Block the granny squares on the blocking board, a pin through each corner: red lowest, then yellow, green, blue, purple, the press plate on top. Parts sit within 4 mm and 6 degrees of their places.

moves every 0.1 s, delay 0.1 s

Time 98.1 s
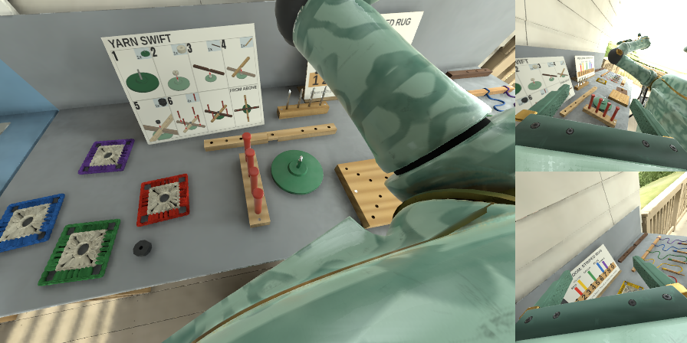C557 R603499354543529585586514452110e518518326 L423527289585506552552493415110e385576210

hold
B500499497
B499498489
R501500500 L501499500 B499496479
B498493468
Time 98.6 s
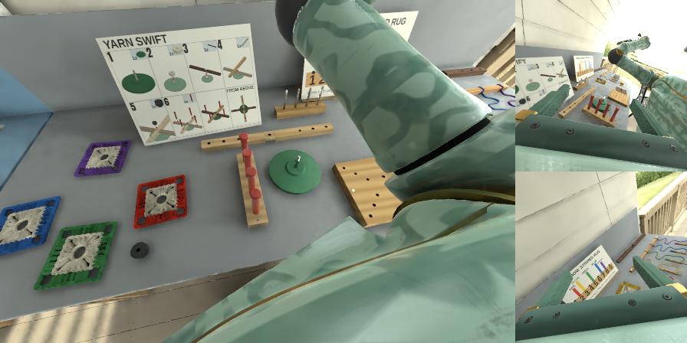C557 R603499354543529585586514452110e519518326 L423527289585506552552493415110e385576210

B497491458
B497489448
B496487440
B495486434
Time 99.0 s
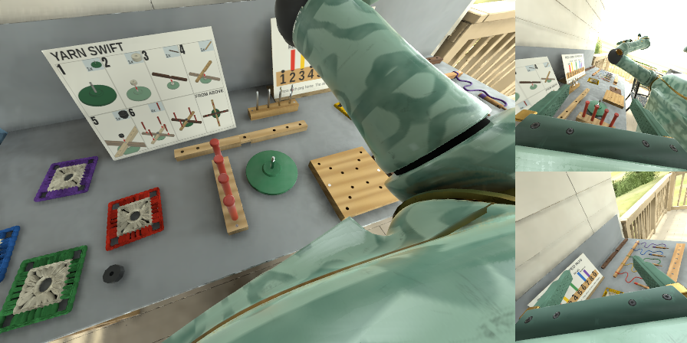C557 R603499354543529585586514452110e519518326 L423527289585506552552493415110e385575210

B495485427
B495484424
B494483421
B494483418
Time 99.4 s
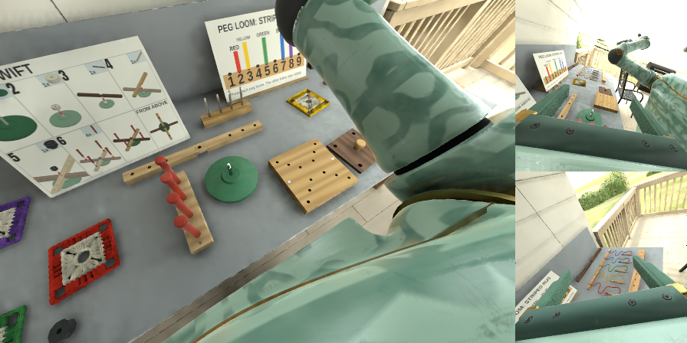C557 R603499354543529585586514452110e514517326 L423527289585506552552493415110e384575206

B494483419
B494483421
B495484424
B495485429
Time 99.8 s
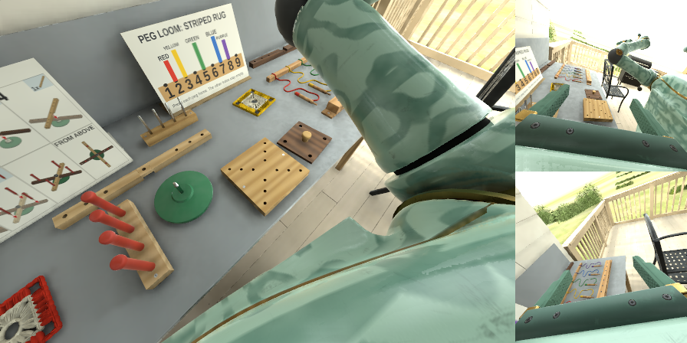C557 R603499354543529585586514452110e518517326 L423527289585506552552493415110e385575210

B496487436
B496488442
B497489451
B498492461
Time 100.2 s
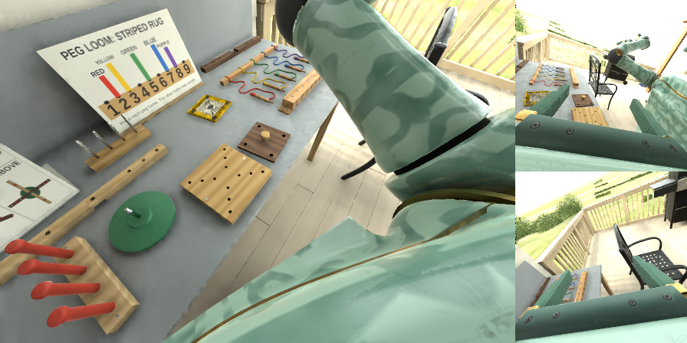C557 R603500354543529585586514452110e518517326 L423527289585506552552493415110e385575210

B498494470
B499496482
B500498493
hold
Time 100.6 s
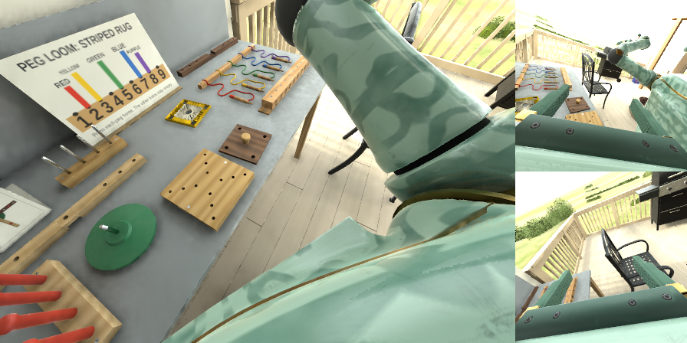C557 R603499354543529585586514452110e518518326 L423527289585506552552493415110e385576210

hold
hold
hold
hold
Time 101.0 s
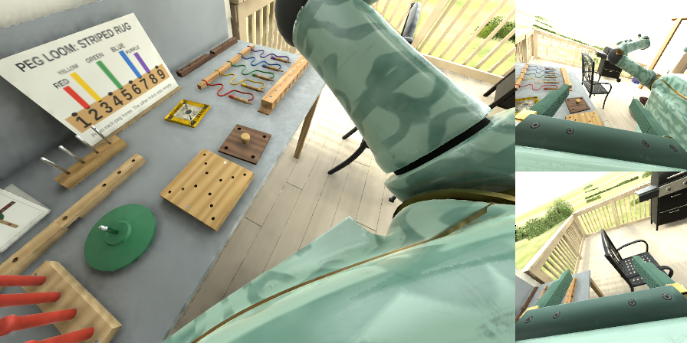C557 R603499354543529585586514452110e518518326 L423527289585506552552493415110e385576210

hold
L500500500
L501501504498500500500
L503504510495499500500
L505508518491498500500
L507512525487498500500
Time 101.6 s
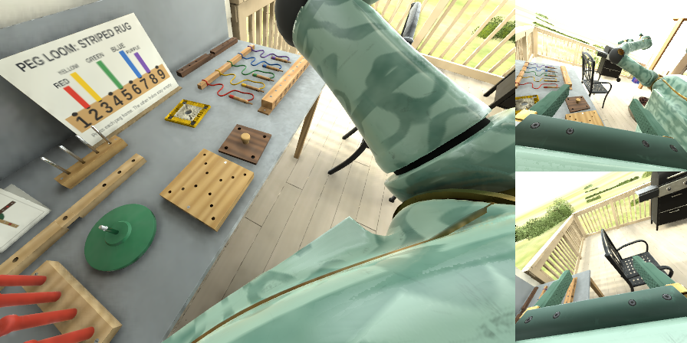C557 R603499354543529585586514452110e518518326 L423528292585509552553488416110e385574213

L508516531484496501500e496486517
L509521536481494502500e496482518
L509527540478493503500e497479521
L507532542477490506500e497476523
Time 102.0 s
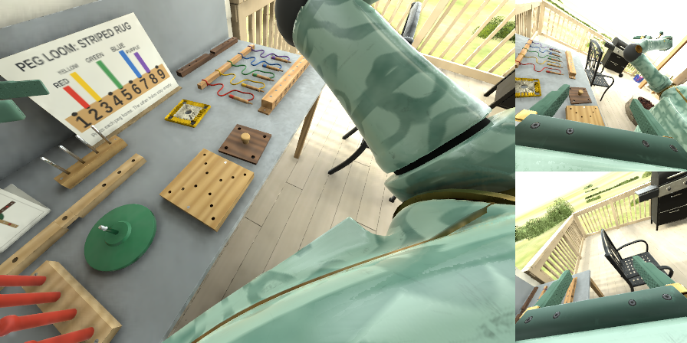C557 R603499354543529585586514452110e518518326 L427535304582521553557472423110e384569219

L503536542476487508500e497474523
L497539541476484510500e498471522
L489541538477481513500e499467521
L480540534479479515500e499466518
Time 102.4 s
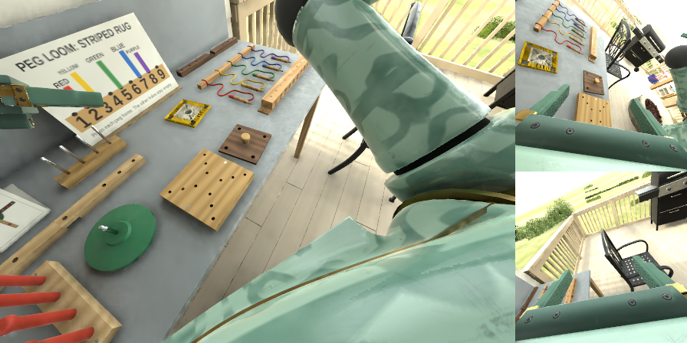C557 R603499354543529585586514452110e518518326 L428552324567551554574454451110e383555231

L469537530482477517500e500465516
L459532526485475518500e502465515
L451524520489474519500e502465511
L446516515492475519500e502467507
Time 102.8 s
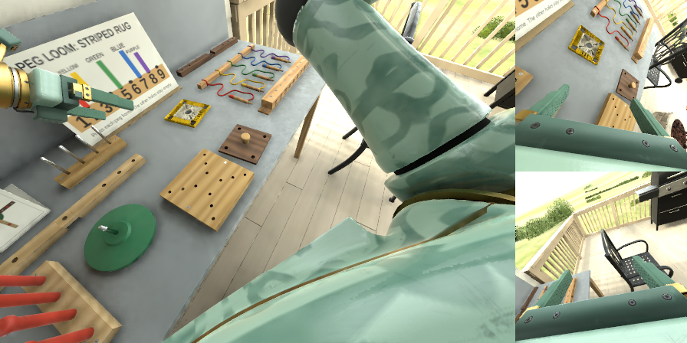C557 R603499354543529585586514452110e518518326 L414567337533577554594466490110e384541238

L444507510495477517500e503470507
L446500506497479516500e503473504
L450495503499482515500e503476503
L458493501500485512500e503480503
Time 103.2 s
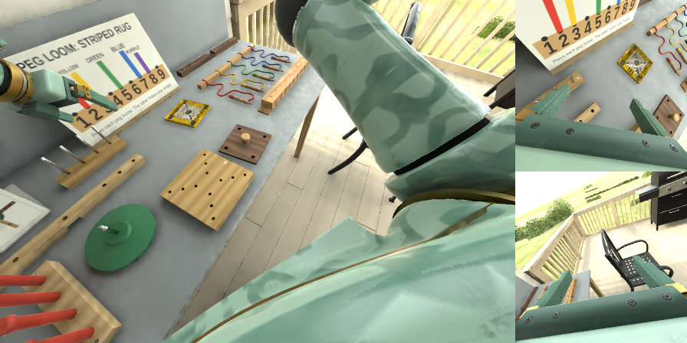C557 R603499354543529585586514452110e518518326 L391570341497584553597489523110e385529240

L469493500500489509500e502487500
L482495499501494506500e501491501
L492497499e500496500
L499498499500499501500
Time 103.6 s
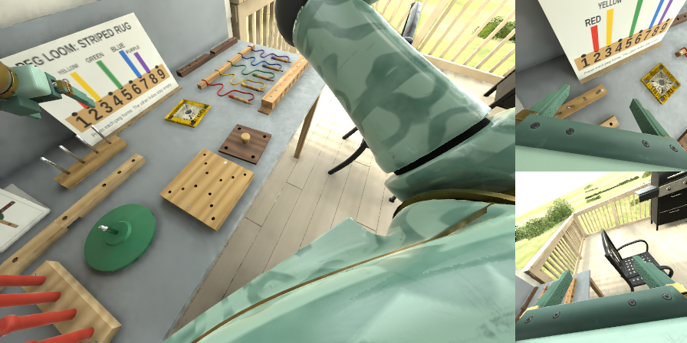C557 R603499354543529585586514452110e518518326 L380568341480583553594500535110e385525240

hold
hold
L500499500
hold
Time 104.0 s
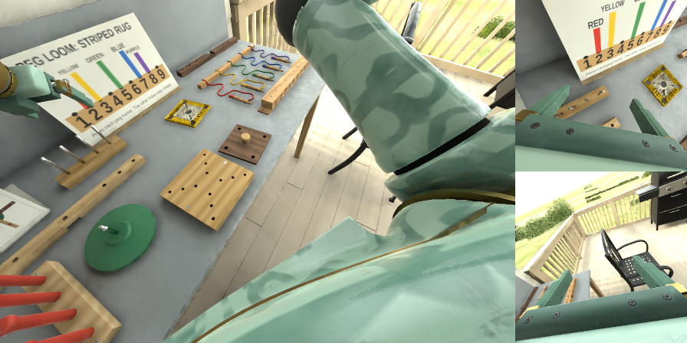C557 R603499354543529585586514452110e518518326 L380568341480583552593500536110e385525240

L500500500500500500460
L500502501500500500460
L500504503500500500460
L500507505500500500460
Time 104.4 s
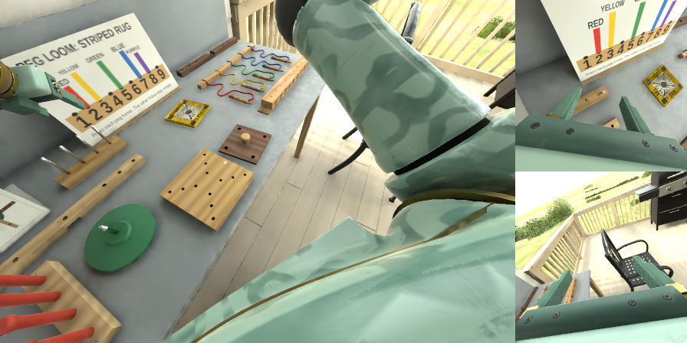C557 R603499354543529585586514452110e518518326 L380569342480583552593500536070e386525240

L499513509500500500463
L497523515
L497533517
L498539511
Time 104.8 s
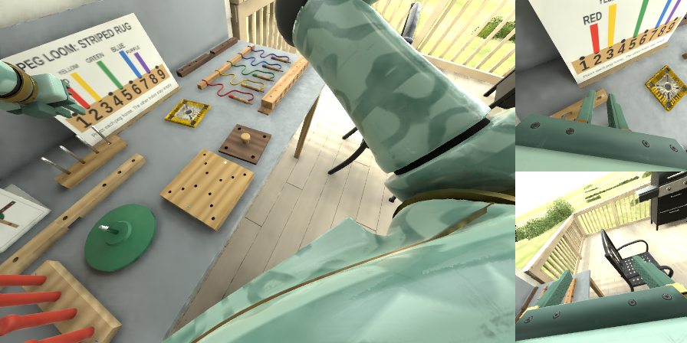C557 R603499354543529585586514452110e518518326 L379579348480583552593500536023e389531246

L499538505
L500531501
L501523500
L501517499
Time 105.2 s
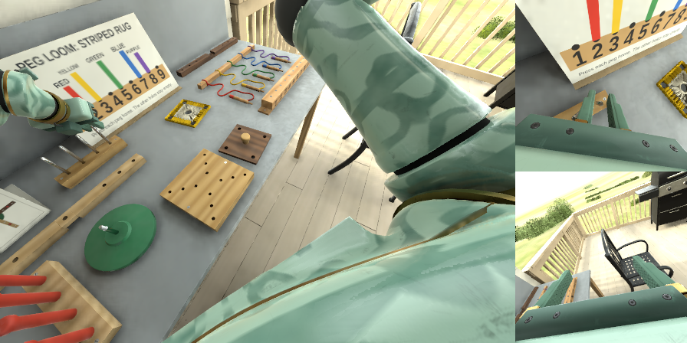C557 R603499354543529585586514452110e518518326 L379592349480583552593500536023e391539248

L500512499
hold
hold
L501499499501500500478
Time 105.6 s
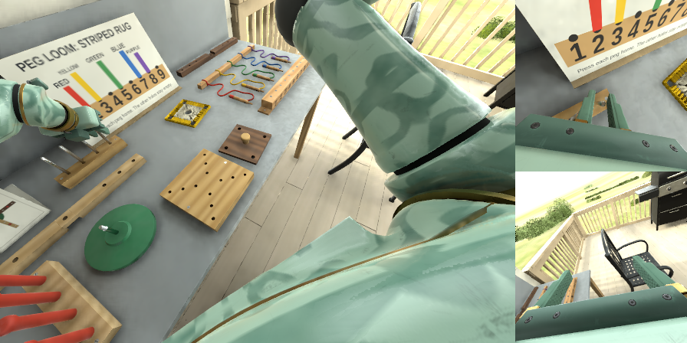C557 R603499354543529585586514452110e518518326 L379596349480583552593500536023e391541248

hold
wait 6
L500499500
hold
hold
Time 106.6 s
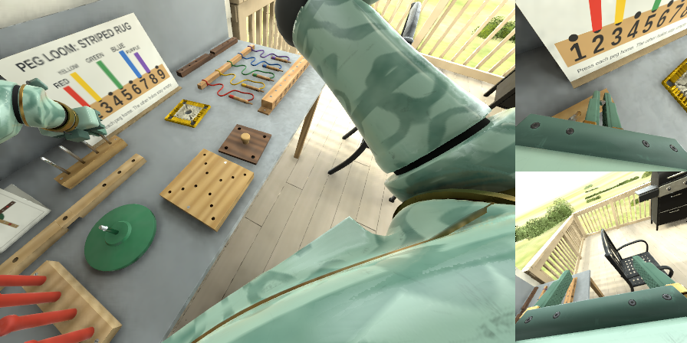C557 R603499354543529585586514452110e518518326 L379596349480583552593500536007e391541248

L501490500
L501479499
L505465498500501500500
L511457497500502500500
L524459494499503500500
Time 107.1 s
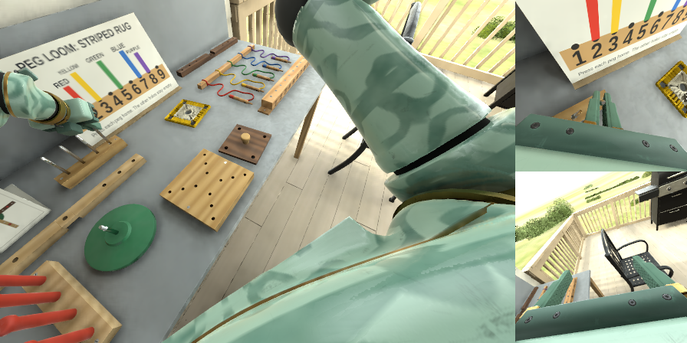C557 R603499354543529585586514452110e518518326 L380585349480583553594500535007e389534247

L537469491499504500500
L545479490500505500500
L549485489500506500500
L551490488499506499500
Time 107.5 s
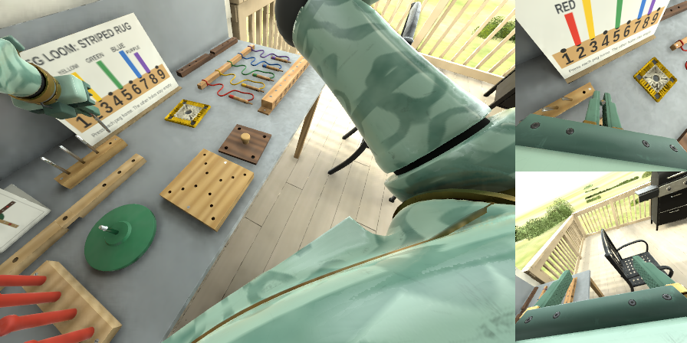C557 R603499354543529585586514452110e518518326 L396573345483582554596500529007e388527245

L552494488499507499500
L552497488500507500500
L551499488500506500500
L552500487500506499500
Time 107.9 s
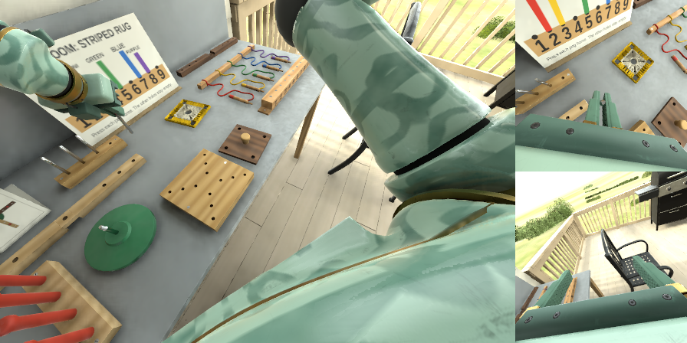C557 R603499354543529585586514452110e518518326 L415571341488583555598500521007e389525245

L553500488500507500500
L552501488499507500500
L552503488499506500500
L551504488500506500500
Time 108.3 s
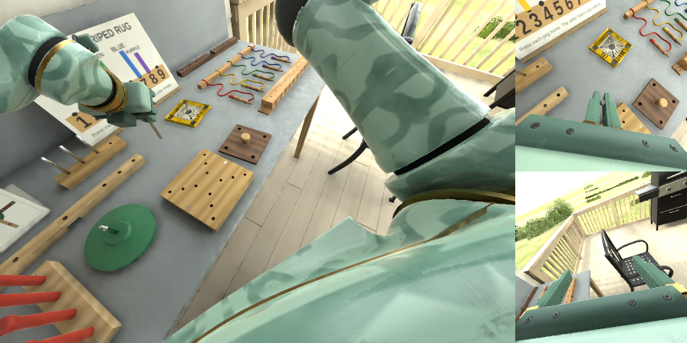C557 R603499354543529585586514452110e518518326 L440571335494583556599500511007e395523252

L550508488500506500500
L542518489500506499500
L532527492500504499500
L518527495500502500500
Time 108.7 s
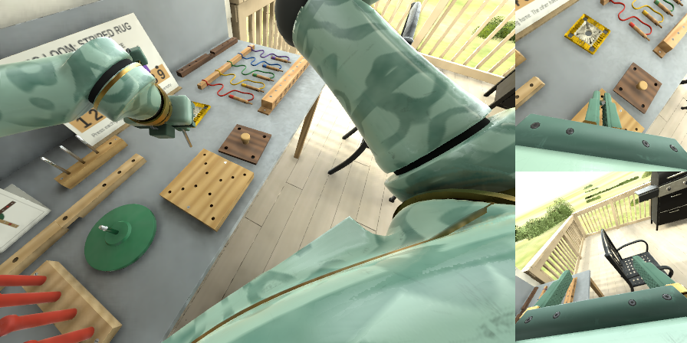C557 R603499354543529585586514452110e518518326 L459577331499583556600500502007e401526258

L507522498500501500500
L501513499
hold
hold
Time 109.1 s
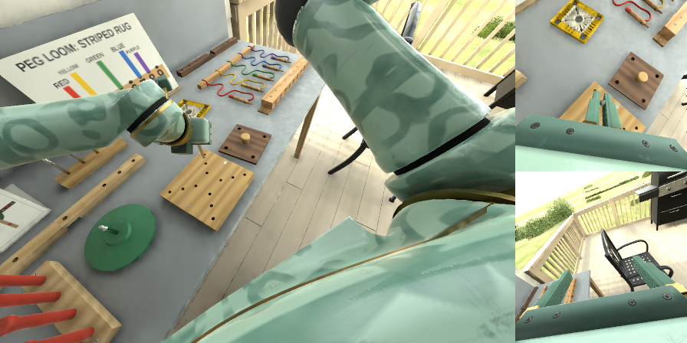C557 R603499354543529585586514452110e518518326 L462585330499583556600500501007e403530260

hold
L499503498
L498507498e500500500
L499509498
L500509499
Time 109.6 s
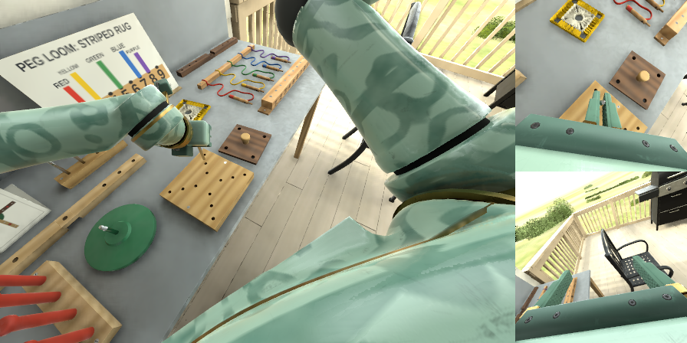C557 R603499354543529585586514452110e518518326 L462587330499583556600500501007e402530259

L500509499
L500509499
L500509499
L500510500
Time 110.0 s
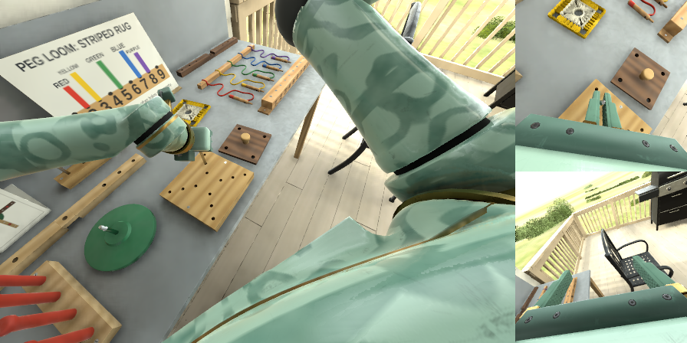C557 R603499354543529585586514452110e518518326 L462591329500583556600500501007e402533260

L500511501
L500509500
L500505500
hold
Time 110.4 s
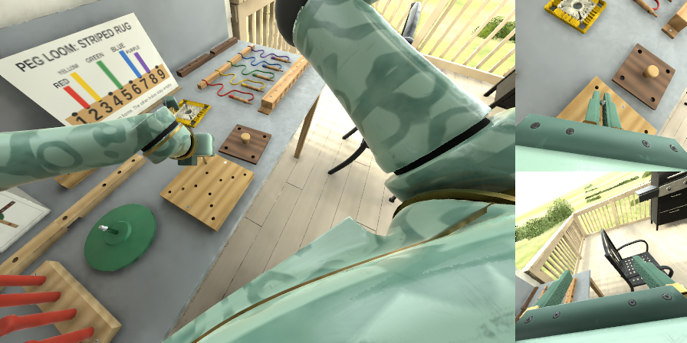C557 R603499354543529585586514452110e518518326 L462595329499583556600500501007e403535260

hold
L500500500501500500515
hold
hold
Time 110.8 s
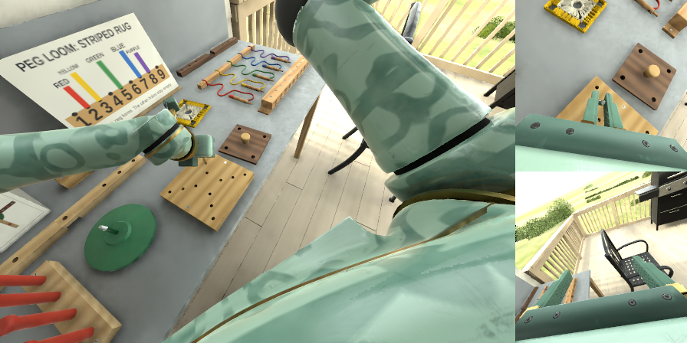C557 R603499354543529585586514452110e518518326 L462596329499583556600500501022e402535260

hold
hold
hold
hold
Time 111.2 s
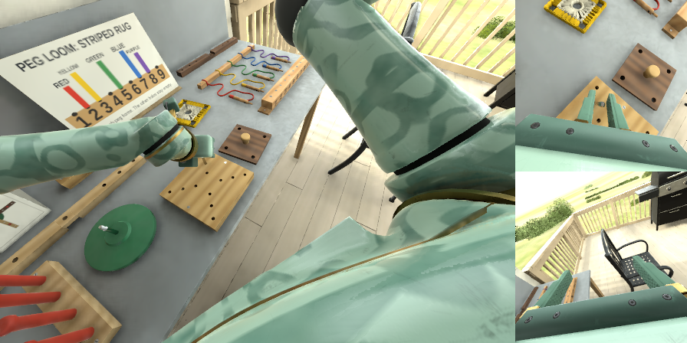C557 R603499354543529585586514452110e518518326 L462596329499583556600500501022e402535260

L500490500
L500479500
L500465500
L497455500500499500500
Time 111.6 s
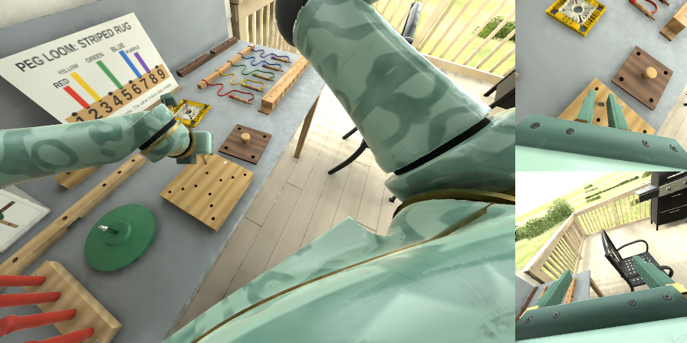C557 R603499354543529585586514452110e518518326 L462590329499583556600500501022e402530259

L484458502499496500500
L469466503499493500500
L457478505499490500500
L451488505499489500500
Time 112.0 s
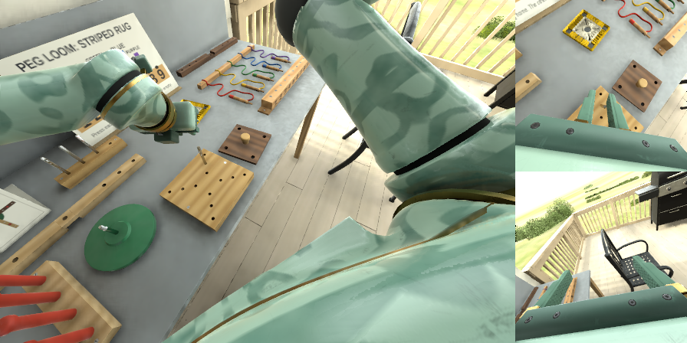C557 R603499354543529585586514452110e518518326 L453574330496583555600500508022e397522254

L448493505498488500500
L448495505499488500500
L447497505499488500500
L447499505499488500500
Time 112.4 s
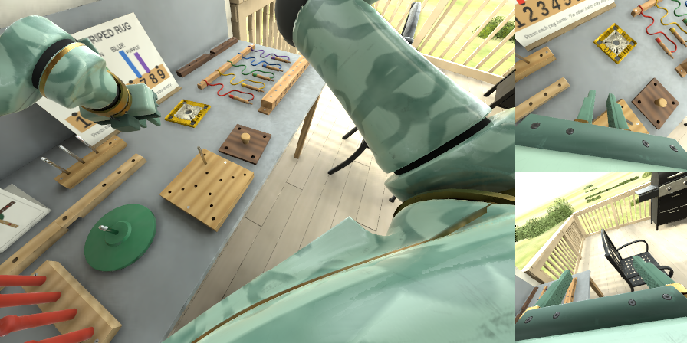C557 R603499354543529585586514452110e518518326 L433571333488584553597499524022e393522249

L447499505499488500500
L448500505499488500500
L448501505499488500500
L448502505499487500500
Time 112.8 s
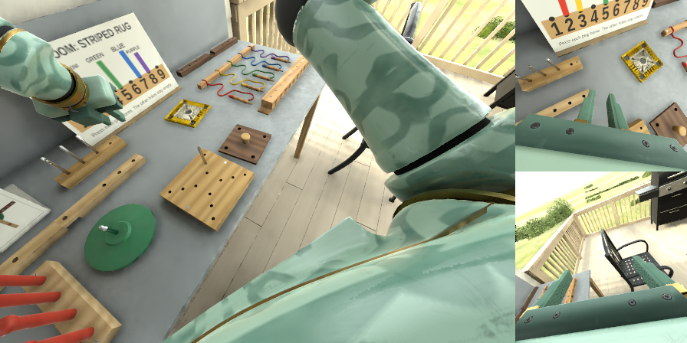C557 R603499354543529585586514452110e518517326 L411571335480585548592499540022e389523244

L448504504499488500500
L449506504499488500500
L450510504499488500500
L452516505499489501500
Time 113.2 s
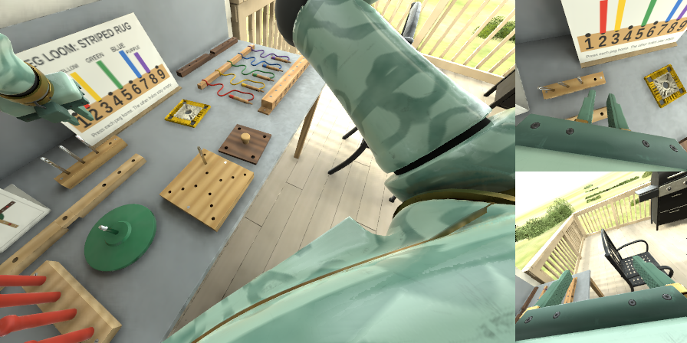C557 R603499354543529585586514452110e518517326 L388573337472586542583499556022e388525243

L466529503500493501500
L482540502500496501500
L493539500
L499532500
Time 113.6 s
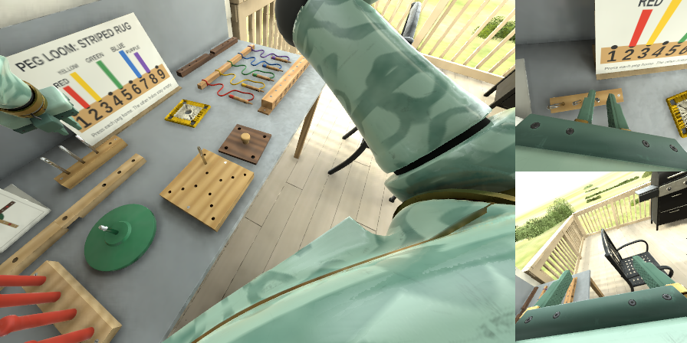C557 R603499354543529585586514452110e518517326 L372587339467587537575501566022e389534246

L501524500
L501517500
L501508499
L501502500
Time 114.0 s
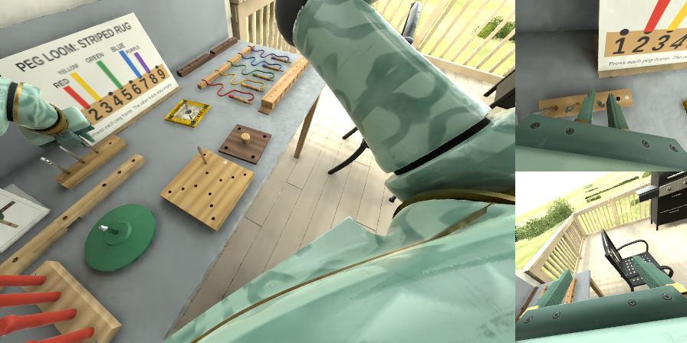C557 R603499354543529585586514452110e518517326 L372597339467587537575501566022e389539246

hold
hold
hold
L500499499500500500478
hold
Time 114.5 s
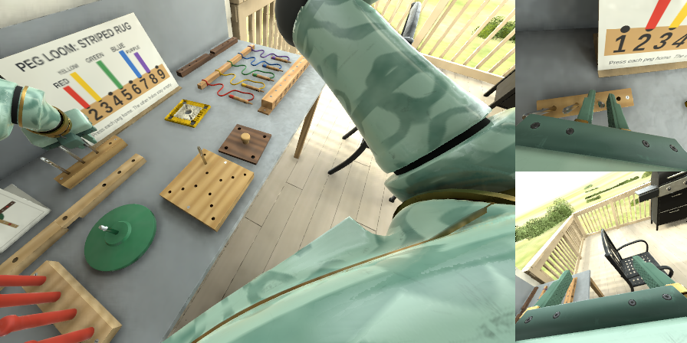C557 R603499354543529585586514452110e518518326 L372597339467587537576501566021e389539246

hold
hold
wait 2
L501490500
L501480499
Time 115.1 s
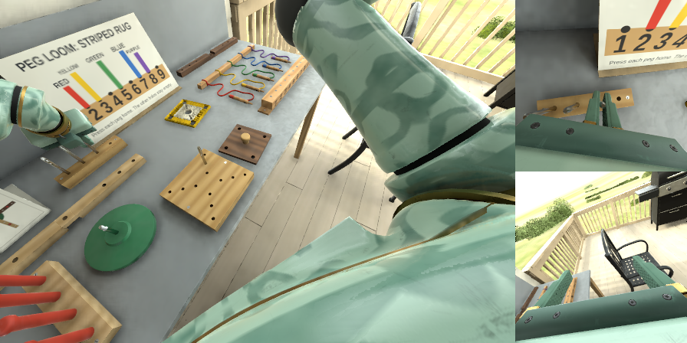C557 R603499354543529585586514452110e518518326 L372596339467587537576501566007e389538246

L504465498500501500500
L510458496500503500500
L522459491500506500500
L534466486500510499500e491476483
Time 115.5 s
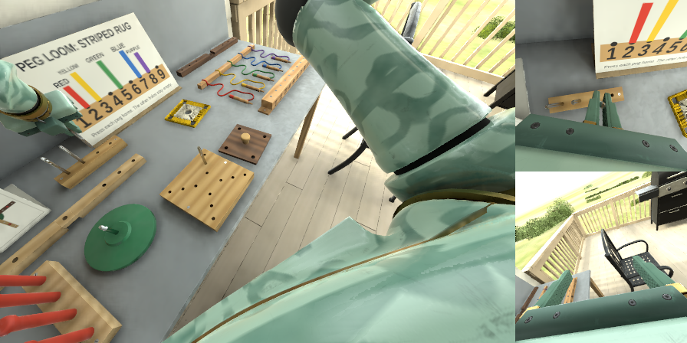C557 R603499354543529585586514452110e518518326 L377580337468586539579501562007e387529243

L542476483500513499500
L546484481499515499500
L549490481499516499500
L550493480500517499500
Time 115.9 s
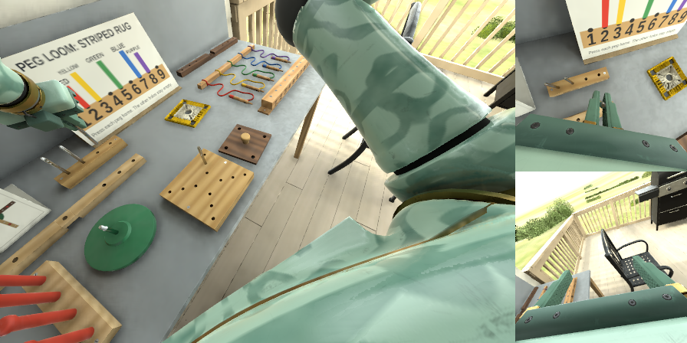C557 R603499354543529585586514452110e518518326 L396572330477587545590500544007e384523236

L550496480500517499500
L550498480499516499500
L551500479499516499500
L550502479500516499500
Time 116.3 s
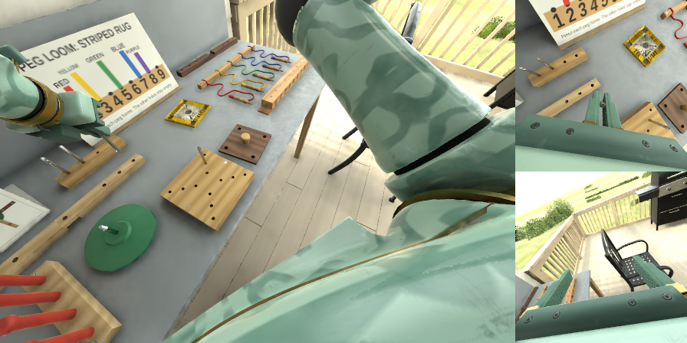C557 R603499354543529585586514452110e518518326 L417571321489587549598500522007e382522234

L550503479500517499500
L550505480500517499500
L550508480500516499500
L548513480500515500500
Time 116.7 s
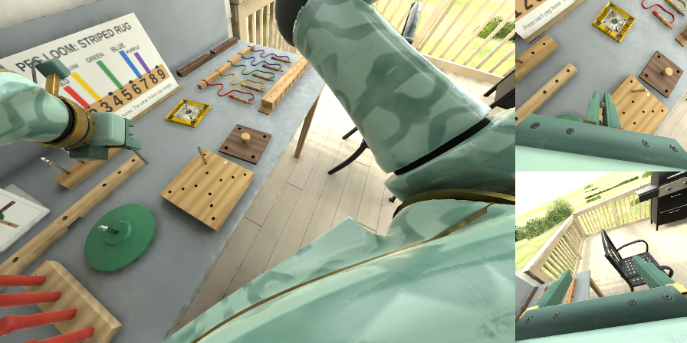C557 R603499354543529585586514452110e518518326 L438573313501586550600500498007e383523236

L539523483500512500500e507508513
L527533488499509499500
L515532493
L505524497
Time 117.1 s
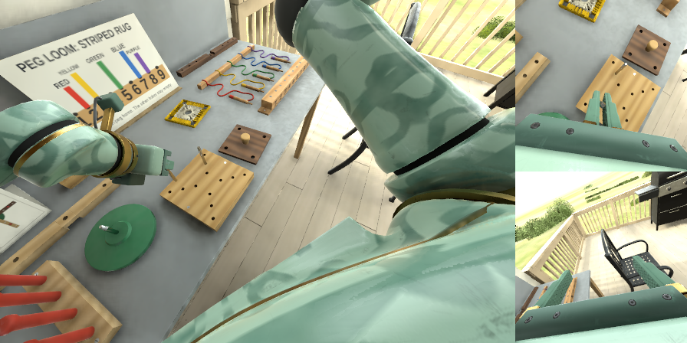C557 R603500354543529585586514452110e518518326 L450584308508587549599500485007e385527240

L501512499
L500503499
hold
hold
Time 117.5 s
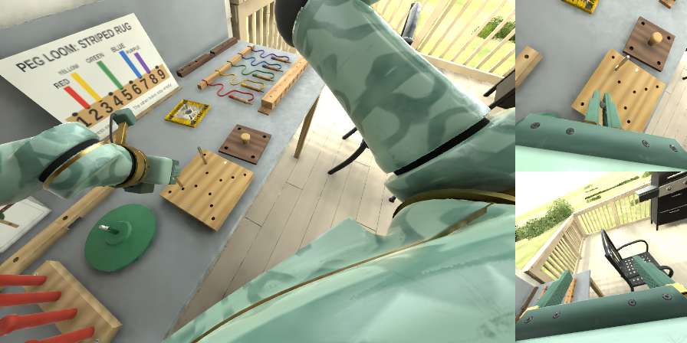C557 R603500354543529585586514452110e518518326 L450589307508587549599499485007e385531241

L499504500501501501500
L498508500
L499509499
L500508499
L500509500
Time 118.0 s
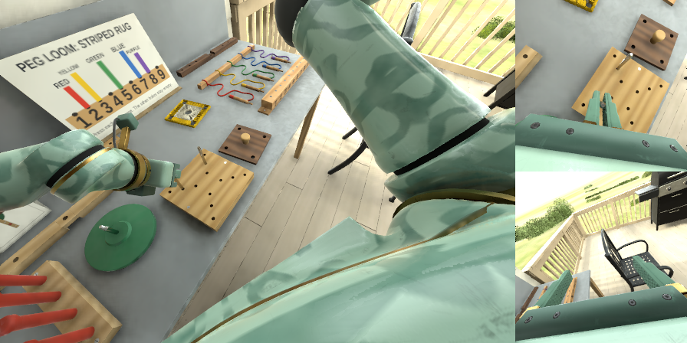C557 R603500354543529585586514452110e518518326 L450592307508586550599500484007e385533241

L500510500
L500510500
L500509500
hold
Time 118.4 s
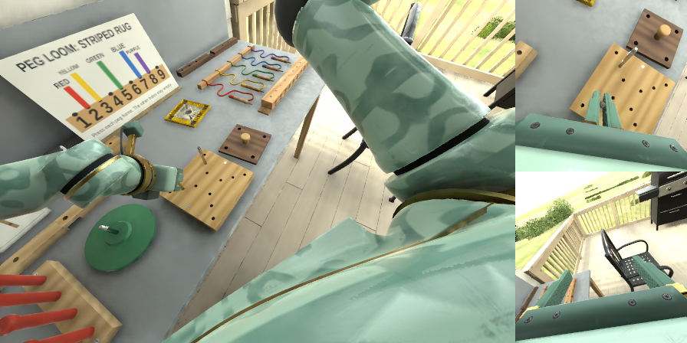C557 R603500354543529585586514452110e518518326 L450596308508586550599500484007e385536241

hold
L500500500
hold
L500500500500500500515
hold
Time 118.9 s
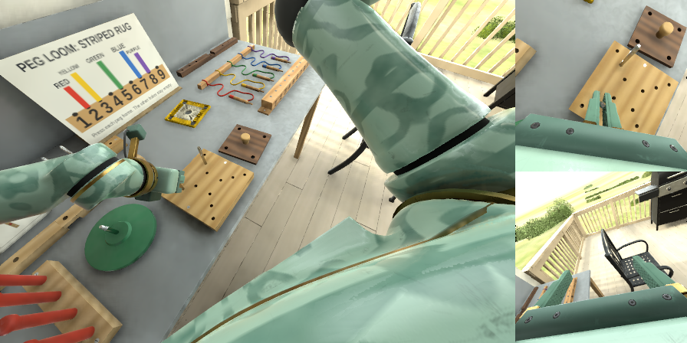C557 R603500354543529585586514452110e518518326 L450597308508586550599500484007e385536241

hold
L500499499
hold
hold
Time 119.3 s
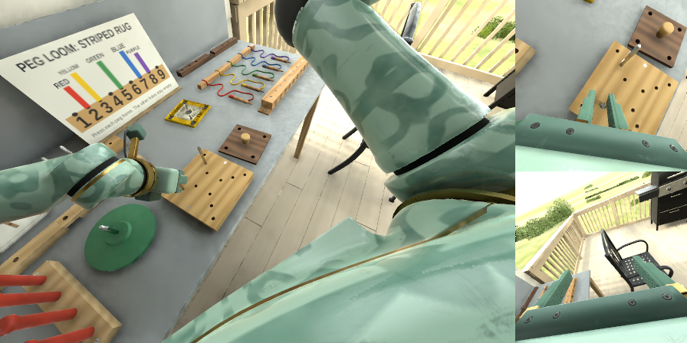C557 R603500354543529585586514452110e518518326 L450597308508586550599500484022e385536241

hold
L500489500
L500476500
L501461500
L498452500e499468495
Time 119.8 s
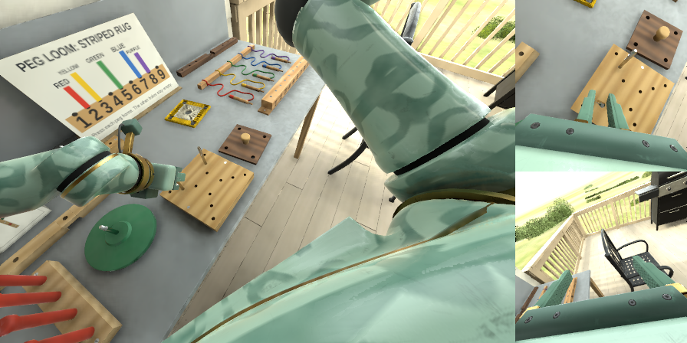C557 R603500354543529585586514452110e518518326 L450592308508586550599500484022e385534241

L484453504500495500500
L468462509500490500500
L455474513500487500500
L448483514500484500500
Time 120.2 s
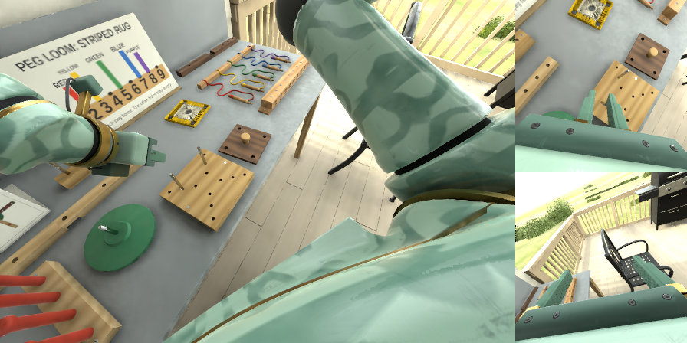C557 R603499354543529585586514452110e518517326 L443574309504586550600500491022e384522236

L445491514500483501500
L444495514500483501500
L444497514500483500500
L445499514500483500500
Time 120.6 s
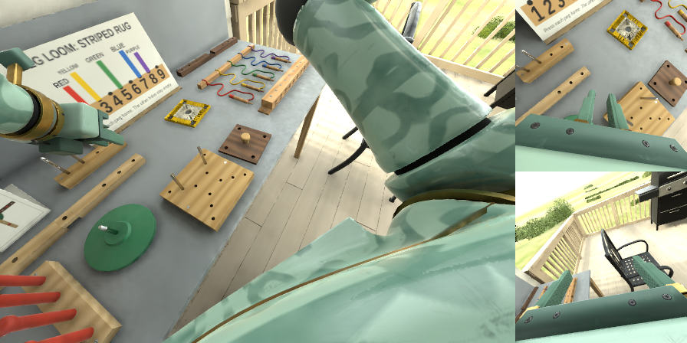C557 R603499354543529585586514452110e518517326 L417568316491586549598500518022e380521229

L444501514500482501500
L444502514500482501500
L445504514500483501500
L446507513500483501500
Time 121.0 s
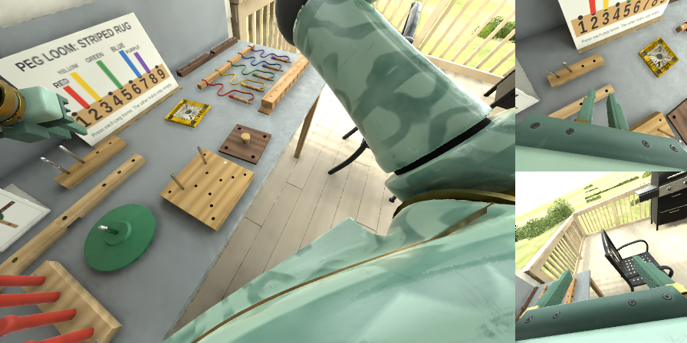C557 R603499354543529585586514452110e518517326 L393569322479587545591500542022e380522229

L446513513500483501500
L451520512501485501500
L462532509501489502500
L477543506500493502500
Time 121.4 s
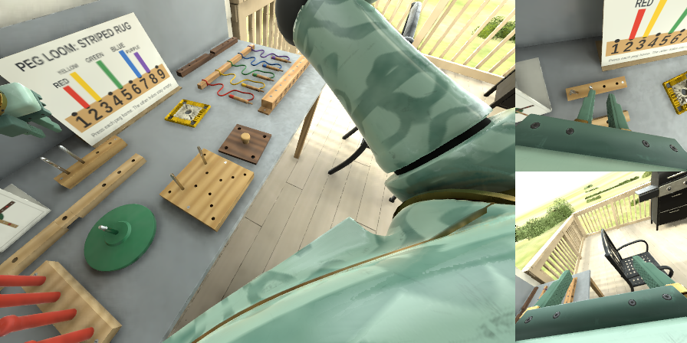C557 R603499354543529585586514452110e518517326 L373574327471587540580499560022e381526233

L490545503
L498539501501499501500
L501530499e501513501
L501520499
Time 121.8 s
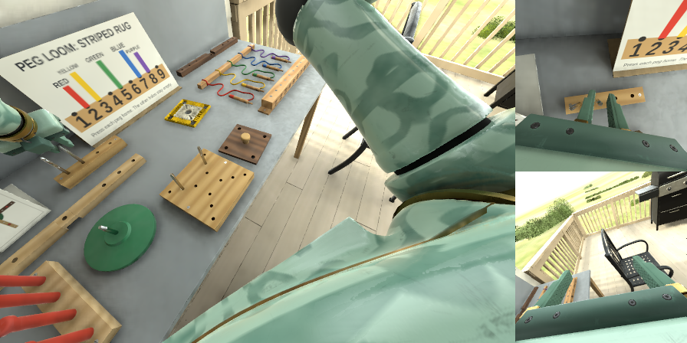C557 R603499354543529585586514452110e518517326 L367593329467587538576500565022e383536236

L501509500
L501503500
hold
L501499499500500500478
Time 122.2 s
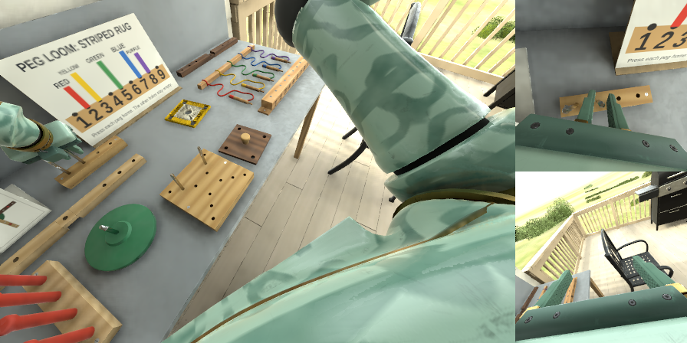C557 R603500354543529585586514452110e518518326 L367597329467586538576500565022e383537237

hold
hold
hold
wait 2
L500489500
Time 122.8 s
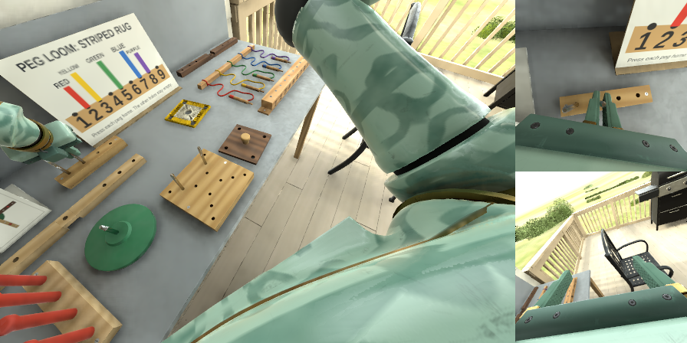C557 R603500354543529585586514452110e518518326 L367597329467586538576500565007e383537237

L501477500
L508464499500502500500
L517456498500503500500
L530460497500506500500
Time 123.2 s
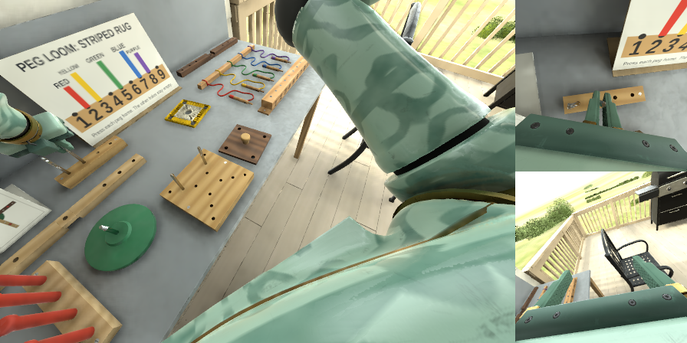C557 R603500354543529585586514452110e518518326 L369586329467586539577500564007e382530235

L543470496499509499500
L551479495499511499500
L554485495500512500500
L555490494500512500500
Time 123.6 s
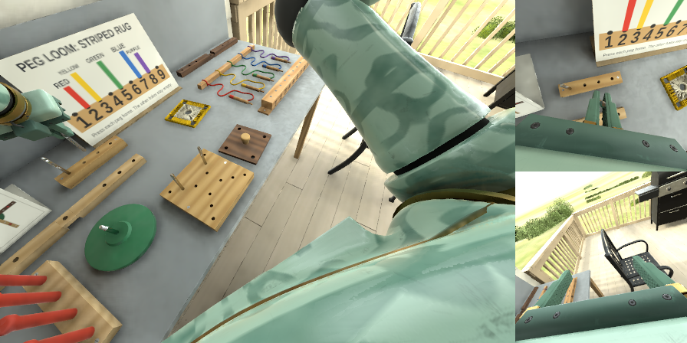C557 R603500354543529585586514452110e518518326 L387575327473586542585500553007e382524234

L556493494500512499500
L556495494499512499500
L558496494499512499500
L558497494500512500500
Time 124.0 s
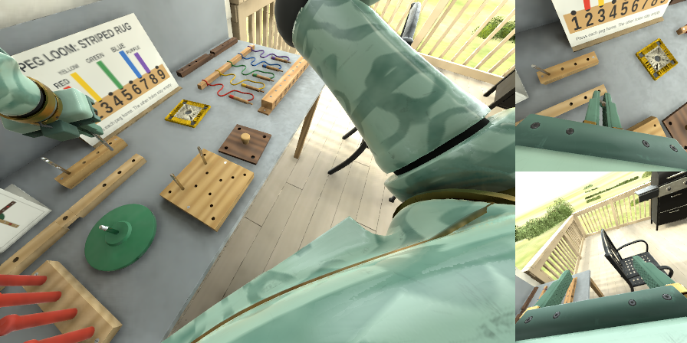C557 R603500354543529585586514452110e518518326 L411572325481587546593500538007e385522238

L557499494500513500500e511495516
L556500494500513499500e513493517
L557501494500513499500e516496520
L557500494500512500500
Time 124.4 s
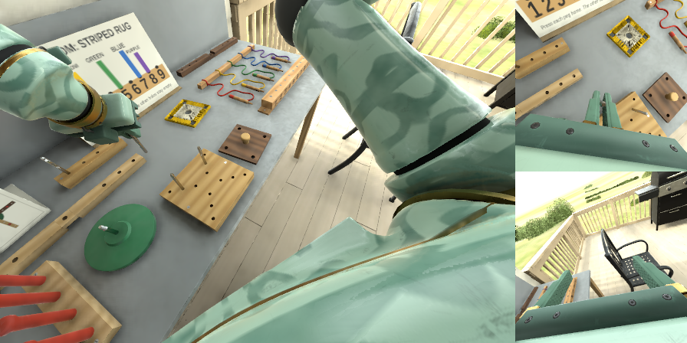C557 R603499354543529585586514452110e518517326 L435571322490586549598500520007e390519245

L557502493500512500500
L555503494500512499500
L556504493500512499500
L555507493500512499500
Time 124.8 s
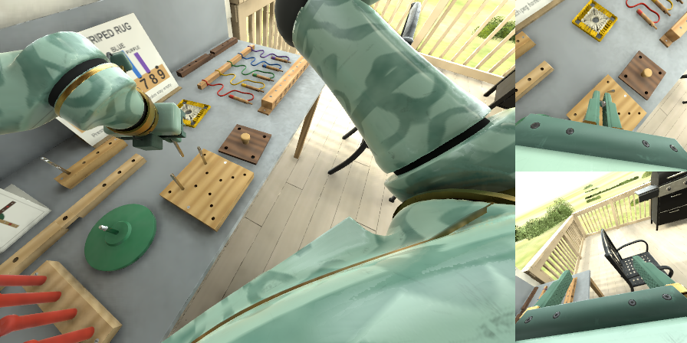C557 R603499354543529585586514452110e518518326 L460573320499587550600500502007e400519256

L553511494500512500500
L545521495500510500500
L536530495500508500500
L519530497
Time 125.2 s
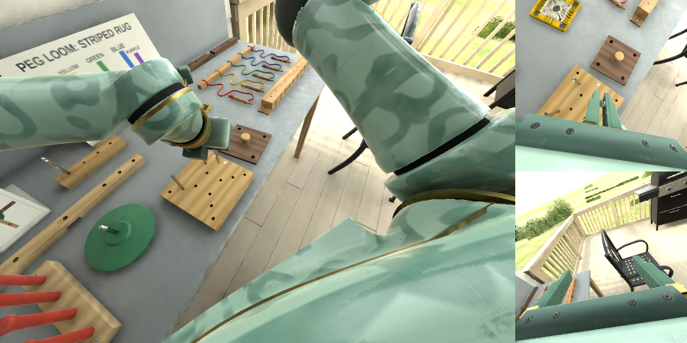C557 R603500354543529585586514452110e518518326 L480580317506587549599501487007e411524265

L506525498
L500514499
L500505499
hold
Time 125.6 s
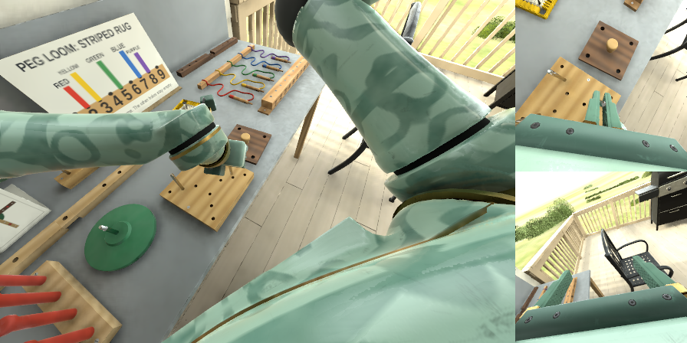C557 R603499354543529585586514452110e518518326 L484589317508587549599500484007e412529266

hold
L500503498
L501507498501501499500
L501509498
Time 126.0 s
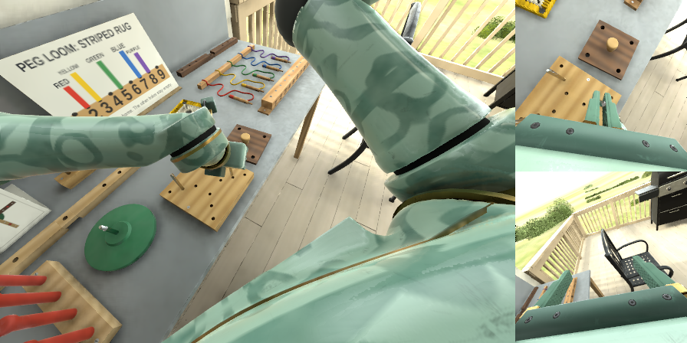C557 R603500354543529585586514452110e518518326 L484590317508586550599500484007e412530266

L500509499500500500500
L500509499
L501510499
L500510499
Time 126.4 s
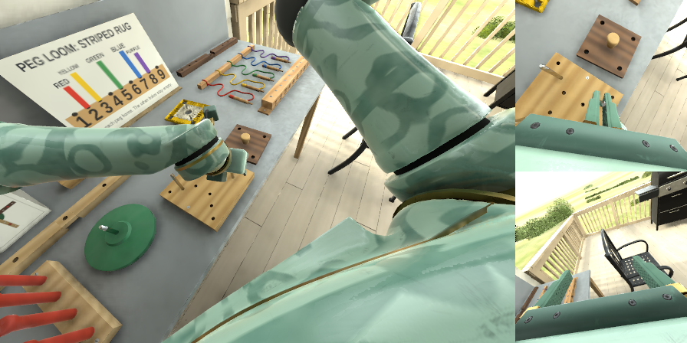C557 R603500354543529585586514452110e518518326 L484595316508587549599500484007e412533266

L500509500
L500505500
hold
hold
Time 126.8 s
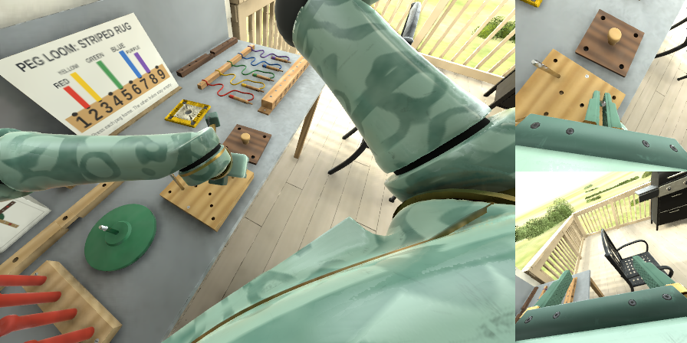C557 R603499354543529585586514452110e518518326 L484597316508586549599500484007e412535266

L500499499500500500515
hold
hold
hold
hold
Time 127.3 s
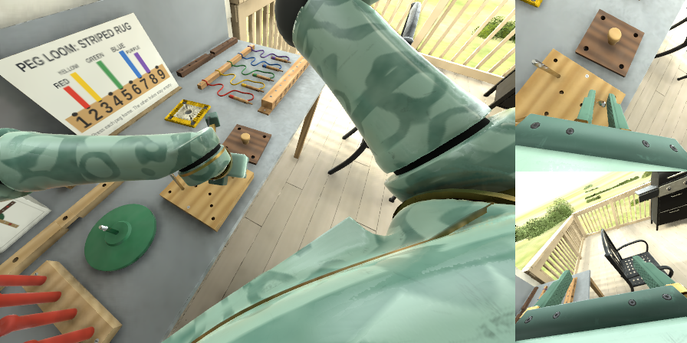C557 R603499354543529585586514452110e518518326 L484597316508587549599500484022e412535266

hold
hold
L500489500
L500477500
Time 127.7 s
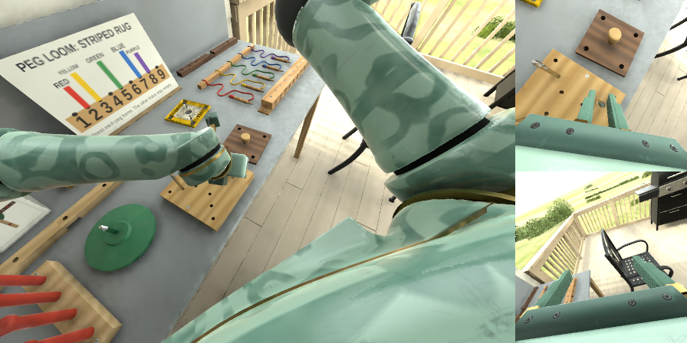C557 R603499354543529585586514452110e518518326 L484597316508587549599500484022e412534266

L500461500
L497452500500499500500
L482455500500496500500
L465464501499493500500
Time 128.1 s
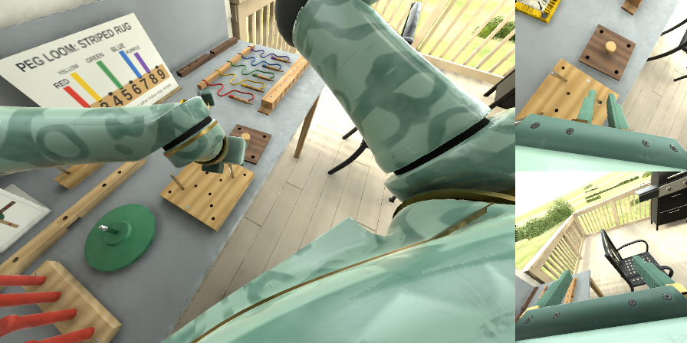C557 R603500354543529585586514452110e518518326 L483580316508586550599500485022e409523263

L452476501499490500500
L447485501499489500500
L444491501499488500500
L443493501499488500500
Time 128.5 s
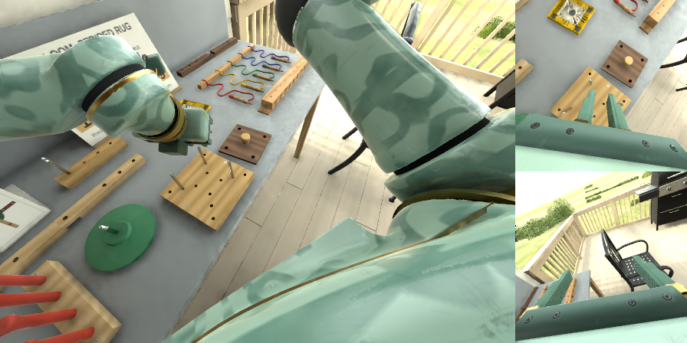C557 R603500354543529585586514452110e518518326 L462571317501587549600499499022e397519253

L443495501499488500500
L443497501499488500500e479497473
L443498501499488500500
L443499501499488500500
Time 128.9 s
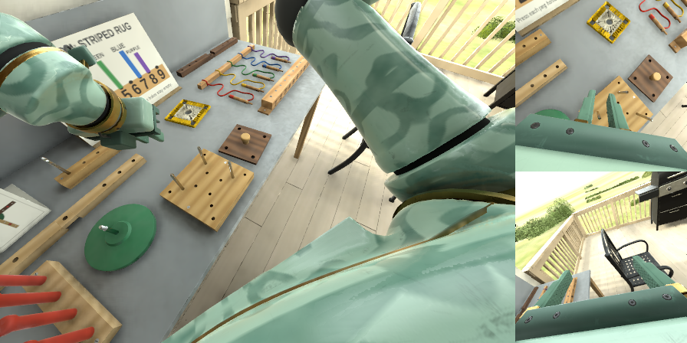C557 R603499354543529585586514452110e518517326 L438569318493588548599499517022e387518241

L443500501499488500500
L444500501499488500500
L445500501499488500500
L444501500499488501500
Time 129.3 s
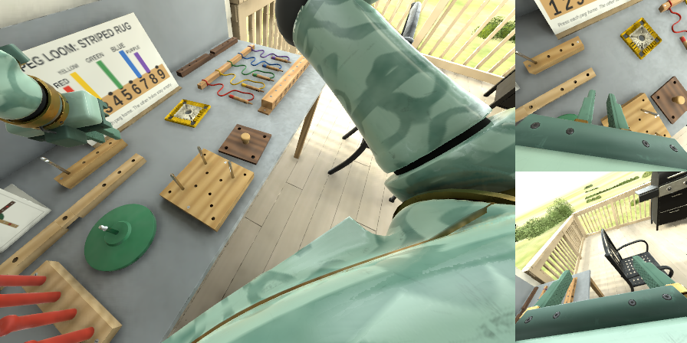C557 R603499354543529585586514452110e518517326 L413569318486588544594498534022e382520232

L443503500499488501500
L444504500499488500500
L445505500499488500500
L445507501499489500500
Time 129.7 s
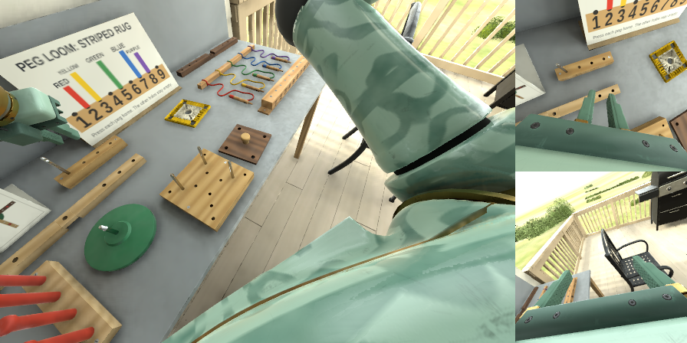C557 R603499354543529585586514452110e518517326 L389571319479589539587499550022e379522227

L446512501500489501500
L450518500500489501500
L461530500500492501500
L475541500500495501500
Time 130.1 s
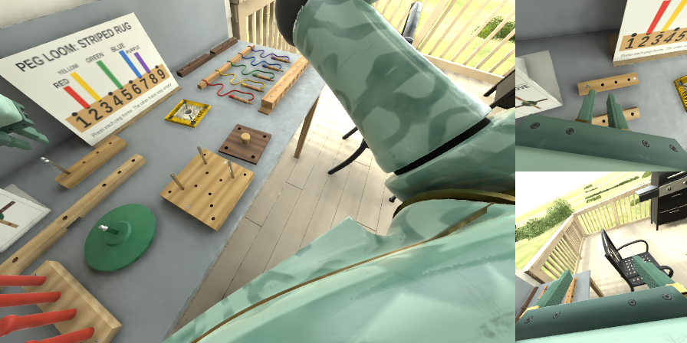C557 R603499354543529585586514452110e518517326 L366577319473590534577499563022e379528227

L489542500
L497537500500499500500
L501527500
L501519500
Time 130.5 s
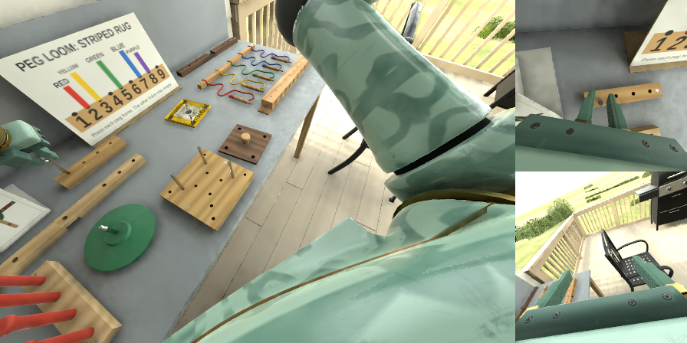C557 R603499354543529585586514452110e518517326 L361592319472590533575499566022e379534228

L501510500
hold
hold
hold
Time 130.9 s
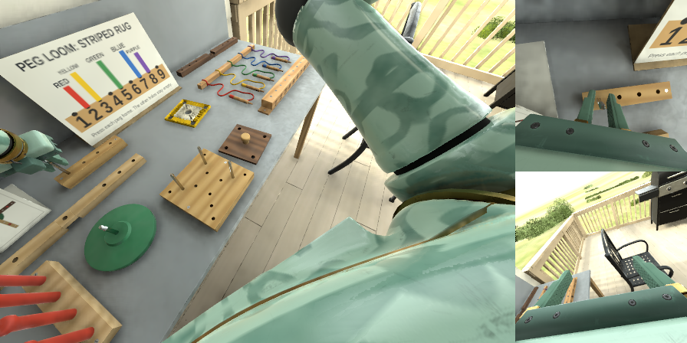C557 R603499354543529585586514452110e518517326 L361598319472590533575499566022e379537229

L501499500500500501478
hold
L500499500500500500500
hold
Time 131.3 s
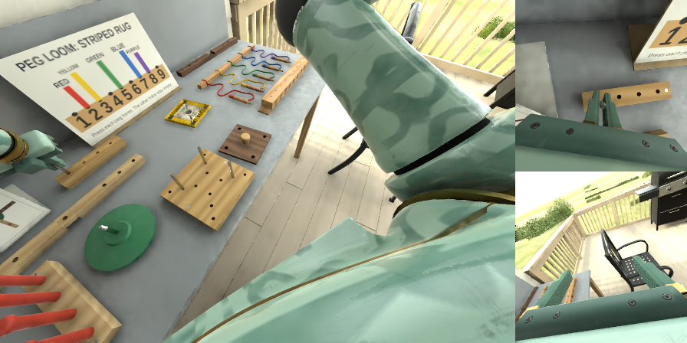C557 R603499354543529585586514452110e518518326 L362598319471590533575500566007e379537229

hold
L501500499
hold
hold
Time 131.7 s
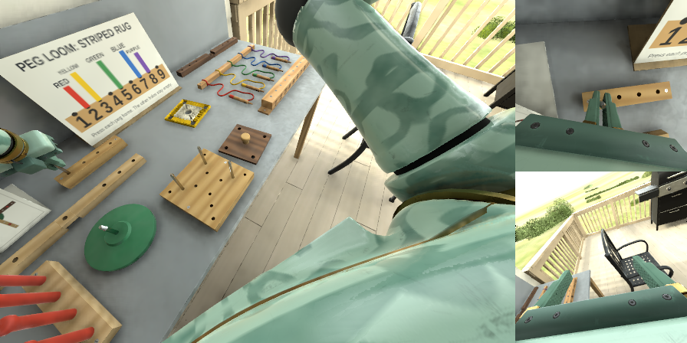C557 R603499354543529585586514452110e518518326 L362598319471590533575500566007e379537229

hold
L500490500
L501478500e500486500
L507463498500501500500
L515455497500503500500
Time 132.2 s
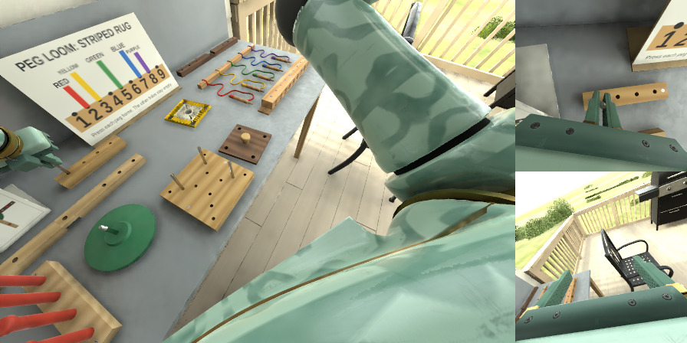C557 R603499354543529585586514452110e519518326 L362594319471590533575500566007e379535229

L528460493500506500500
L540468491500509499500
L548477489500511499500
L551484489499512499500
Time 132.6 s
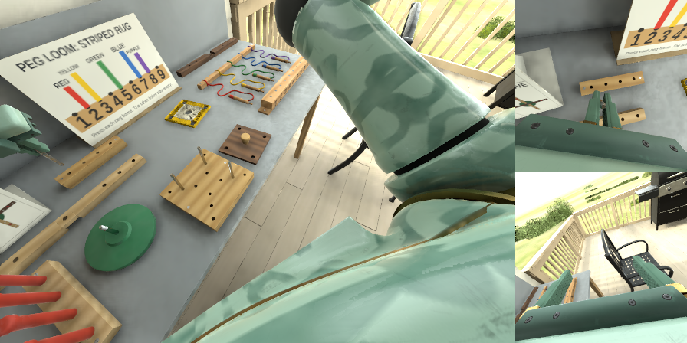C557 R603500354543529585586514452110e518518326 L373578317474590536581500559007e378526225

L553489489499512500500
L554492488500512500500
L555494487500513499500
L554496487499513499500
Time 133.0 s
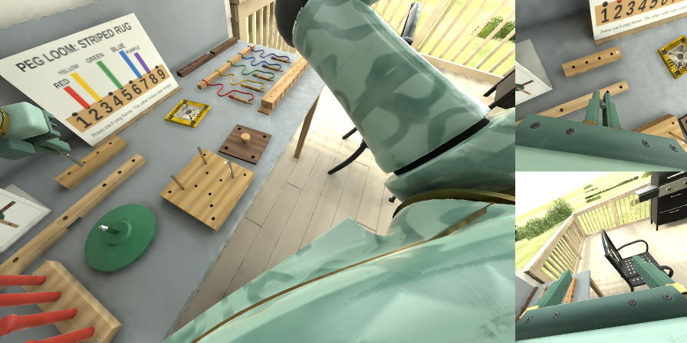C557 R603500354543529585586514452110e518518326 L397572311481589540591500542007e378522223

L555497488499513499500
L556498488500513499500e506493512
L555500488500513499500
L555501488500513500500
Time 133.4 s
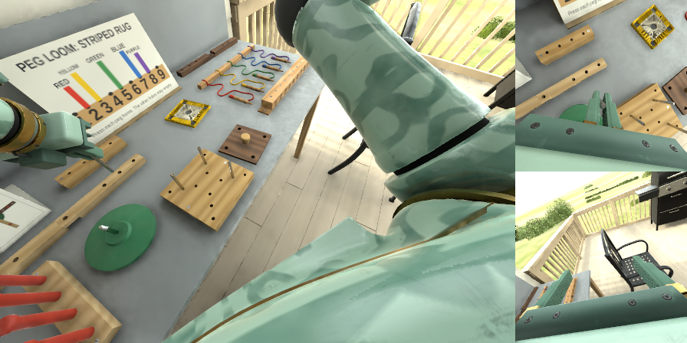C557 R603500354543529585586514452110e518518326 L421571306489590543597500525007e380520228

L555501487500513500500
L555502487500512499500
L554503487500512499500
L554505487500513500500
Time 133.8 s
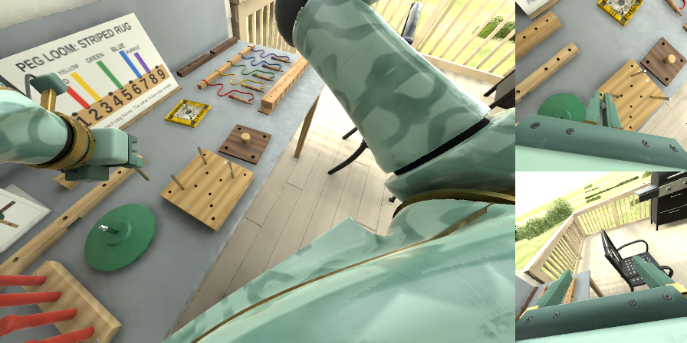C557 R603499354543529585586514452110e518518326 L444572301497590544600500507007e386519238

L554508488500513500500
L552512488500512499500
L543522489499509499500
L533531492500507499500
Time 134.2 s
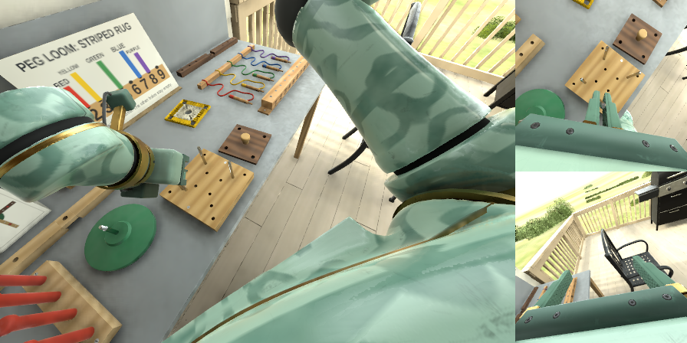C557 R603500354543529585586514452110e518518326 L466577296505590544599500489007e395521252

L518532495500505500500
L506525497500502500500
L500513499
hold
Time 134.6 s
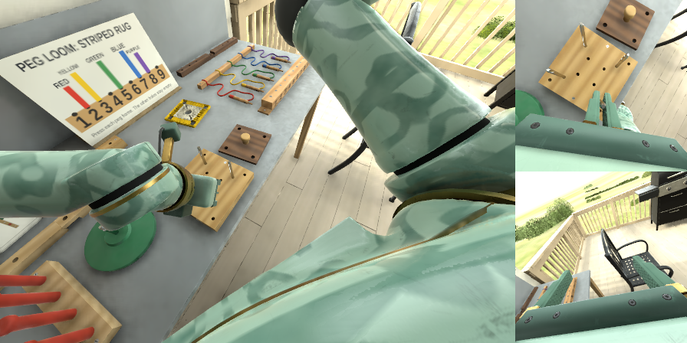C557 R603499354543529585586514452110e518518326 L472589294507590543599500484007e398527256

hold
hold
L500504500e501499501
L500509500
L500510499
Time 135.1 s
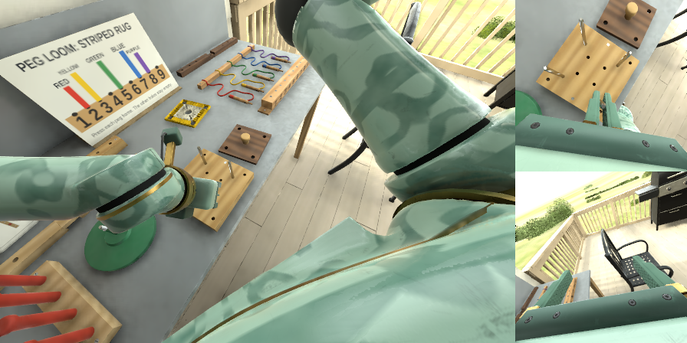C557 R603499354543529585586514452110e518518326 L472591294507590543599500484007e399528256

L500508499
L500509499
L500510499
L501511499
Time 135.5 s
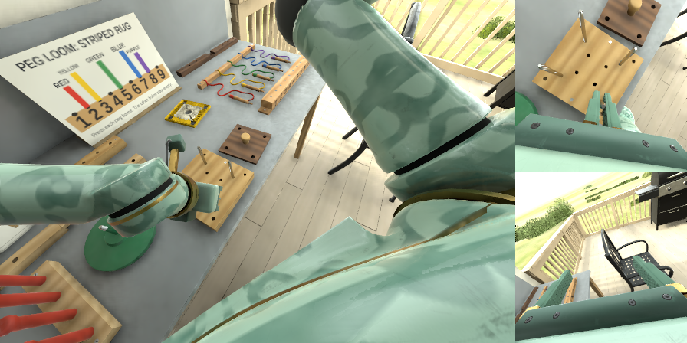C557 R603499354543529585586514452110e518518326 L472595294507590543599500484007e399530256

L501509499
L501505499
hold
hold
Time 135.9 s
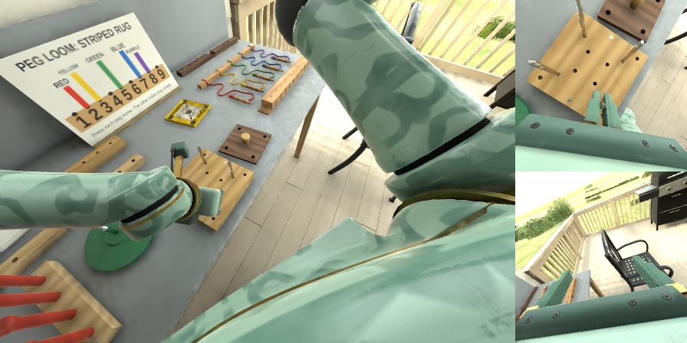C557 R603499354543529585586514452110e518517326 L472598294507590543599500484007e399532257

L501500499500500500515
hold
hold
hold
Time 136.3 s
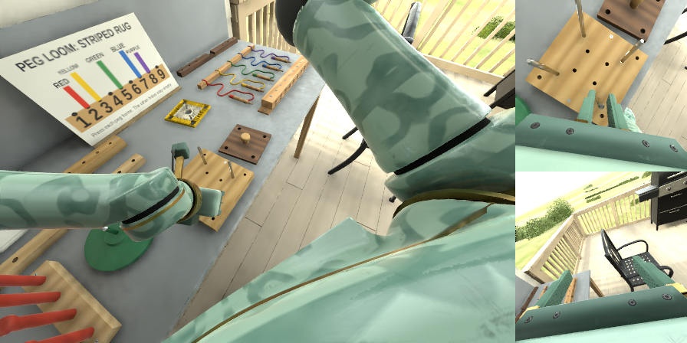C557 R603499354543529585586514452110e518518326 L472598294507590543599500484022e399532257

L500498500
L500493500
L500485500
L500474499
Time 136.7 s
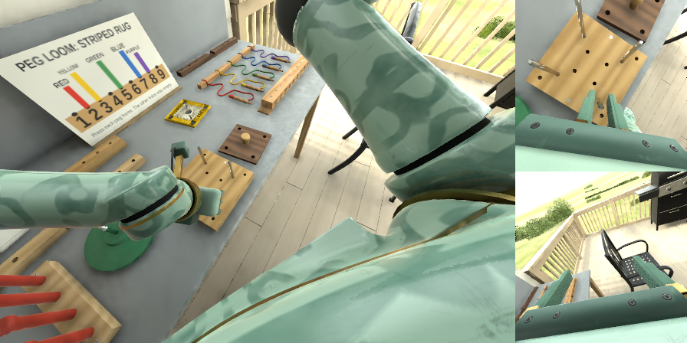C557 R603499354543529585586514452110e518517326 L472596294507590543599500484022e399530257

L500465499
L500460500
L500462500
L500479500
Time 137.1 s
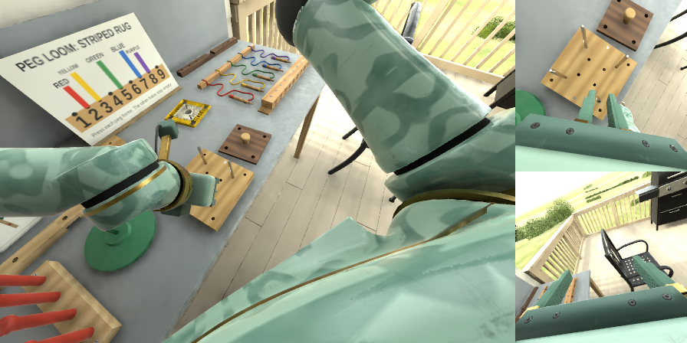C557 R603499354543529585586514452110e518518326 L472581294507590543599500484022e398521254

L500497500
hold
L501502500
hold
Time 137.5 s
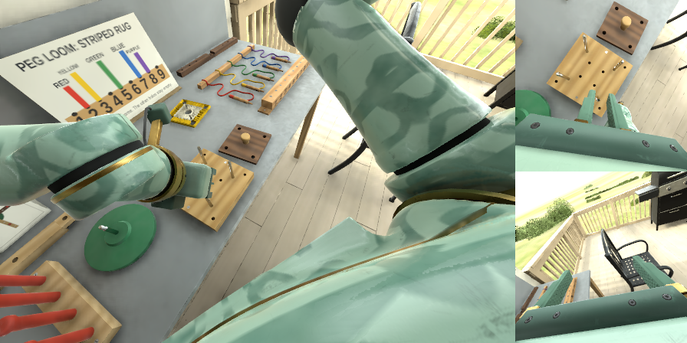C557 R603499354543529585586514452110e518518326 L472579294507590543599500484022e398520254

hold
hold
B501496507
B503490520
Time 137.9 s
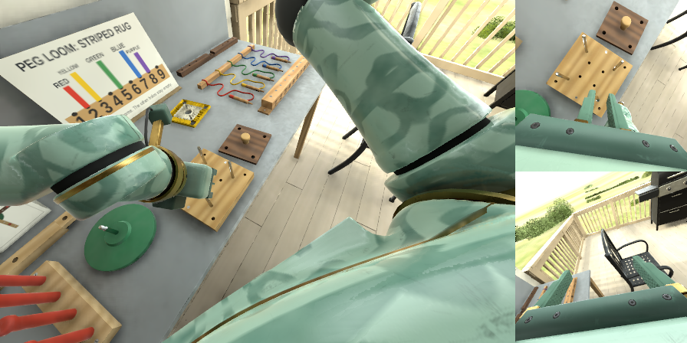C557 R603499354543529585586514452110e519518326 L472579294507590543599500484022e398520255

B505484535
B507478548
B509472559
B511469566
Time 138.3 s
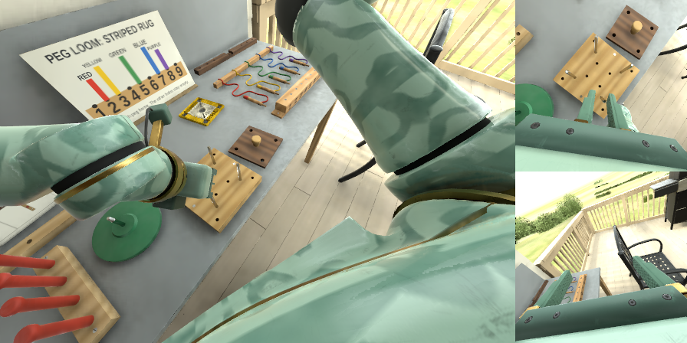C557 R603499354543529585586514452110e518518326 L472579294507590543599500484022e398520254

B512466573
B512465574
B512465575
B512467569
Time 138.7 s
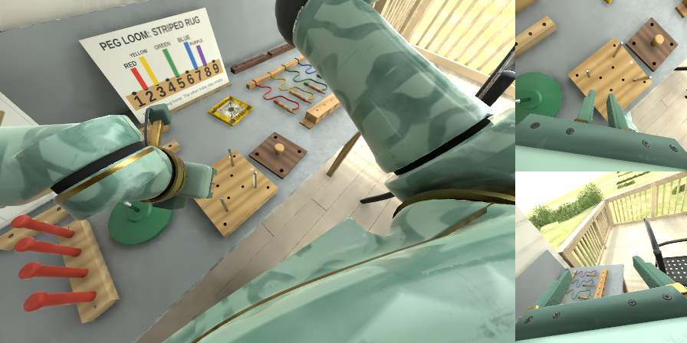C557 R603499354543529585586514452110e518518326 L472579294507590543599500484022e398520254

B510471562
B508476552
B506481539
B504487526
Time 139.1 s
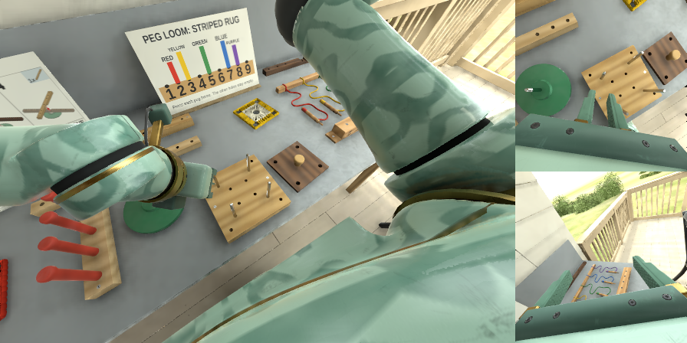C557 R603499354543529585586514452110e519518325 L472579294507590543599500484022e398520255

hold
hold
hold
hold
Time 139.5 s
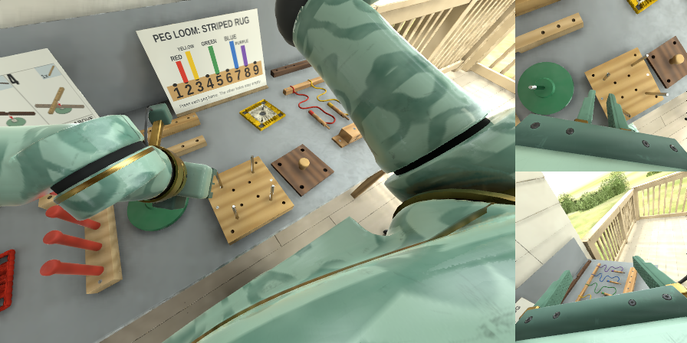C557 R603499354543529585586514452110e518518326 L472579294507590543599500484022e398520255

hold
hold
hold
L493492496500500500539
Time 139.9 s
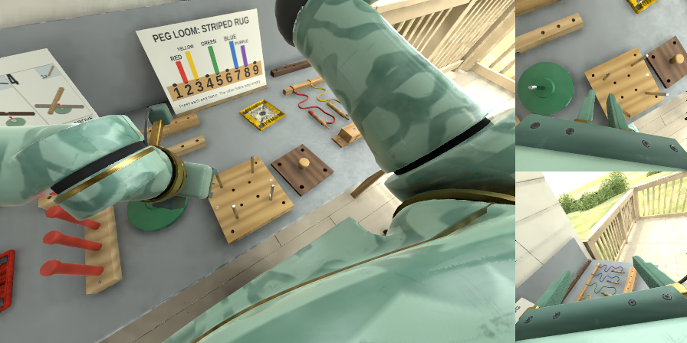C557 R603499354543529585586514452110e518518326 L472579294507590543599500484022e398520254

L485484493
L471479487499497500500
L460478482498494499500
L453481479497492499500
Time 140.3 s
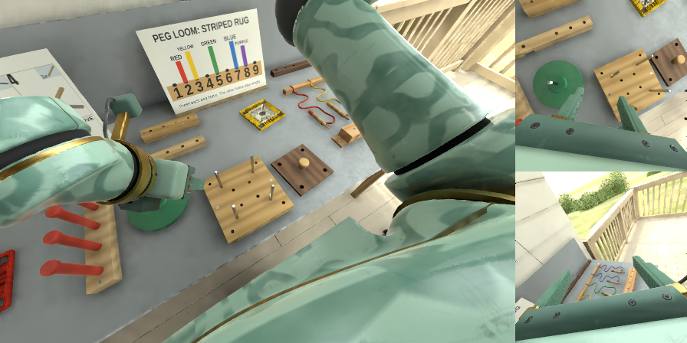C557 R603499354543529585586514452110e518517326 L461571289506590542599499488061e389517243

L450487478496489499500
L449492477495487499500
L448495476494486500500
L447497476494486500500
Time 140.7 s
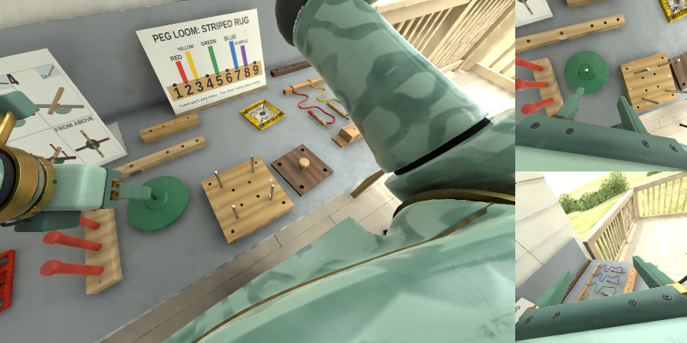C557 R603499354543529585586514452110e518517326 L439567280500593537600498506061e378517220

L448498476494486499500
L448499476494485499500
L448501476494485499500
L447503476494485499500
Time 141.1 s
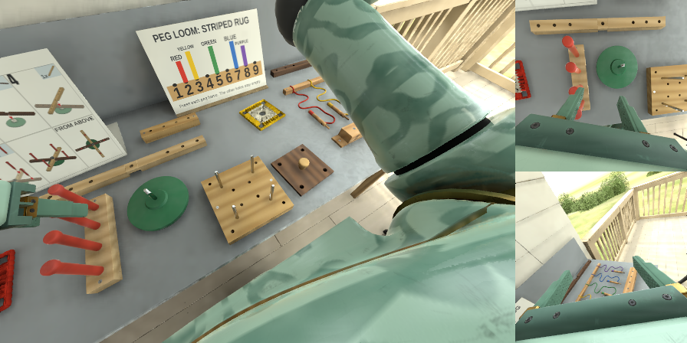C557 R603499354543529585586514452110e518517326 L419567271496595530597497524061e374520203

L448505476494486500500
L449507476495486500500
L450509477495487500500
L449513477495488500500
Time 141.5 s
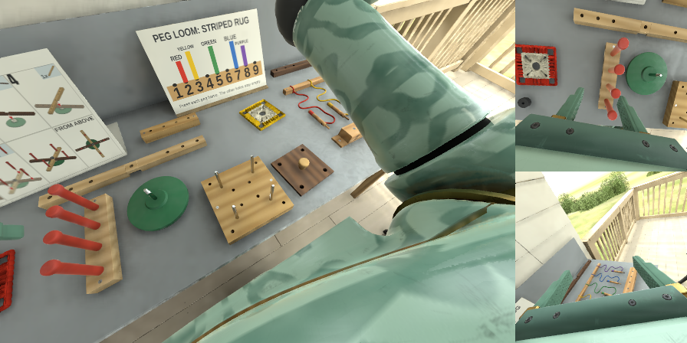C557 R603499354543529585586514452110e518517326 L395569260492597521589498545061e375527181

L449517477496490500500
L452522478497492500500
L454526479497494500500
L458532481498496501500
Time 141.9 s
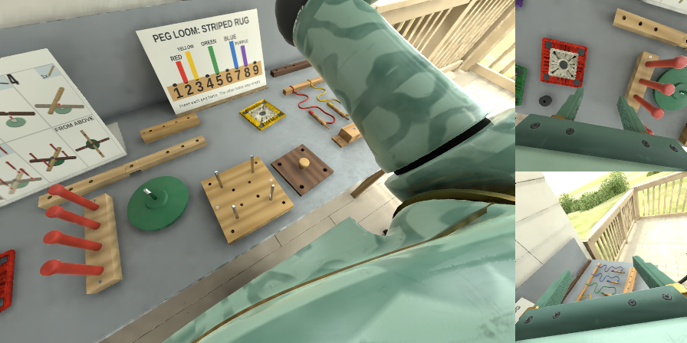C557 R603499354543529585586514452110e518517326 L377577252491598516584499555061e377531172

L461534483499497501500
L470529486
L479522490
L489512494
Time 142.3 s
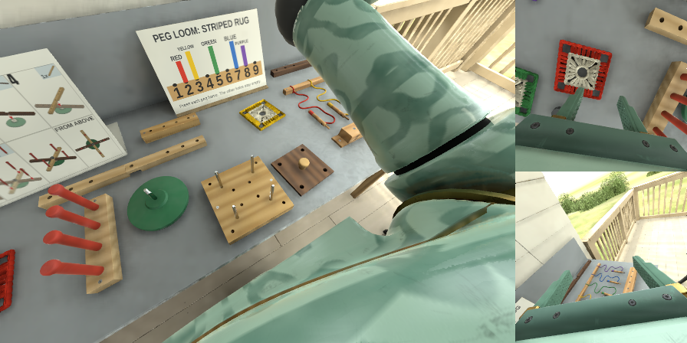C557 R603499354543529585586514452110e519517326 L362589246491599514582499557061e379535167

hold
hold
hold
L498506504
L495514508
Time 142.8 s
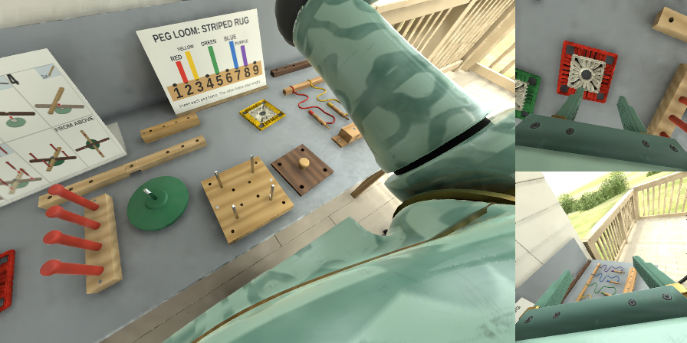C557 R603499354543529585586514452110e518518326 L360592245490598514582500557061e379535166

L492526510
L491534510
L495534506500500501500e494500513
L498528502
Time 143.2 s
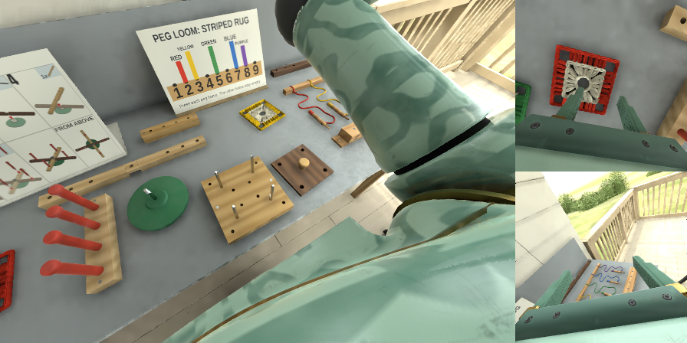C557 R603499354543529585586514452110e518517326 L357602249490599514582500557061e377536171

L500519500
L501515499
L500507500
L500502500
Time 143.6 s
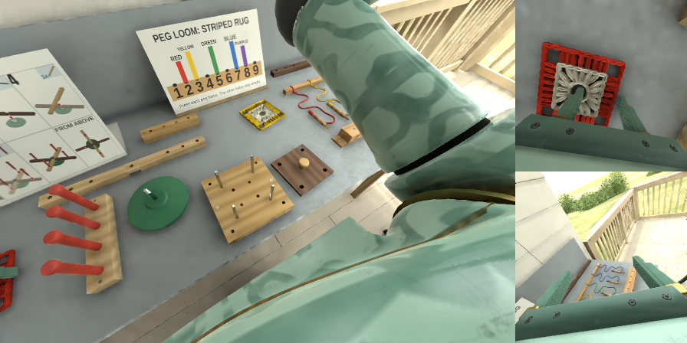C557 R603499354543529585586514452110e518518326 L357612250490598514582500557061e376536174

hold
L501499499500500500497
hold
L500499500500500500497
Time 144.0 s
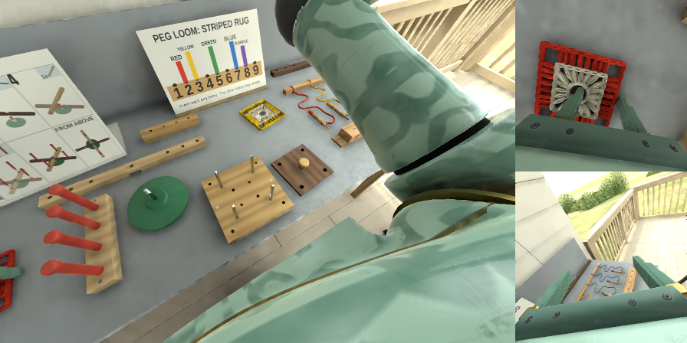C557 R603499354543529585586514452110e518518326 L357612250490598514582500557058e376536174

hold
L500500500500500500497
hold
hold
L500500500500500500496
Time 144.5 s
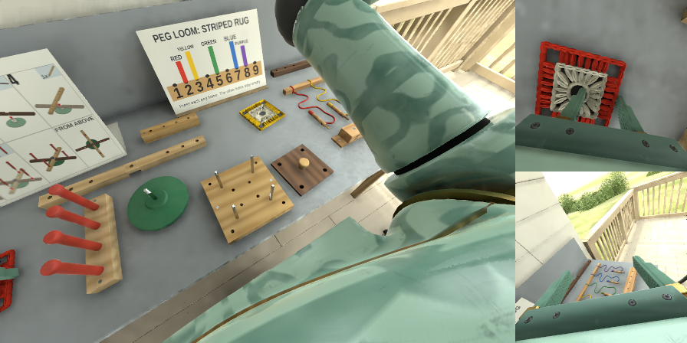C557 R603499354543529585586514452110e518518326 L357612250490598514582500557053e376536174

L500500500500500500509
hold
L500500499500500500497
hold
hold
L501500500500500500496
L501500500500500500509
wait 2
L500489500
L500477500
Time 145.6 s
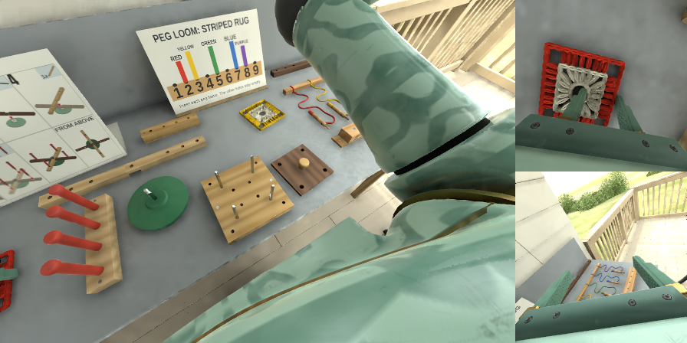C557 R603499354543529585586514452110e518518326 L357612250490599514582501557051e377536174

L502461501500501500500
L505450502500502500500
L512446505500504500500
L519449508500507500500
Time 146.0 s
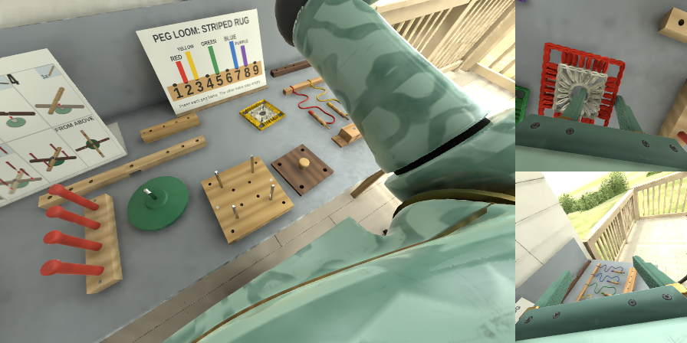C557 R603499354543529585586514452110e518518326 L358595250490598515583500556051e378534171

L528454511500511500500
L535460514499514499500
L542466517499517499500
L546473518500518499500e495485520
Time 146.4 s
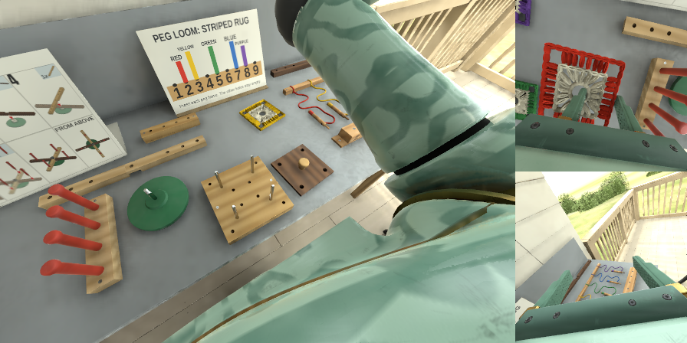C557 R603499354543529585586514452110e518518326 L371576255492598516591501541051e376530176

L547480518500519499500e495485522
L547485518500519499500e495486524
L546490518500519499500e495488527
L546492518500520500500e497487529
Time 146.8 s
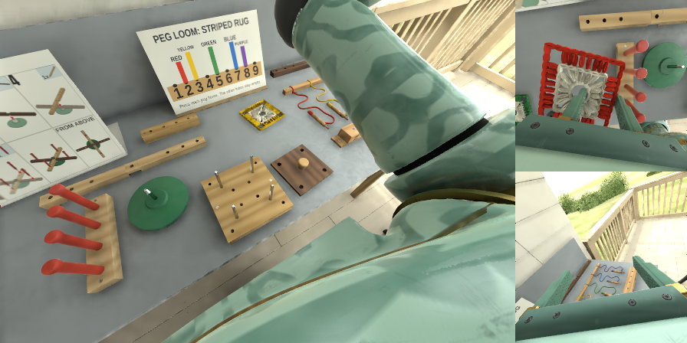C557 R603500354543529585586514452110e518518326 L391568263497598517599501514051e374524186

L546494517500520500500e498488531
L546496517501520499500e500489533
L546499517500520499500
L546499518500520499500
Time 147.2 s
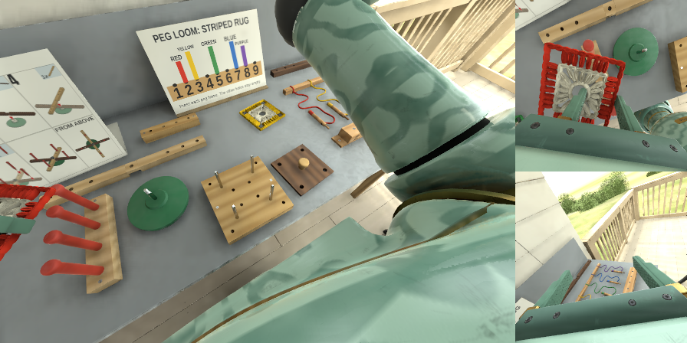C557 R603499354543529585586514452110e518518326 L410566270502599517599501486051e374519200

L546500517500520499500
L546500517501520499500
L546501517501519499500
L547501518500519499500
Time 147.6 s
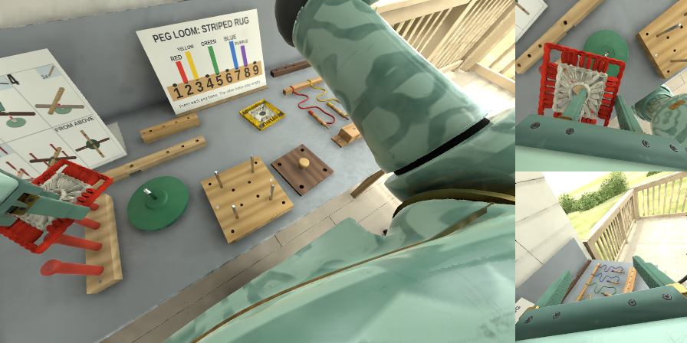C557 R603499354543529585586514452110e518518326 L429567278506599516591501458051e377516218

L549502518500520499500
L550502519501520499500e521494545
L551503519501519499500
L552505520500519499500
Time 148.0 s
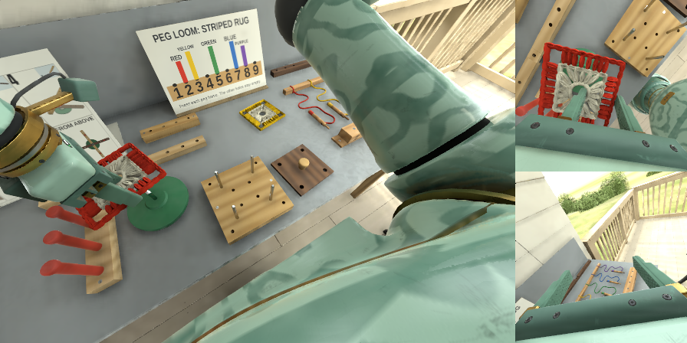C557 R603499354543529585586514452110e518517326 L449567285511599513575500434051e387513238

L552507520500518499500
L552510520501516499500
L551516518501513499500
L547521517501510499500
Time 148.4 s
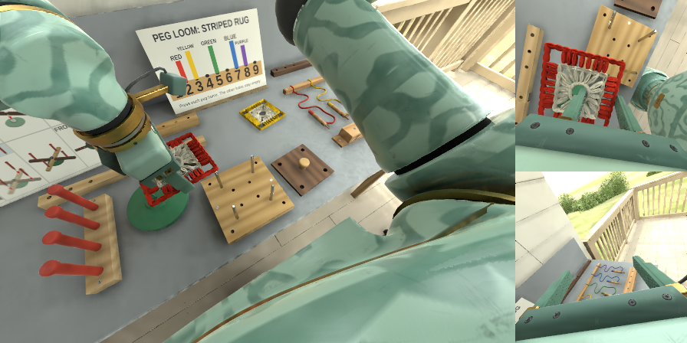C557 R603499354543529585586514452110e518517326 L471571294514599509557500418051e402515256

L536521513501506499500
L523517509
L511511504
L504504501
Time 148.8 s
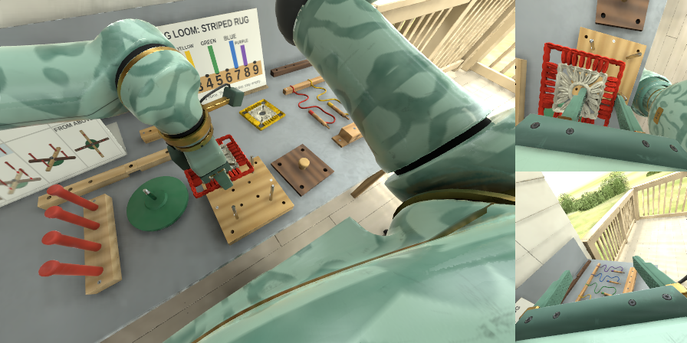C557 R603499354543529585586514452110e518517326 L484579299515598508551500414051e410519263

hold
hold
L511501495500500501500
L522503491
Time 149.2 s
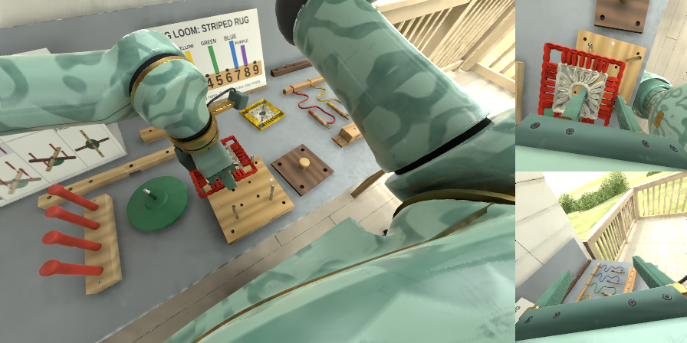C557 R603499354543529585586514452110e518517326 L485579299515598509551500414051e412519264

L528504489
L528505488
L521506491
L513506495
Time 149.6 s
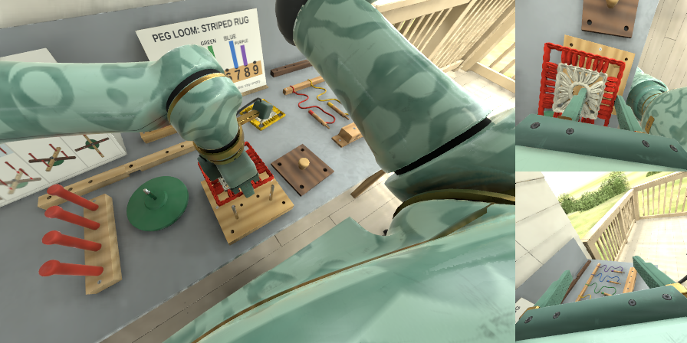C557 R603499354543529585586514452110e518517326 L496582294514599509551500414051e420520269

L506507497
L501508499
L500509500
L500508500
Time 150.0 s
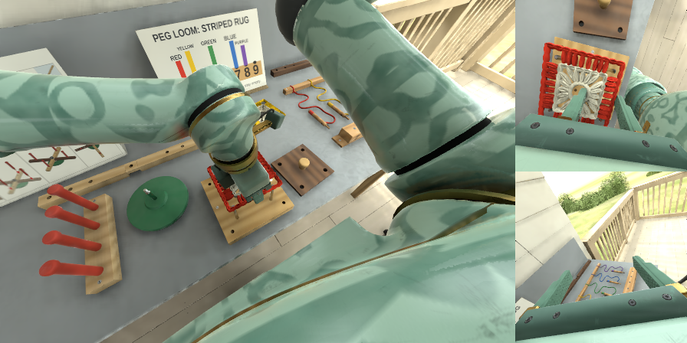C557 R603499354543529585586514452110e518517326 L499585293515599509551500414051e421523269

L500505499
hold
hold
hold
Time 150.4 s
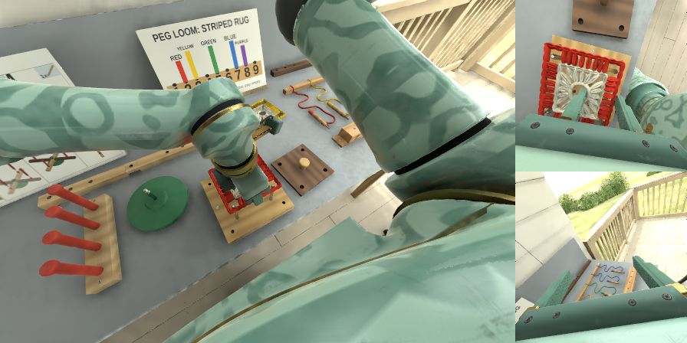C557 R603499354543529585586514452110e518517326 L499587293515599509551500414051e421523270

L500506499500501500500
L500514499
L500519499
L501522500
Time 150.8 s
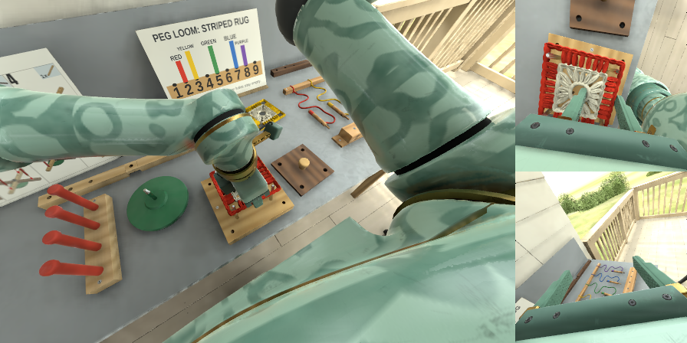C557 R603499354543529585586514452110e518517326 L499592293515599508550500413051e421527270

L501523500
L500522499
L500520499
L500516499
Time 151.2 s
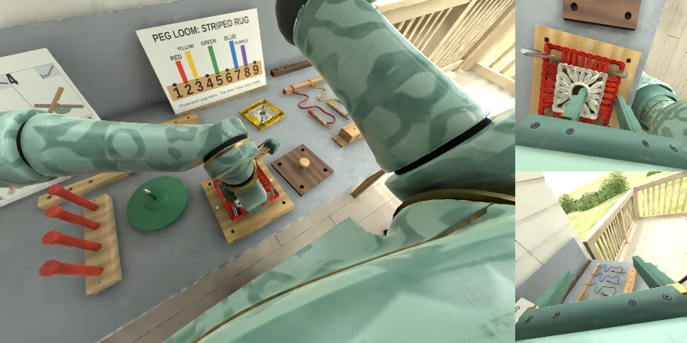C557 R603499354543529585586514452110e518517326 L499602293515599508550500413051e422532271

L500509500
L500503499
hold
hold
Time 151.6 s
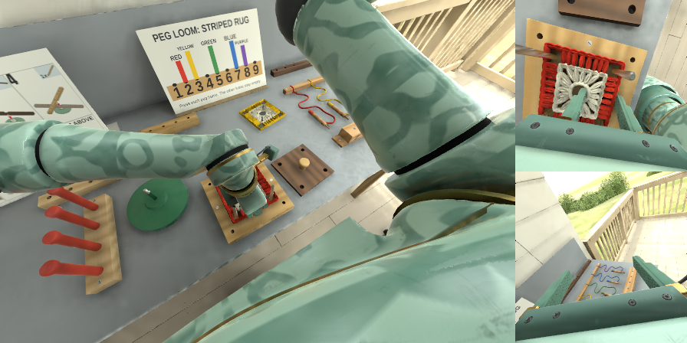C557 R603499354543529585586514452110e518517326 L499605293515598509550500413051e422534271

L500499500500500500510
L500499500500500500503
hold
L501499498
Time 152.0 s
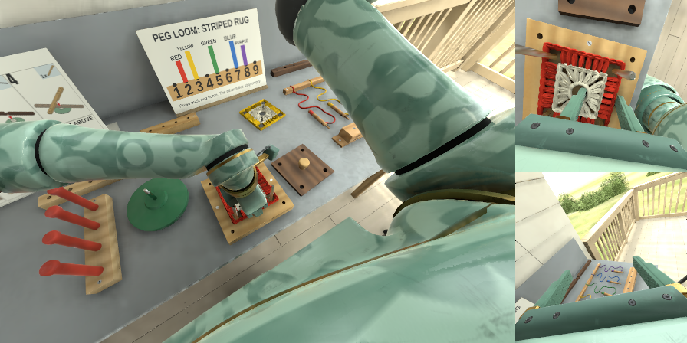C557 R603499354543529585586514452110e518517326 L499605293515599508550500413054e422534271

L501499497
hold
hold
hold
L500500500500500500507
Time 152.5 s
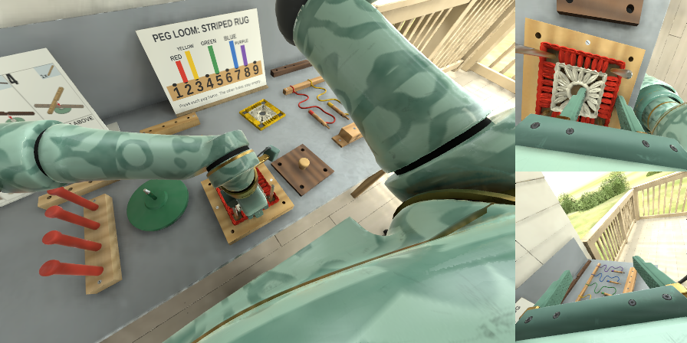C557 R603499354543529585586514452110e518517326 L499604292515599508550500413054e422534271

hold
hold
hold
R500500499500500500460 L500494499
R500500499500500500460 L500484499
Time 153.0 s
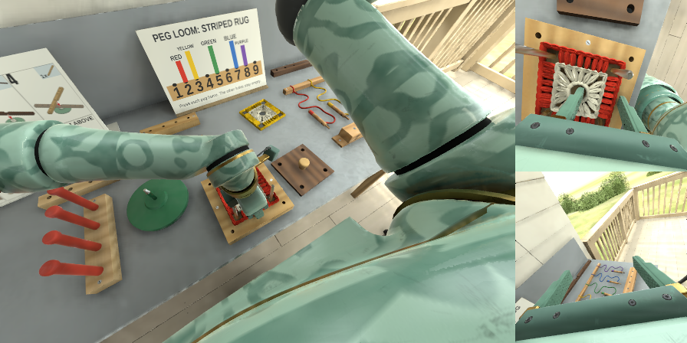C557 R603499354543529585586514452110e518517326 L499604293515599508550500413061e422534271

R500499499500500500460 L500470500
R500499499500500500486 L500456500
L497448499500499500500
L492447499501497500500
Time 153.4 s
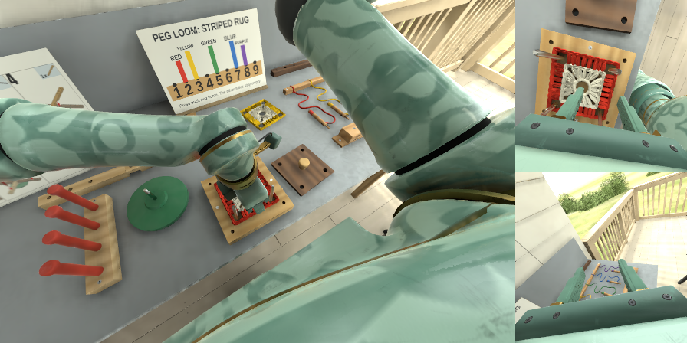C557 R603499354543529585586514452061e518517326 L499590292515598509550500413061e420523269

L480455498501494500500
L465465496502491500500
L453476494503488500500
R500499499 L448484494503486499500
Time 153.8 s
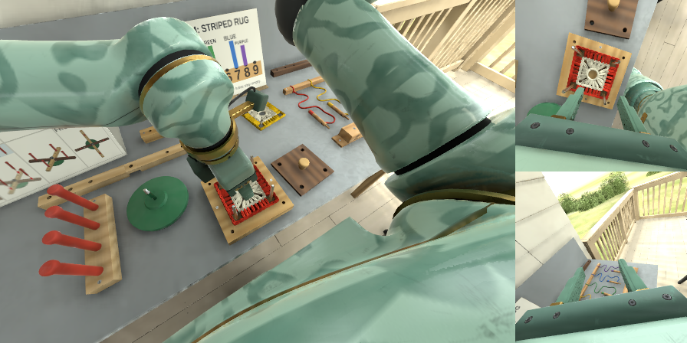C557 R603499354543529585586514452061e518517326 L488572291514598513559502419061e408514260

L447489494503486499500
L446492493503485499500
L444493493503484500500
L444495493503484500500
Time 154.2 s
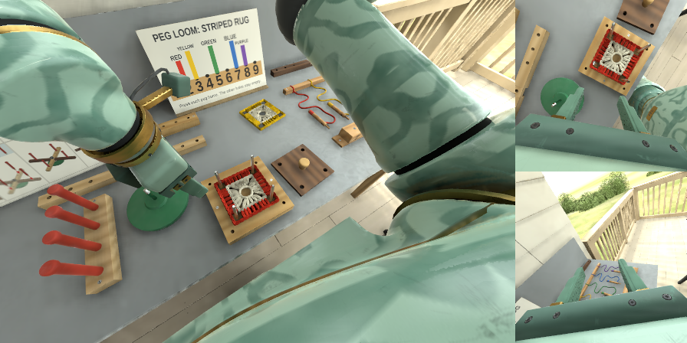C557 R603499354543529585586514452061e518517326 L465567289513597521575505434061e391513243

L445497493503484500500
L444499494503484499500
L444499494503484499500
L444499493503483500500
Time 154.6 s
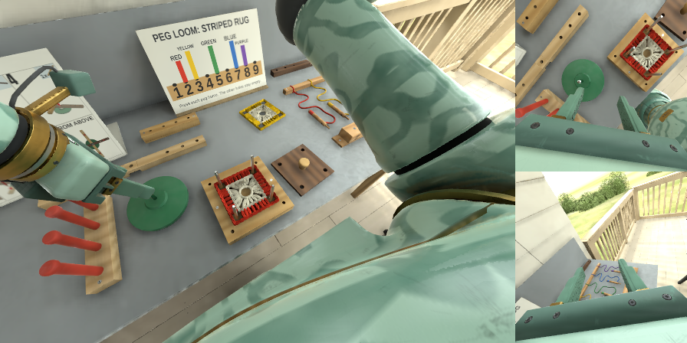C557 R603499354543529585586514452061e518517326 L441566287509595529588506453061e379517223

L444499493504483500500
L444500493504483500500
L444500493503483500500
L444499493503483500500
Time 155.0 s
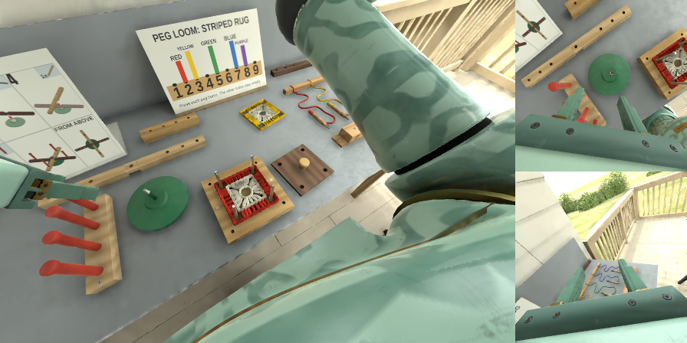C557 R603499354543529585586514452061e519517326 L418565284502594535597507476061e374521204

L443499493504483500500
L443500493504484500500
L444500493504484499500
L444500493504483499500
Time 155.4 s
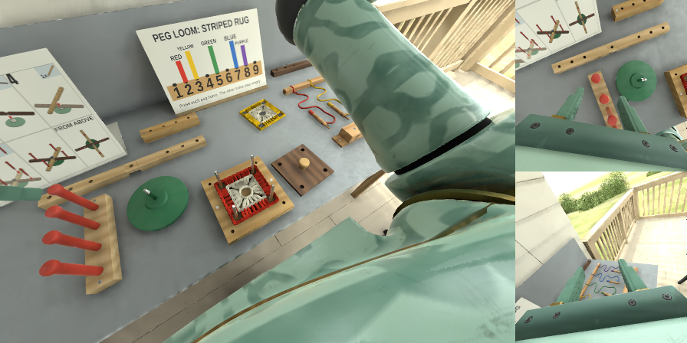C557 R603499354543529585586514452061e518517326 L394565281494591540600506500061e374526190

L444499492503483500500
L443499492503484500500
L443499493504484500500e502501487
L444499493504485500500
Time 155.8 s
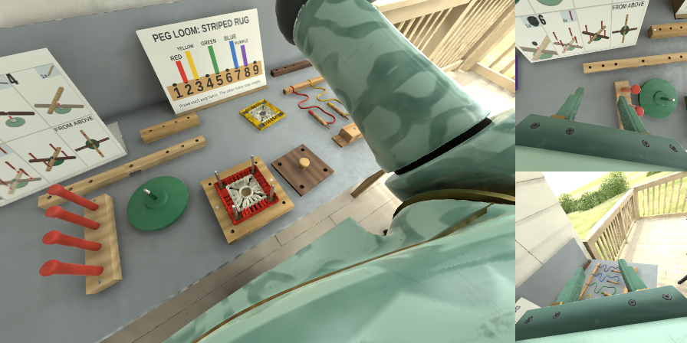C557 R603499354543529585586514452061e518517326 L372564278487590542598504521061e374528184

L444498492503485500500
L444500492503485500500
L451499493503487500500
L463499495502490501500
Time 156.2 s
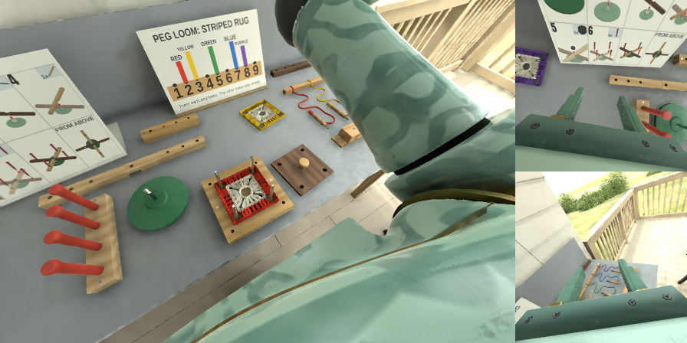C557 R603500354543529585586514452061e518518326 L346564275478588543590501544061e375529182

L478499497501494501500
hold
L498500499
hold
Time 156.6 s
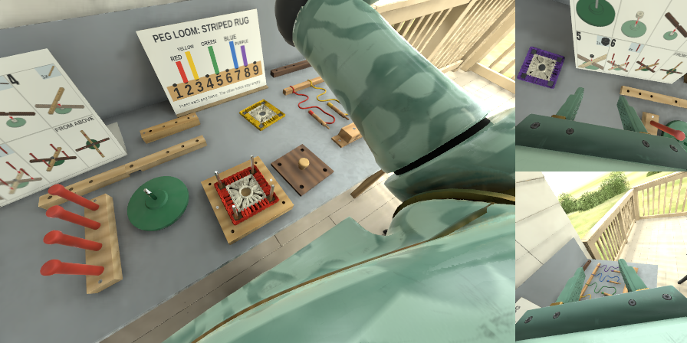C557 R603499354543529585586514452061e518518326 L338564274475587543586500550061e374529183

hold
hold
hold
R502500499499501500500
R506503498498503499500
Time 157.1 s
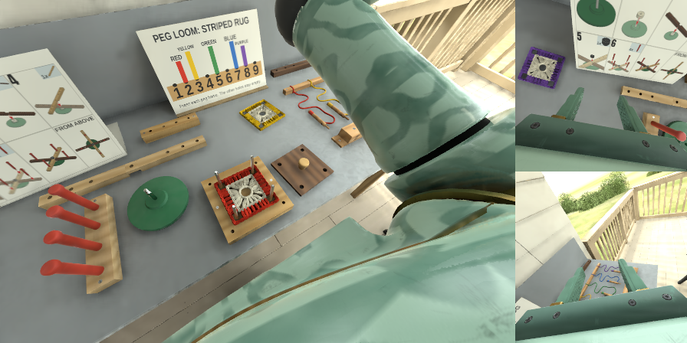C557 R603499354544530585586514451061e518518326 L338564274475587543586500550061e374529183

R511506495495506499500
R517508492492509498500e510512508
R522509488490512496500e515518511
R527510483487516495500e519523513
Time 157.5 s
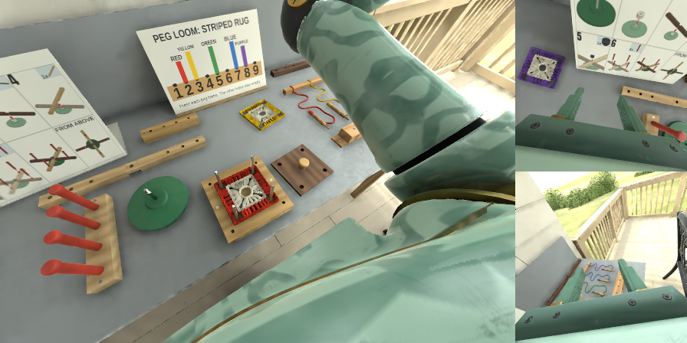C557 R610503351555536575580505440061e523523329 L338564274475587543586500550061e374529183

R530509478485520494500e522526513
R533505471484524491500e526530512
R534498464482527488500e532534512
R530490459482530485500e538536509
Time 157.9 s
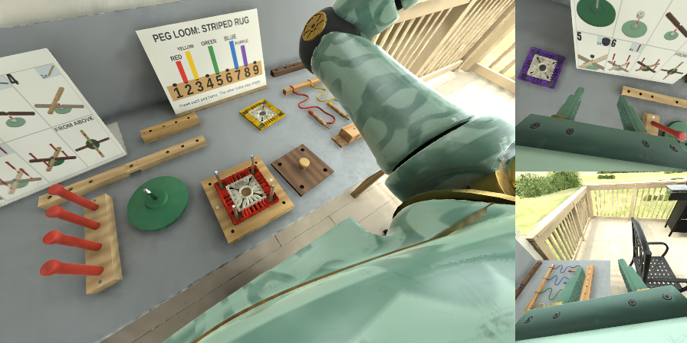C557 R623505339580542543554479419061e534534334 L338564274475587543586500550061e374529183

R525479454481534482500e543540507
R515467453480536477500e548540503 L500499500
R502454454480538472500e552539498
R484443459480539466500e557537492
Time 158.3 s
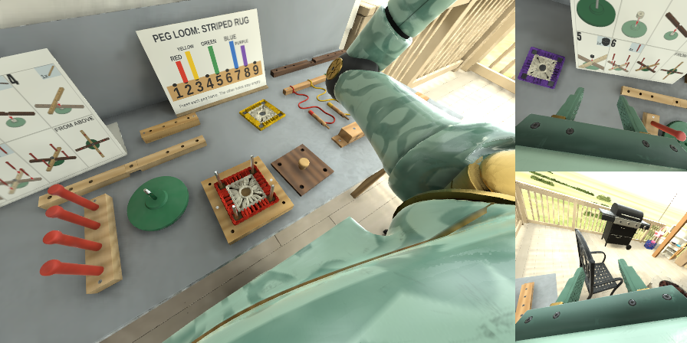C557 R630491319598516485496446416061e553550336 L338564274475587543586500550061e374529183

R463434469479540461500e562533486
R439432485478540455500e565528481
R416438506478538449500e567520475
R395452529476536444500
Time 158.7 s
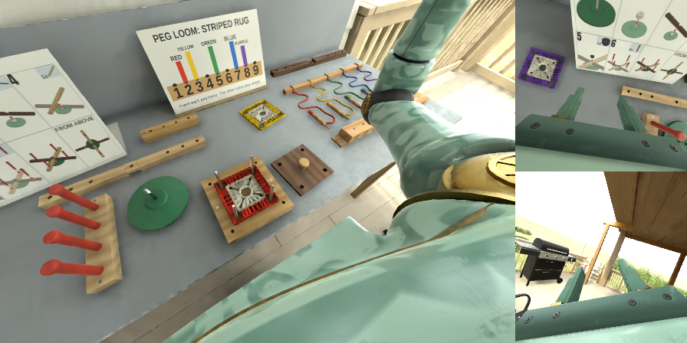C557 R605464313563449441422453458061e579562329 L338564274475587543586500550061e374529183

R379477551475535440500
R365514573474534434500
R361558584476531429500e553479470
R378592573482525433500e536477479
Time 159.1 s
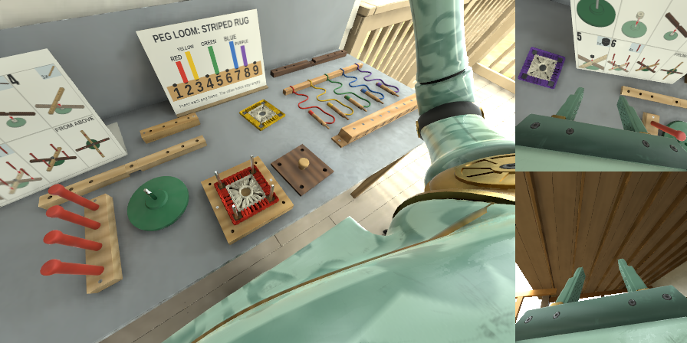C557 R550468341465415460407536506061e604559316 L338564274475587543586500550061e374529183

R402606549490516441500e519482490
R423603523498508450500e506488499
R437593504504501458500
R444586492508497462500
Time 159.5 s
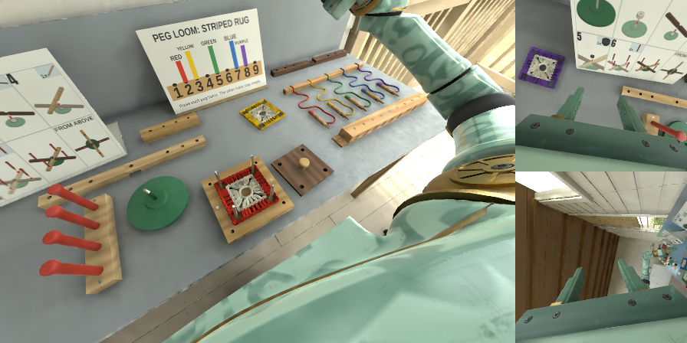C557 R515511354412461473457589514061e607554315 L338564274475587543586500550061e374529183

R451580486510496464500
R459576486511495465500
R466575489512496466500
R474571493514497467500
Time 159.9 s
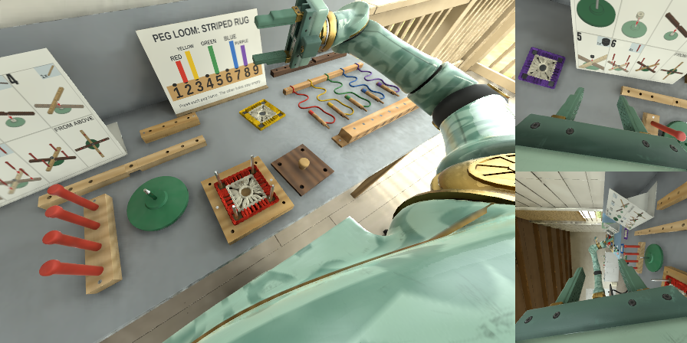C557 R496544349407512466503596527061e600553321 L338564274475587543586500550061e374529183

R483566498515498468500e485488513
R490561503516500470500e485486513
R497554509517501472500e486487511
R502548514518501473500e485487511
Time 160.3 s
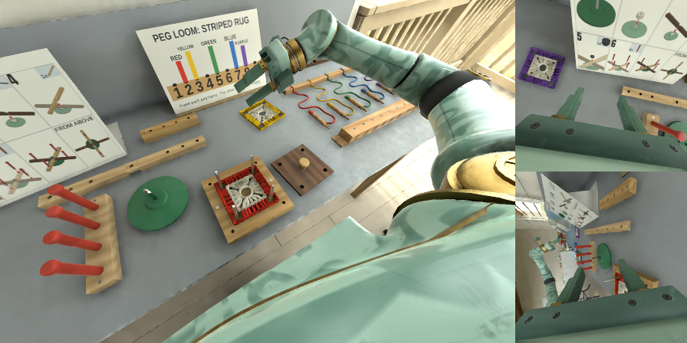C557 R491572351423558473542578547061e594549326 L338564274475587543586500550061e374529183

R506540519519502475500e486486510
R509533521519503477500e488487508
R510526524519504480500e489487507
R511518524517504483500e490487506
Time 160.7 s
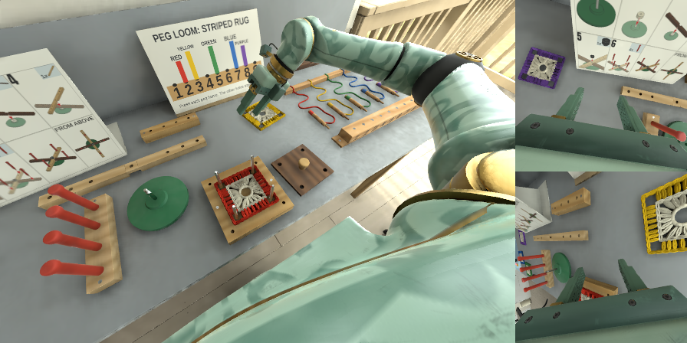C557 R494587360446584495565545561061e588544330 L338564274475587543586500550061e374529183

R512513524517503485500e492487505
R511508524516503486500e491488505
R510504522514503489500e493490504
R509501519513502491500e494491503
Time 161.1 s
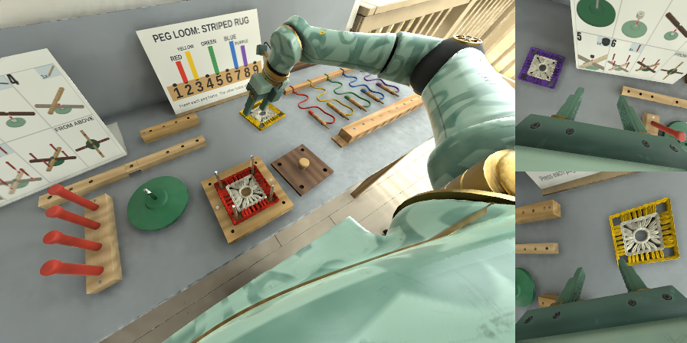C557 R499591370464592517574517565061e585539332 L338564274475587543586500550061e374529183

R508500516511502492500e496492502
R506499512509502494500e495493502
R505499509506501496500
R503498506504500498500
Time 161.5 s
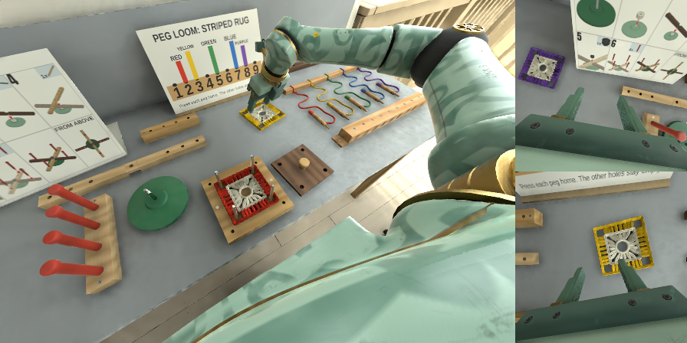C557 R502591376473592530576502565061e583536332 L338564274475587543586500550061e374529183

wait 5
R501499499
hold
hold
R497506505
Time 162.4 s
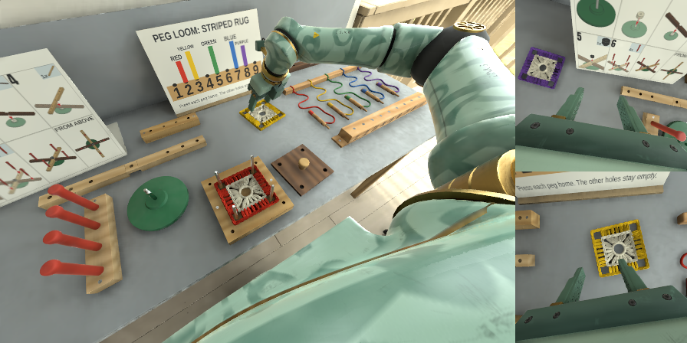C557 R502591376474591531576500565061e583536332 L338564274475587543586500550061e374529183

R494514512
R491525517
R490532519
R493533513
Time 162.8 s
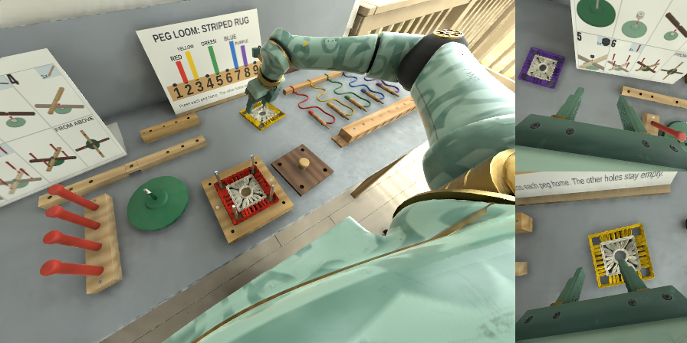C557 R499601383474591531576500565061e577541334 L338564274475587543586500550061e374529183

R497530505
R500524501
R500517500
R500508499500501500500
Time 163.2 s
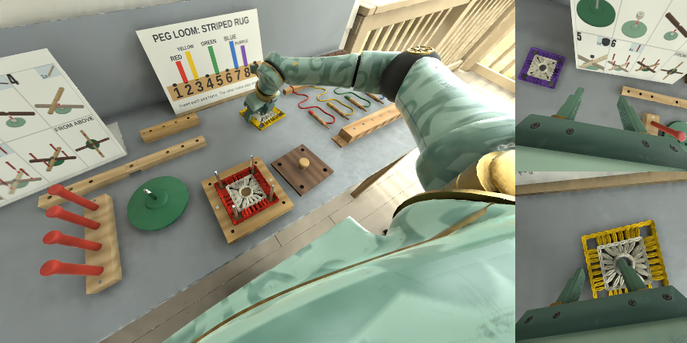C557 R498611385474591531576500565061e575545334 L338564274475587543586500550061e374529183

hold
hold
R500499500500500500497
hold
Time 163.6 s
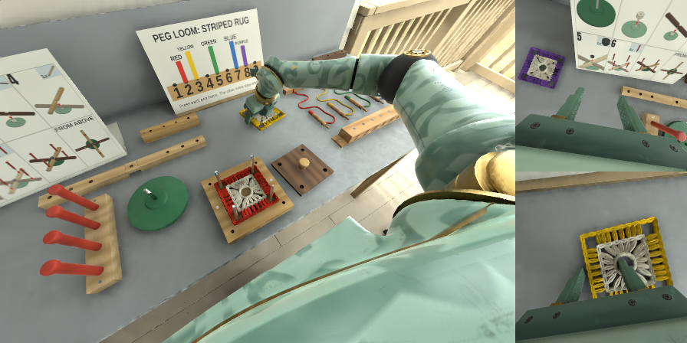C557 R498612384474592531577500564060e574546334 L338564274475587543586500550061e374529183

hold
R501500499500500500497
hold
R500500500500500500497
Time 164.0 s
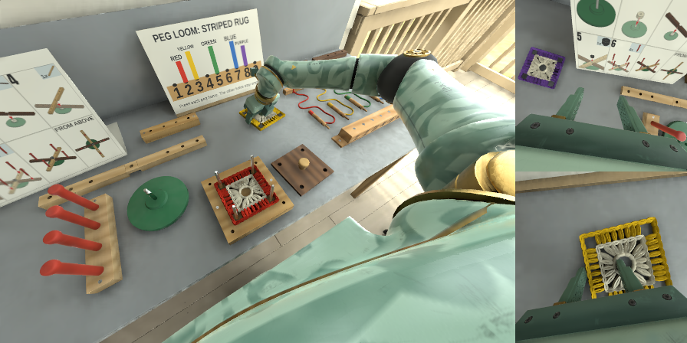C557 R498612384474592531577500564055e574546334 L338564274475587543586500550061e374529183

R500499500
hold
R500499500500500500496
R500499499501500500509
hold
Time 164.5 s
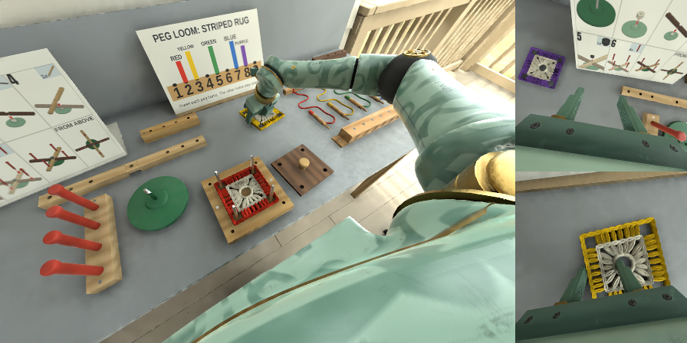C557 R498612384474591531577500564053e574546334 L338564274475587543586500550061e374529183

R501500500500500500497
R501500500500500500509
hold
hold
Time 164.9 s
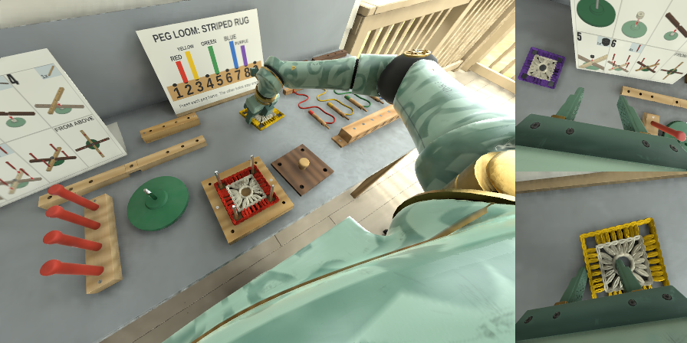C557 R498612384474591531577500564052e574546334 L338564274475587543586500550061e374529183

R500490499
R501478500
R504462501
R508452502
R518452504499499500500
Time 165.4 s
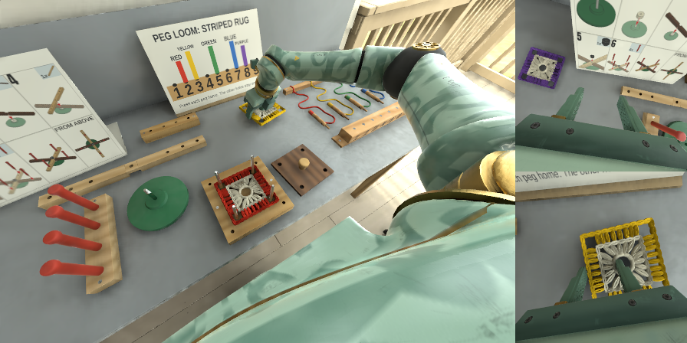C557 R499604385474591532577500564052e576542334 L338564274475587543586500550061e374529183

R530457507499498500500
R540467510500498500500
R546477512500498500500
R551485513500498500500
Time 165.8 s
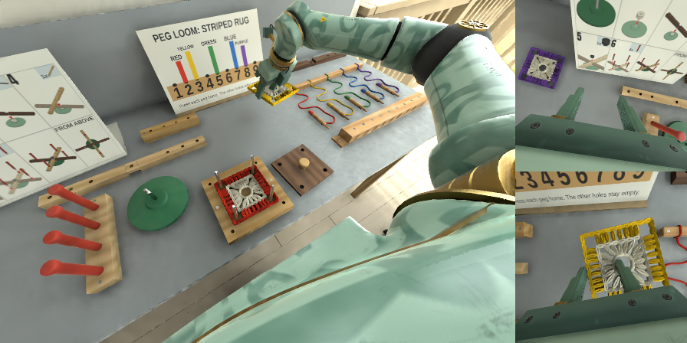C557 R510586387473591531575500566052e585535332 L338564274475587543586500550061e374529183

R552491513500498500500
R552494513500498500500
R552496513500497499500e522496485
R552497513
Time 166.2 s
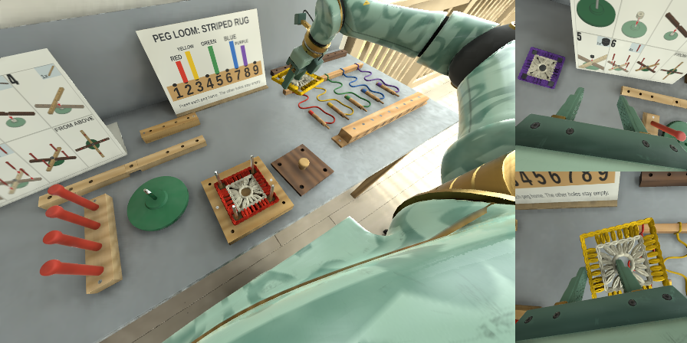C557 R534581394472591530573500569052e600533324 L338564274475587543586500550061e374529183

R550497512500498500500
R540498509
R528498507500499500500
R514498503
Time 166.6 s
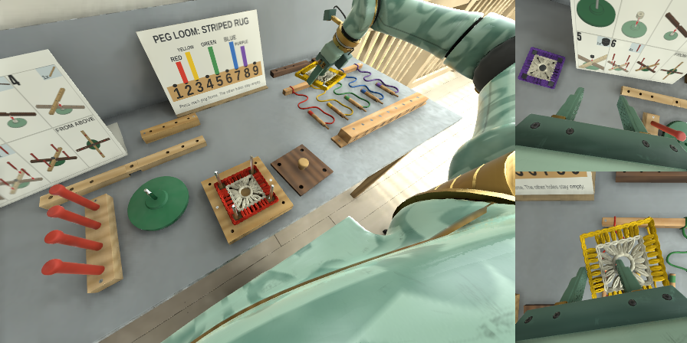C557 R553581399471591529571500571052e605534320 L338564274475587543586500550061e374529183

R505499501500500499500
hold
hold
hold
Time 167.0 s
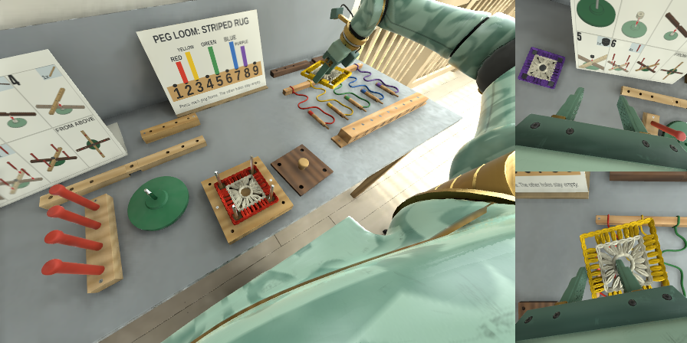C557 R555581399471591529570500571052e605534320 L338564274475587543586500550061e374529183

B499502500
B498507498
B496512497
B495517495
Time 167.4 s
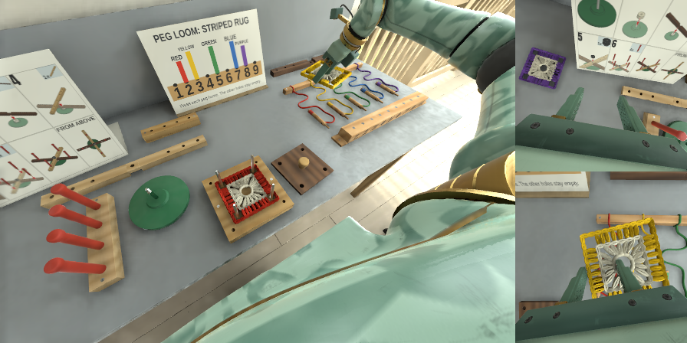C557 R555581399471591528571500571052e605534320 L338564274475587543586501550061e375529183

B493522494
B492527493
B490531492
B489535490
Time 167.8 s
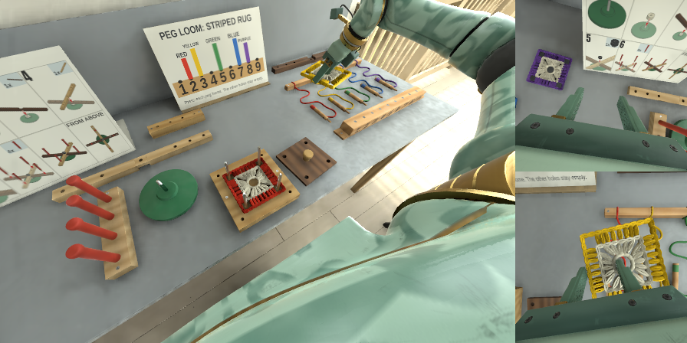C557 R555581399471591529571500571052e605534320 L338564274475587543586500550061e374529183

B488540489
B487543489
B485547487
B485548487
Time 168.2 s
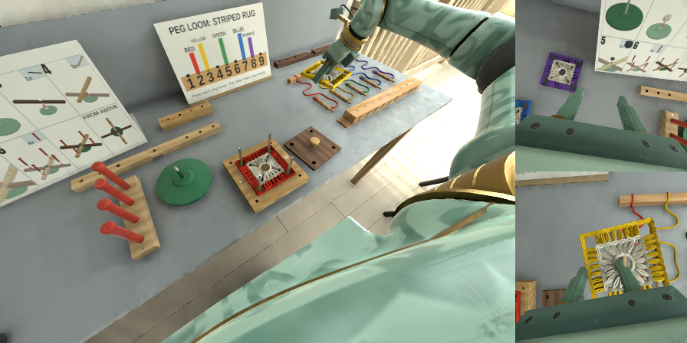C557 R555581399472591529571500571052e605534320 L338565274475587543586500550061e375529183

B484552486
R500499499 B484554485
B483556485
B483557485
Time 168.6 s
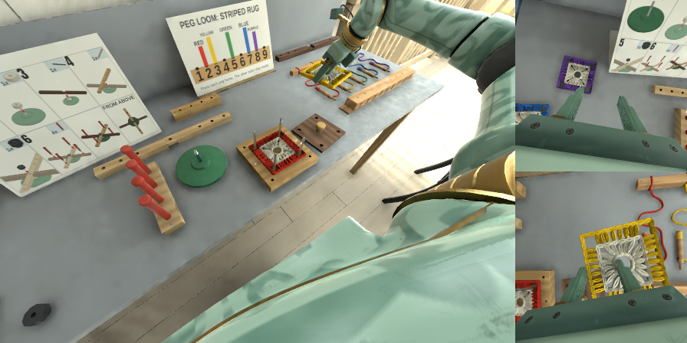C557 R555581399471591529571500571052e605534320 L338564274475587543586500550061e374529183

B482557484
B482557484
B483557485
B483556485
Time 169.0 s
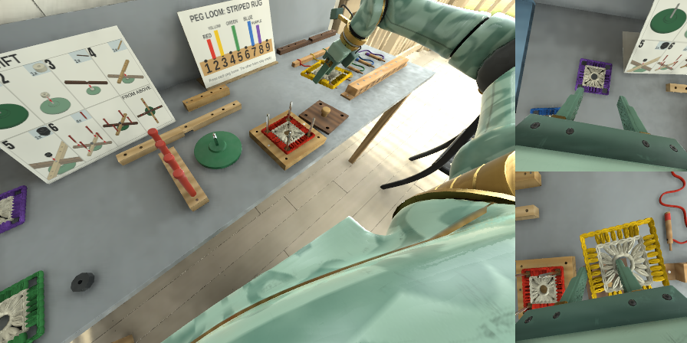C557 R555581399471591529571500571052e605534320 L338564274475587543586500550061e374529183

B483555485
B484554485
B485551486
B485549487
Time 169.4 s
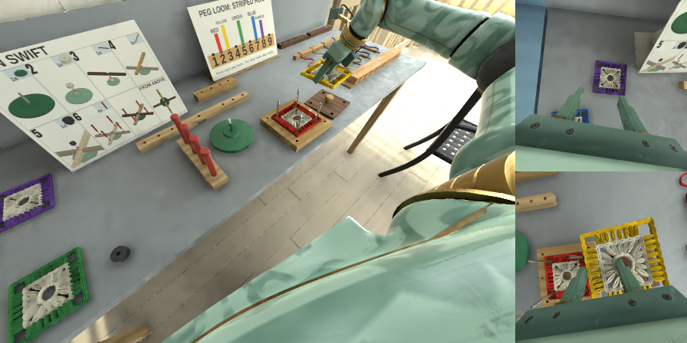C557 R555581399471591529571500571052e605534320 L338564274475587543586500550061e374529183

B486545488
B486543488
B487539489
B489535491
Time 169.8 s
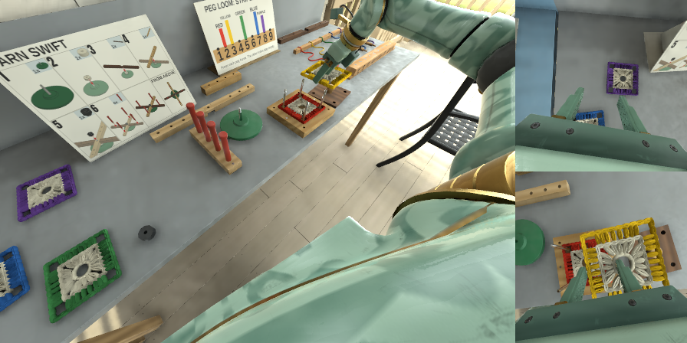C557 R555581399472591529571500571052e605534320 L338564274475587543586500550061e374529183

B491531492
B492527493
B493521494
B495517496
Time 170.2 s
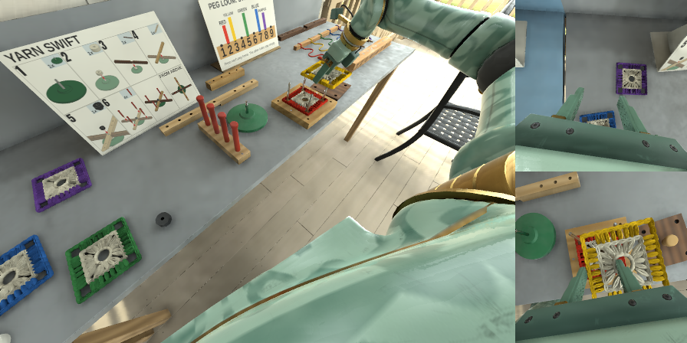C557 R556581399472591529571500571052e605534320 L338565274475587543586500550061e375529183

B496512497
B498506498
hold
hold
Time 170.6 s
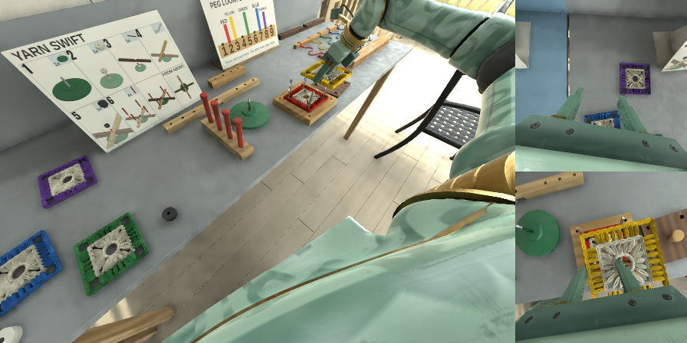C557 R555581399472591529571500571052e605534320 L338564274475587543586500550061e374529183

hold
hold
hold
hold
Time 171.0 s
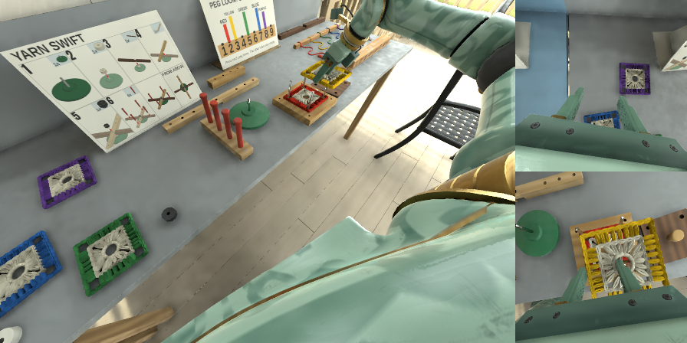C557 R555581399471591529571500571052e605534320 L338564274475587543586500550061e374529183

R491501502
R480502503500501500500
R474503505500502500500
R474504505501502500500
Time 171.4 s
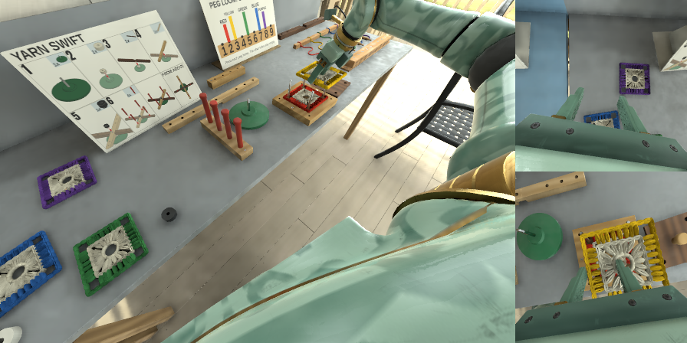C557 R550582400472592529571500570052e603534322 L338564274475587543586500550061e374529183

R481504503
R489506501
R496509501
R499513500
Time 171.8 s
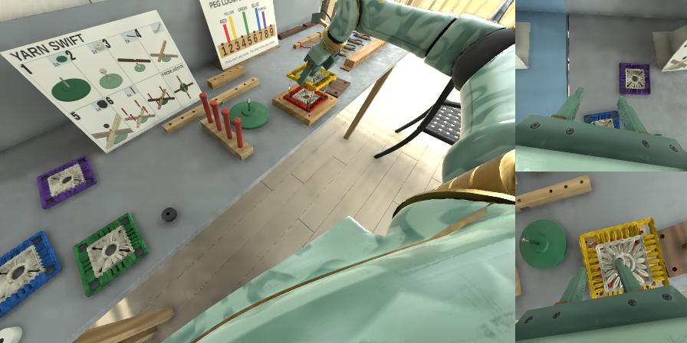C557 R543585402472591530572500569052e598535325 L338564274475587543586500550061e374529183

R500518499
R500523499
R500526499
R500526499
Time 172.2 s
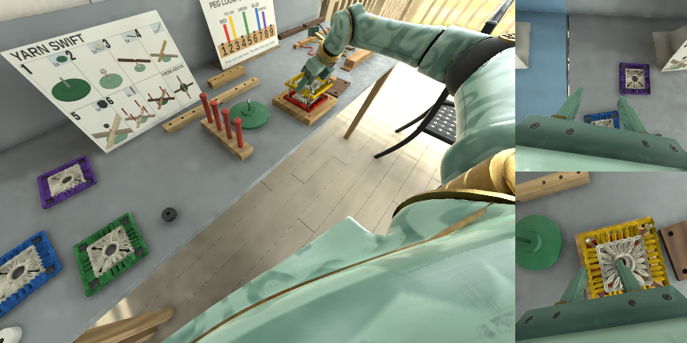C557 R543594402472591529572500569052e597538325 L338564274475587543586500550061e374529183

R500525499
R501520499
R501512499
hold
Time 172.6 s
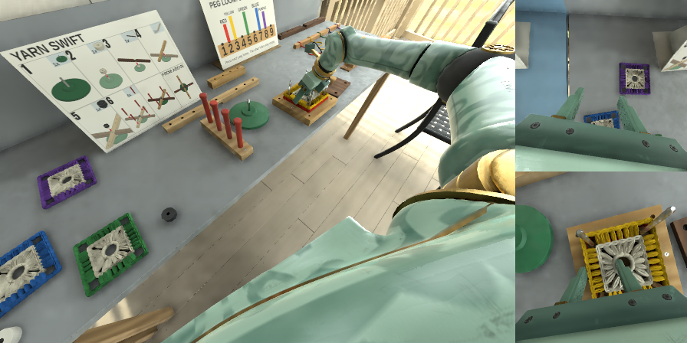C557 R543603402472591530572500569053e597541325 L338564274475587543586500550061e374529183

hold
hold
R500500500500500500510
R500500500500500500509
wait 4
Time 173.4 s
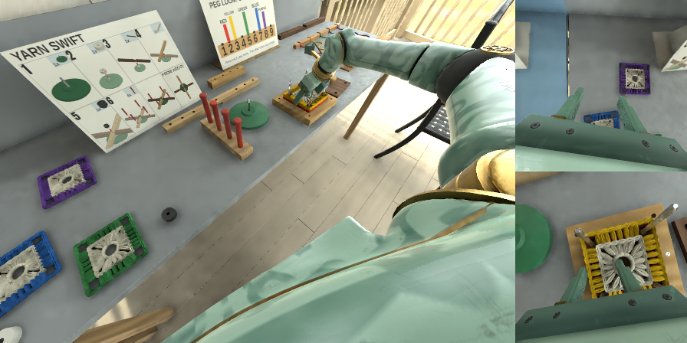C557 R543603402472591530572500569059e597541325 L338564274475587543586500550061e374529183

hold
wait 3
R500489499
R501476499
R501461499
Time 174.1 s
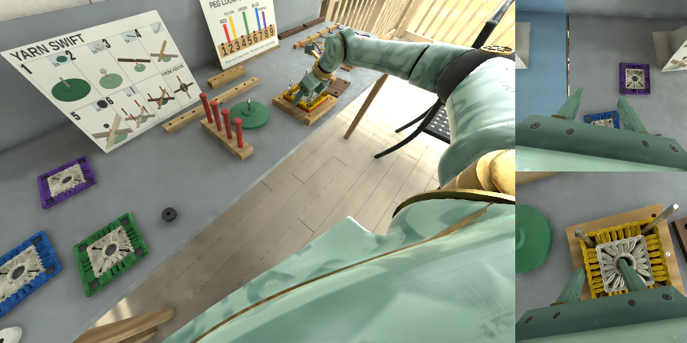C557 R543602401472591530572500569061e597541325 L338564274475587543586500550061e374529183

R500451499
R495448495500498501500
R489451488500496501500
R480459477500492501500
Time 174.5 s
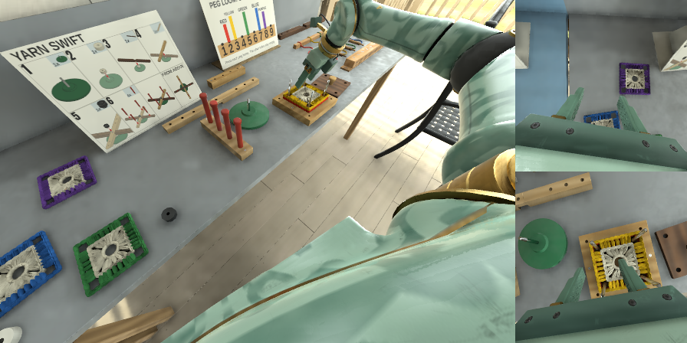C557 R542581400471591530571500570061e599534324 L338564274475587543586500550061e374529183

R472468467499489501500
R467478461499486501500e502491498
R465484458500484502500e501493499
R464489458500484502500e501496499
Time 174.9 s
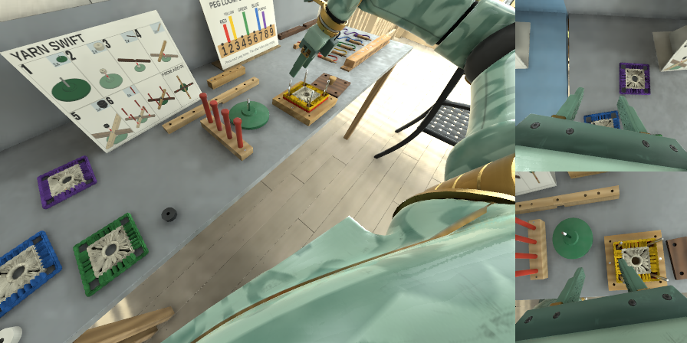C557 R529569386465591524558501581061e600530323 L338565274475587543586500550061e374529183

R463492457499484503500
R463495457499483502500
R463496455499482502500
R463498455499483503500
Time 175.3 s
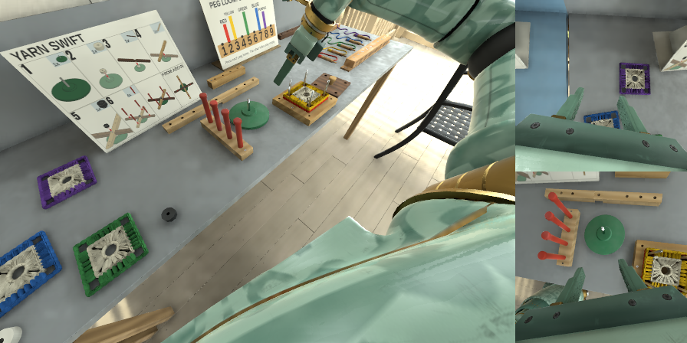C557 R516565370458590516540502592061e599529324 L338564274475587543586500550061e374529183

R462499454499483503500
R463499456499482503500
R464500456499482502500
R464500455499482502500e478497511
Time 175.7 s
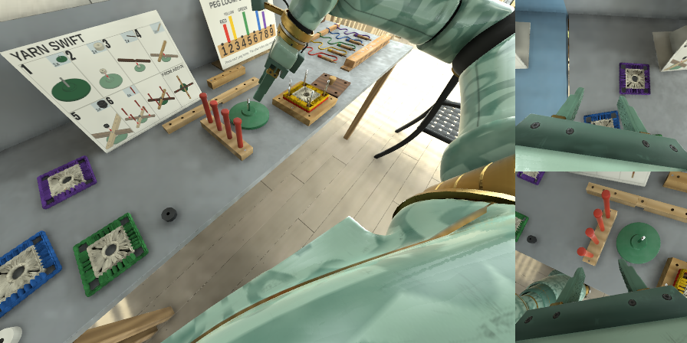C557 R498565349453588503512503599061e591530329 L338564274475587543586500550061e374529183

R464500455500483503500
R464499455500483503500
R465500456499483503500
R465500457499483503500
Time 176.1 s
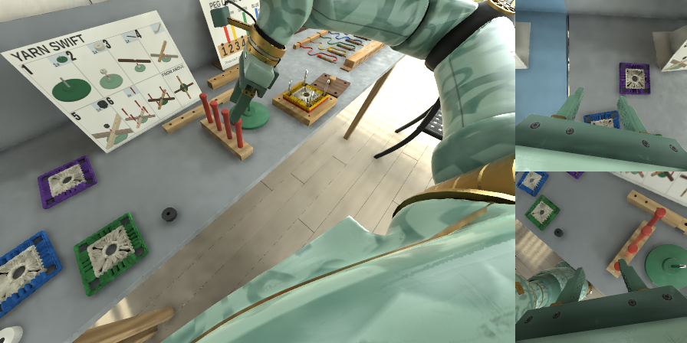C557 R483565331451587491487503599061e579529334 L338565274475587543586500550061e374529183

R465501456500483502500
R465502455500484502500
R465503457499485503500
R465505457499485503500
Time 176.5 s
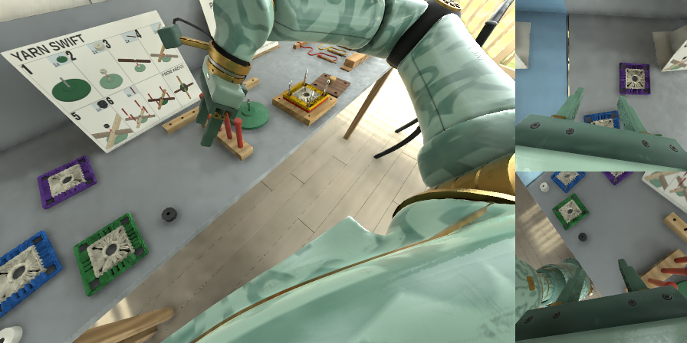C557 R470566315452586480466503594061e567530337 L338565274475587543586500550061e374529183

R466506458500486502500e456501501
R466508457500487502500
R467510458500488502500
R468514459500490502500
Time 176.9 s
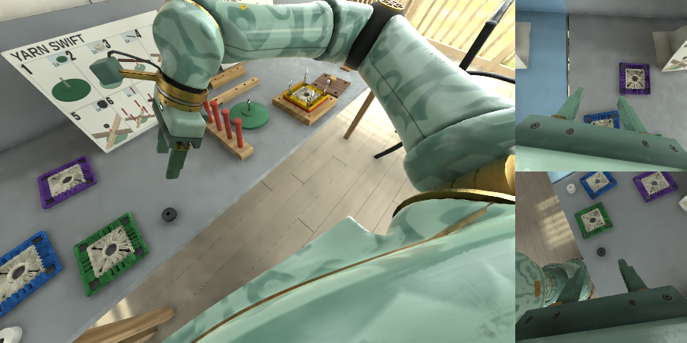C557 R455568296455584470447502585061e547531337 L338565274475587543586500550061e374529183

R468517459500491502500
R468521461500492502500
R469525463500494501500
R472530467500497501500
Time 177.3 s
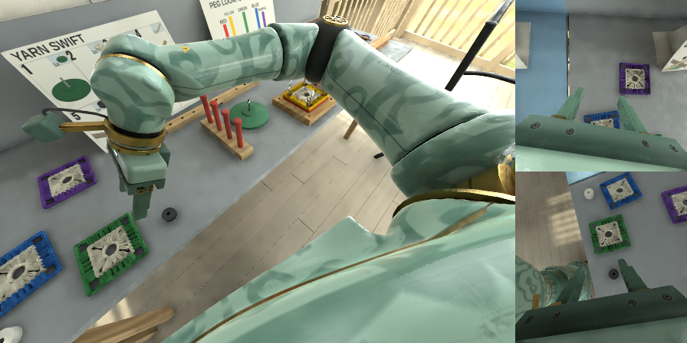C557 R439577277459583463435501576061e523536331 L338565274475587543586500550061e374529183

R474533470
R480528477500500501500
R487520484
R494511493
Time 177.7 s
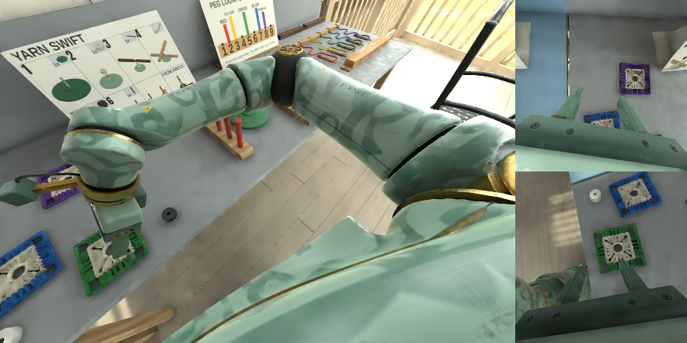C557 R430589265459583462433501574061e512543324 L338565274475587543586500550061e374529183

hold
hold
hold
R493505495
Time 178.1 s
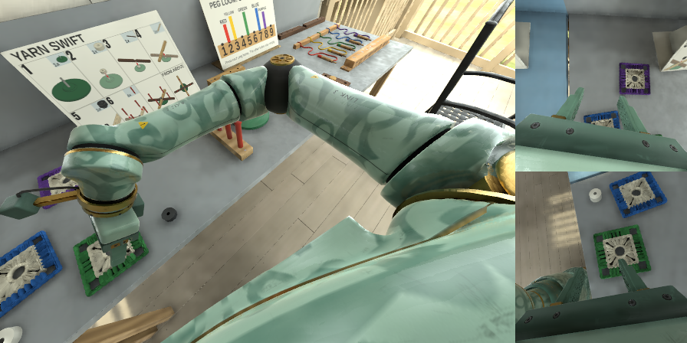C557 R428591264459583462433501574061e512544324 L338565274475587543586500550061e374529183

R485513491
R478523487500501501500
R475531485
R482533489
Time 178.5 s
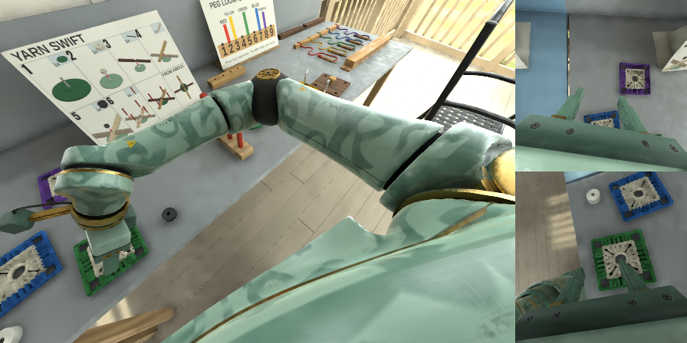C557 R420600259458583462434500575061e505550317 L338565274475587543586500550061e374529183

R492533495
R498526499
R500518500
R501509500
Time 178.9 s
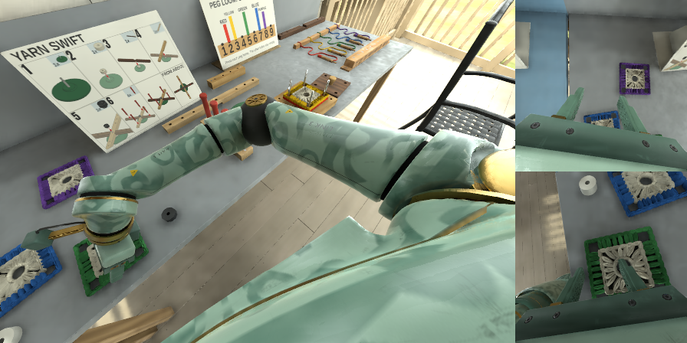C557 R418612258458583463434500575061e503556313 L338565274475587543586500550061e374529183

hold
hold
R500499500500500500497
R500500500500500500496
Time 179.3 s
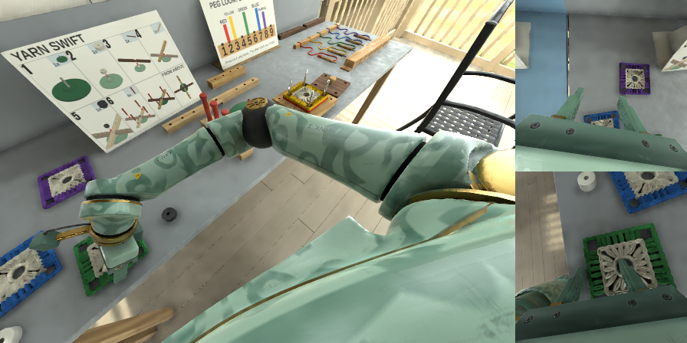C557 R418613258458583463434500575058e503557313 L338565274475587543586500550061e374529183

hold
R501499500500500500497
hold
R500499499500500500497
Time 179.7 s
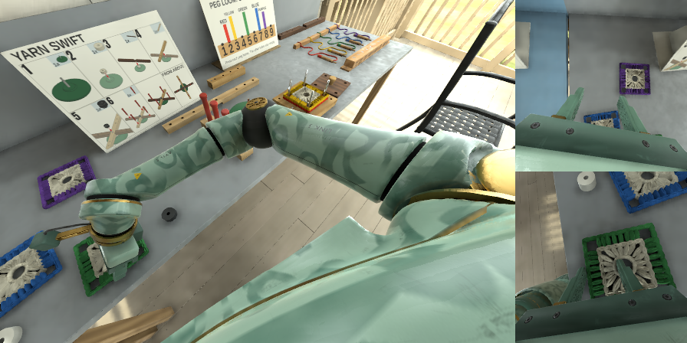C557 R418613258458583463434500575055e503557313 L338565274475587543586500550061e374529183

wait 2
R501500500500500500496
R501500500500500500509
hold
R500499500500500500497
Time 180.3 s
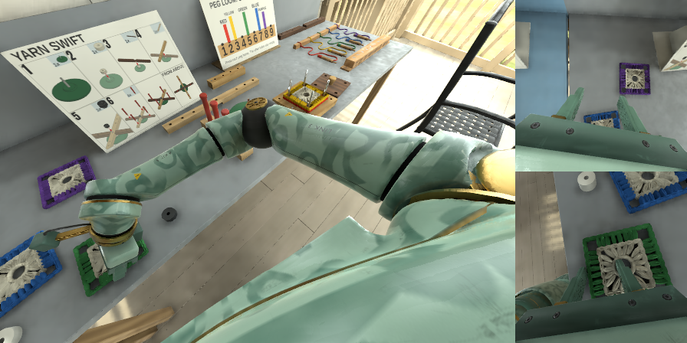C557 R418613258458583463434500575053e503557313 L338565274475587543586500550061e374529183

R500499500500500500509
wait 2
R501490500
R501478500
R501463501
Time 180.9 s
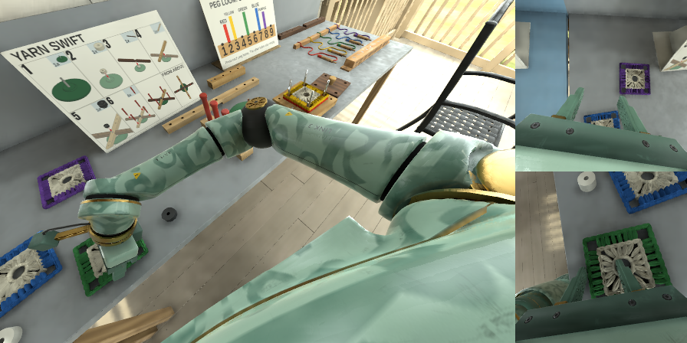C557 R418610258458583463434500575052e503554314 L338565274475587543586500550061e374529183

R503452503500501500500
R507449508500503500500
R512449513500504500500
R517454520500506500500
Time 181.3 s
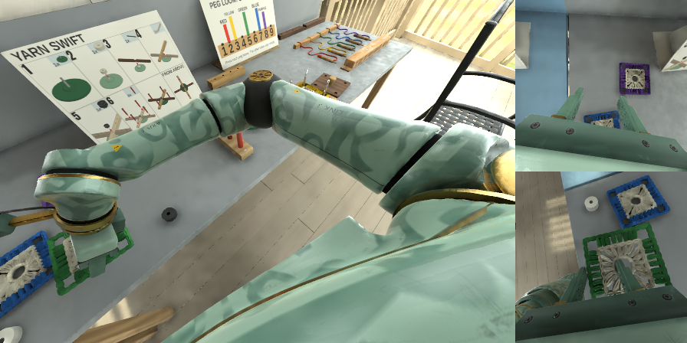C557 R420590261457583464436500577052e506542319 L338565274475587543586500550061e374529183

R522459526500508500500
R527465531500511500500
R530472535500512499500
R532479538500513499500
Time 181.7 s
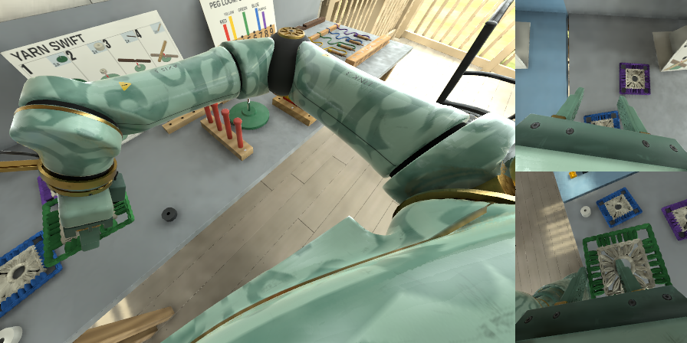C557 R428575270452582469445499584052e515534326 L338565274475587543586500550061e374529183

R533484540500513500500
R534488541500514500500
R535491542500515499500
R535495542500515499500
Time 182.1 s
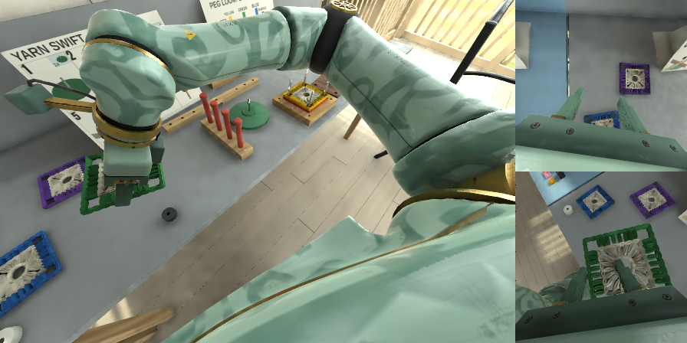C557 R444567289447582480465500594052e538529335 L338565274475587543586500550061e374529183

R536497543500515499500
R536499543500515500500
R536500543500516500500
R537501543500516499500
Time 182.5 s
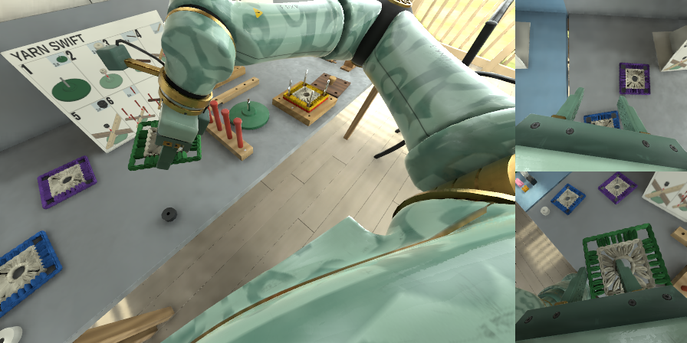C557 R459566307444582492486500599052e559530337 L338565274475587543586500550061e374529183

R537500543500516499500
R536500543501516499500
R537500543501516499500
R537500542500515499500
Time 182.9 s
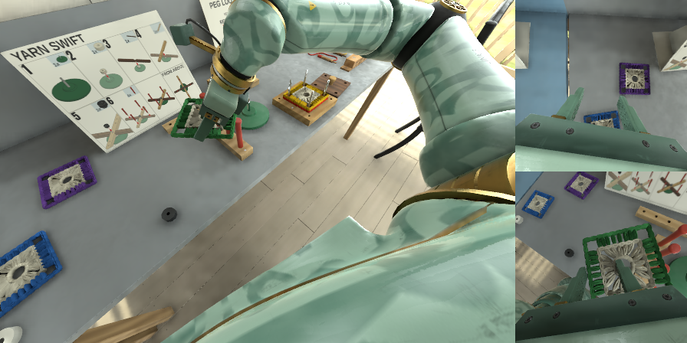C557 R474566326444583506510500600052e577530334 L338565274475587543586500550061e374529183

R537501542500515500500
R537501543500516500500
R536500542500515500500
R536501542501515499500
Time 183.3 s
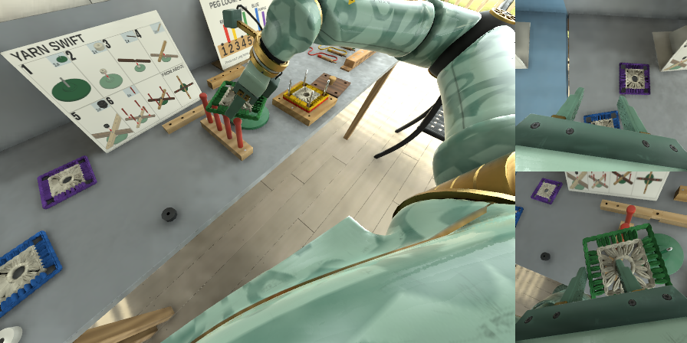C557 R490566344447583518532500595052e592532328 L338565274475587543586500550061e374529183

R537502541501515499500
R537502542500514500500e521500487
R537503541500513500500e518499488
R537504542501513499500
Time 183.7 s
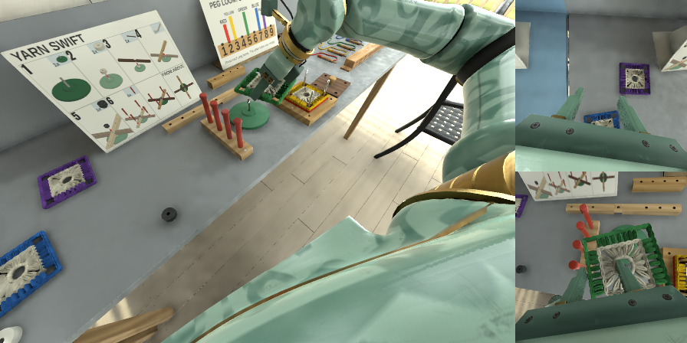C557 R506567362451583528551501586052e601532323 L338564274475587543586500550061e374529183

R537506541501513499500
R537508540500512500500
R536511539500511500500
R534517538501509500500
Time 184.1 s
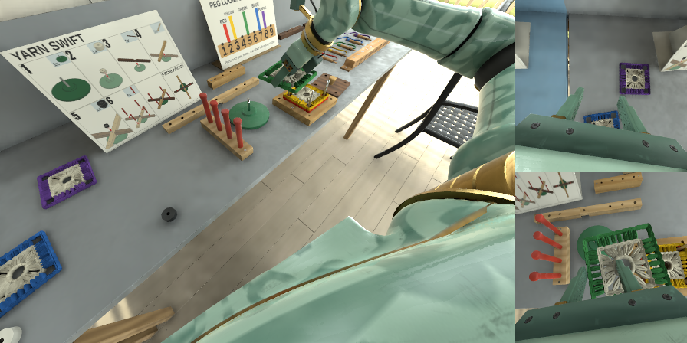C557 R521570379458583536565500576052e605534320 L338564274475587543586500550061e374529183

R531521534501506500500
R523521525
R515517515
R506509507
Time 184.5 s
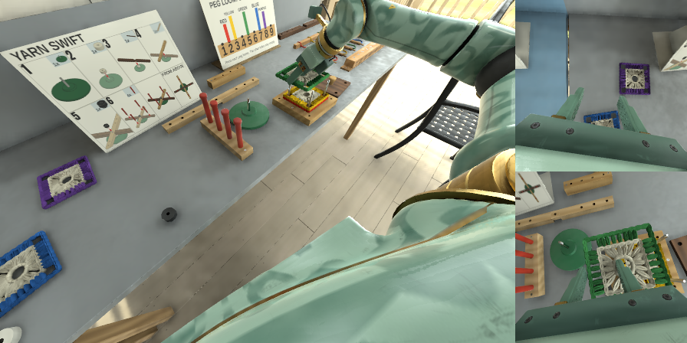C557 R532578392460583540571500571052e605536319 L338564274475587543586500550061e374529183

R502503502
hold
hold
R506500506500501499500
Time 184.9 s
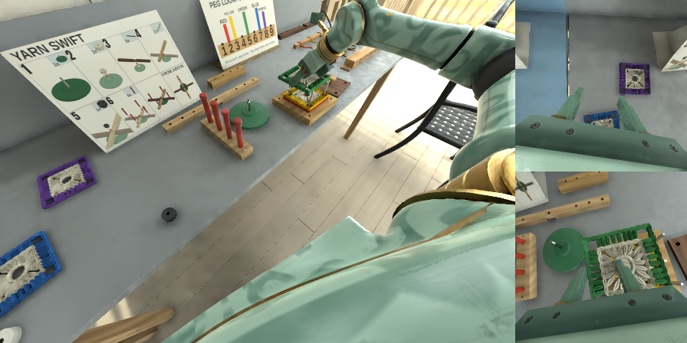C557 R534580394460583540571500571052e605536319 L338564274475587543586500550061e374529183

R513501513
R516503517500502500500
R517504517
R513504513
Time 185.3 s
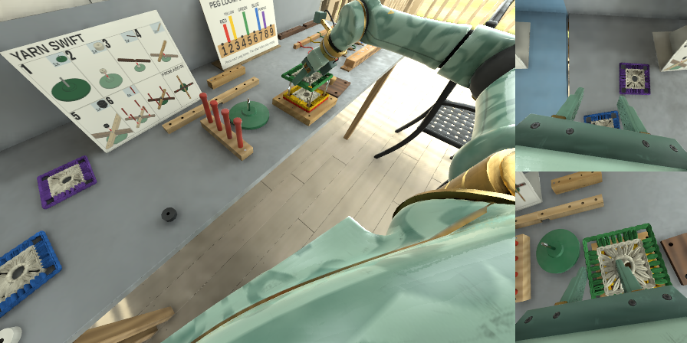C557 R538581398462583540572500569052e605537320 L338564274475587543586500550061e374529183

R507505507500501500500
R503509503
R501514500
R500518499
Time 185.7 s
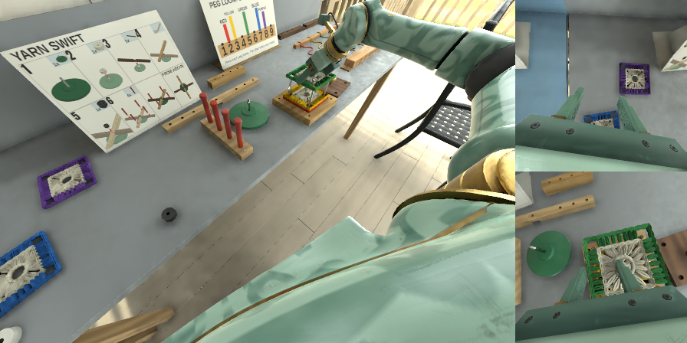C557 R542585402462583541573500568052e604538321 L338564274475587543586500550061e374529183

R500520499
R500522499e498502502
R500523499
R500520499
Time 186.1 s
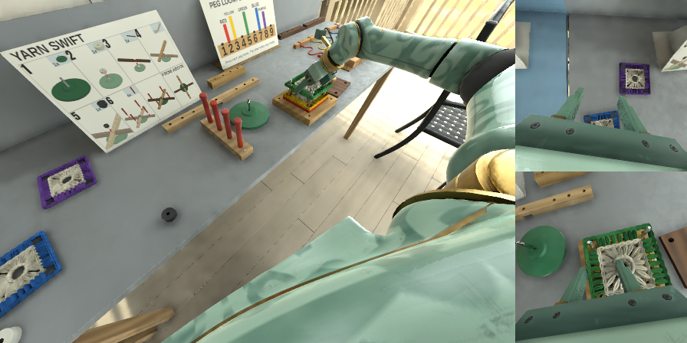C557 R542594402462583541573500568052e603540321 L338564274475587543586500550061e374529183

R501517499
R501510499
hold
hold
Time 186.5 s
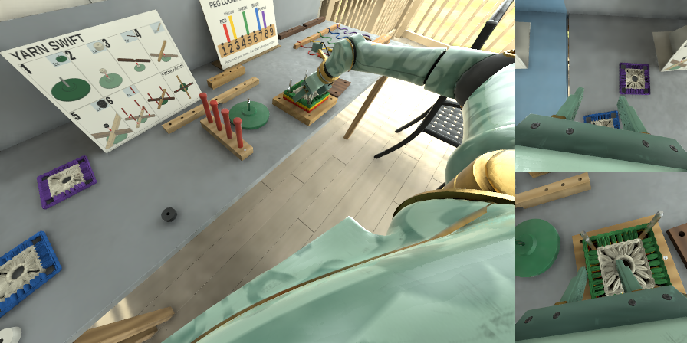C557 R542600402462583541573500568052e603541321 L338564274475587543586500550061e374529183

R500500499500500500510
R500500499500500500509
hold
hold
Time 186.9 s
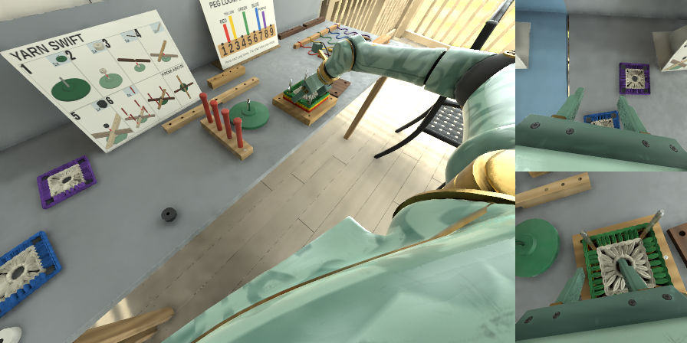C557 R542600402462583541573500568061e603541321 L338564274475587543586500550061e374529183

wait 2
R500491500 L506503497500498500500
R500481500 L514509495500497500500
R501467500 L523516491500494500500
R501457500 L531522488500492500500
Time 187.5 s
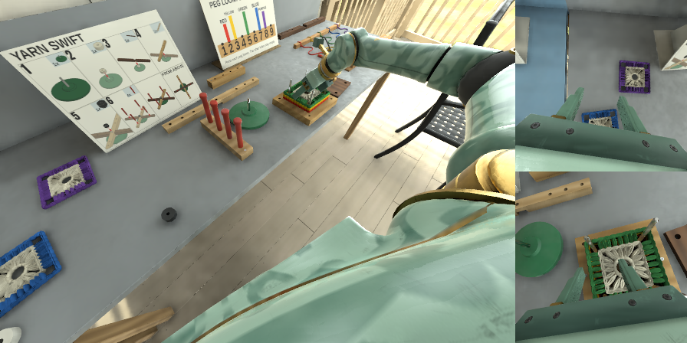C557 R542593402462583541573500568061e604539320 L343568272472587541584501555061e375531179

R502453497499502499500 L535525487500491500500
R502452493499506499500 L537526487500490500500
R505457488498511498500 L536526487500490500500
R507462485496514497500 L536526486500491499500
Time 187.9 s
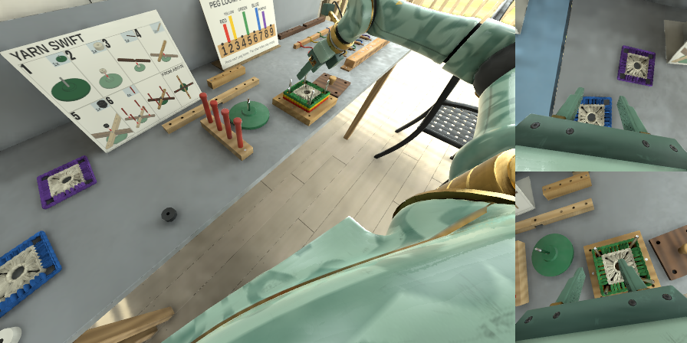C557 R543575400465584542577500564061e605535320 L356578268467586538576501565061e376533175

R506470487496512498500 L535526487500491499500
R504479490498509498500 L534525487500491500500
R503490495499505499500 L526518490500493500500
L518512493500496500500
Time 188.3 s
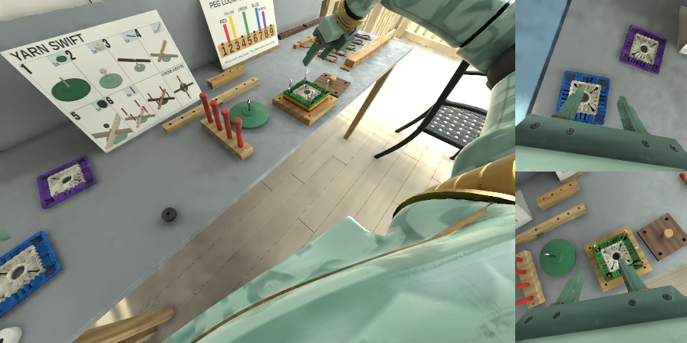C557 R545564395475586544586500551061e606531318 L372589262462586533566500575061e377535173

R500500499 L509506497
hold
hold
hold
hold
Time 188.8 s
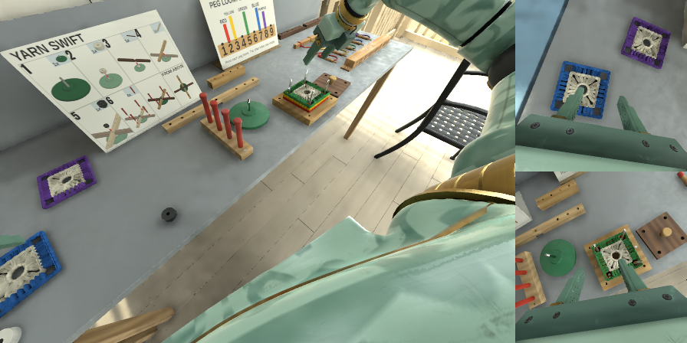C557 R545564395475586543586500551061e606531318 L374591261462586533565500576061e377536173

L497507501500499499500
L494516502
L493527503500499500500
L493534503
L495533501
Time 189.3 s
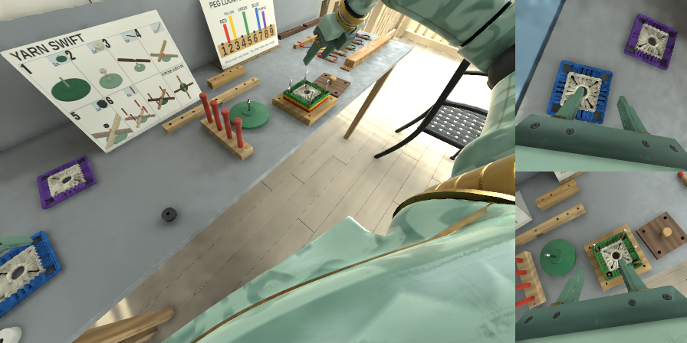C557 R545564395475586543586500551061e606531318 L371600263462587532564500577061e376538176

L498527500
L500520499e499502506
L500514499
L500507499
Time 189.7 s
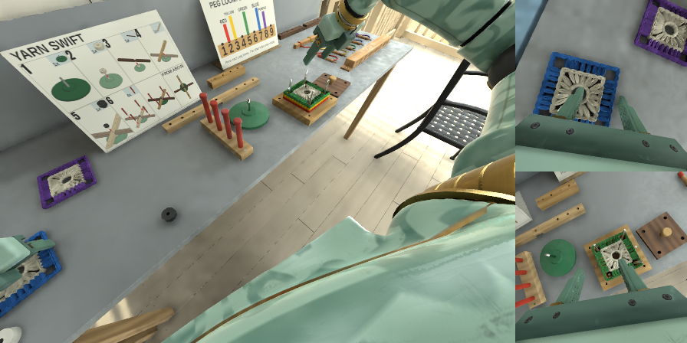C557 R545564395474586543586500551061e606531319 L370611263462587532564500577061e375540179

L501503499
hold
L501499500500500500497
hold
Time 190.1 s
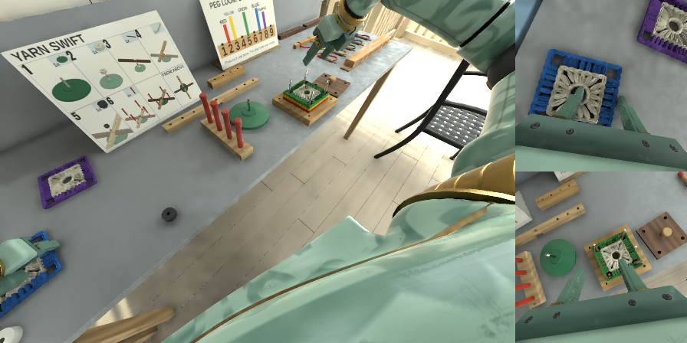C557 R545565395475586543586500551061e606532319 L370612263462587532564500577061e375540179

hold
L500500500500500500497
hold
L500499499500500500497
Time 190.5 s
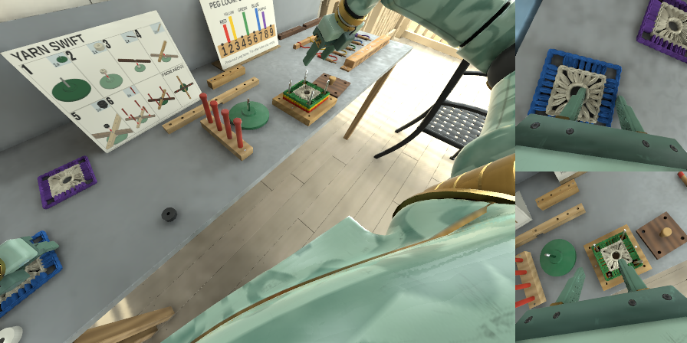C557 R545565395475586543586500551061e606531319 L370612263462587532564500577055e375540179

L500499499
hold
L500500500500500500496
L500500500500500500509
hold
L500499499500500500497
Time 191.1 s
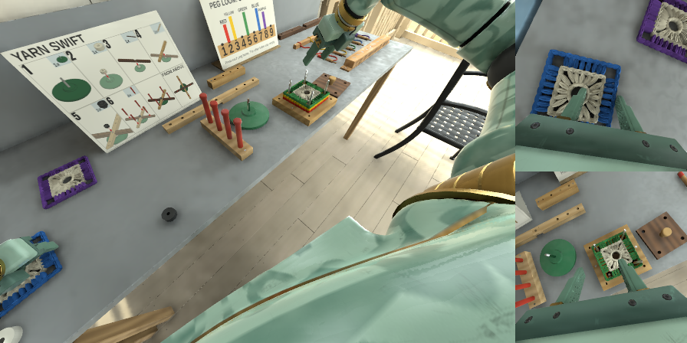C557 R545565395475586543586500551061e606531319 L370612263462587532564500577053e375540179

L500499499500500500509
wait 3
L500490500
L501479501
L504466503500501500500
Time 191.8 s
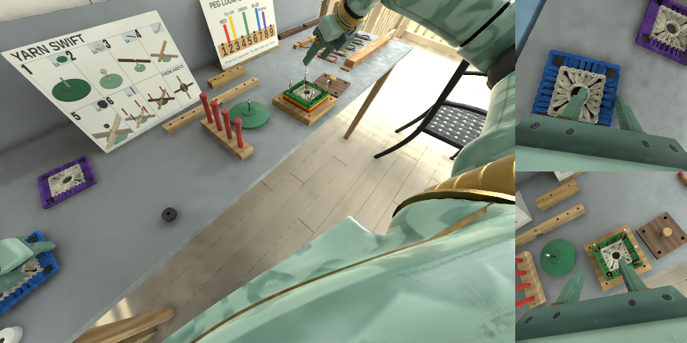C557 R545565395475586543586500551061e606532319 L371608263462587532564500577053e375539178

L508456507500503500500
L518456514500508500500
L527461522500512500500
L533468527500514500500e494489525
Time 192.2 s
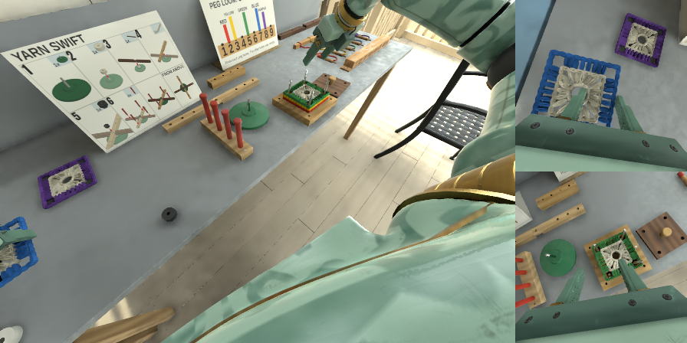C557 R545564395475586543586500551061e606532319 L376592267465587535570499571053e375537178

L537474530500516500500e494488531
L539478531500518500500e495490533
L540482531500518500500e497490536
L541485531500518500500
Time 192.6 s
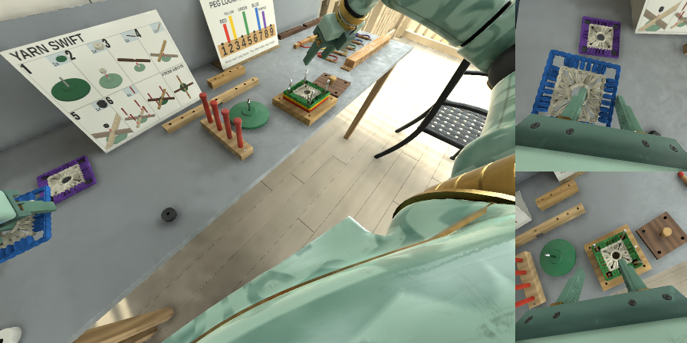C557 R545564395475586543586500551061e606531318 L394581281475587543587500550053e373530194

L540487530500519499500
L539489530500519499500
L539490530501518500500
L540491530501518500500
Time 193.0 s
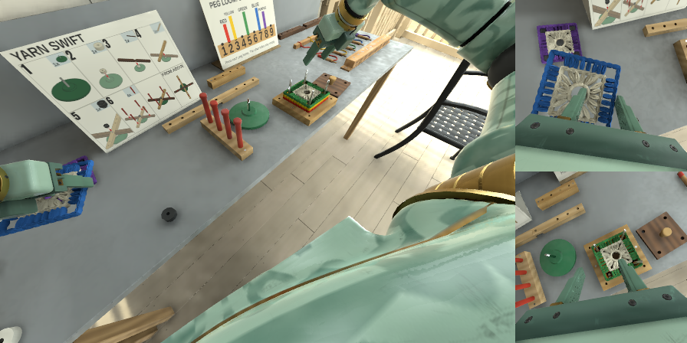C557 R545564395475586543586500551061e606531319 L411576295487587548597500525053e374528210

L540491529501518499500
L540491530500519499500e511494537
L540492530500519500500e513493537
L541492530501519500500e515495536
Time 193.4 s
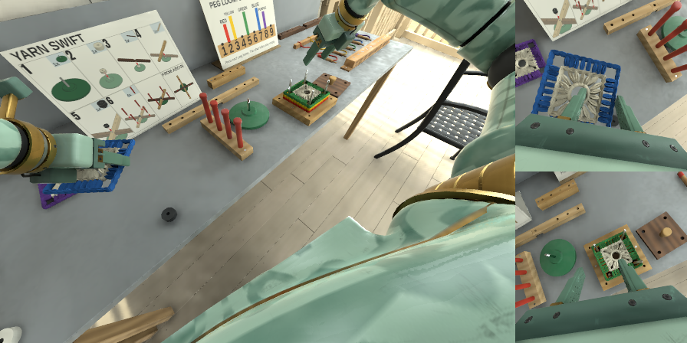C557 R545564395475586543586500551061e606531318 L428572307501587549600500497053e379525227

L541491529501518500500
L540491529501518499500
L541491530501518499500
L541492531501518500500
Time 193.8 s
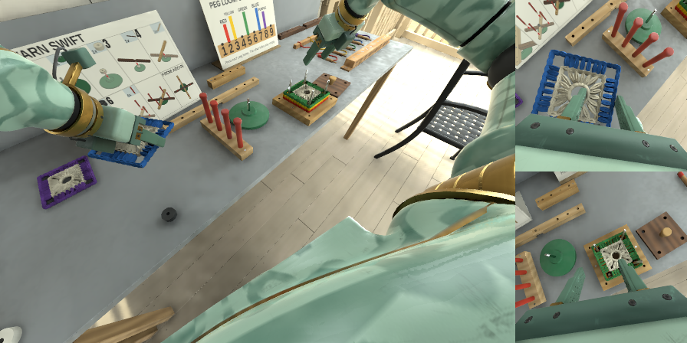C557 R545564395475586543586500551061e606531318 L446569320515587547596500471053e387524242

L539492529501517500500
L532493523501514500500
L522495516501509499500
L510497507501505499500
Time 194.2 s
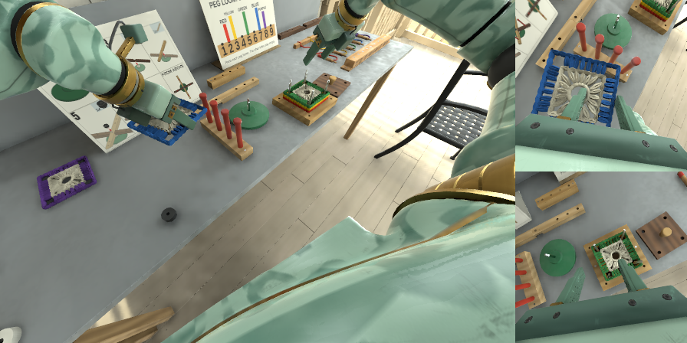C557 R545564395475586543586500551061e606531318 L460566330524587544588500452053e396524253

L503499502500502500500
hold
hold
hold
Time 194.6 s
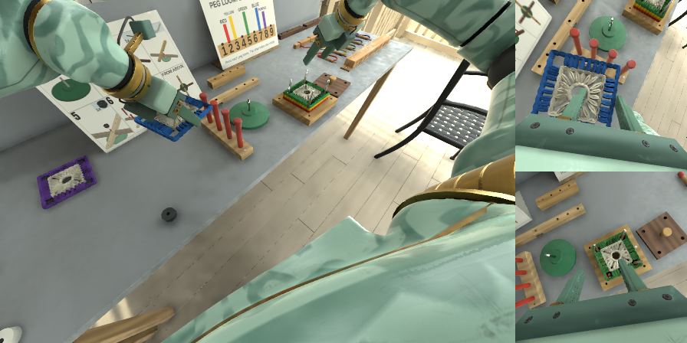C557 R545564395474586543586500551061e606531318 L461566331525587543587500450053e397524254

L499499499
L499499498
L499499498
L499499499
hold
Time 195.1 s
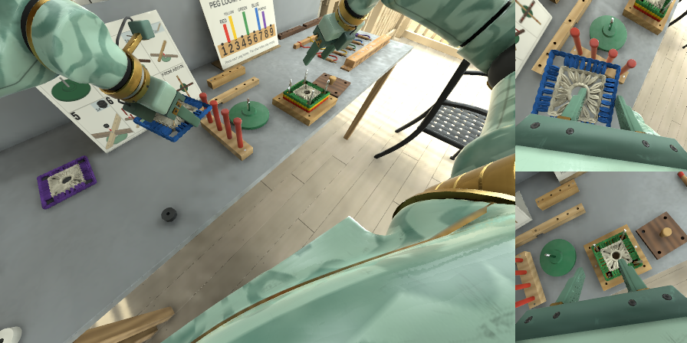C557 R545564395475586543586500551061e606531318 L460566330525587543587500450053e397524254

hold
hold
B501498499
B503492496
B506484491
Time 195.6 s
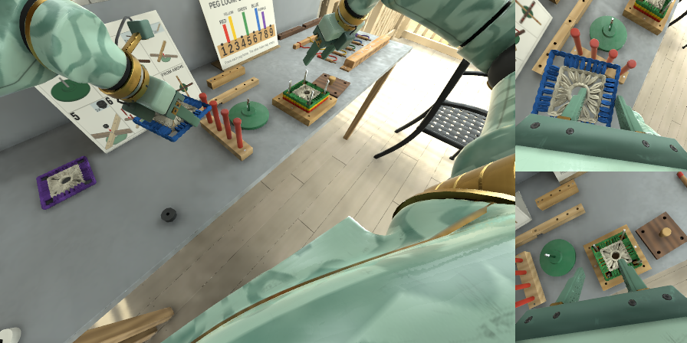C557 R545564395475586543586500551061e607531319 L460566331525587543587500450053e397524254

B510475486
B513467482
B515460479
B518453476
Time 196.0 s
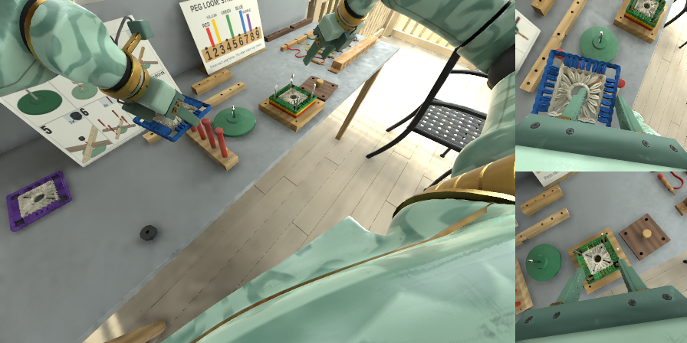C557 R545564395475586543586500551061e607531319 L460566330525587543587500450053e397524254

B519449473
B520446471
B521444470
B521444471
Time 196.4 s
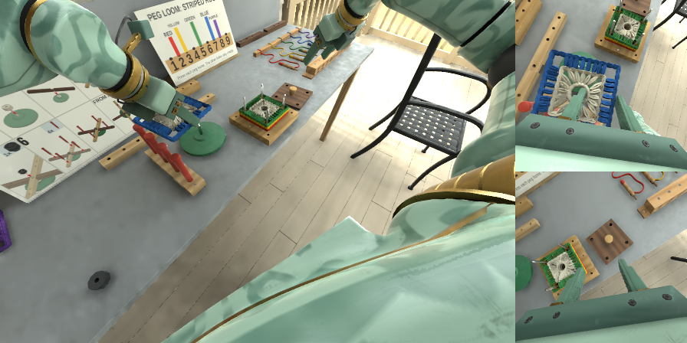C557 R545564395475586543586500551061e603531317 L460566330525587543587500450053e394524250

B520447472
B519449473
B517454476
B515461479
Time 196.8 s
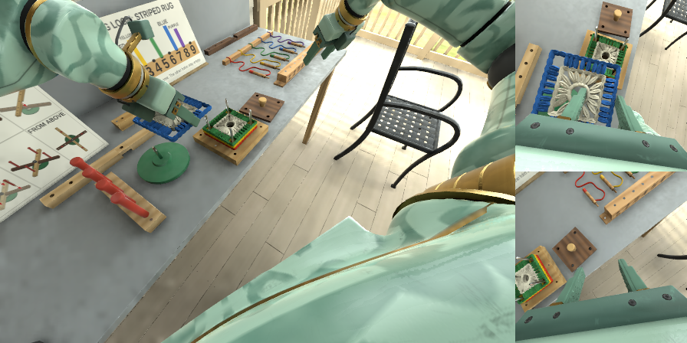C557 R545565395474587543586500551061e606531318 L460566330524587543587500450053e396524253

B513468483
B509476487
B506484492
hold
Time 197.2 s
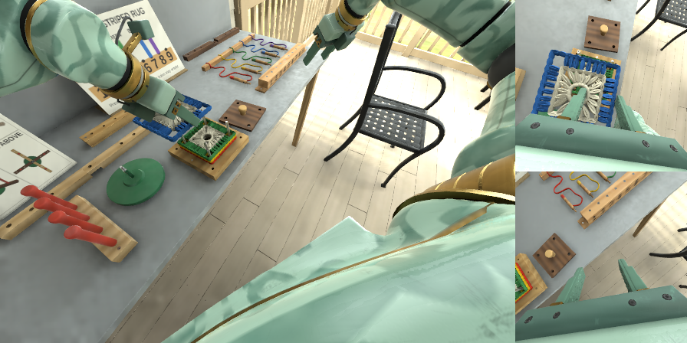C557 R545565395474586543586500551061e606531318 L460566330524587543587500450053e396524254

hold
hold
hold
hold
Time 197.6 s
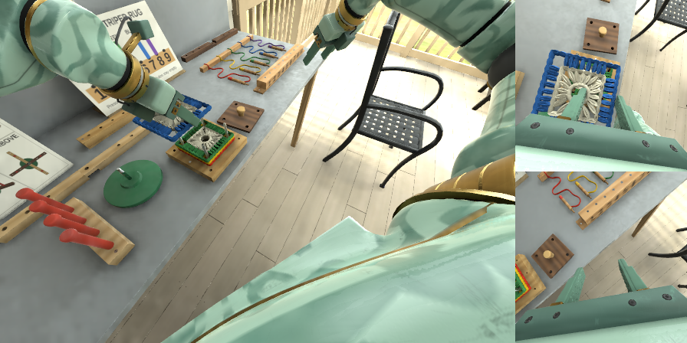C557 R545564395475586543586500551061e606531319 L460566330525587543587500450053e397524254

hold
hold
L501505499
L502512500
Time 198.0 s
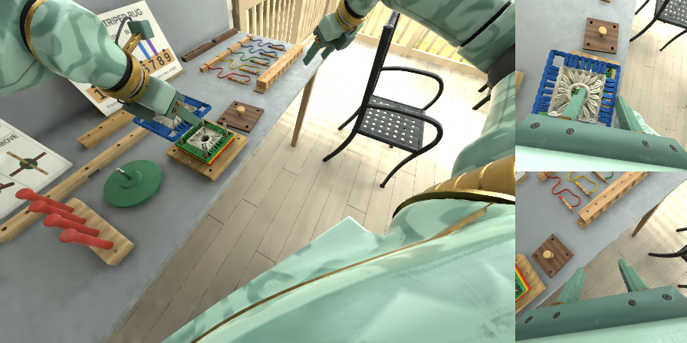C557 R545564395475586543586500551061e606531319 L460567330525587543587500450053e397524254

L504522501
L505528501
L504526500
L503517500501501500500
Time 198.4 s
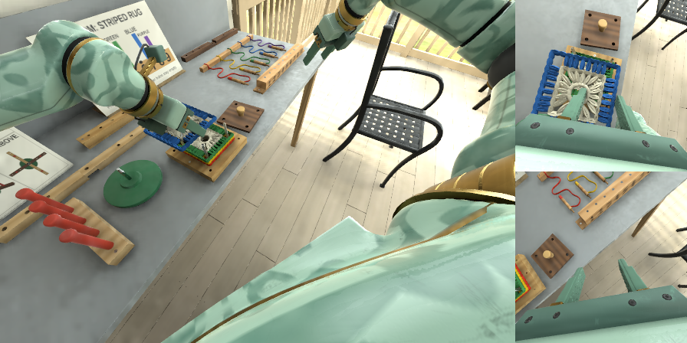C557 R545564395475586543586500551061e606531318 L462578331525587543587500450053e397530255

L502507500
L501502499
hold
hold
hold
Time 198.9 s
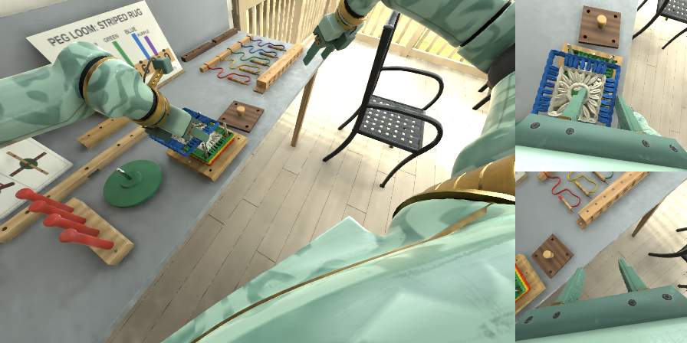C557 R545564395475586543586500551061e606531318 L462580331525587543586500450053e397532255

hold
L501499500
L501499501
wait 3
L505501507
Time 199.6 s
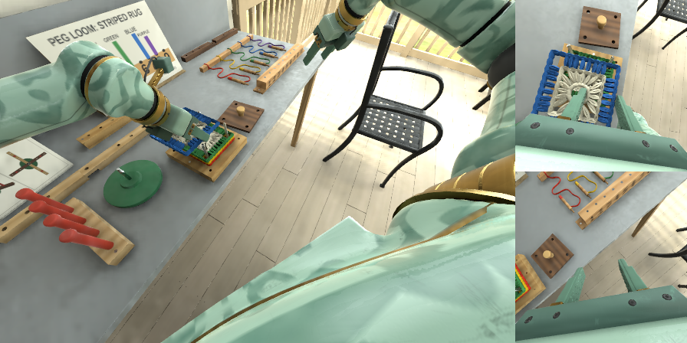C557 R545564395475586543586500551061e606531318 L462580331525587543586500450053e398532256

L510502515
L512503520499501500500
L511504520
L509505515
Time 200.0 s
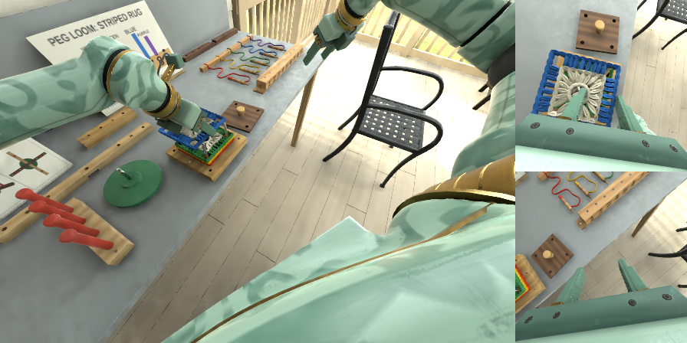C557 R545564395475586543586500551061e606531318 L466581338525587542586500449053e403532260

L505506508501500500500
L502508503
L501512500
L500520500
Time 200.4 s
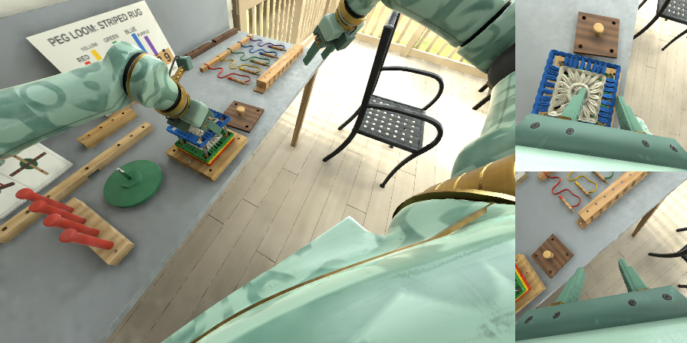C557 R545564395475586543586500551061e606531318 L468585342526587542586500449053e407535263

L500526499
L501526499
L501521499
L501513499
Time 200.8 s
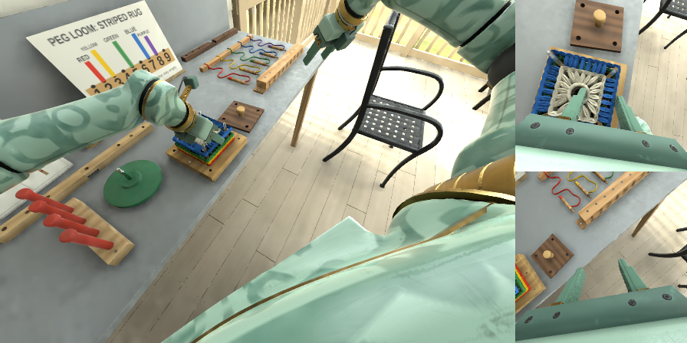C557 R545564395475586543586500551061e606531318 L469596342526587542586500449053e408542263

hold
hold
hold
L500499500500500500510
L500499500500500500509
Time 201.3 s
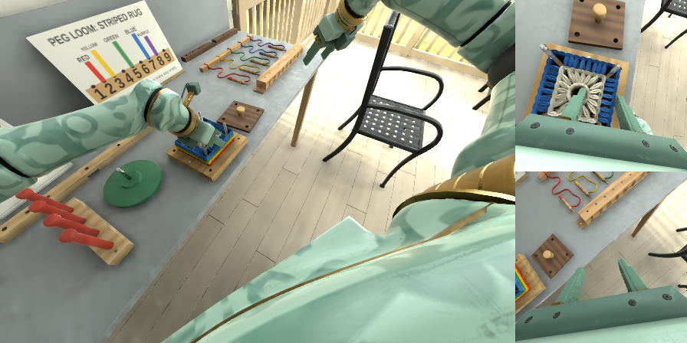C557 R545564395474586543586500551061e606531318 L469597341526587542586500449054e408542263

hold
hold
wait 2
L500490499
L500478499
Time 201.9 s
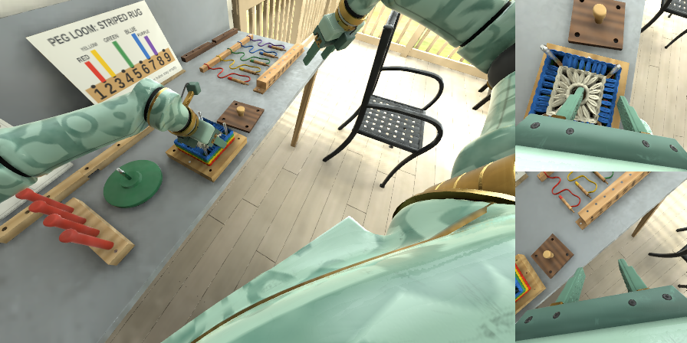C557 R545564395475586543586500551061e606531318 L469597342526587542586500449062e407541263

L499463499
L497453497500499500500
L486455489500496500500
L473464480500493500500
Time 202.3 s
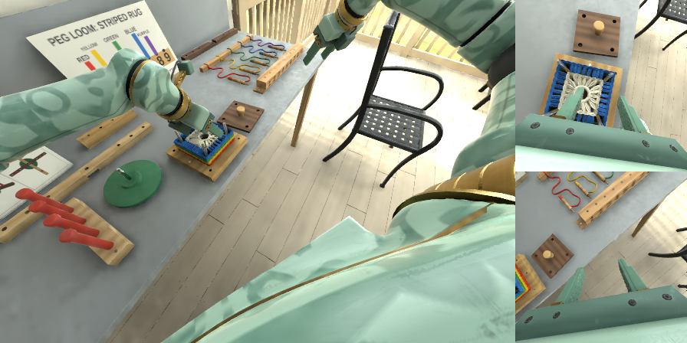C557 R545564395474586543586500551061e606531318 L467581341525587543586500450062e404531261

L464473473500490500500
L459481469500489500500
L457488467500488500500
L457492466499488500500
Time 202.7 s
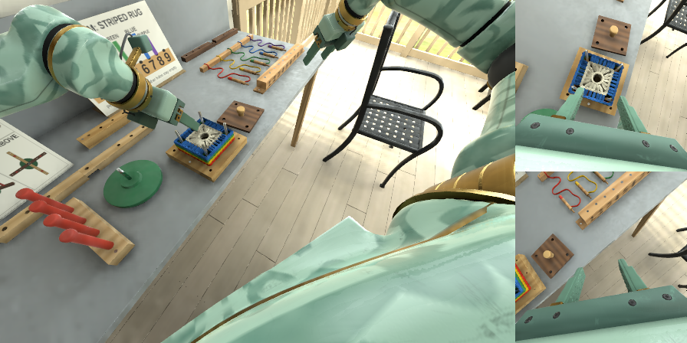C557 R545564395474586543586500551061e606531318 L454571331520586547592500461062e394526252

L456495466499487500500
L456497466499487500500
L456498466499487500500
L456499466499487500500
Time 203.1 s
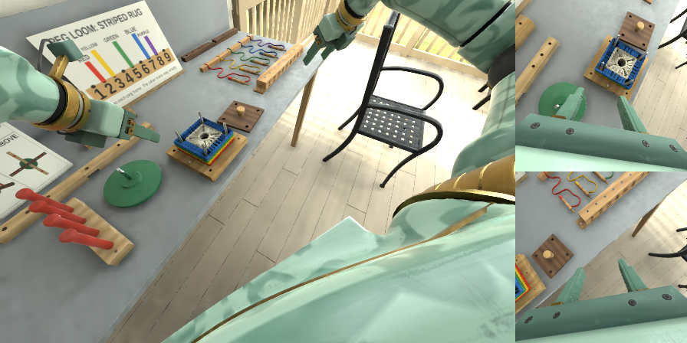C557 R545564395474586543586500551061e606531318 L436568317511586549598500479062e382525234

L456500466499486500500
L455501466499486501500
L455501465499486501500
L456501465499487500500
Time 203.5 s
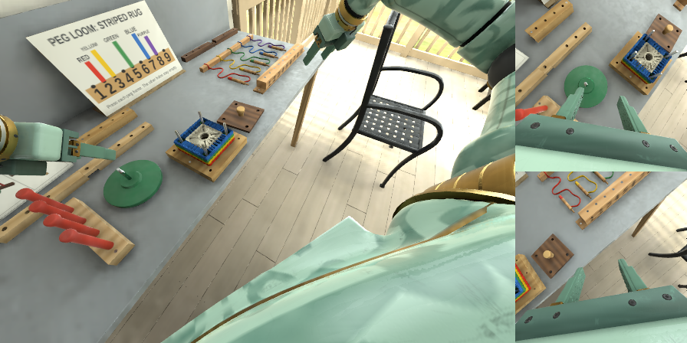C557 R545564395474586543586500551061e606531318 L414568301500586550600500501062e374526210

L456500466500487500500
L455500465500486500500e499503452
L456501466499486500500
L456500466499486500500
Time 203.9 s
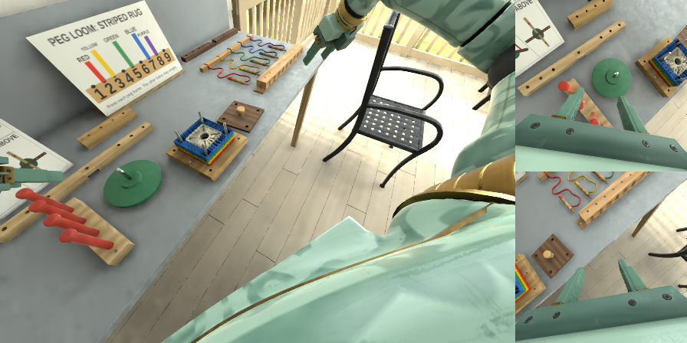C557 R545564395474586543586500551061e606531318 L398567288491586550598500518062e373528195

L455500466499486501500
L455500465500486501500
L456500465500486500500
L456501465499486500500
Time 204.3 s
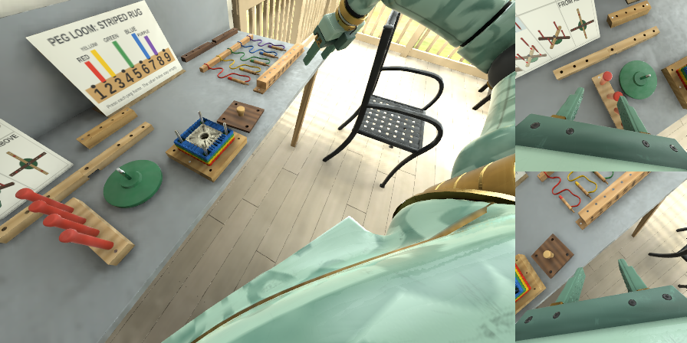C557 R545564395474586543586500551061e606531318 L379567274481586547593500537062e376531177

L457501466499487501500
L457501466500487501500
L456501465500487500500
L456502465500487500500
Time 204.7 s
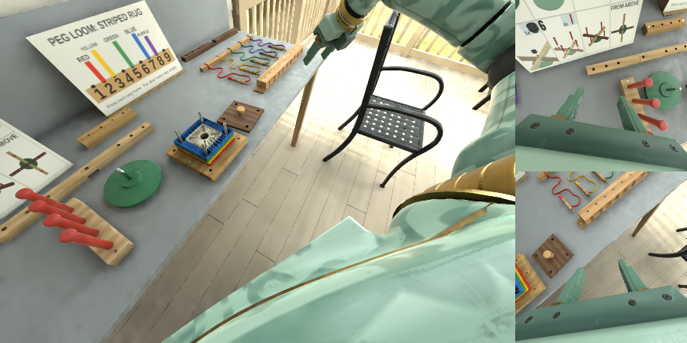C557 R545564395474586543586500551061e606531318 L360568259473586542584500555062e380534164

L457504465499488501500
L457506465499489501500
Re499500500 L457507466500489500500e507506489
L458508466500489500500e506506491
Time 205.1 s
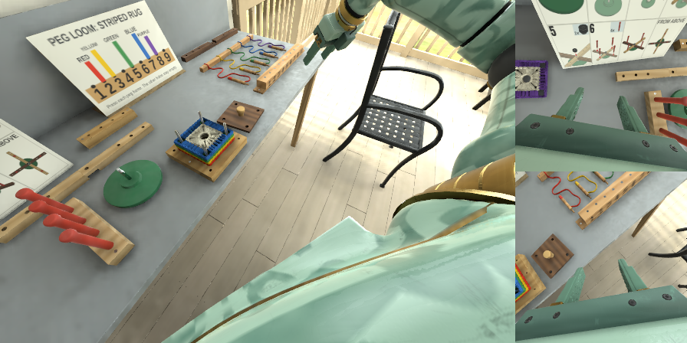C557 R545564395474586543586500551061e606531318 L339570242465587536572500570062e385536155

L458511467500490501500e505504493
L460514467500492501500e503502495
L461518468500493501500e502501497
L462522469500494501500e500501499
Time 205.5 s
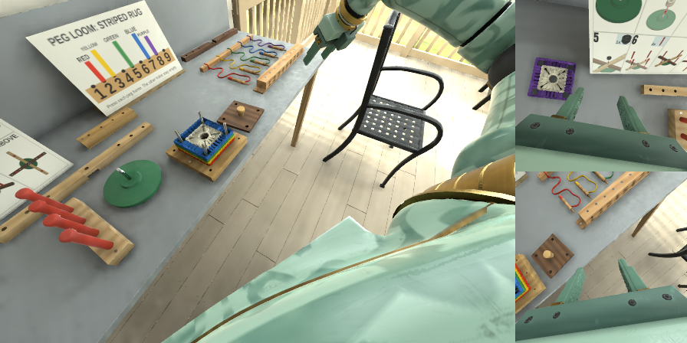C557 R545564395474586543586500551061e606531318 L323574230461587532563499578062e387537153

L465527471499496501500e498501502
L468530475500498501500e497501505
L476527481e497501505
L484519487e497500506
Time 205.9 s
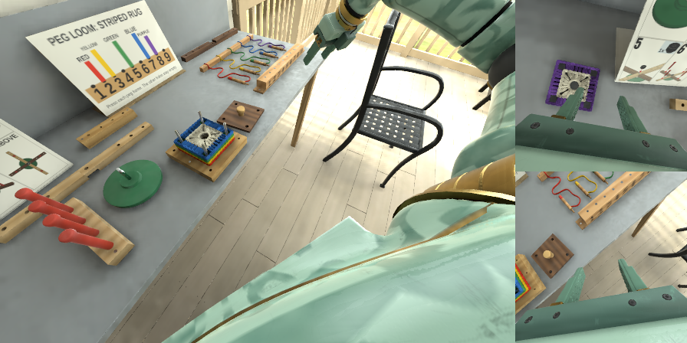C557 R545564395475586543586500551061e606531318 L307587216459587529557500582062e386537155

L493510494e498500504
L498502498e499500502
Le500501500
hold
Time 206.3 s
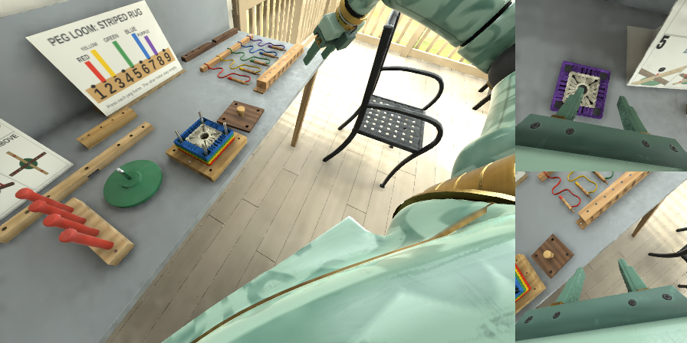C557 R545564395474586543586500551061e606531318 L304591214459586529557500582062e385538155

hold
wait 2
L501500500
L501500501
hold
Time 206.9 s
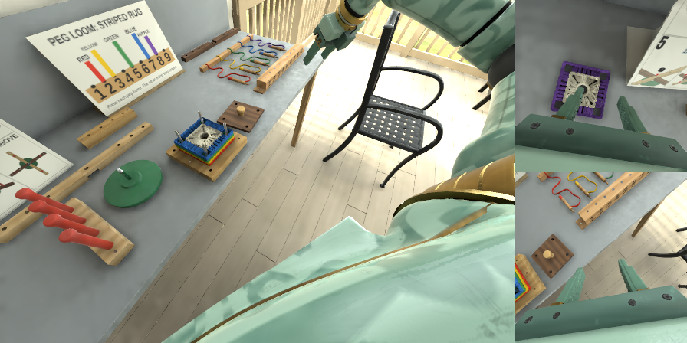C557 R545564395475586543586500551061e606531318 L304591214459586529557500582062e385538155

hold
hold
L497507500500499500500
L494515501499499499500
L491526502499499499500
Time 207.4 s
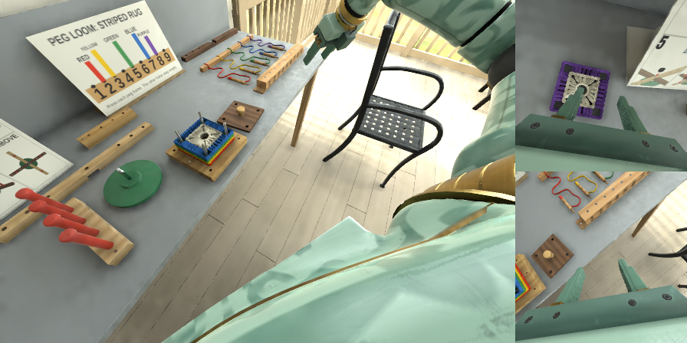C557 R545564395474586543586500551061e606531319 L303593214459586529557500582062e384537157

L491534502500499500500
L495533500
L499527499
L500520499
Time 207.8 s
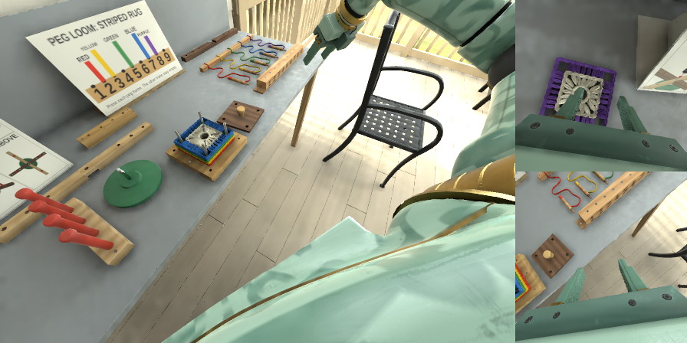C557 R545564395475586543586500551061e606531318 L300606215459587528556500583062e381538162

L500513499
L500507499
hold
hold
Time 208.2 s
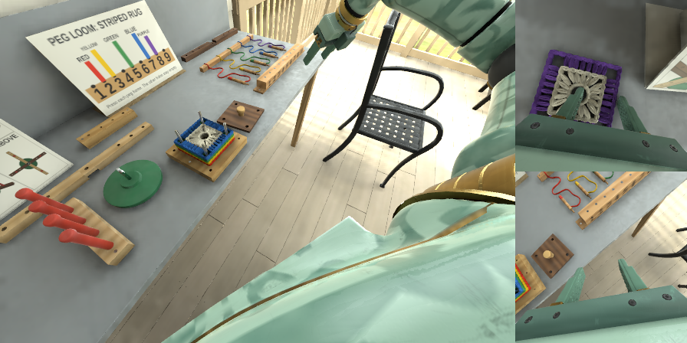C557 R545564395475586543586500551061e606531318 L300611215459587528556500583062e381538164

L501500500500499500497
L501500500500499500496
hold
L500499499500500500497
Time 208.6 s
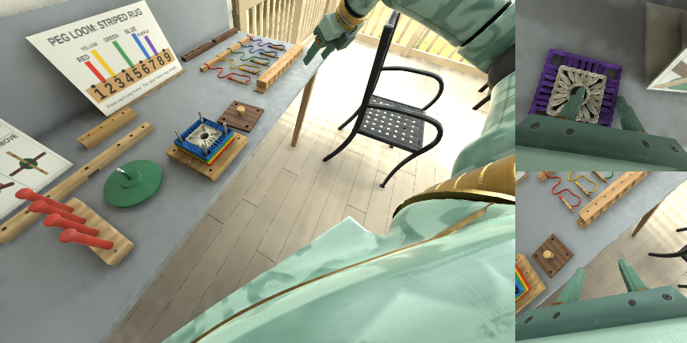C557 R545564395475586543586500551061e606531318 L300612215459587528555500583058e381538164

hold
L500499500500500500497
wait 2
L500500500500500500496
L500500499500500500509
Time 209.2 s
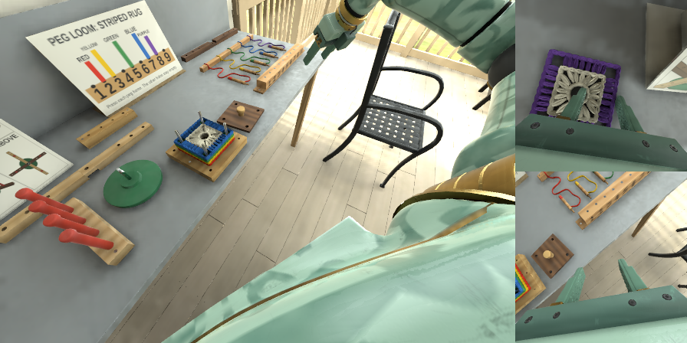C557 R545564395475586543586500551061e606531318 L300612215459587528555500583053e381538164

hold
L501499499500500500497
L501499500500500500509
hold
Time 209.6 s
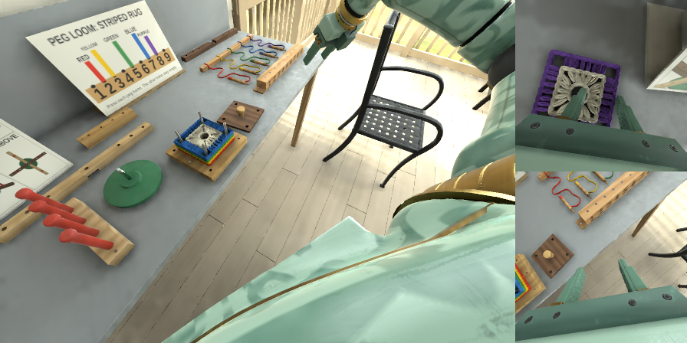C557 R545564395475586543586500551061e606531318 L300612215459587528555500583052e381538164

L500500500
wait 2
L500489500
L500477500
L501461501
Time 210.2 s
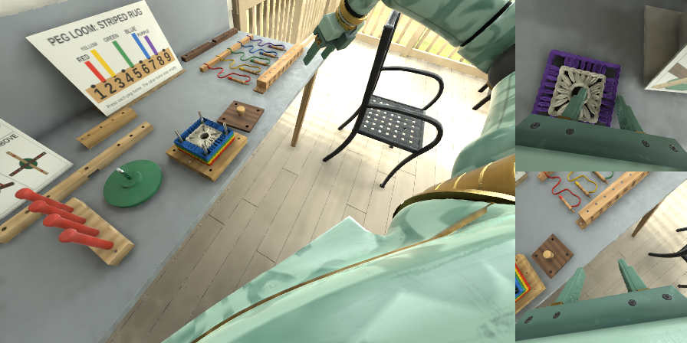C557 R545564395475586543586500551061e606531318 L300607215459587528555500583052e382538162

L502450502500501500500
L504446503
L506445505500502500500
L509446508500503500500
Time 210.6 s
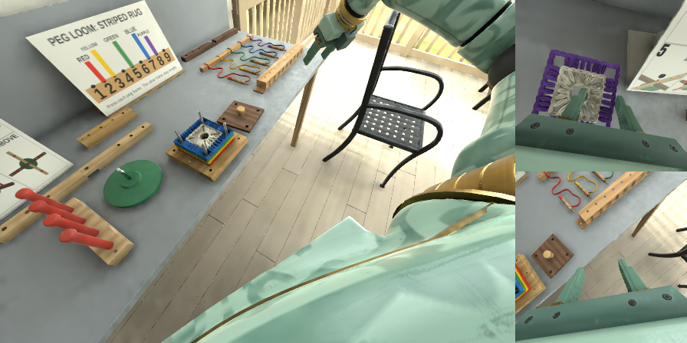C557 R545564395475586543586500551061e606531319 L301588216459587528556500583052e383537159

L514448511500504499500
L520451516500505499500e498499501
L527456521500507500500e498499502
L534465526500509500500e499499501
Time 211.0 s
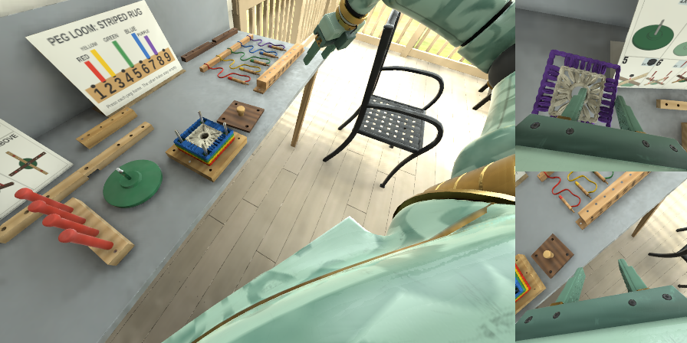C557 R545564395475587543586500551061e607531318 L310564222461587531562500578052e384535158

L539474530500510500500e499498501
L544485533500512500500e499499501
L546494534500513499500e499499501
L547498534500513499500e498499503
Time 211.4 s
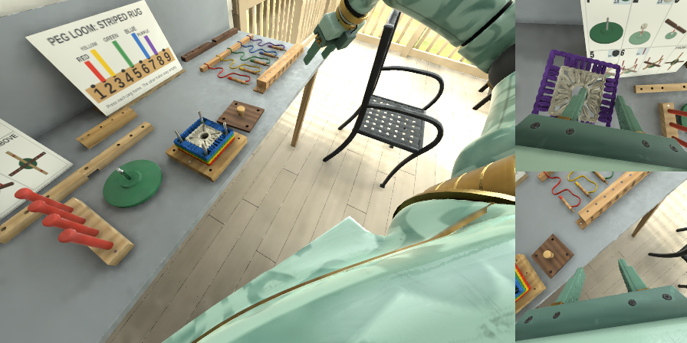C557 R545564395475586543586500551061e606531318 L328557235466587537574501567052e384535158

L547499534500513499500e497498505
L547500534500513499500e495497508
L548500535500513499500
L548500535500513499500
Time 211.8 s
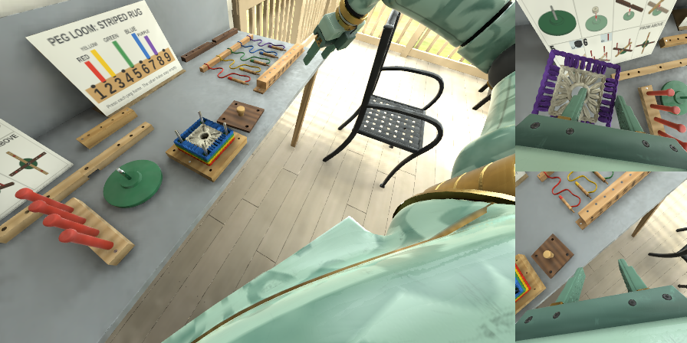C557 R545564395475586543586500551061e606531318 L347557250473587542585501553052e382534161

L547500534500513499500
L547500534501514500500
L548500534501514500500e490492522
L547500533500514499500e490489526
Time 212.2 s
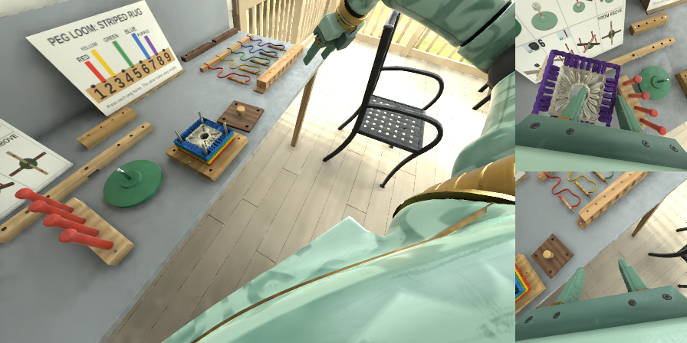C557 R545564395475586543586500551061e606531318 L367558264482587546593501536052e378531169

L547499533500514499500e490488530
L547500533500513500500e491489533
L547500533501513500500e493489536
L548499533501513500500
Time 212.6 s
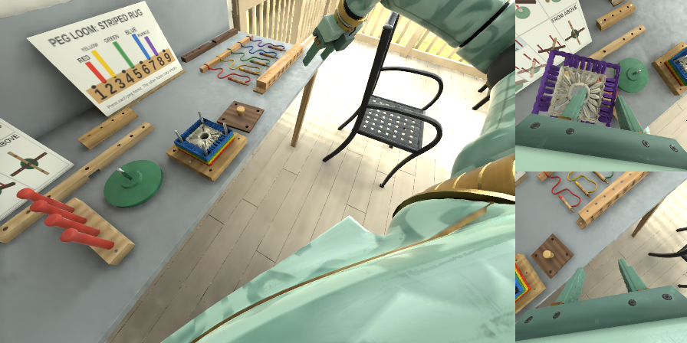C557 R545565395475587543586500551061e606531318 L387558279491587549599501517052e374527183

L547499532501513499500
L546499532500513499500
L546500533500513500500
L546499533501513500500e504491545
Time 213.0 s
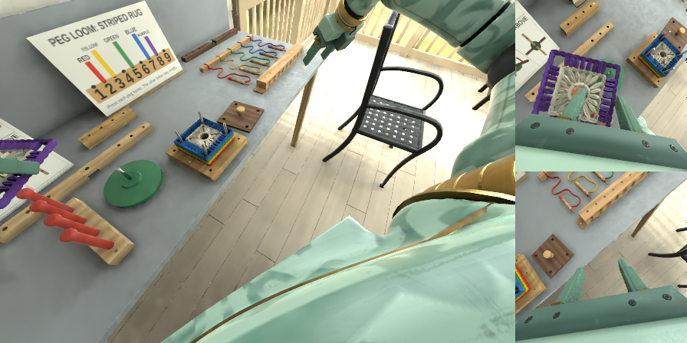C557 R545564395475586543586500551061e606531319 L407558293500587549600501498052e374523202

L546499532501513499500e507491544
L546499532501513500500
L546500532501513500500
L546499532501512500500
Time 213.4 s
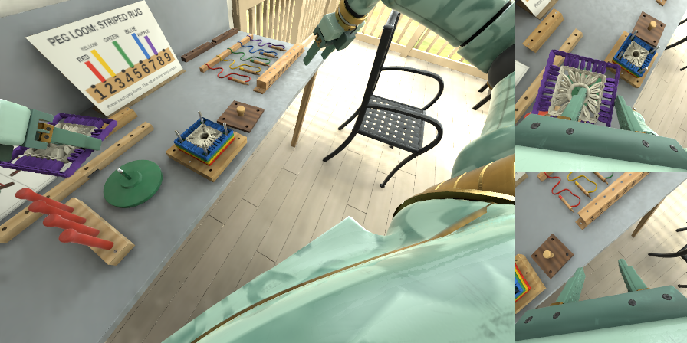C557 R545564395475586543586500551061e606531318 L427557307510587548598501479052e378519222

L546500532500512500500
L546502533501512500500
L546506532501512499500
L544513530501511499500
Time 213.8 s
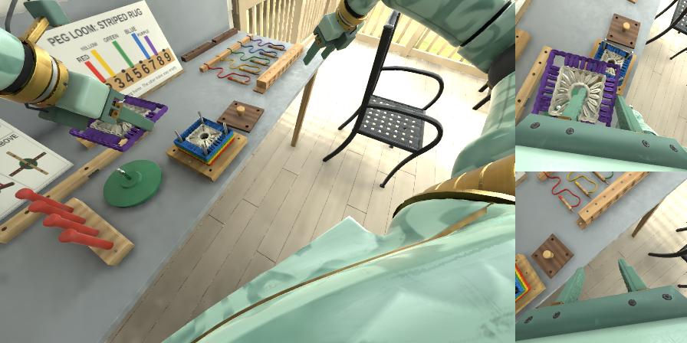C557 R545564395475586543586500551061e606531318 L444558319517587546593501464052e385518237

L541521528501511500500
L533533523501509500500
L524541517501506500500
L513537509
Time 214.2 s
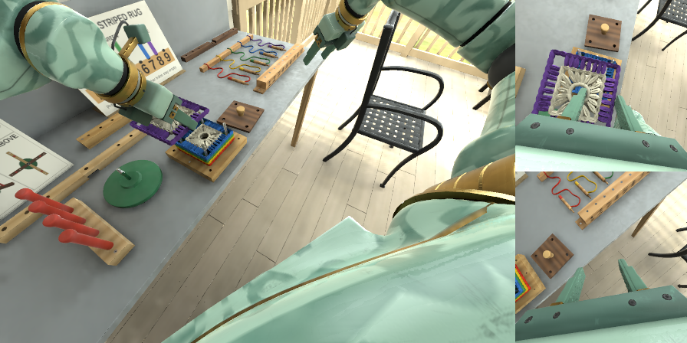C557 R545564395475586543586500551061e606531318 L461572330524587543587501450052e397526254

L505528503501501500500
L501514500
L500505500
hold
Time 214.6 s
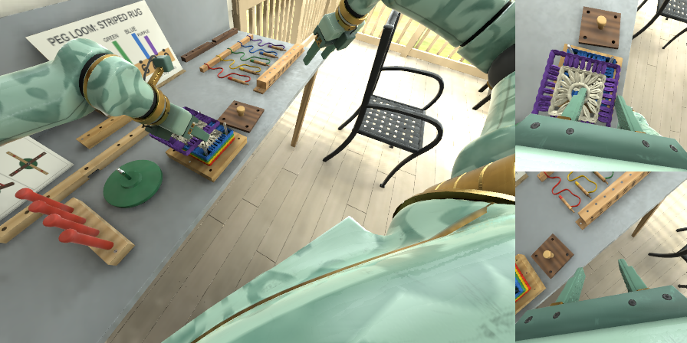C557 R545564395475586543586500551061e606531318 L462579331525587544586501449052e398531256

hold
hold
hold
L499499499
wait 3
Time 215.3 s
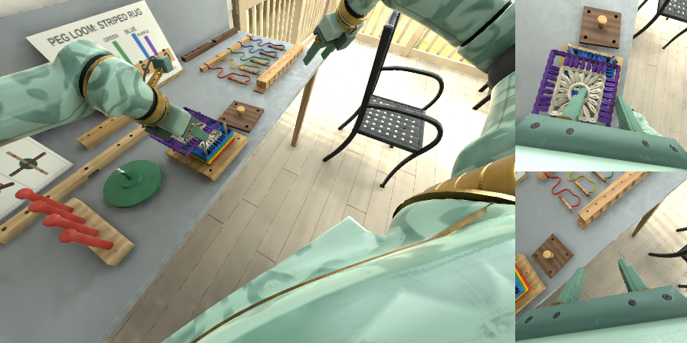C557 R545564395475586543586500551061e606531318 L462579331525587543586501450052e398531256

L505501507
L510502515500501499500
L513503520
L512504520
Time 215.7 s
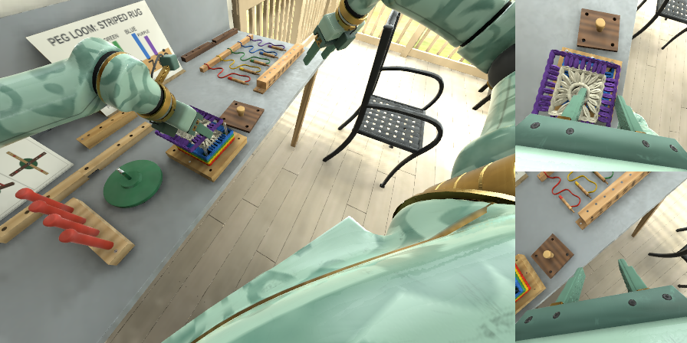C557 R545564395475586543586500551061e606531318 L465580337526587543586500449052e402532259

L510504514500500500500
L506505508
L502509503
L500513500
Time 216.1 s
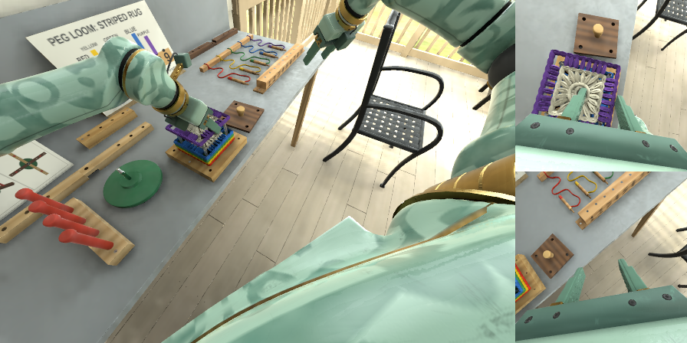C557 R545564395475586543586500551061e606531318 L468583341526587542586499449052e407534263

L500517499
L501520499
L501521500
L501517500
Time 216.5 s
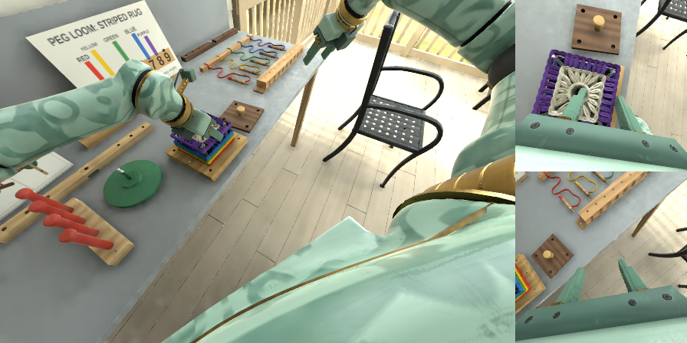C557 R545564395475586543586500551061e606531318 L468592341526587542586499449052e407539263

L501509499
L500502499
hold
hold
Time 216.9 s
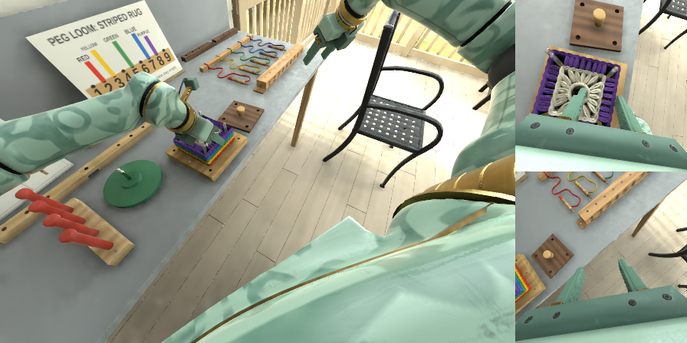C557 R545564395474586543586500551061e606531318 L469594341526587543586500449052e407541263

L500499499500500500510
L500499499500500500509
hold
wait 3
R492502497500500500497 L501490500
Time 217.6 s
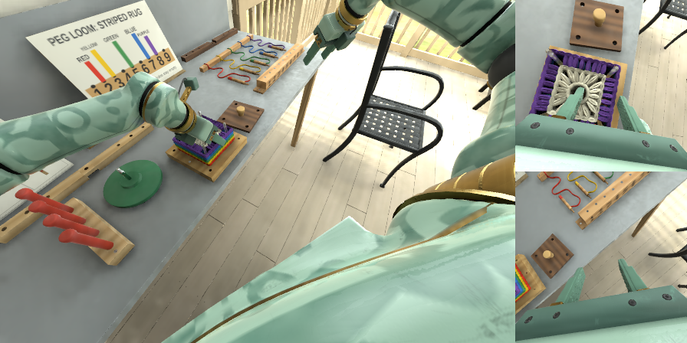C557 R545564395475586543586500551061e606531318 L468594341526587543586500449061e407541263

R482506495500499500500 L500478499
R469511492500498500497 L494464497500498500500
R460514489501498500500 L486458494500495500500
R453516488501497500497 L473462487500490500500
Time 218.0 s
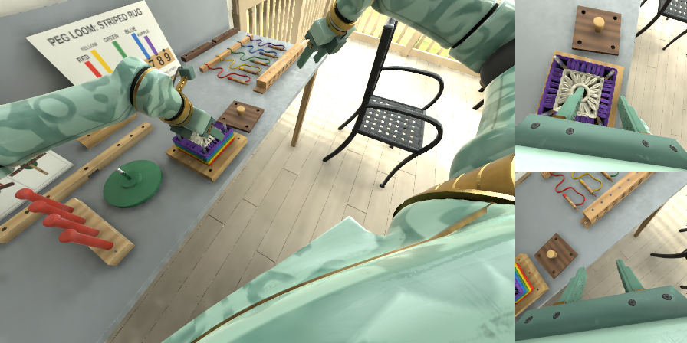C557 R536568393474587543585500552055e602532322 L467583340525587543587500451061e404533261

R453516488501497500500 L460475481500486500500
R453517487500497500500 L452483478500483500500
R453517487500497501500 L449487476499481500500
R454517488500498501500e472503514 L449490476499481500500
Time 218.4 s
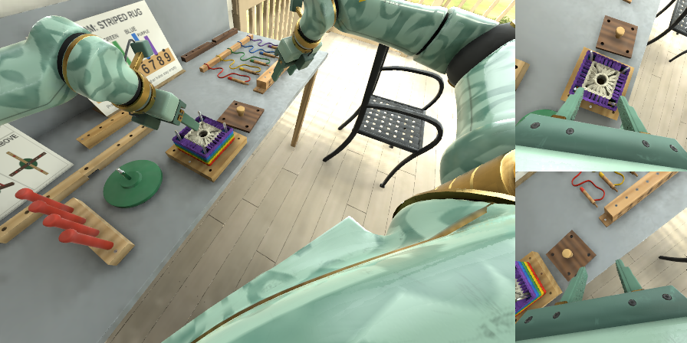C557 R516575388472586542583500556052e591535329 L450573333515586548595500470061e392527250

R454517488501498500500 L449491476500481501500
R453518488501497500500 L448492475500481501500
R457519488 L449494475499481500500
R468516492 L450495475499481500500
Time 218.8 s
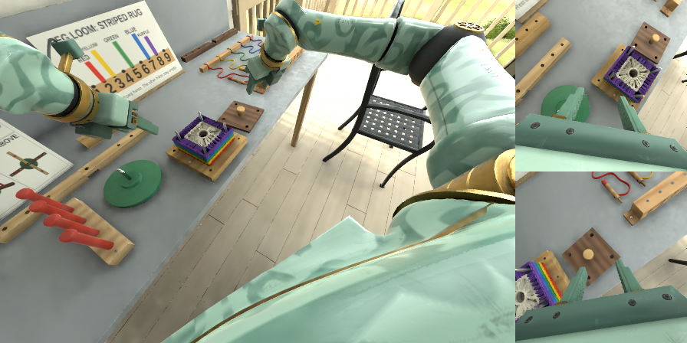C557 R496584383471586541581500558052e577537334 L428569323502586550600500498061e383524235

R480512494501499501500 L450494475499480501500e485493466
R491506497 L449494475500480501500e488492467
L449494474500481500500
L449494474499481500500
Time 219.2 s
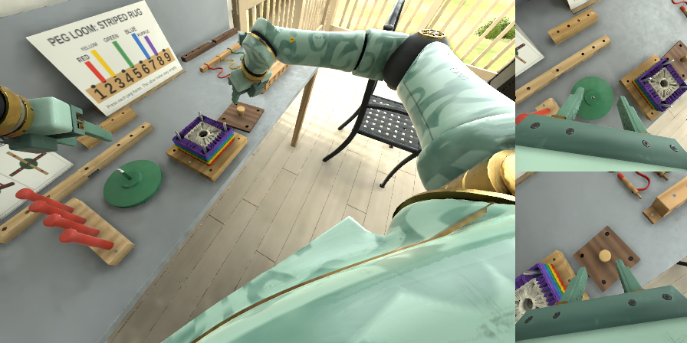C557 R488588381470586542581500559052e573539335 L406567312487586549597499526061e377522220

L451494475499482501500
L461495480499486501500
L473497486500490501500
L486499493500494500500
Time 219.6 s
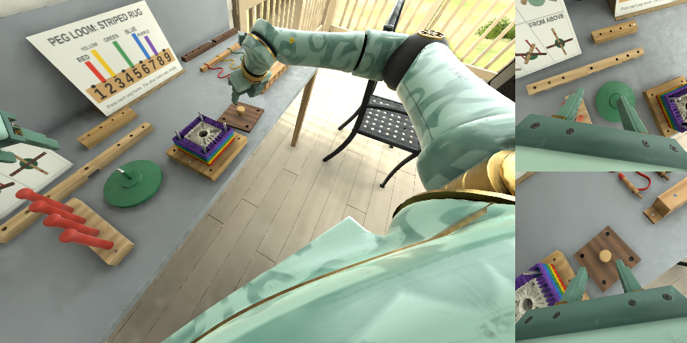C557 R488588381470586542581500559052e573539335 L388564303477587544588500547061e375522210

L495499497
hold
hold
hold
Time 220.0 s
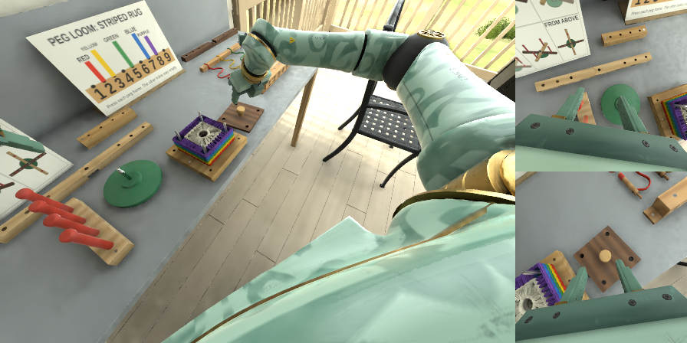C557 R488588381470586542581500559052e573539335 L386564302475587543586499550061e374522209

hold
L501500500
R501499500
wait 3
R497505506
R493512513499500500500
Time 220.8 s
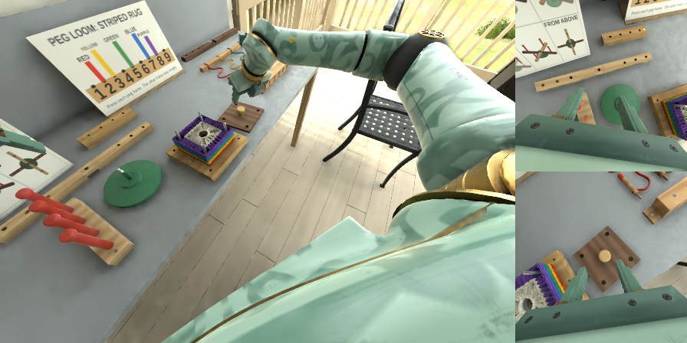C557 R488589382470586542581500559052e572540336 L386564302475587543586500550061e374522210

R490524519
R490532521
R493534515 L501499500
R497530506
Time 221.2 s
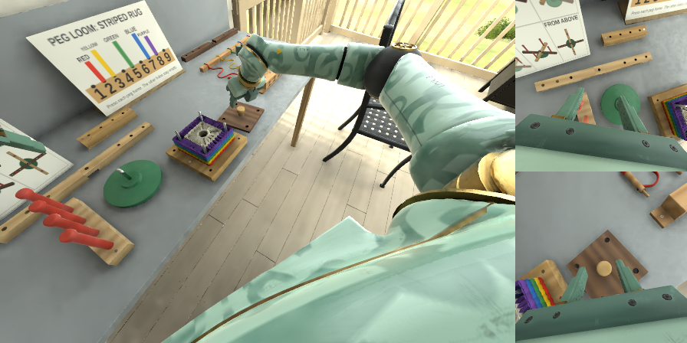C557 R484601390470586541581500559052e565546336 L386564302475587543586500550061e375522210

R500523501
R501517499
R501508499
hold
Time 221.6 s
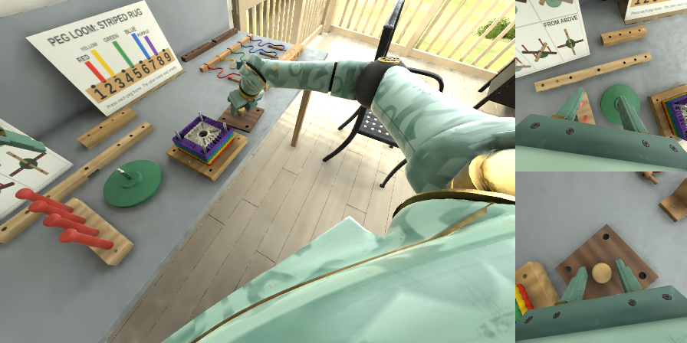C557 R484609390470586541581500559052e564550335 L386564302475587543586500550061e375522210

R500499500
R500499500500500500460
R500499499500500500460
R500499499500500500460
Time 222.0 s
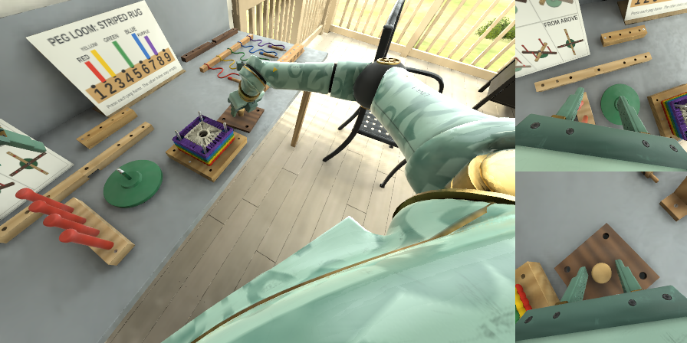C557 R484609390470586541581500559031e564550335 L386564302475587543586499550061e375522210

R500499500500500500490
R500499500500500500490
R500499500500500500490
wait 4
R501491499
R500481499
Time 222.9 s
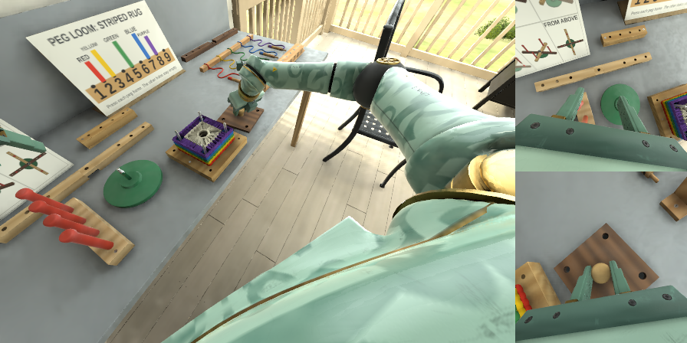C557 R484609390470586541581500559031e564550336 L386564302475587543586500550061e375522210

R500466498
R499456496
R498452491500501500500
R496454483
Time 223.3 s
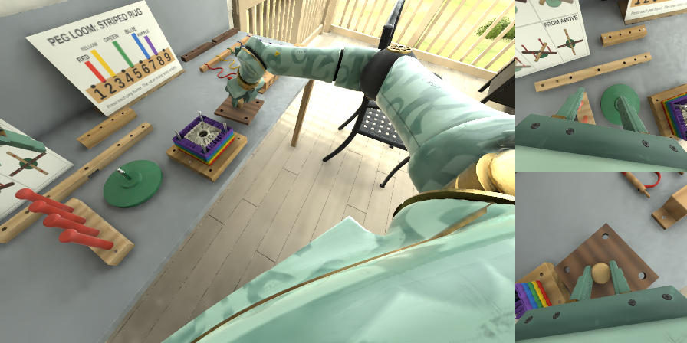C557 R483594389470586541581500559031e566542336 L386564302475587543586500550061e375522210

R493460473500502500500
R490468465500503500500e498479501
R488479458500503500500
R486488454500503500500
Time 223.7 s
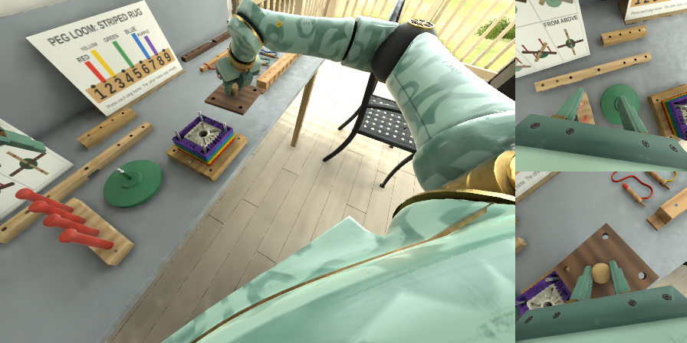C557 R480578377471586542583500556031e566533337 L386564302475587543586500550061e375522210

R486495452500503499500
R486497452500503500500
R486499452500503500500
R487500455500503500500
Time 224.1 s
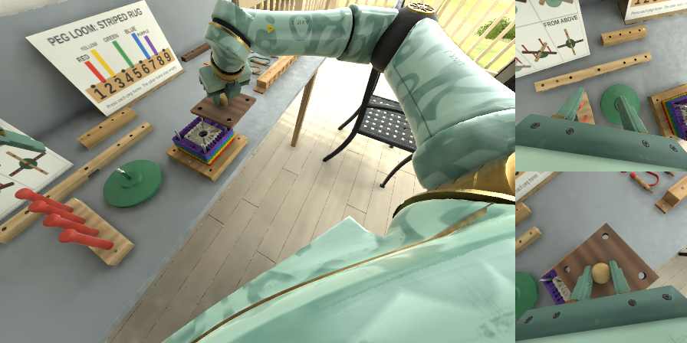C557 R474576357473586544585500552031e560531337 L386564302475587543586500550061e375522210

R490500464500502500500
R493499476500502500500
R497499487
hold
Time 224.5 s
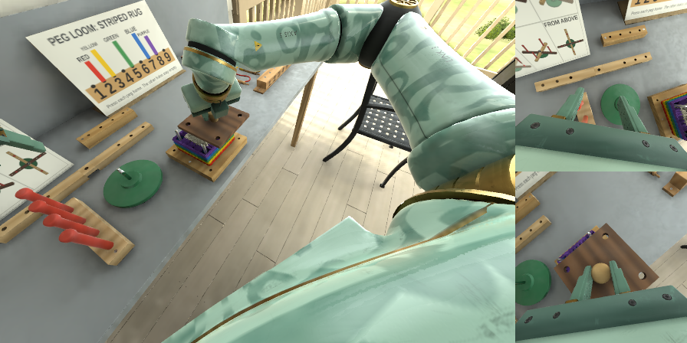C557 R470576344475586545587500549031e553529337 L386564302475587543586500550061e375522210

hold
hold
R491501503
R482502506500499500500
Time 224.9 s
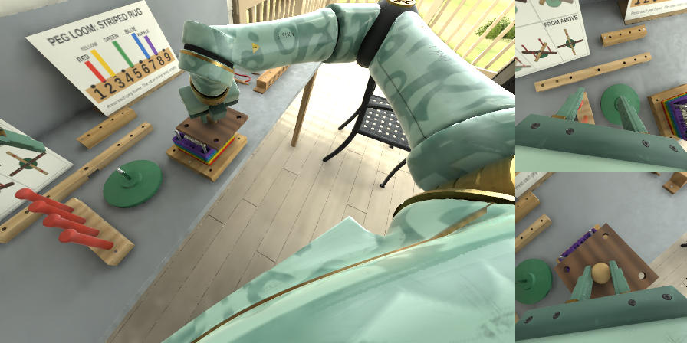C557 R468577344475586545587500549031e552530337 L386564302475587543586500550061e374522210

R477504507
R477505507
R483506506
R490507503
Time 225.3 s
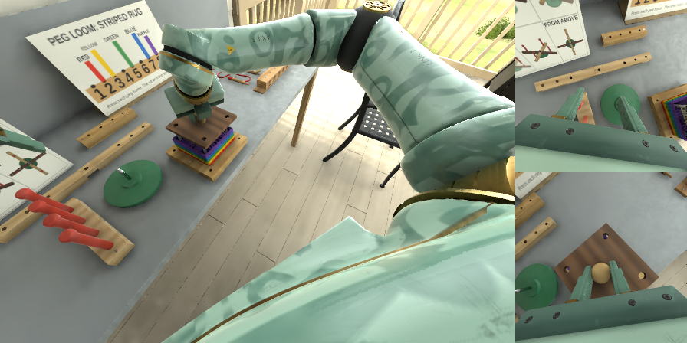C557 R460579347475586545587500550031e544531337 L386564302475587543586500550061e375522210

R496509501
R499511500
R500514499
R501516499
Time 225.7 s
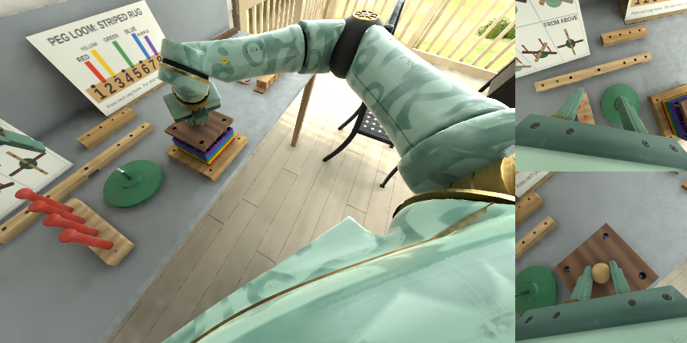C557 R458585347474586545587500550031e543535336 L386564302475587543586500550061e375522210

R501514500e501505500
R501510500e501501500
R500505499500499500500
hold
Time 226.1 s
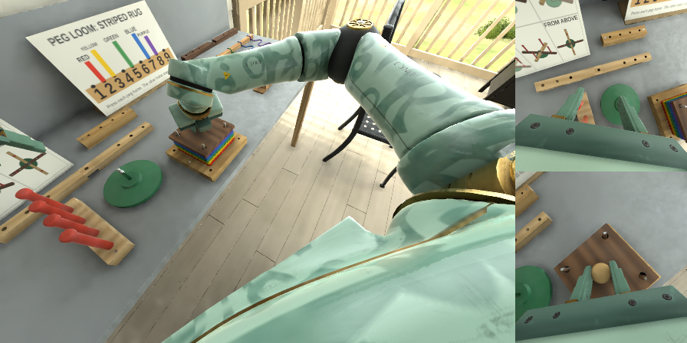C557 R458589348474586545586500550031e543536336 L386564302475587543586499550061e374522210

hold
R501501499500500500521
hold
hold
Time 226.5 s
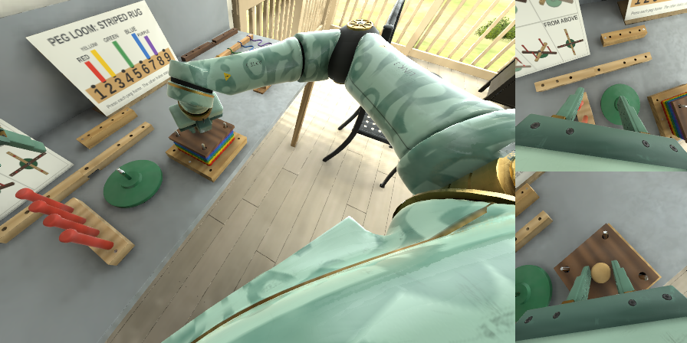C557 R458590348474586545586500550052e543537336 L386564302475587543586499550061e375522210

hold
R500498500
R500491500
R501482500
R506470501
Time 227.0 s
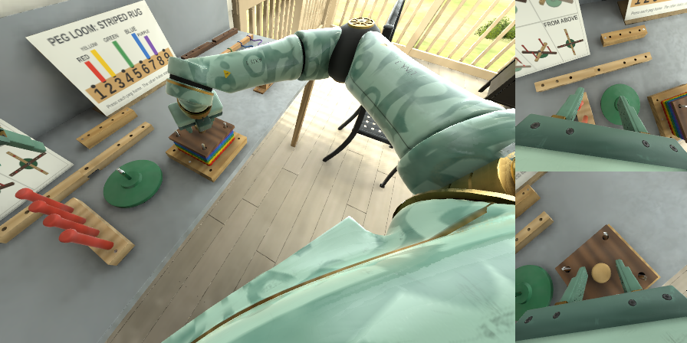C557 R458586348474586545586500550052e543534336 L386564302475587543586499550061e375522210

R513461504
R523461508
R532467512
R537471514
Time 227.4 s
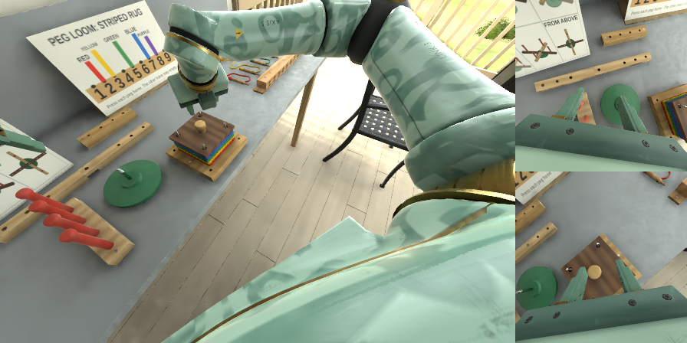C557 R467571351474585545586500551052e553526337 L386564302475587543586499550061e375522210

R539472514
R539473514
R537475513
R529480510
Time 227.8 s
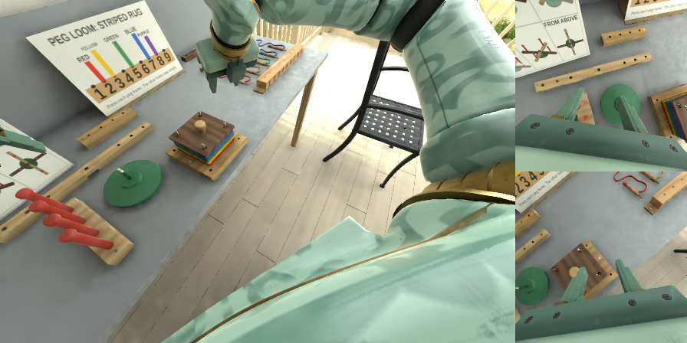C557 R483560357473585545586500551052e569522335 L386564302475587543586499550061e374522210

R520486507
R510493504
hold
hold
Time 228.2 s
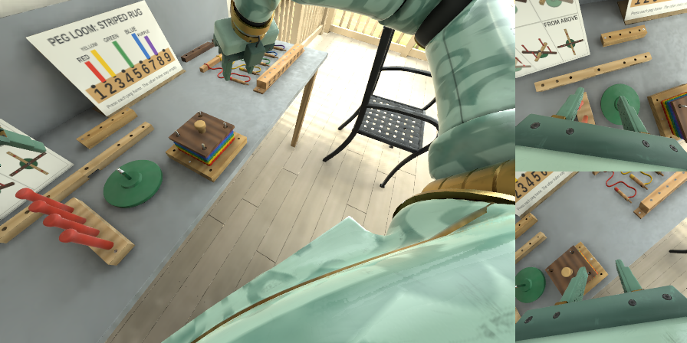C557 R489556359474586545586500551052e574521334 L386564302475587543586499550061e375522210

hold
hold
hold
hold
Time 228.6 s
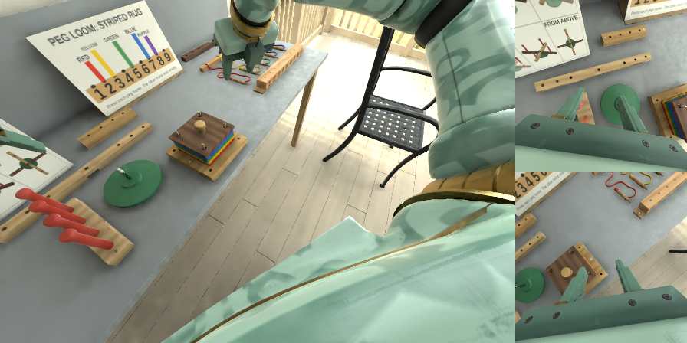C557 R489556359474586545586500551052e574521334 L386564302475587543586500550061e375522210

hold
hold
hold
hold
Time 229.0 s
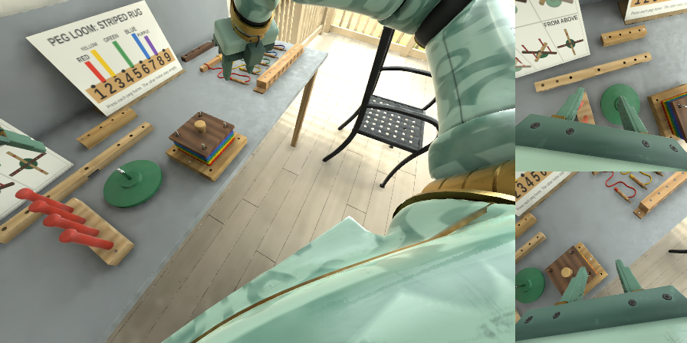C557 R489556359474586545586500551052e574521334 L386564302475587543586500550061e375522210

done
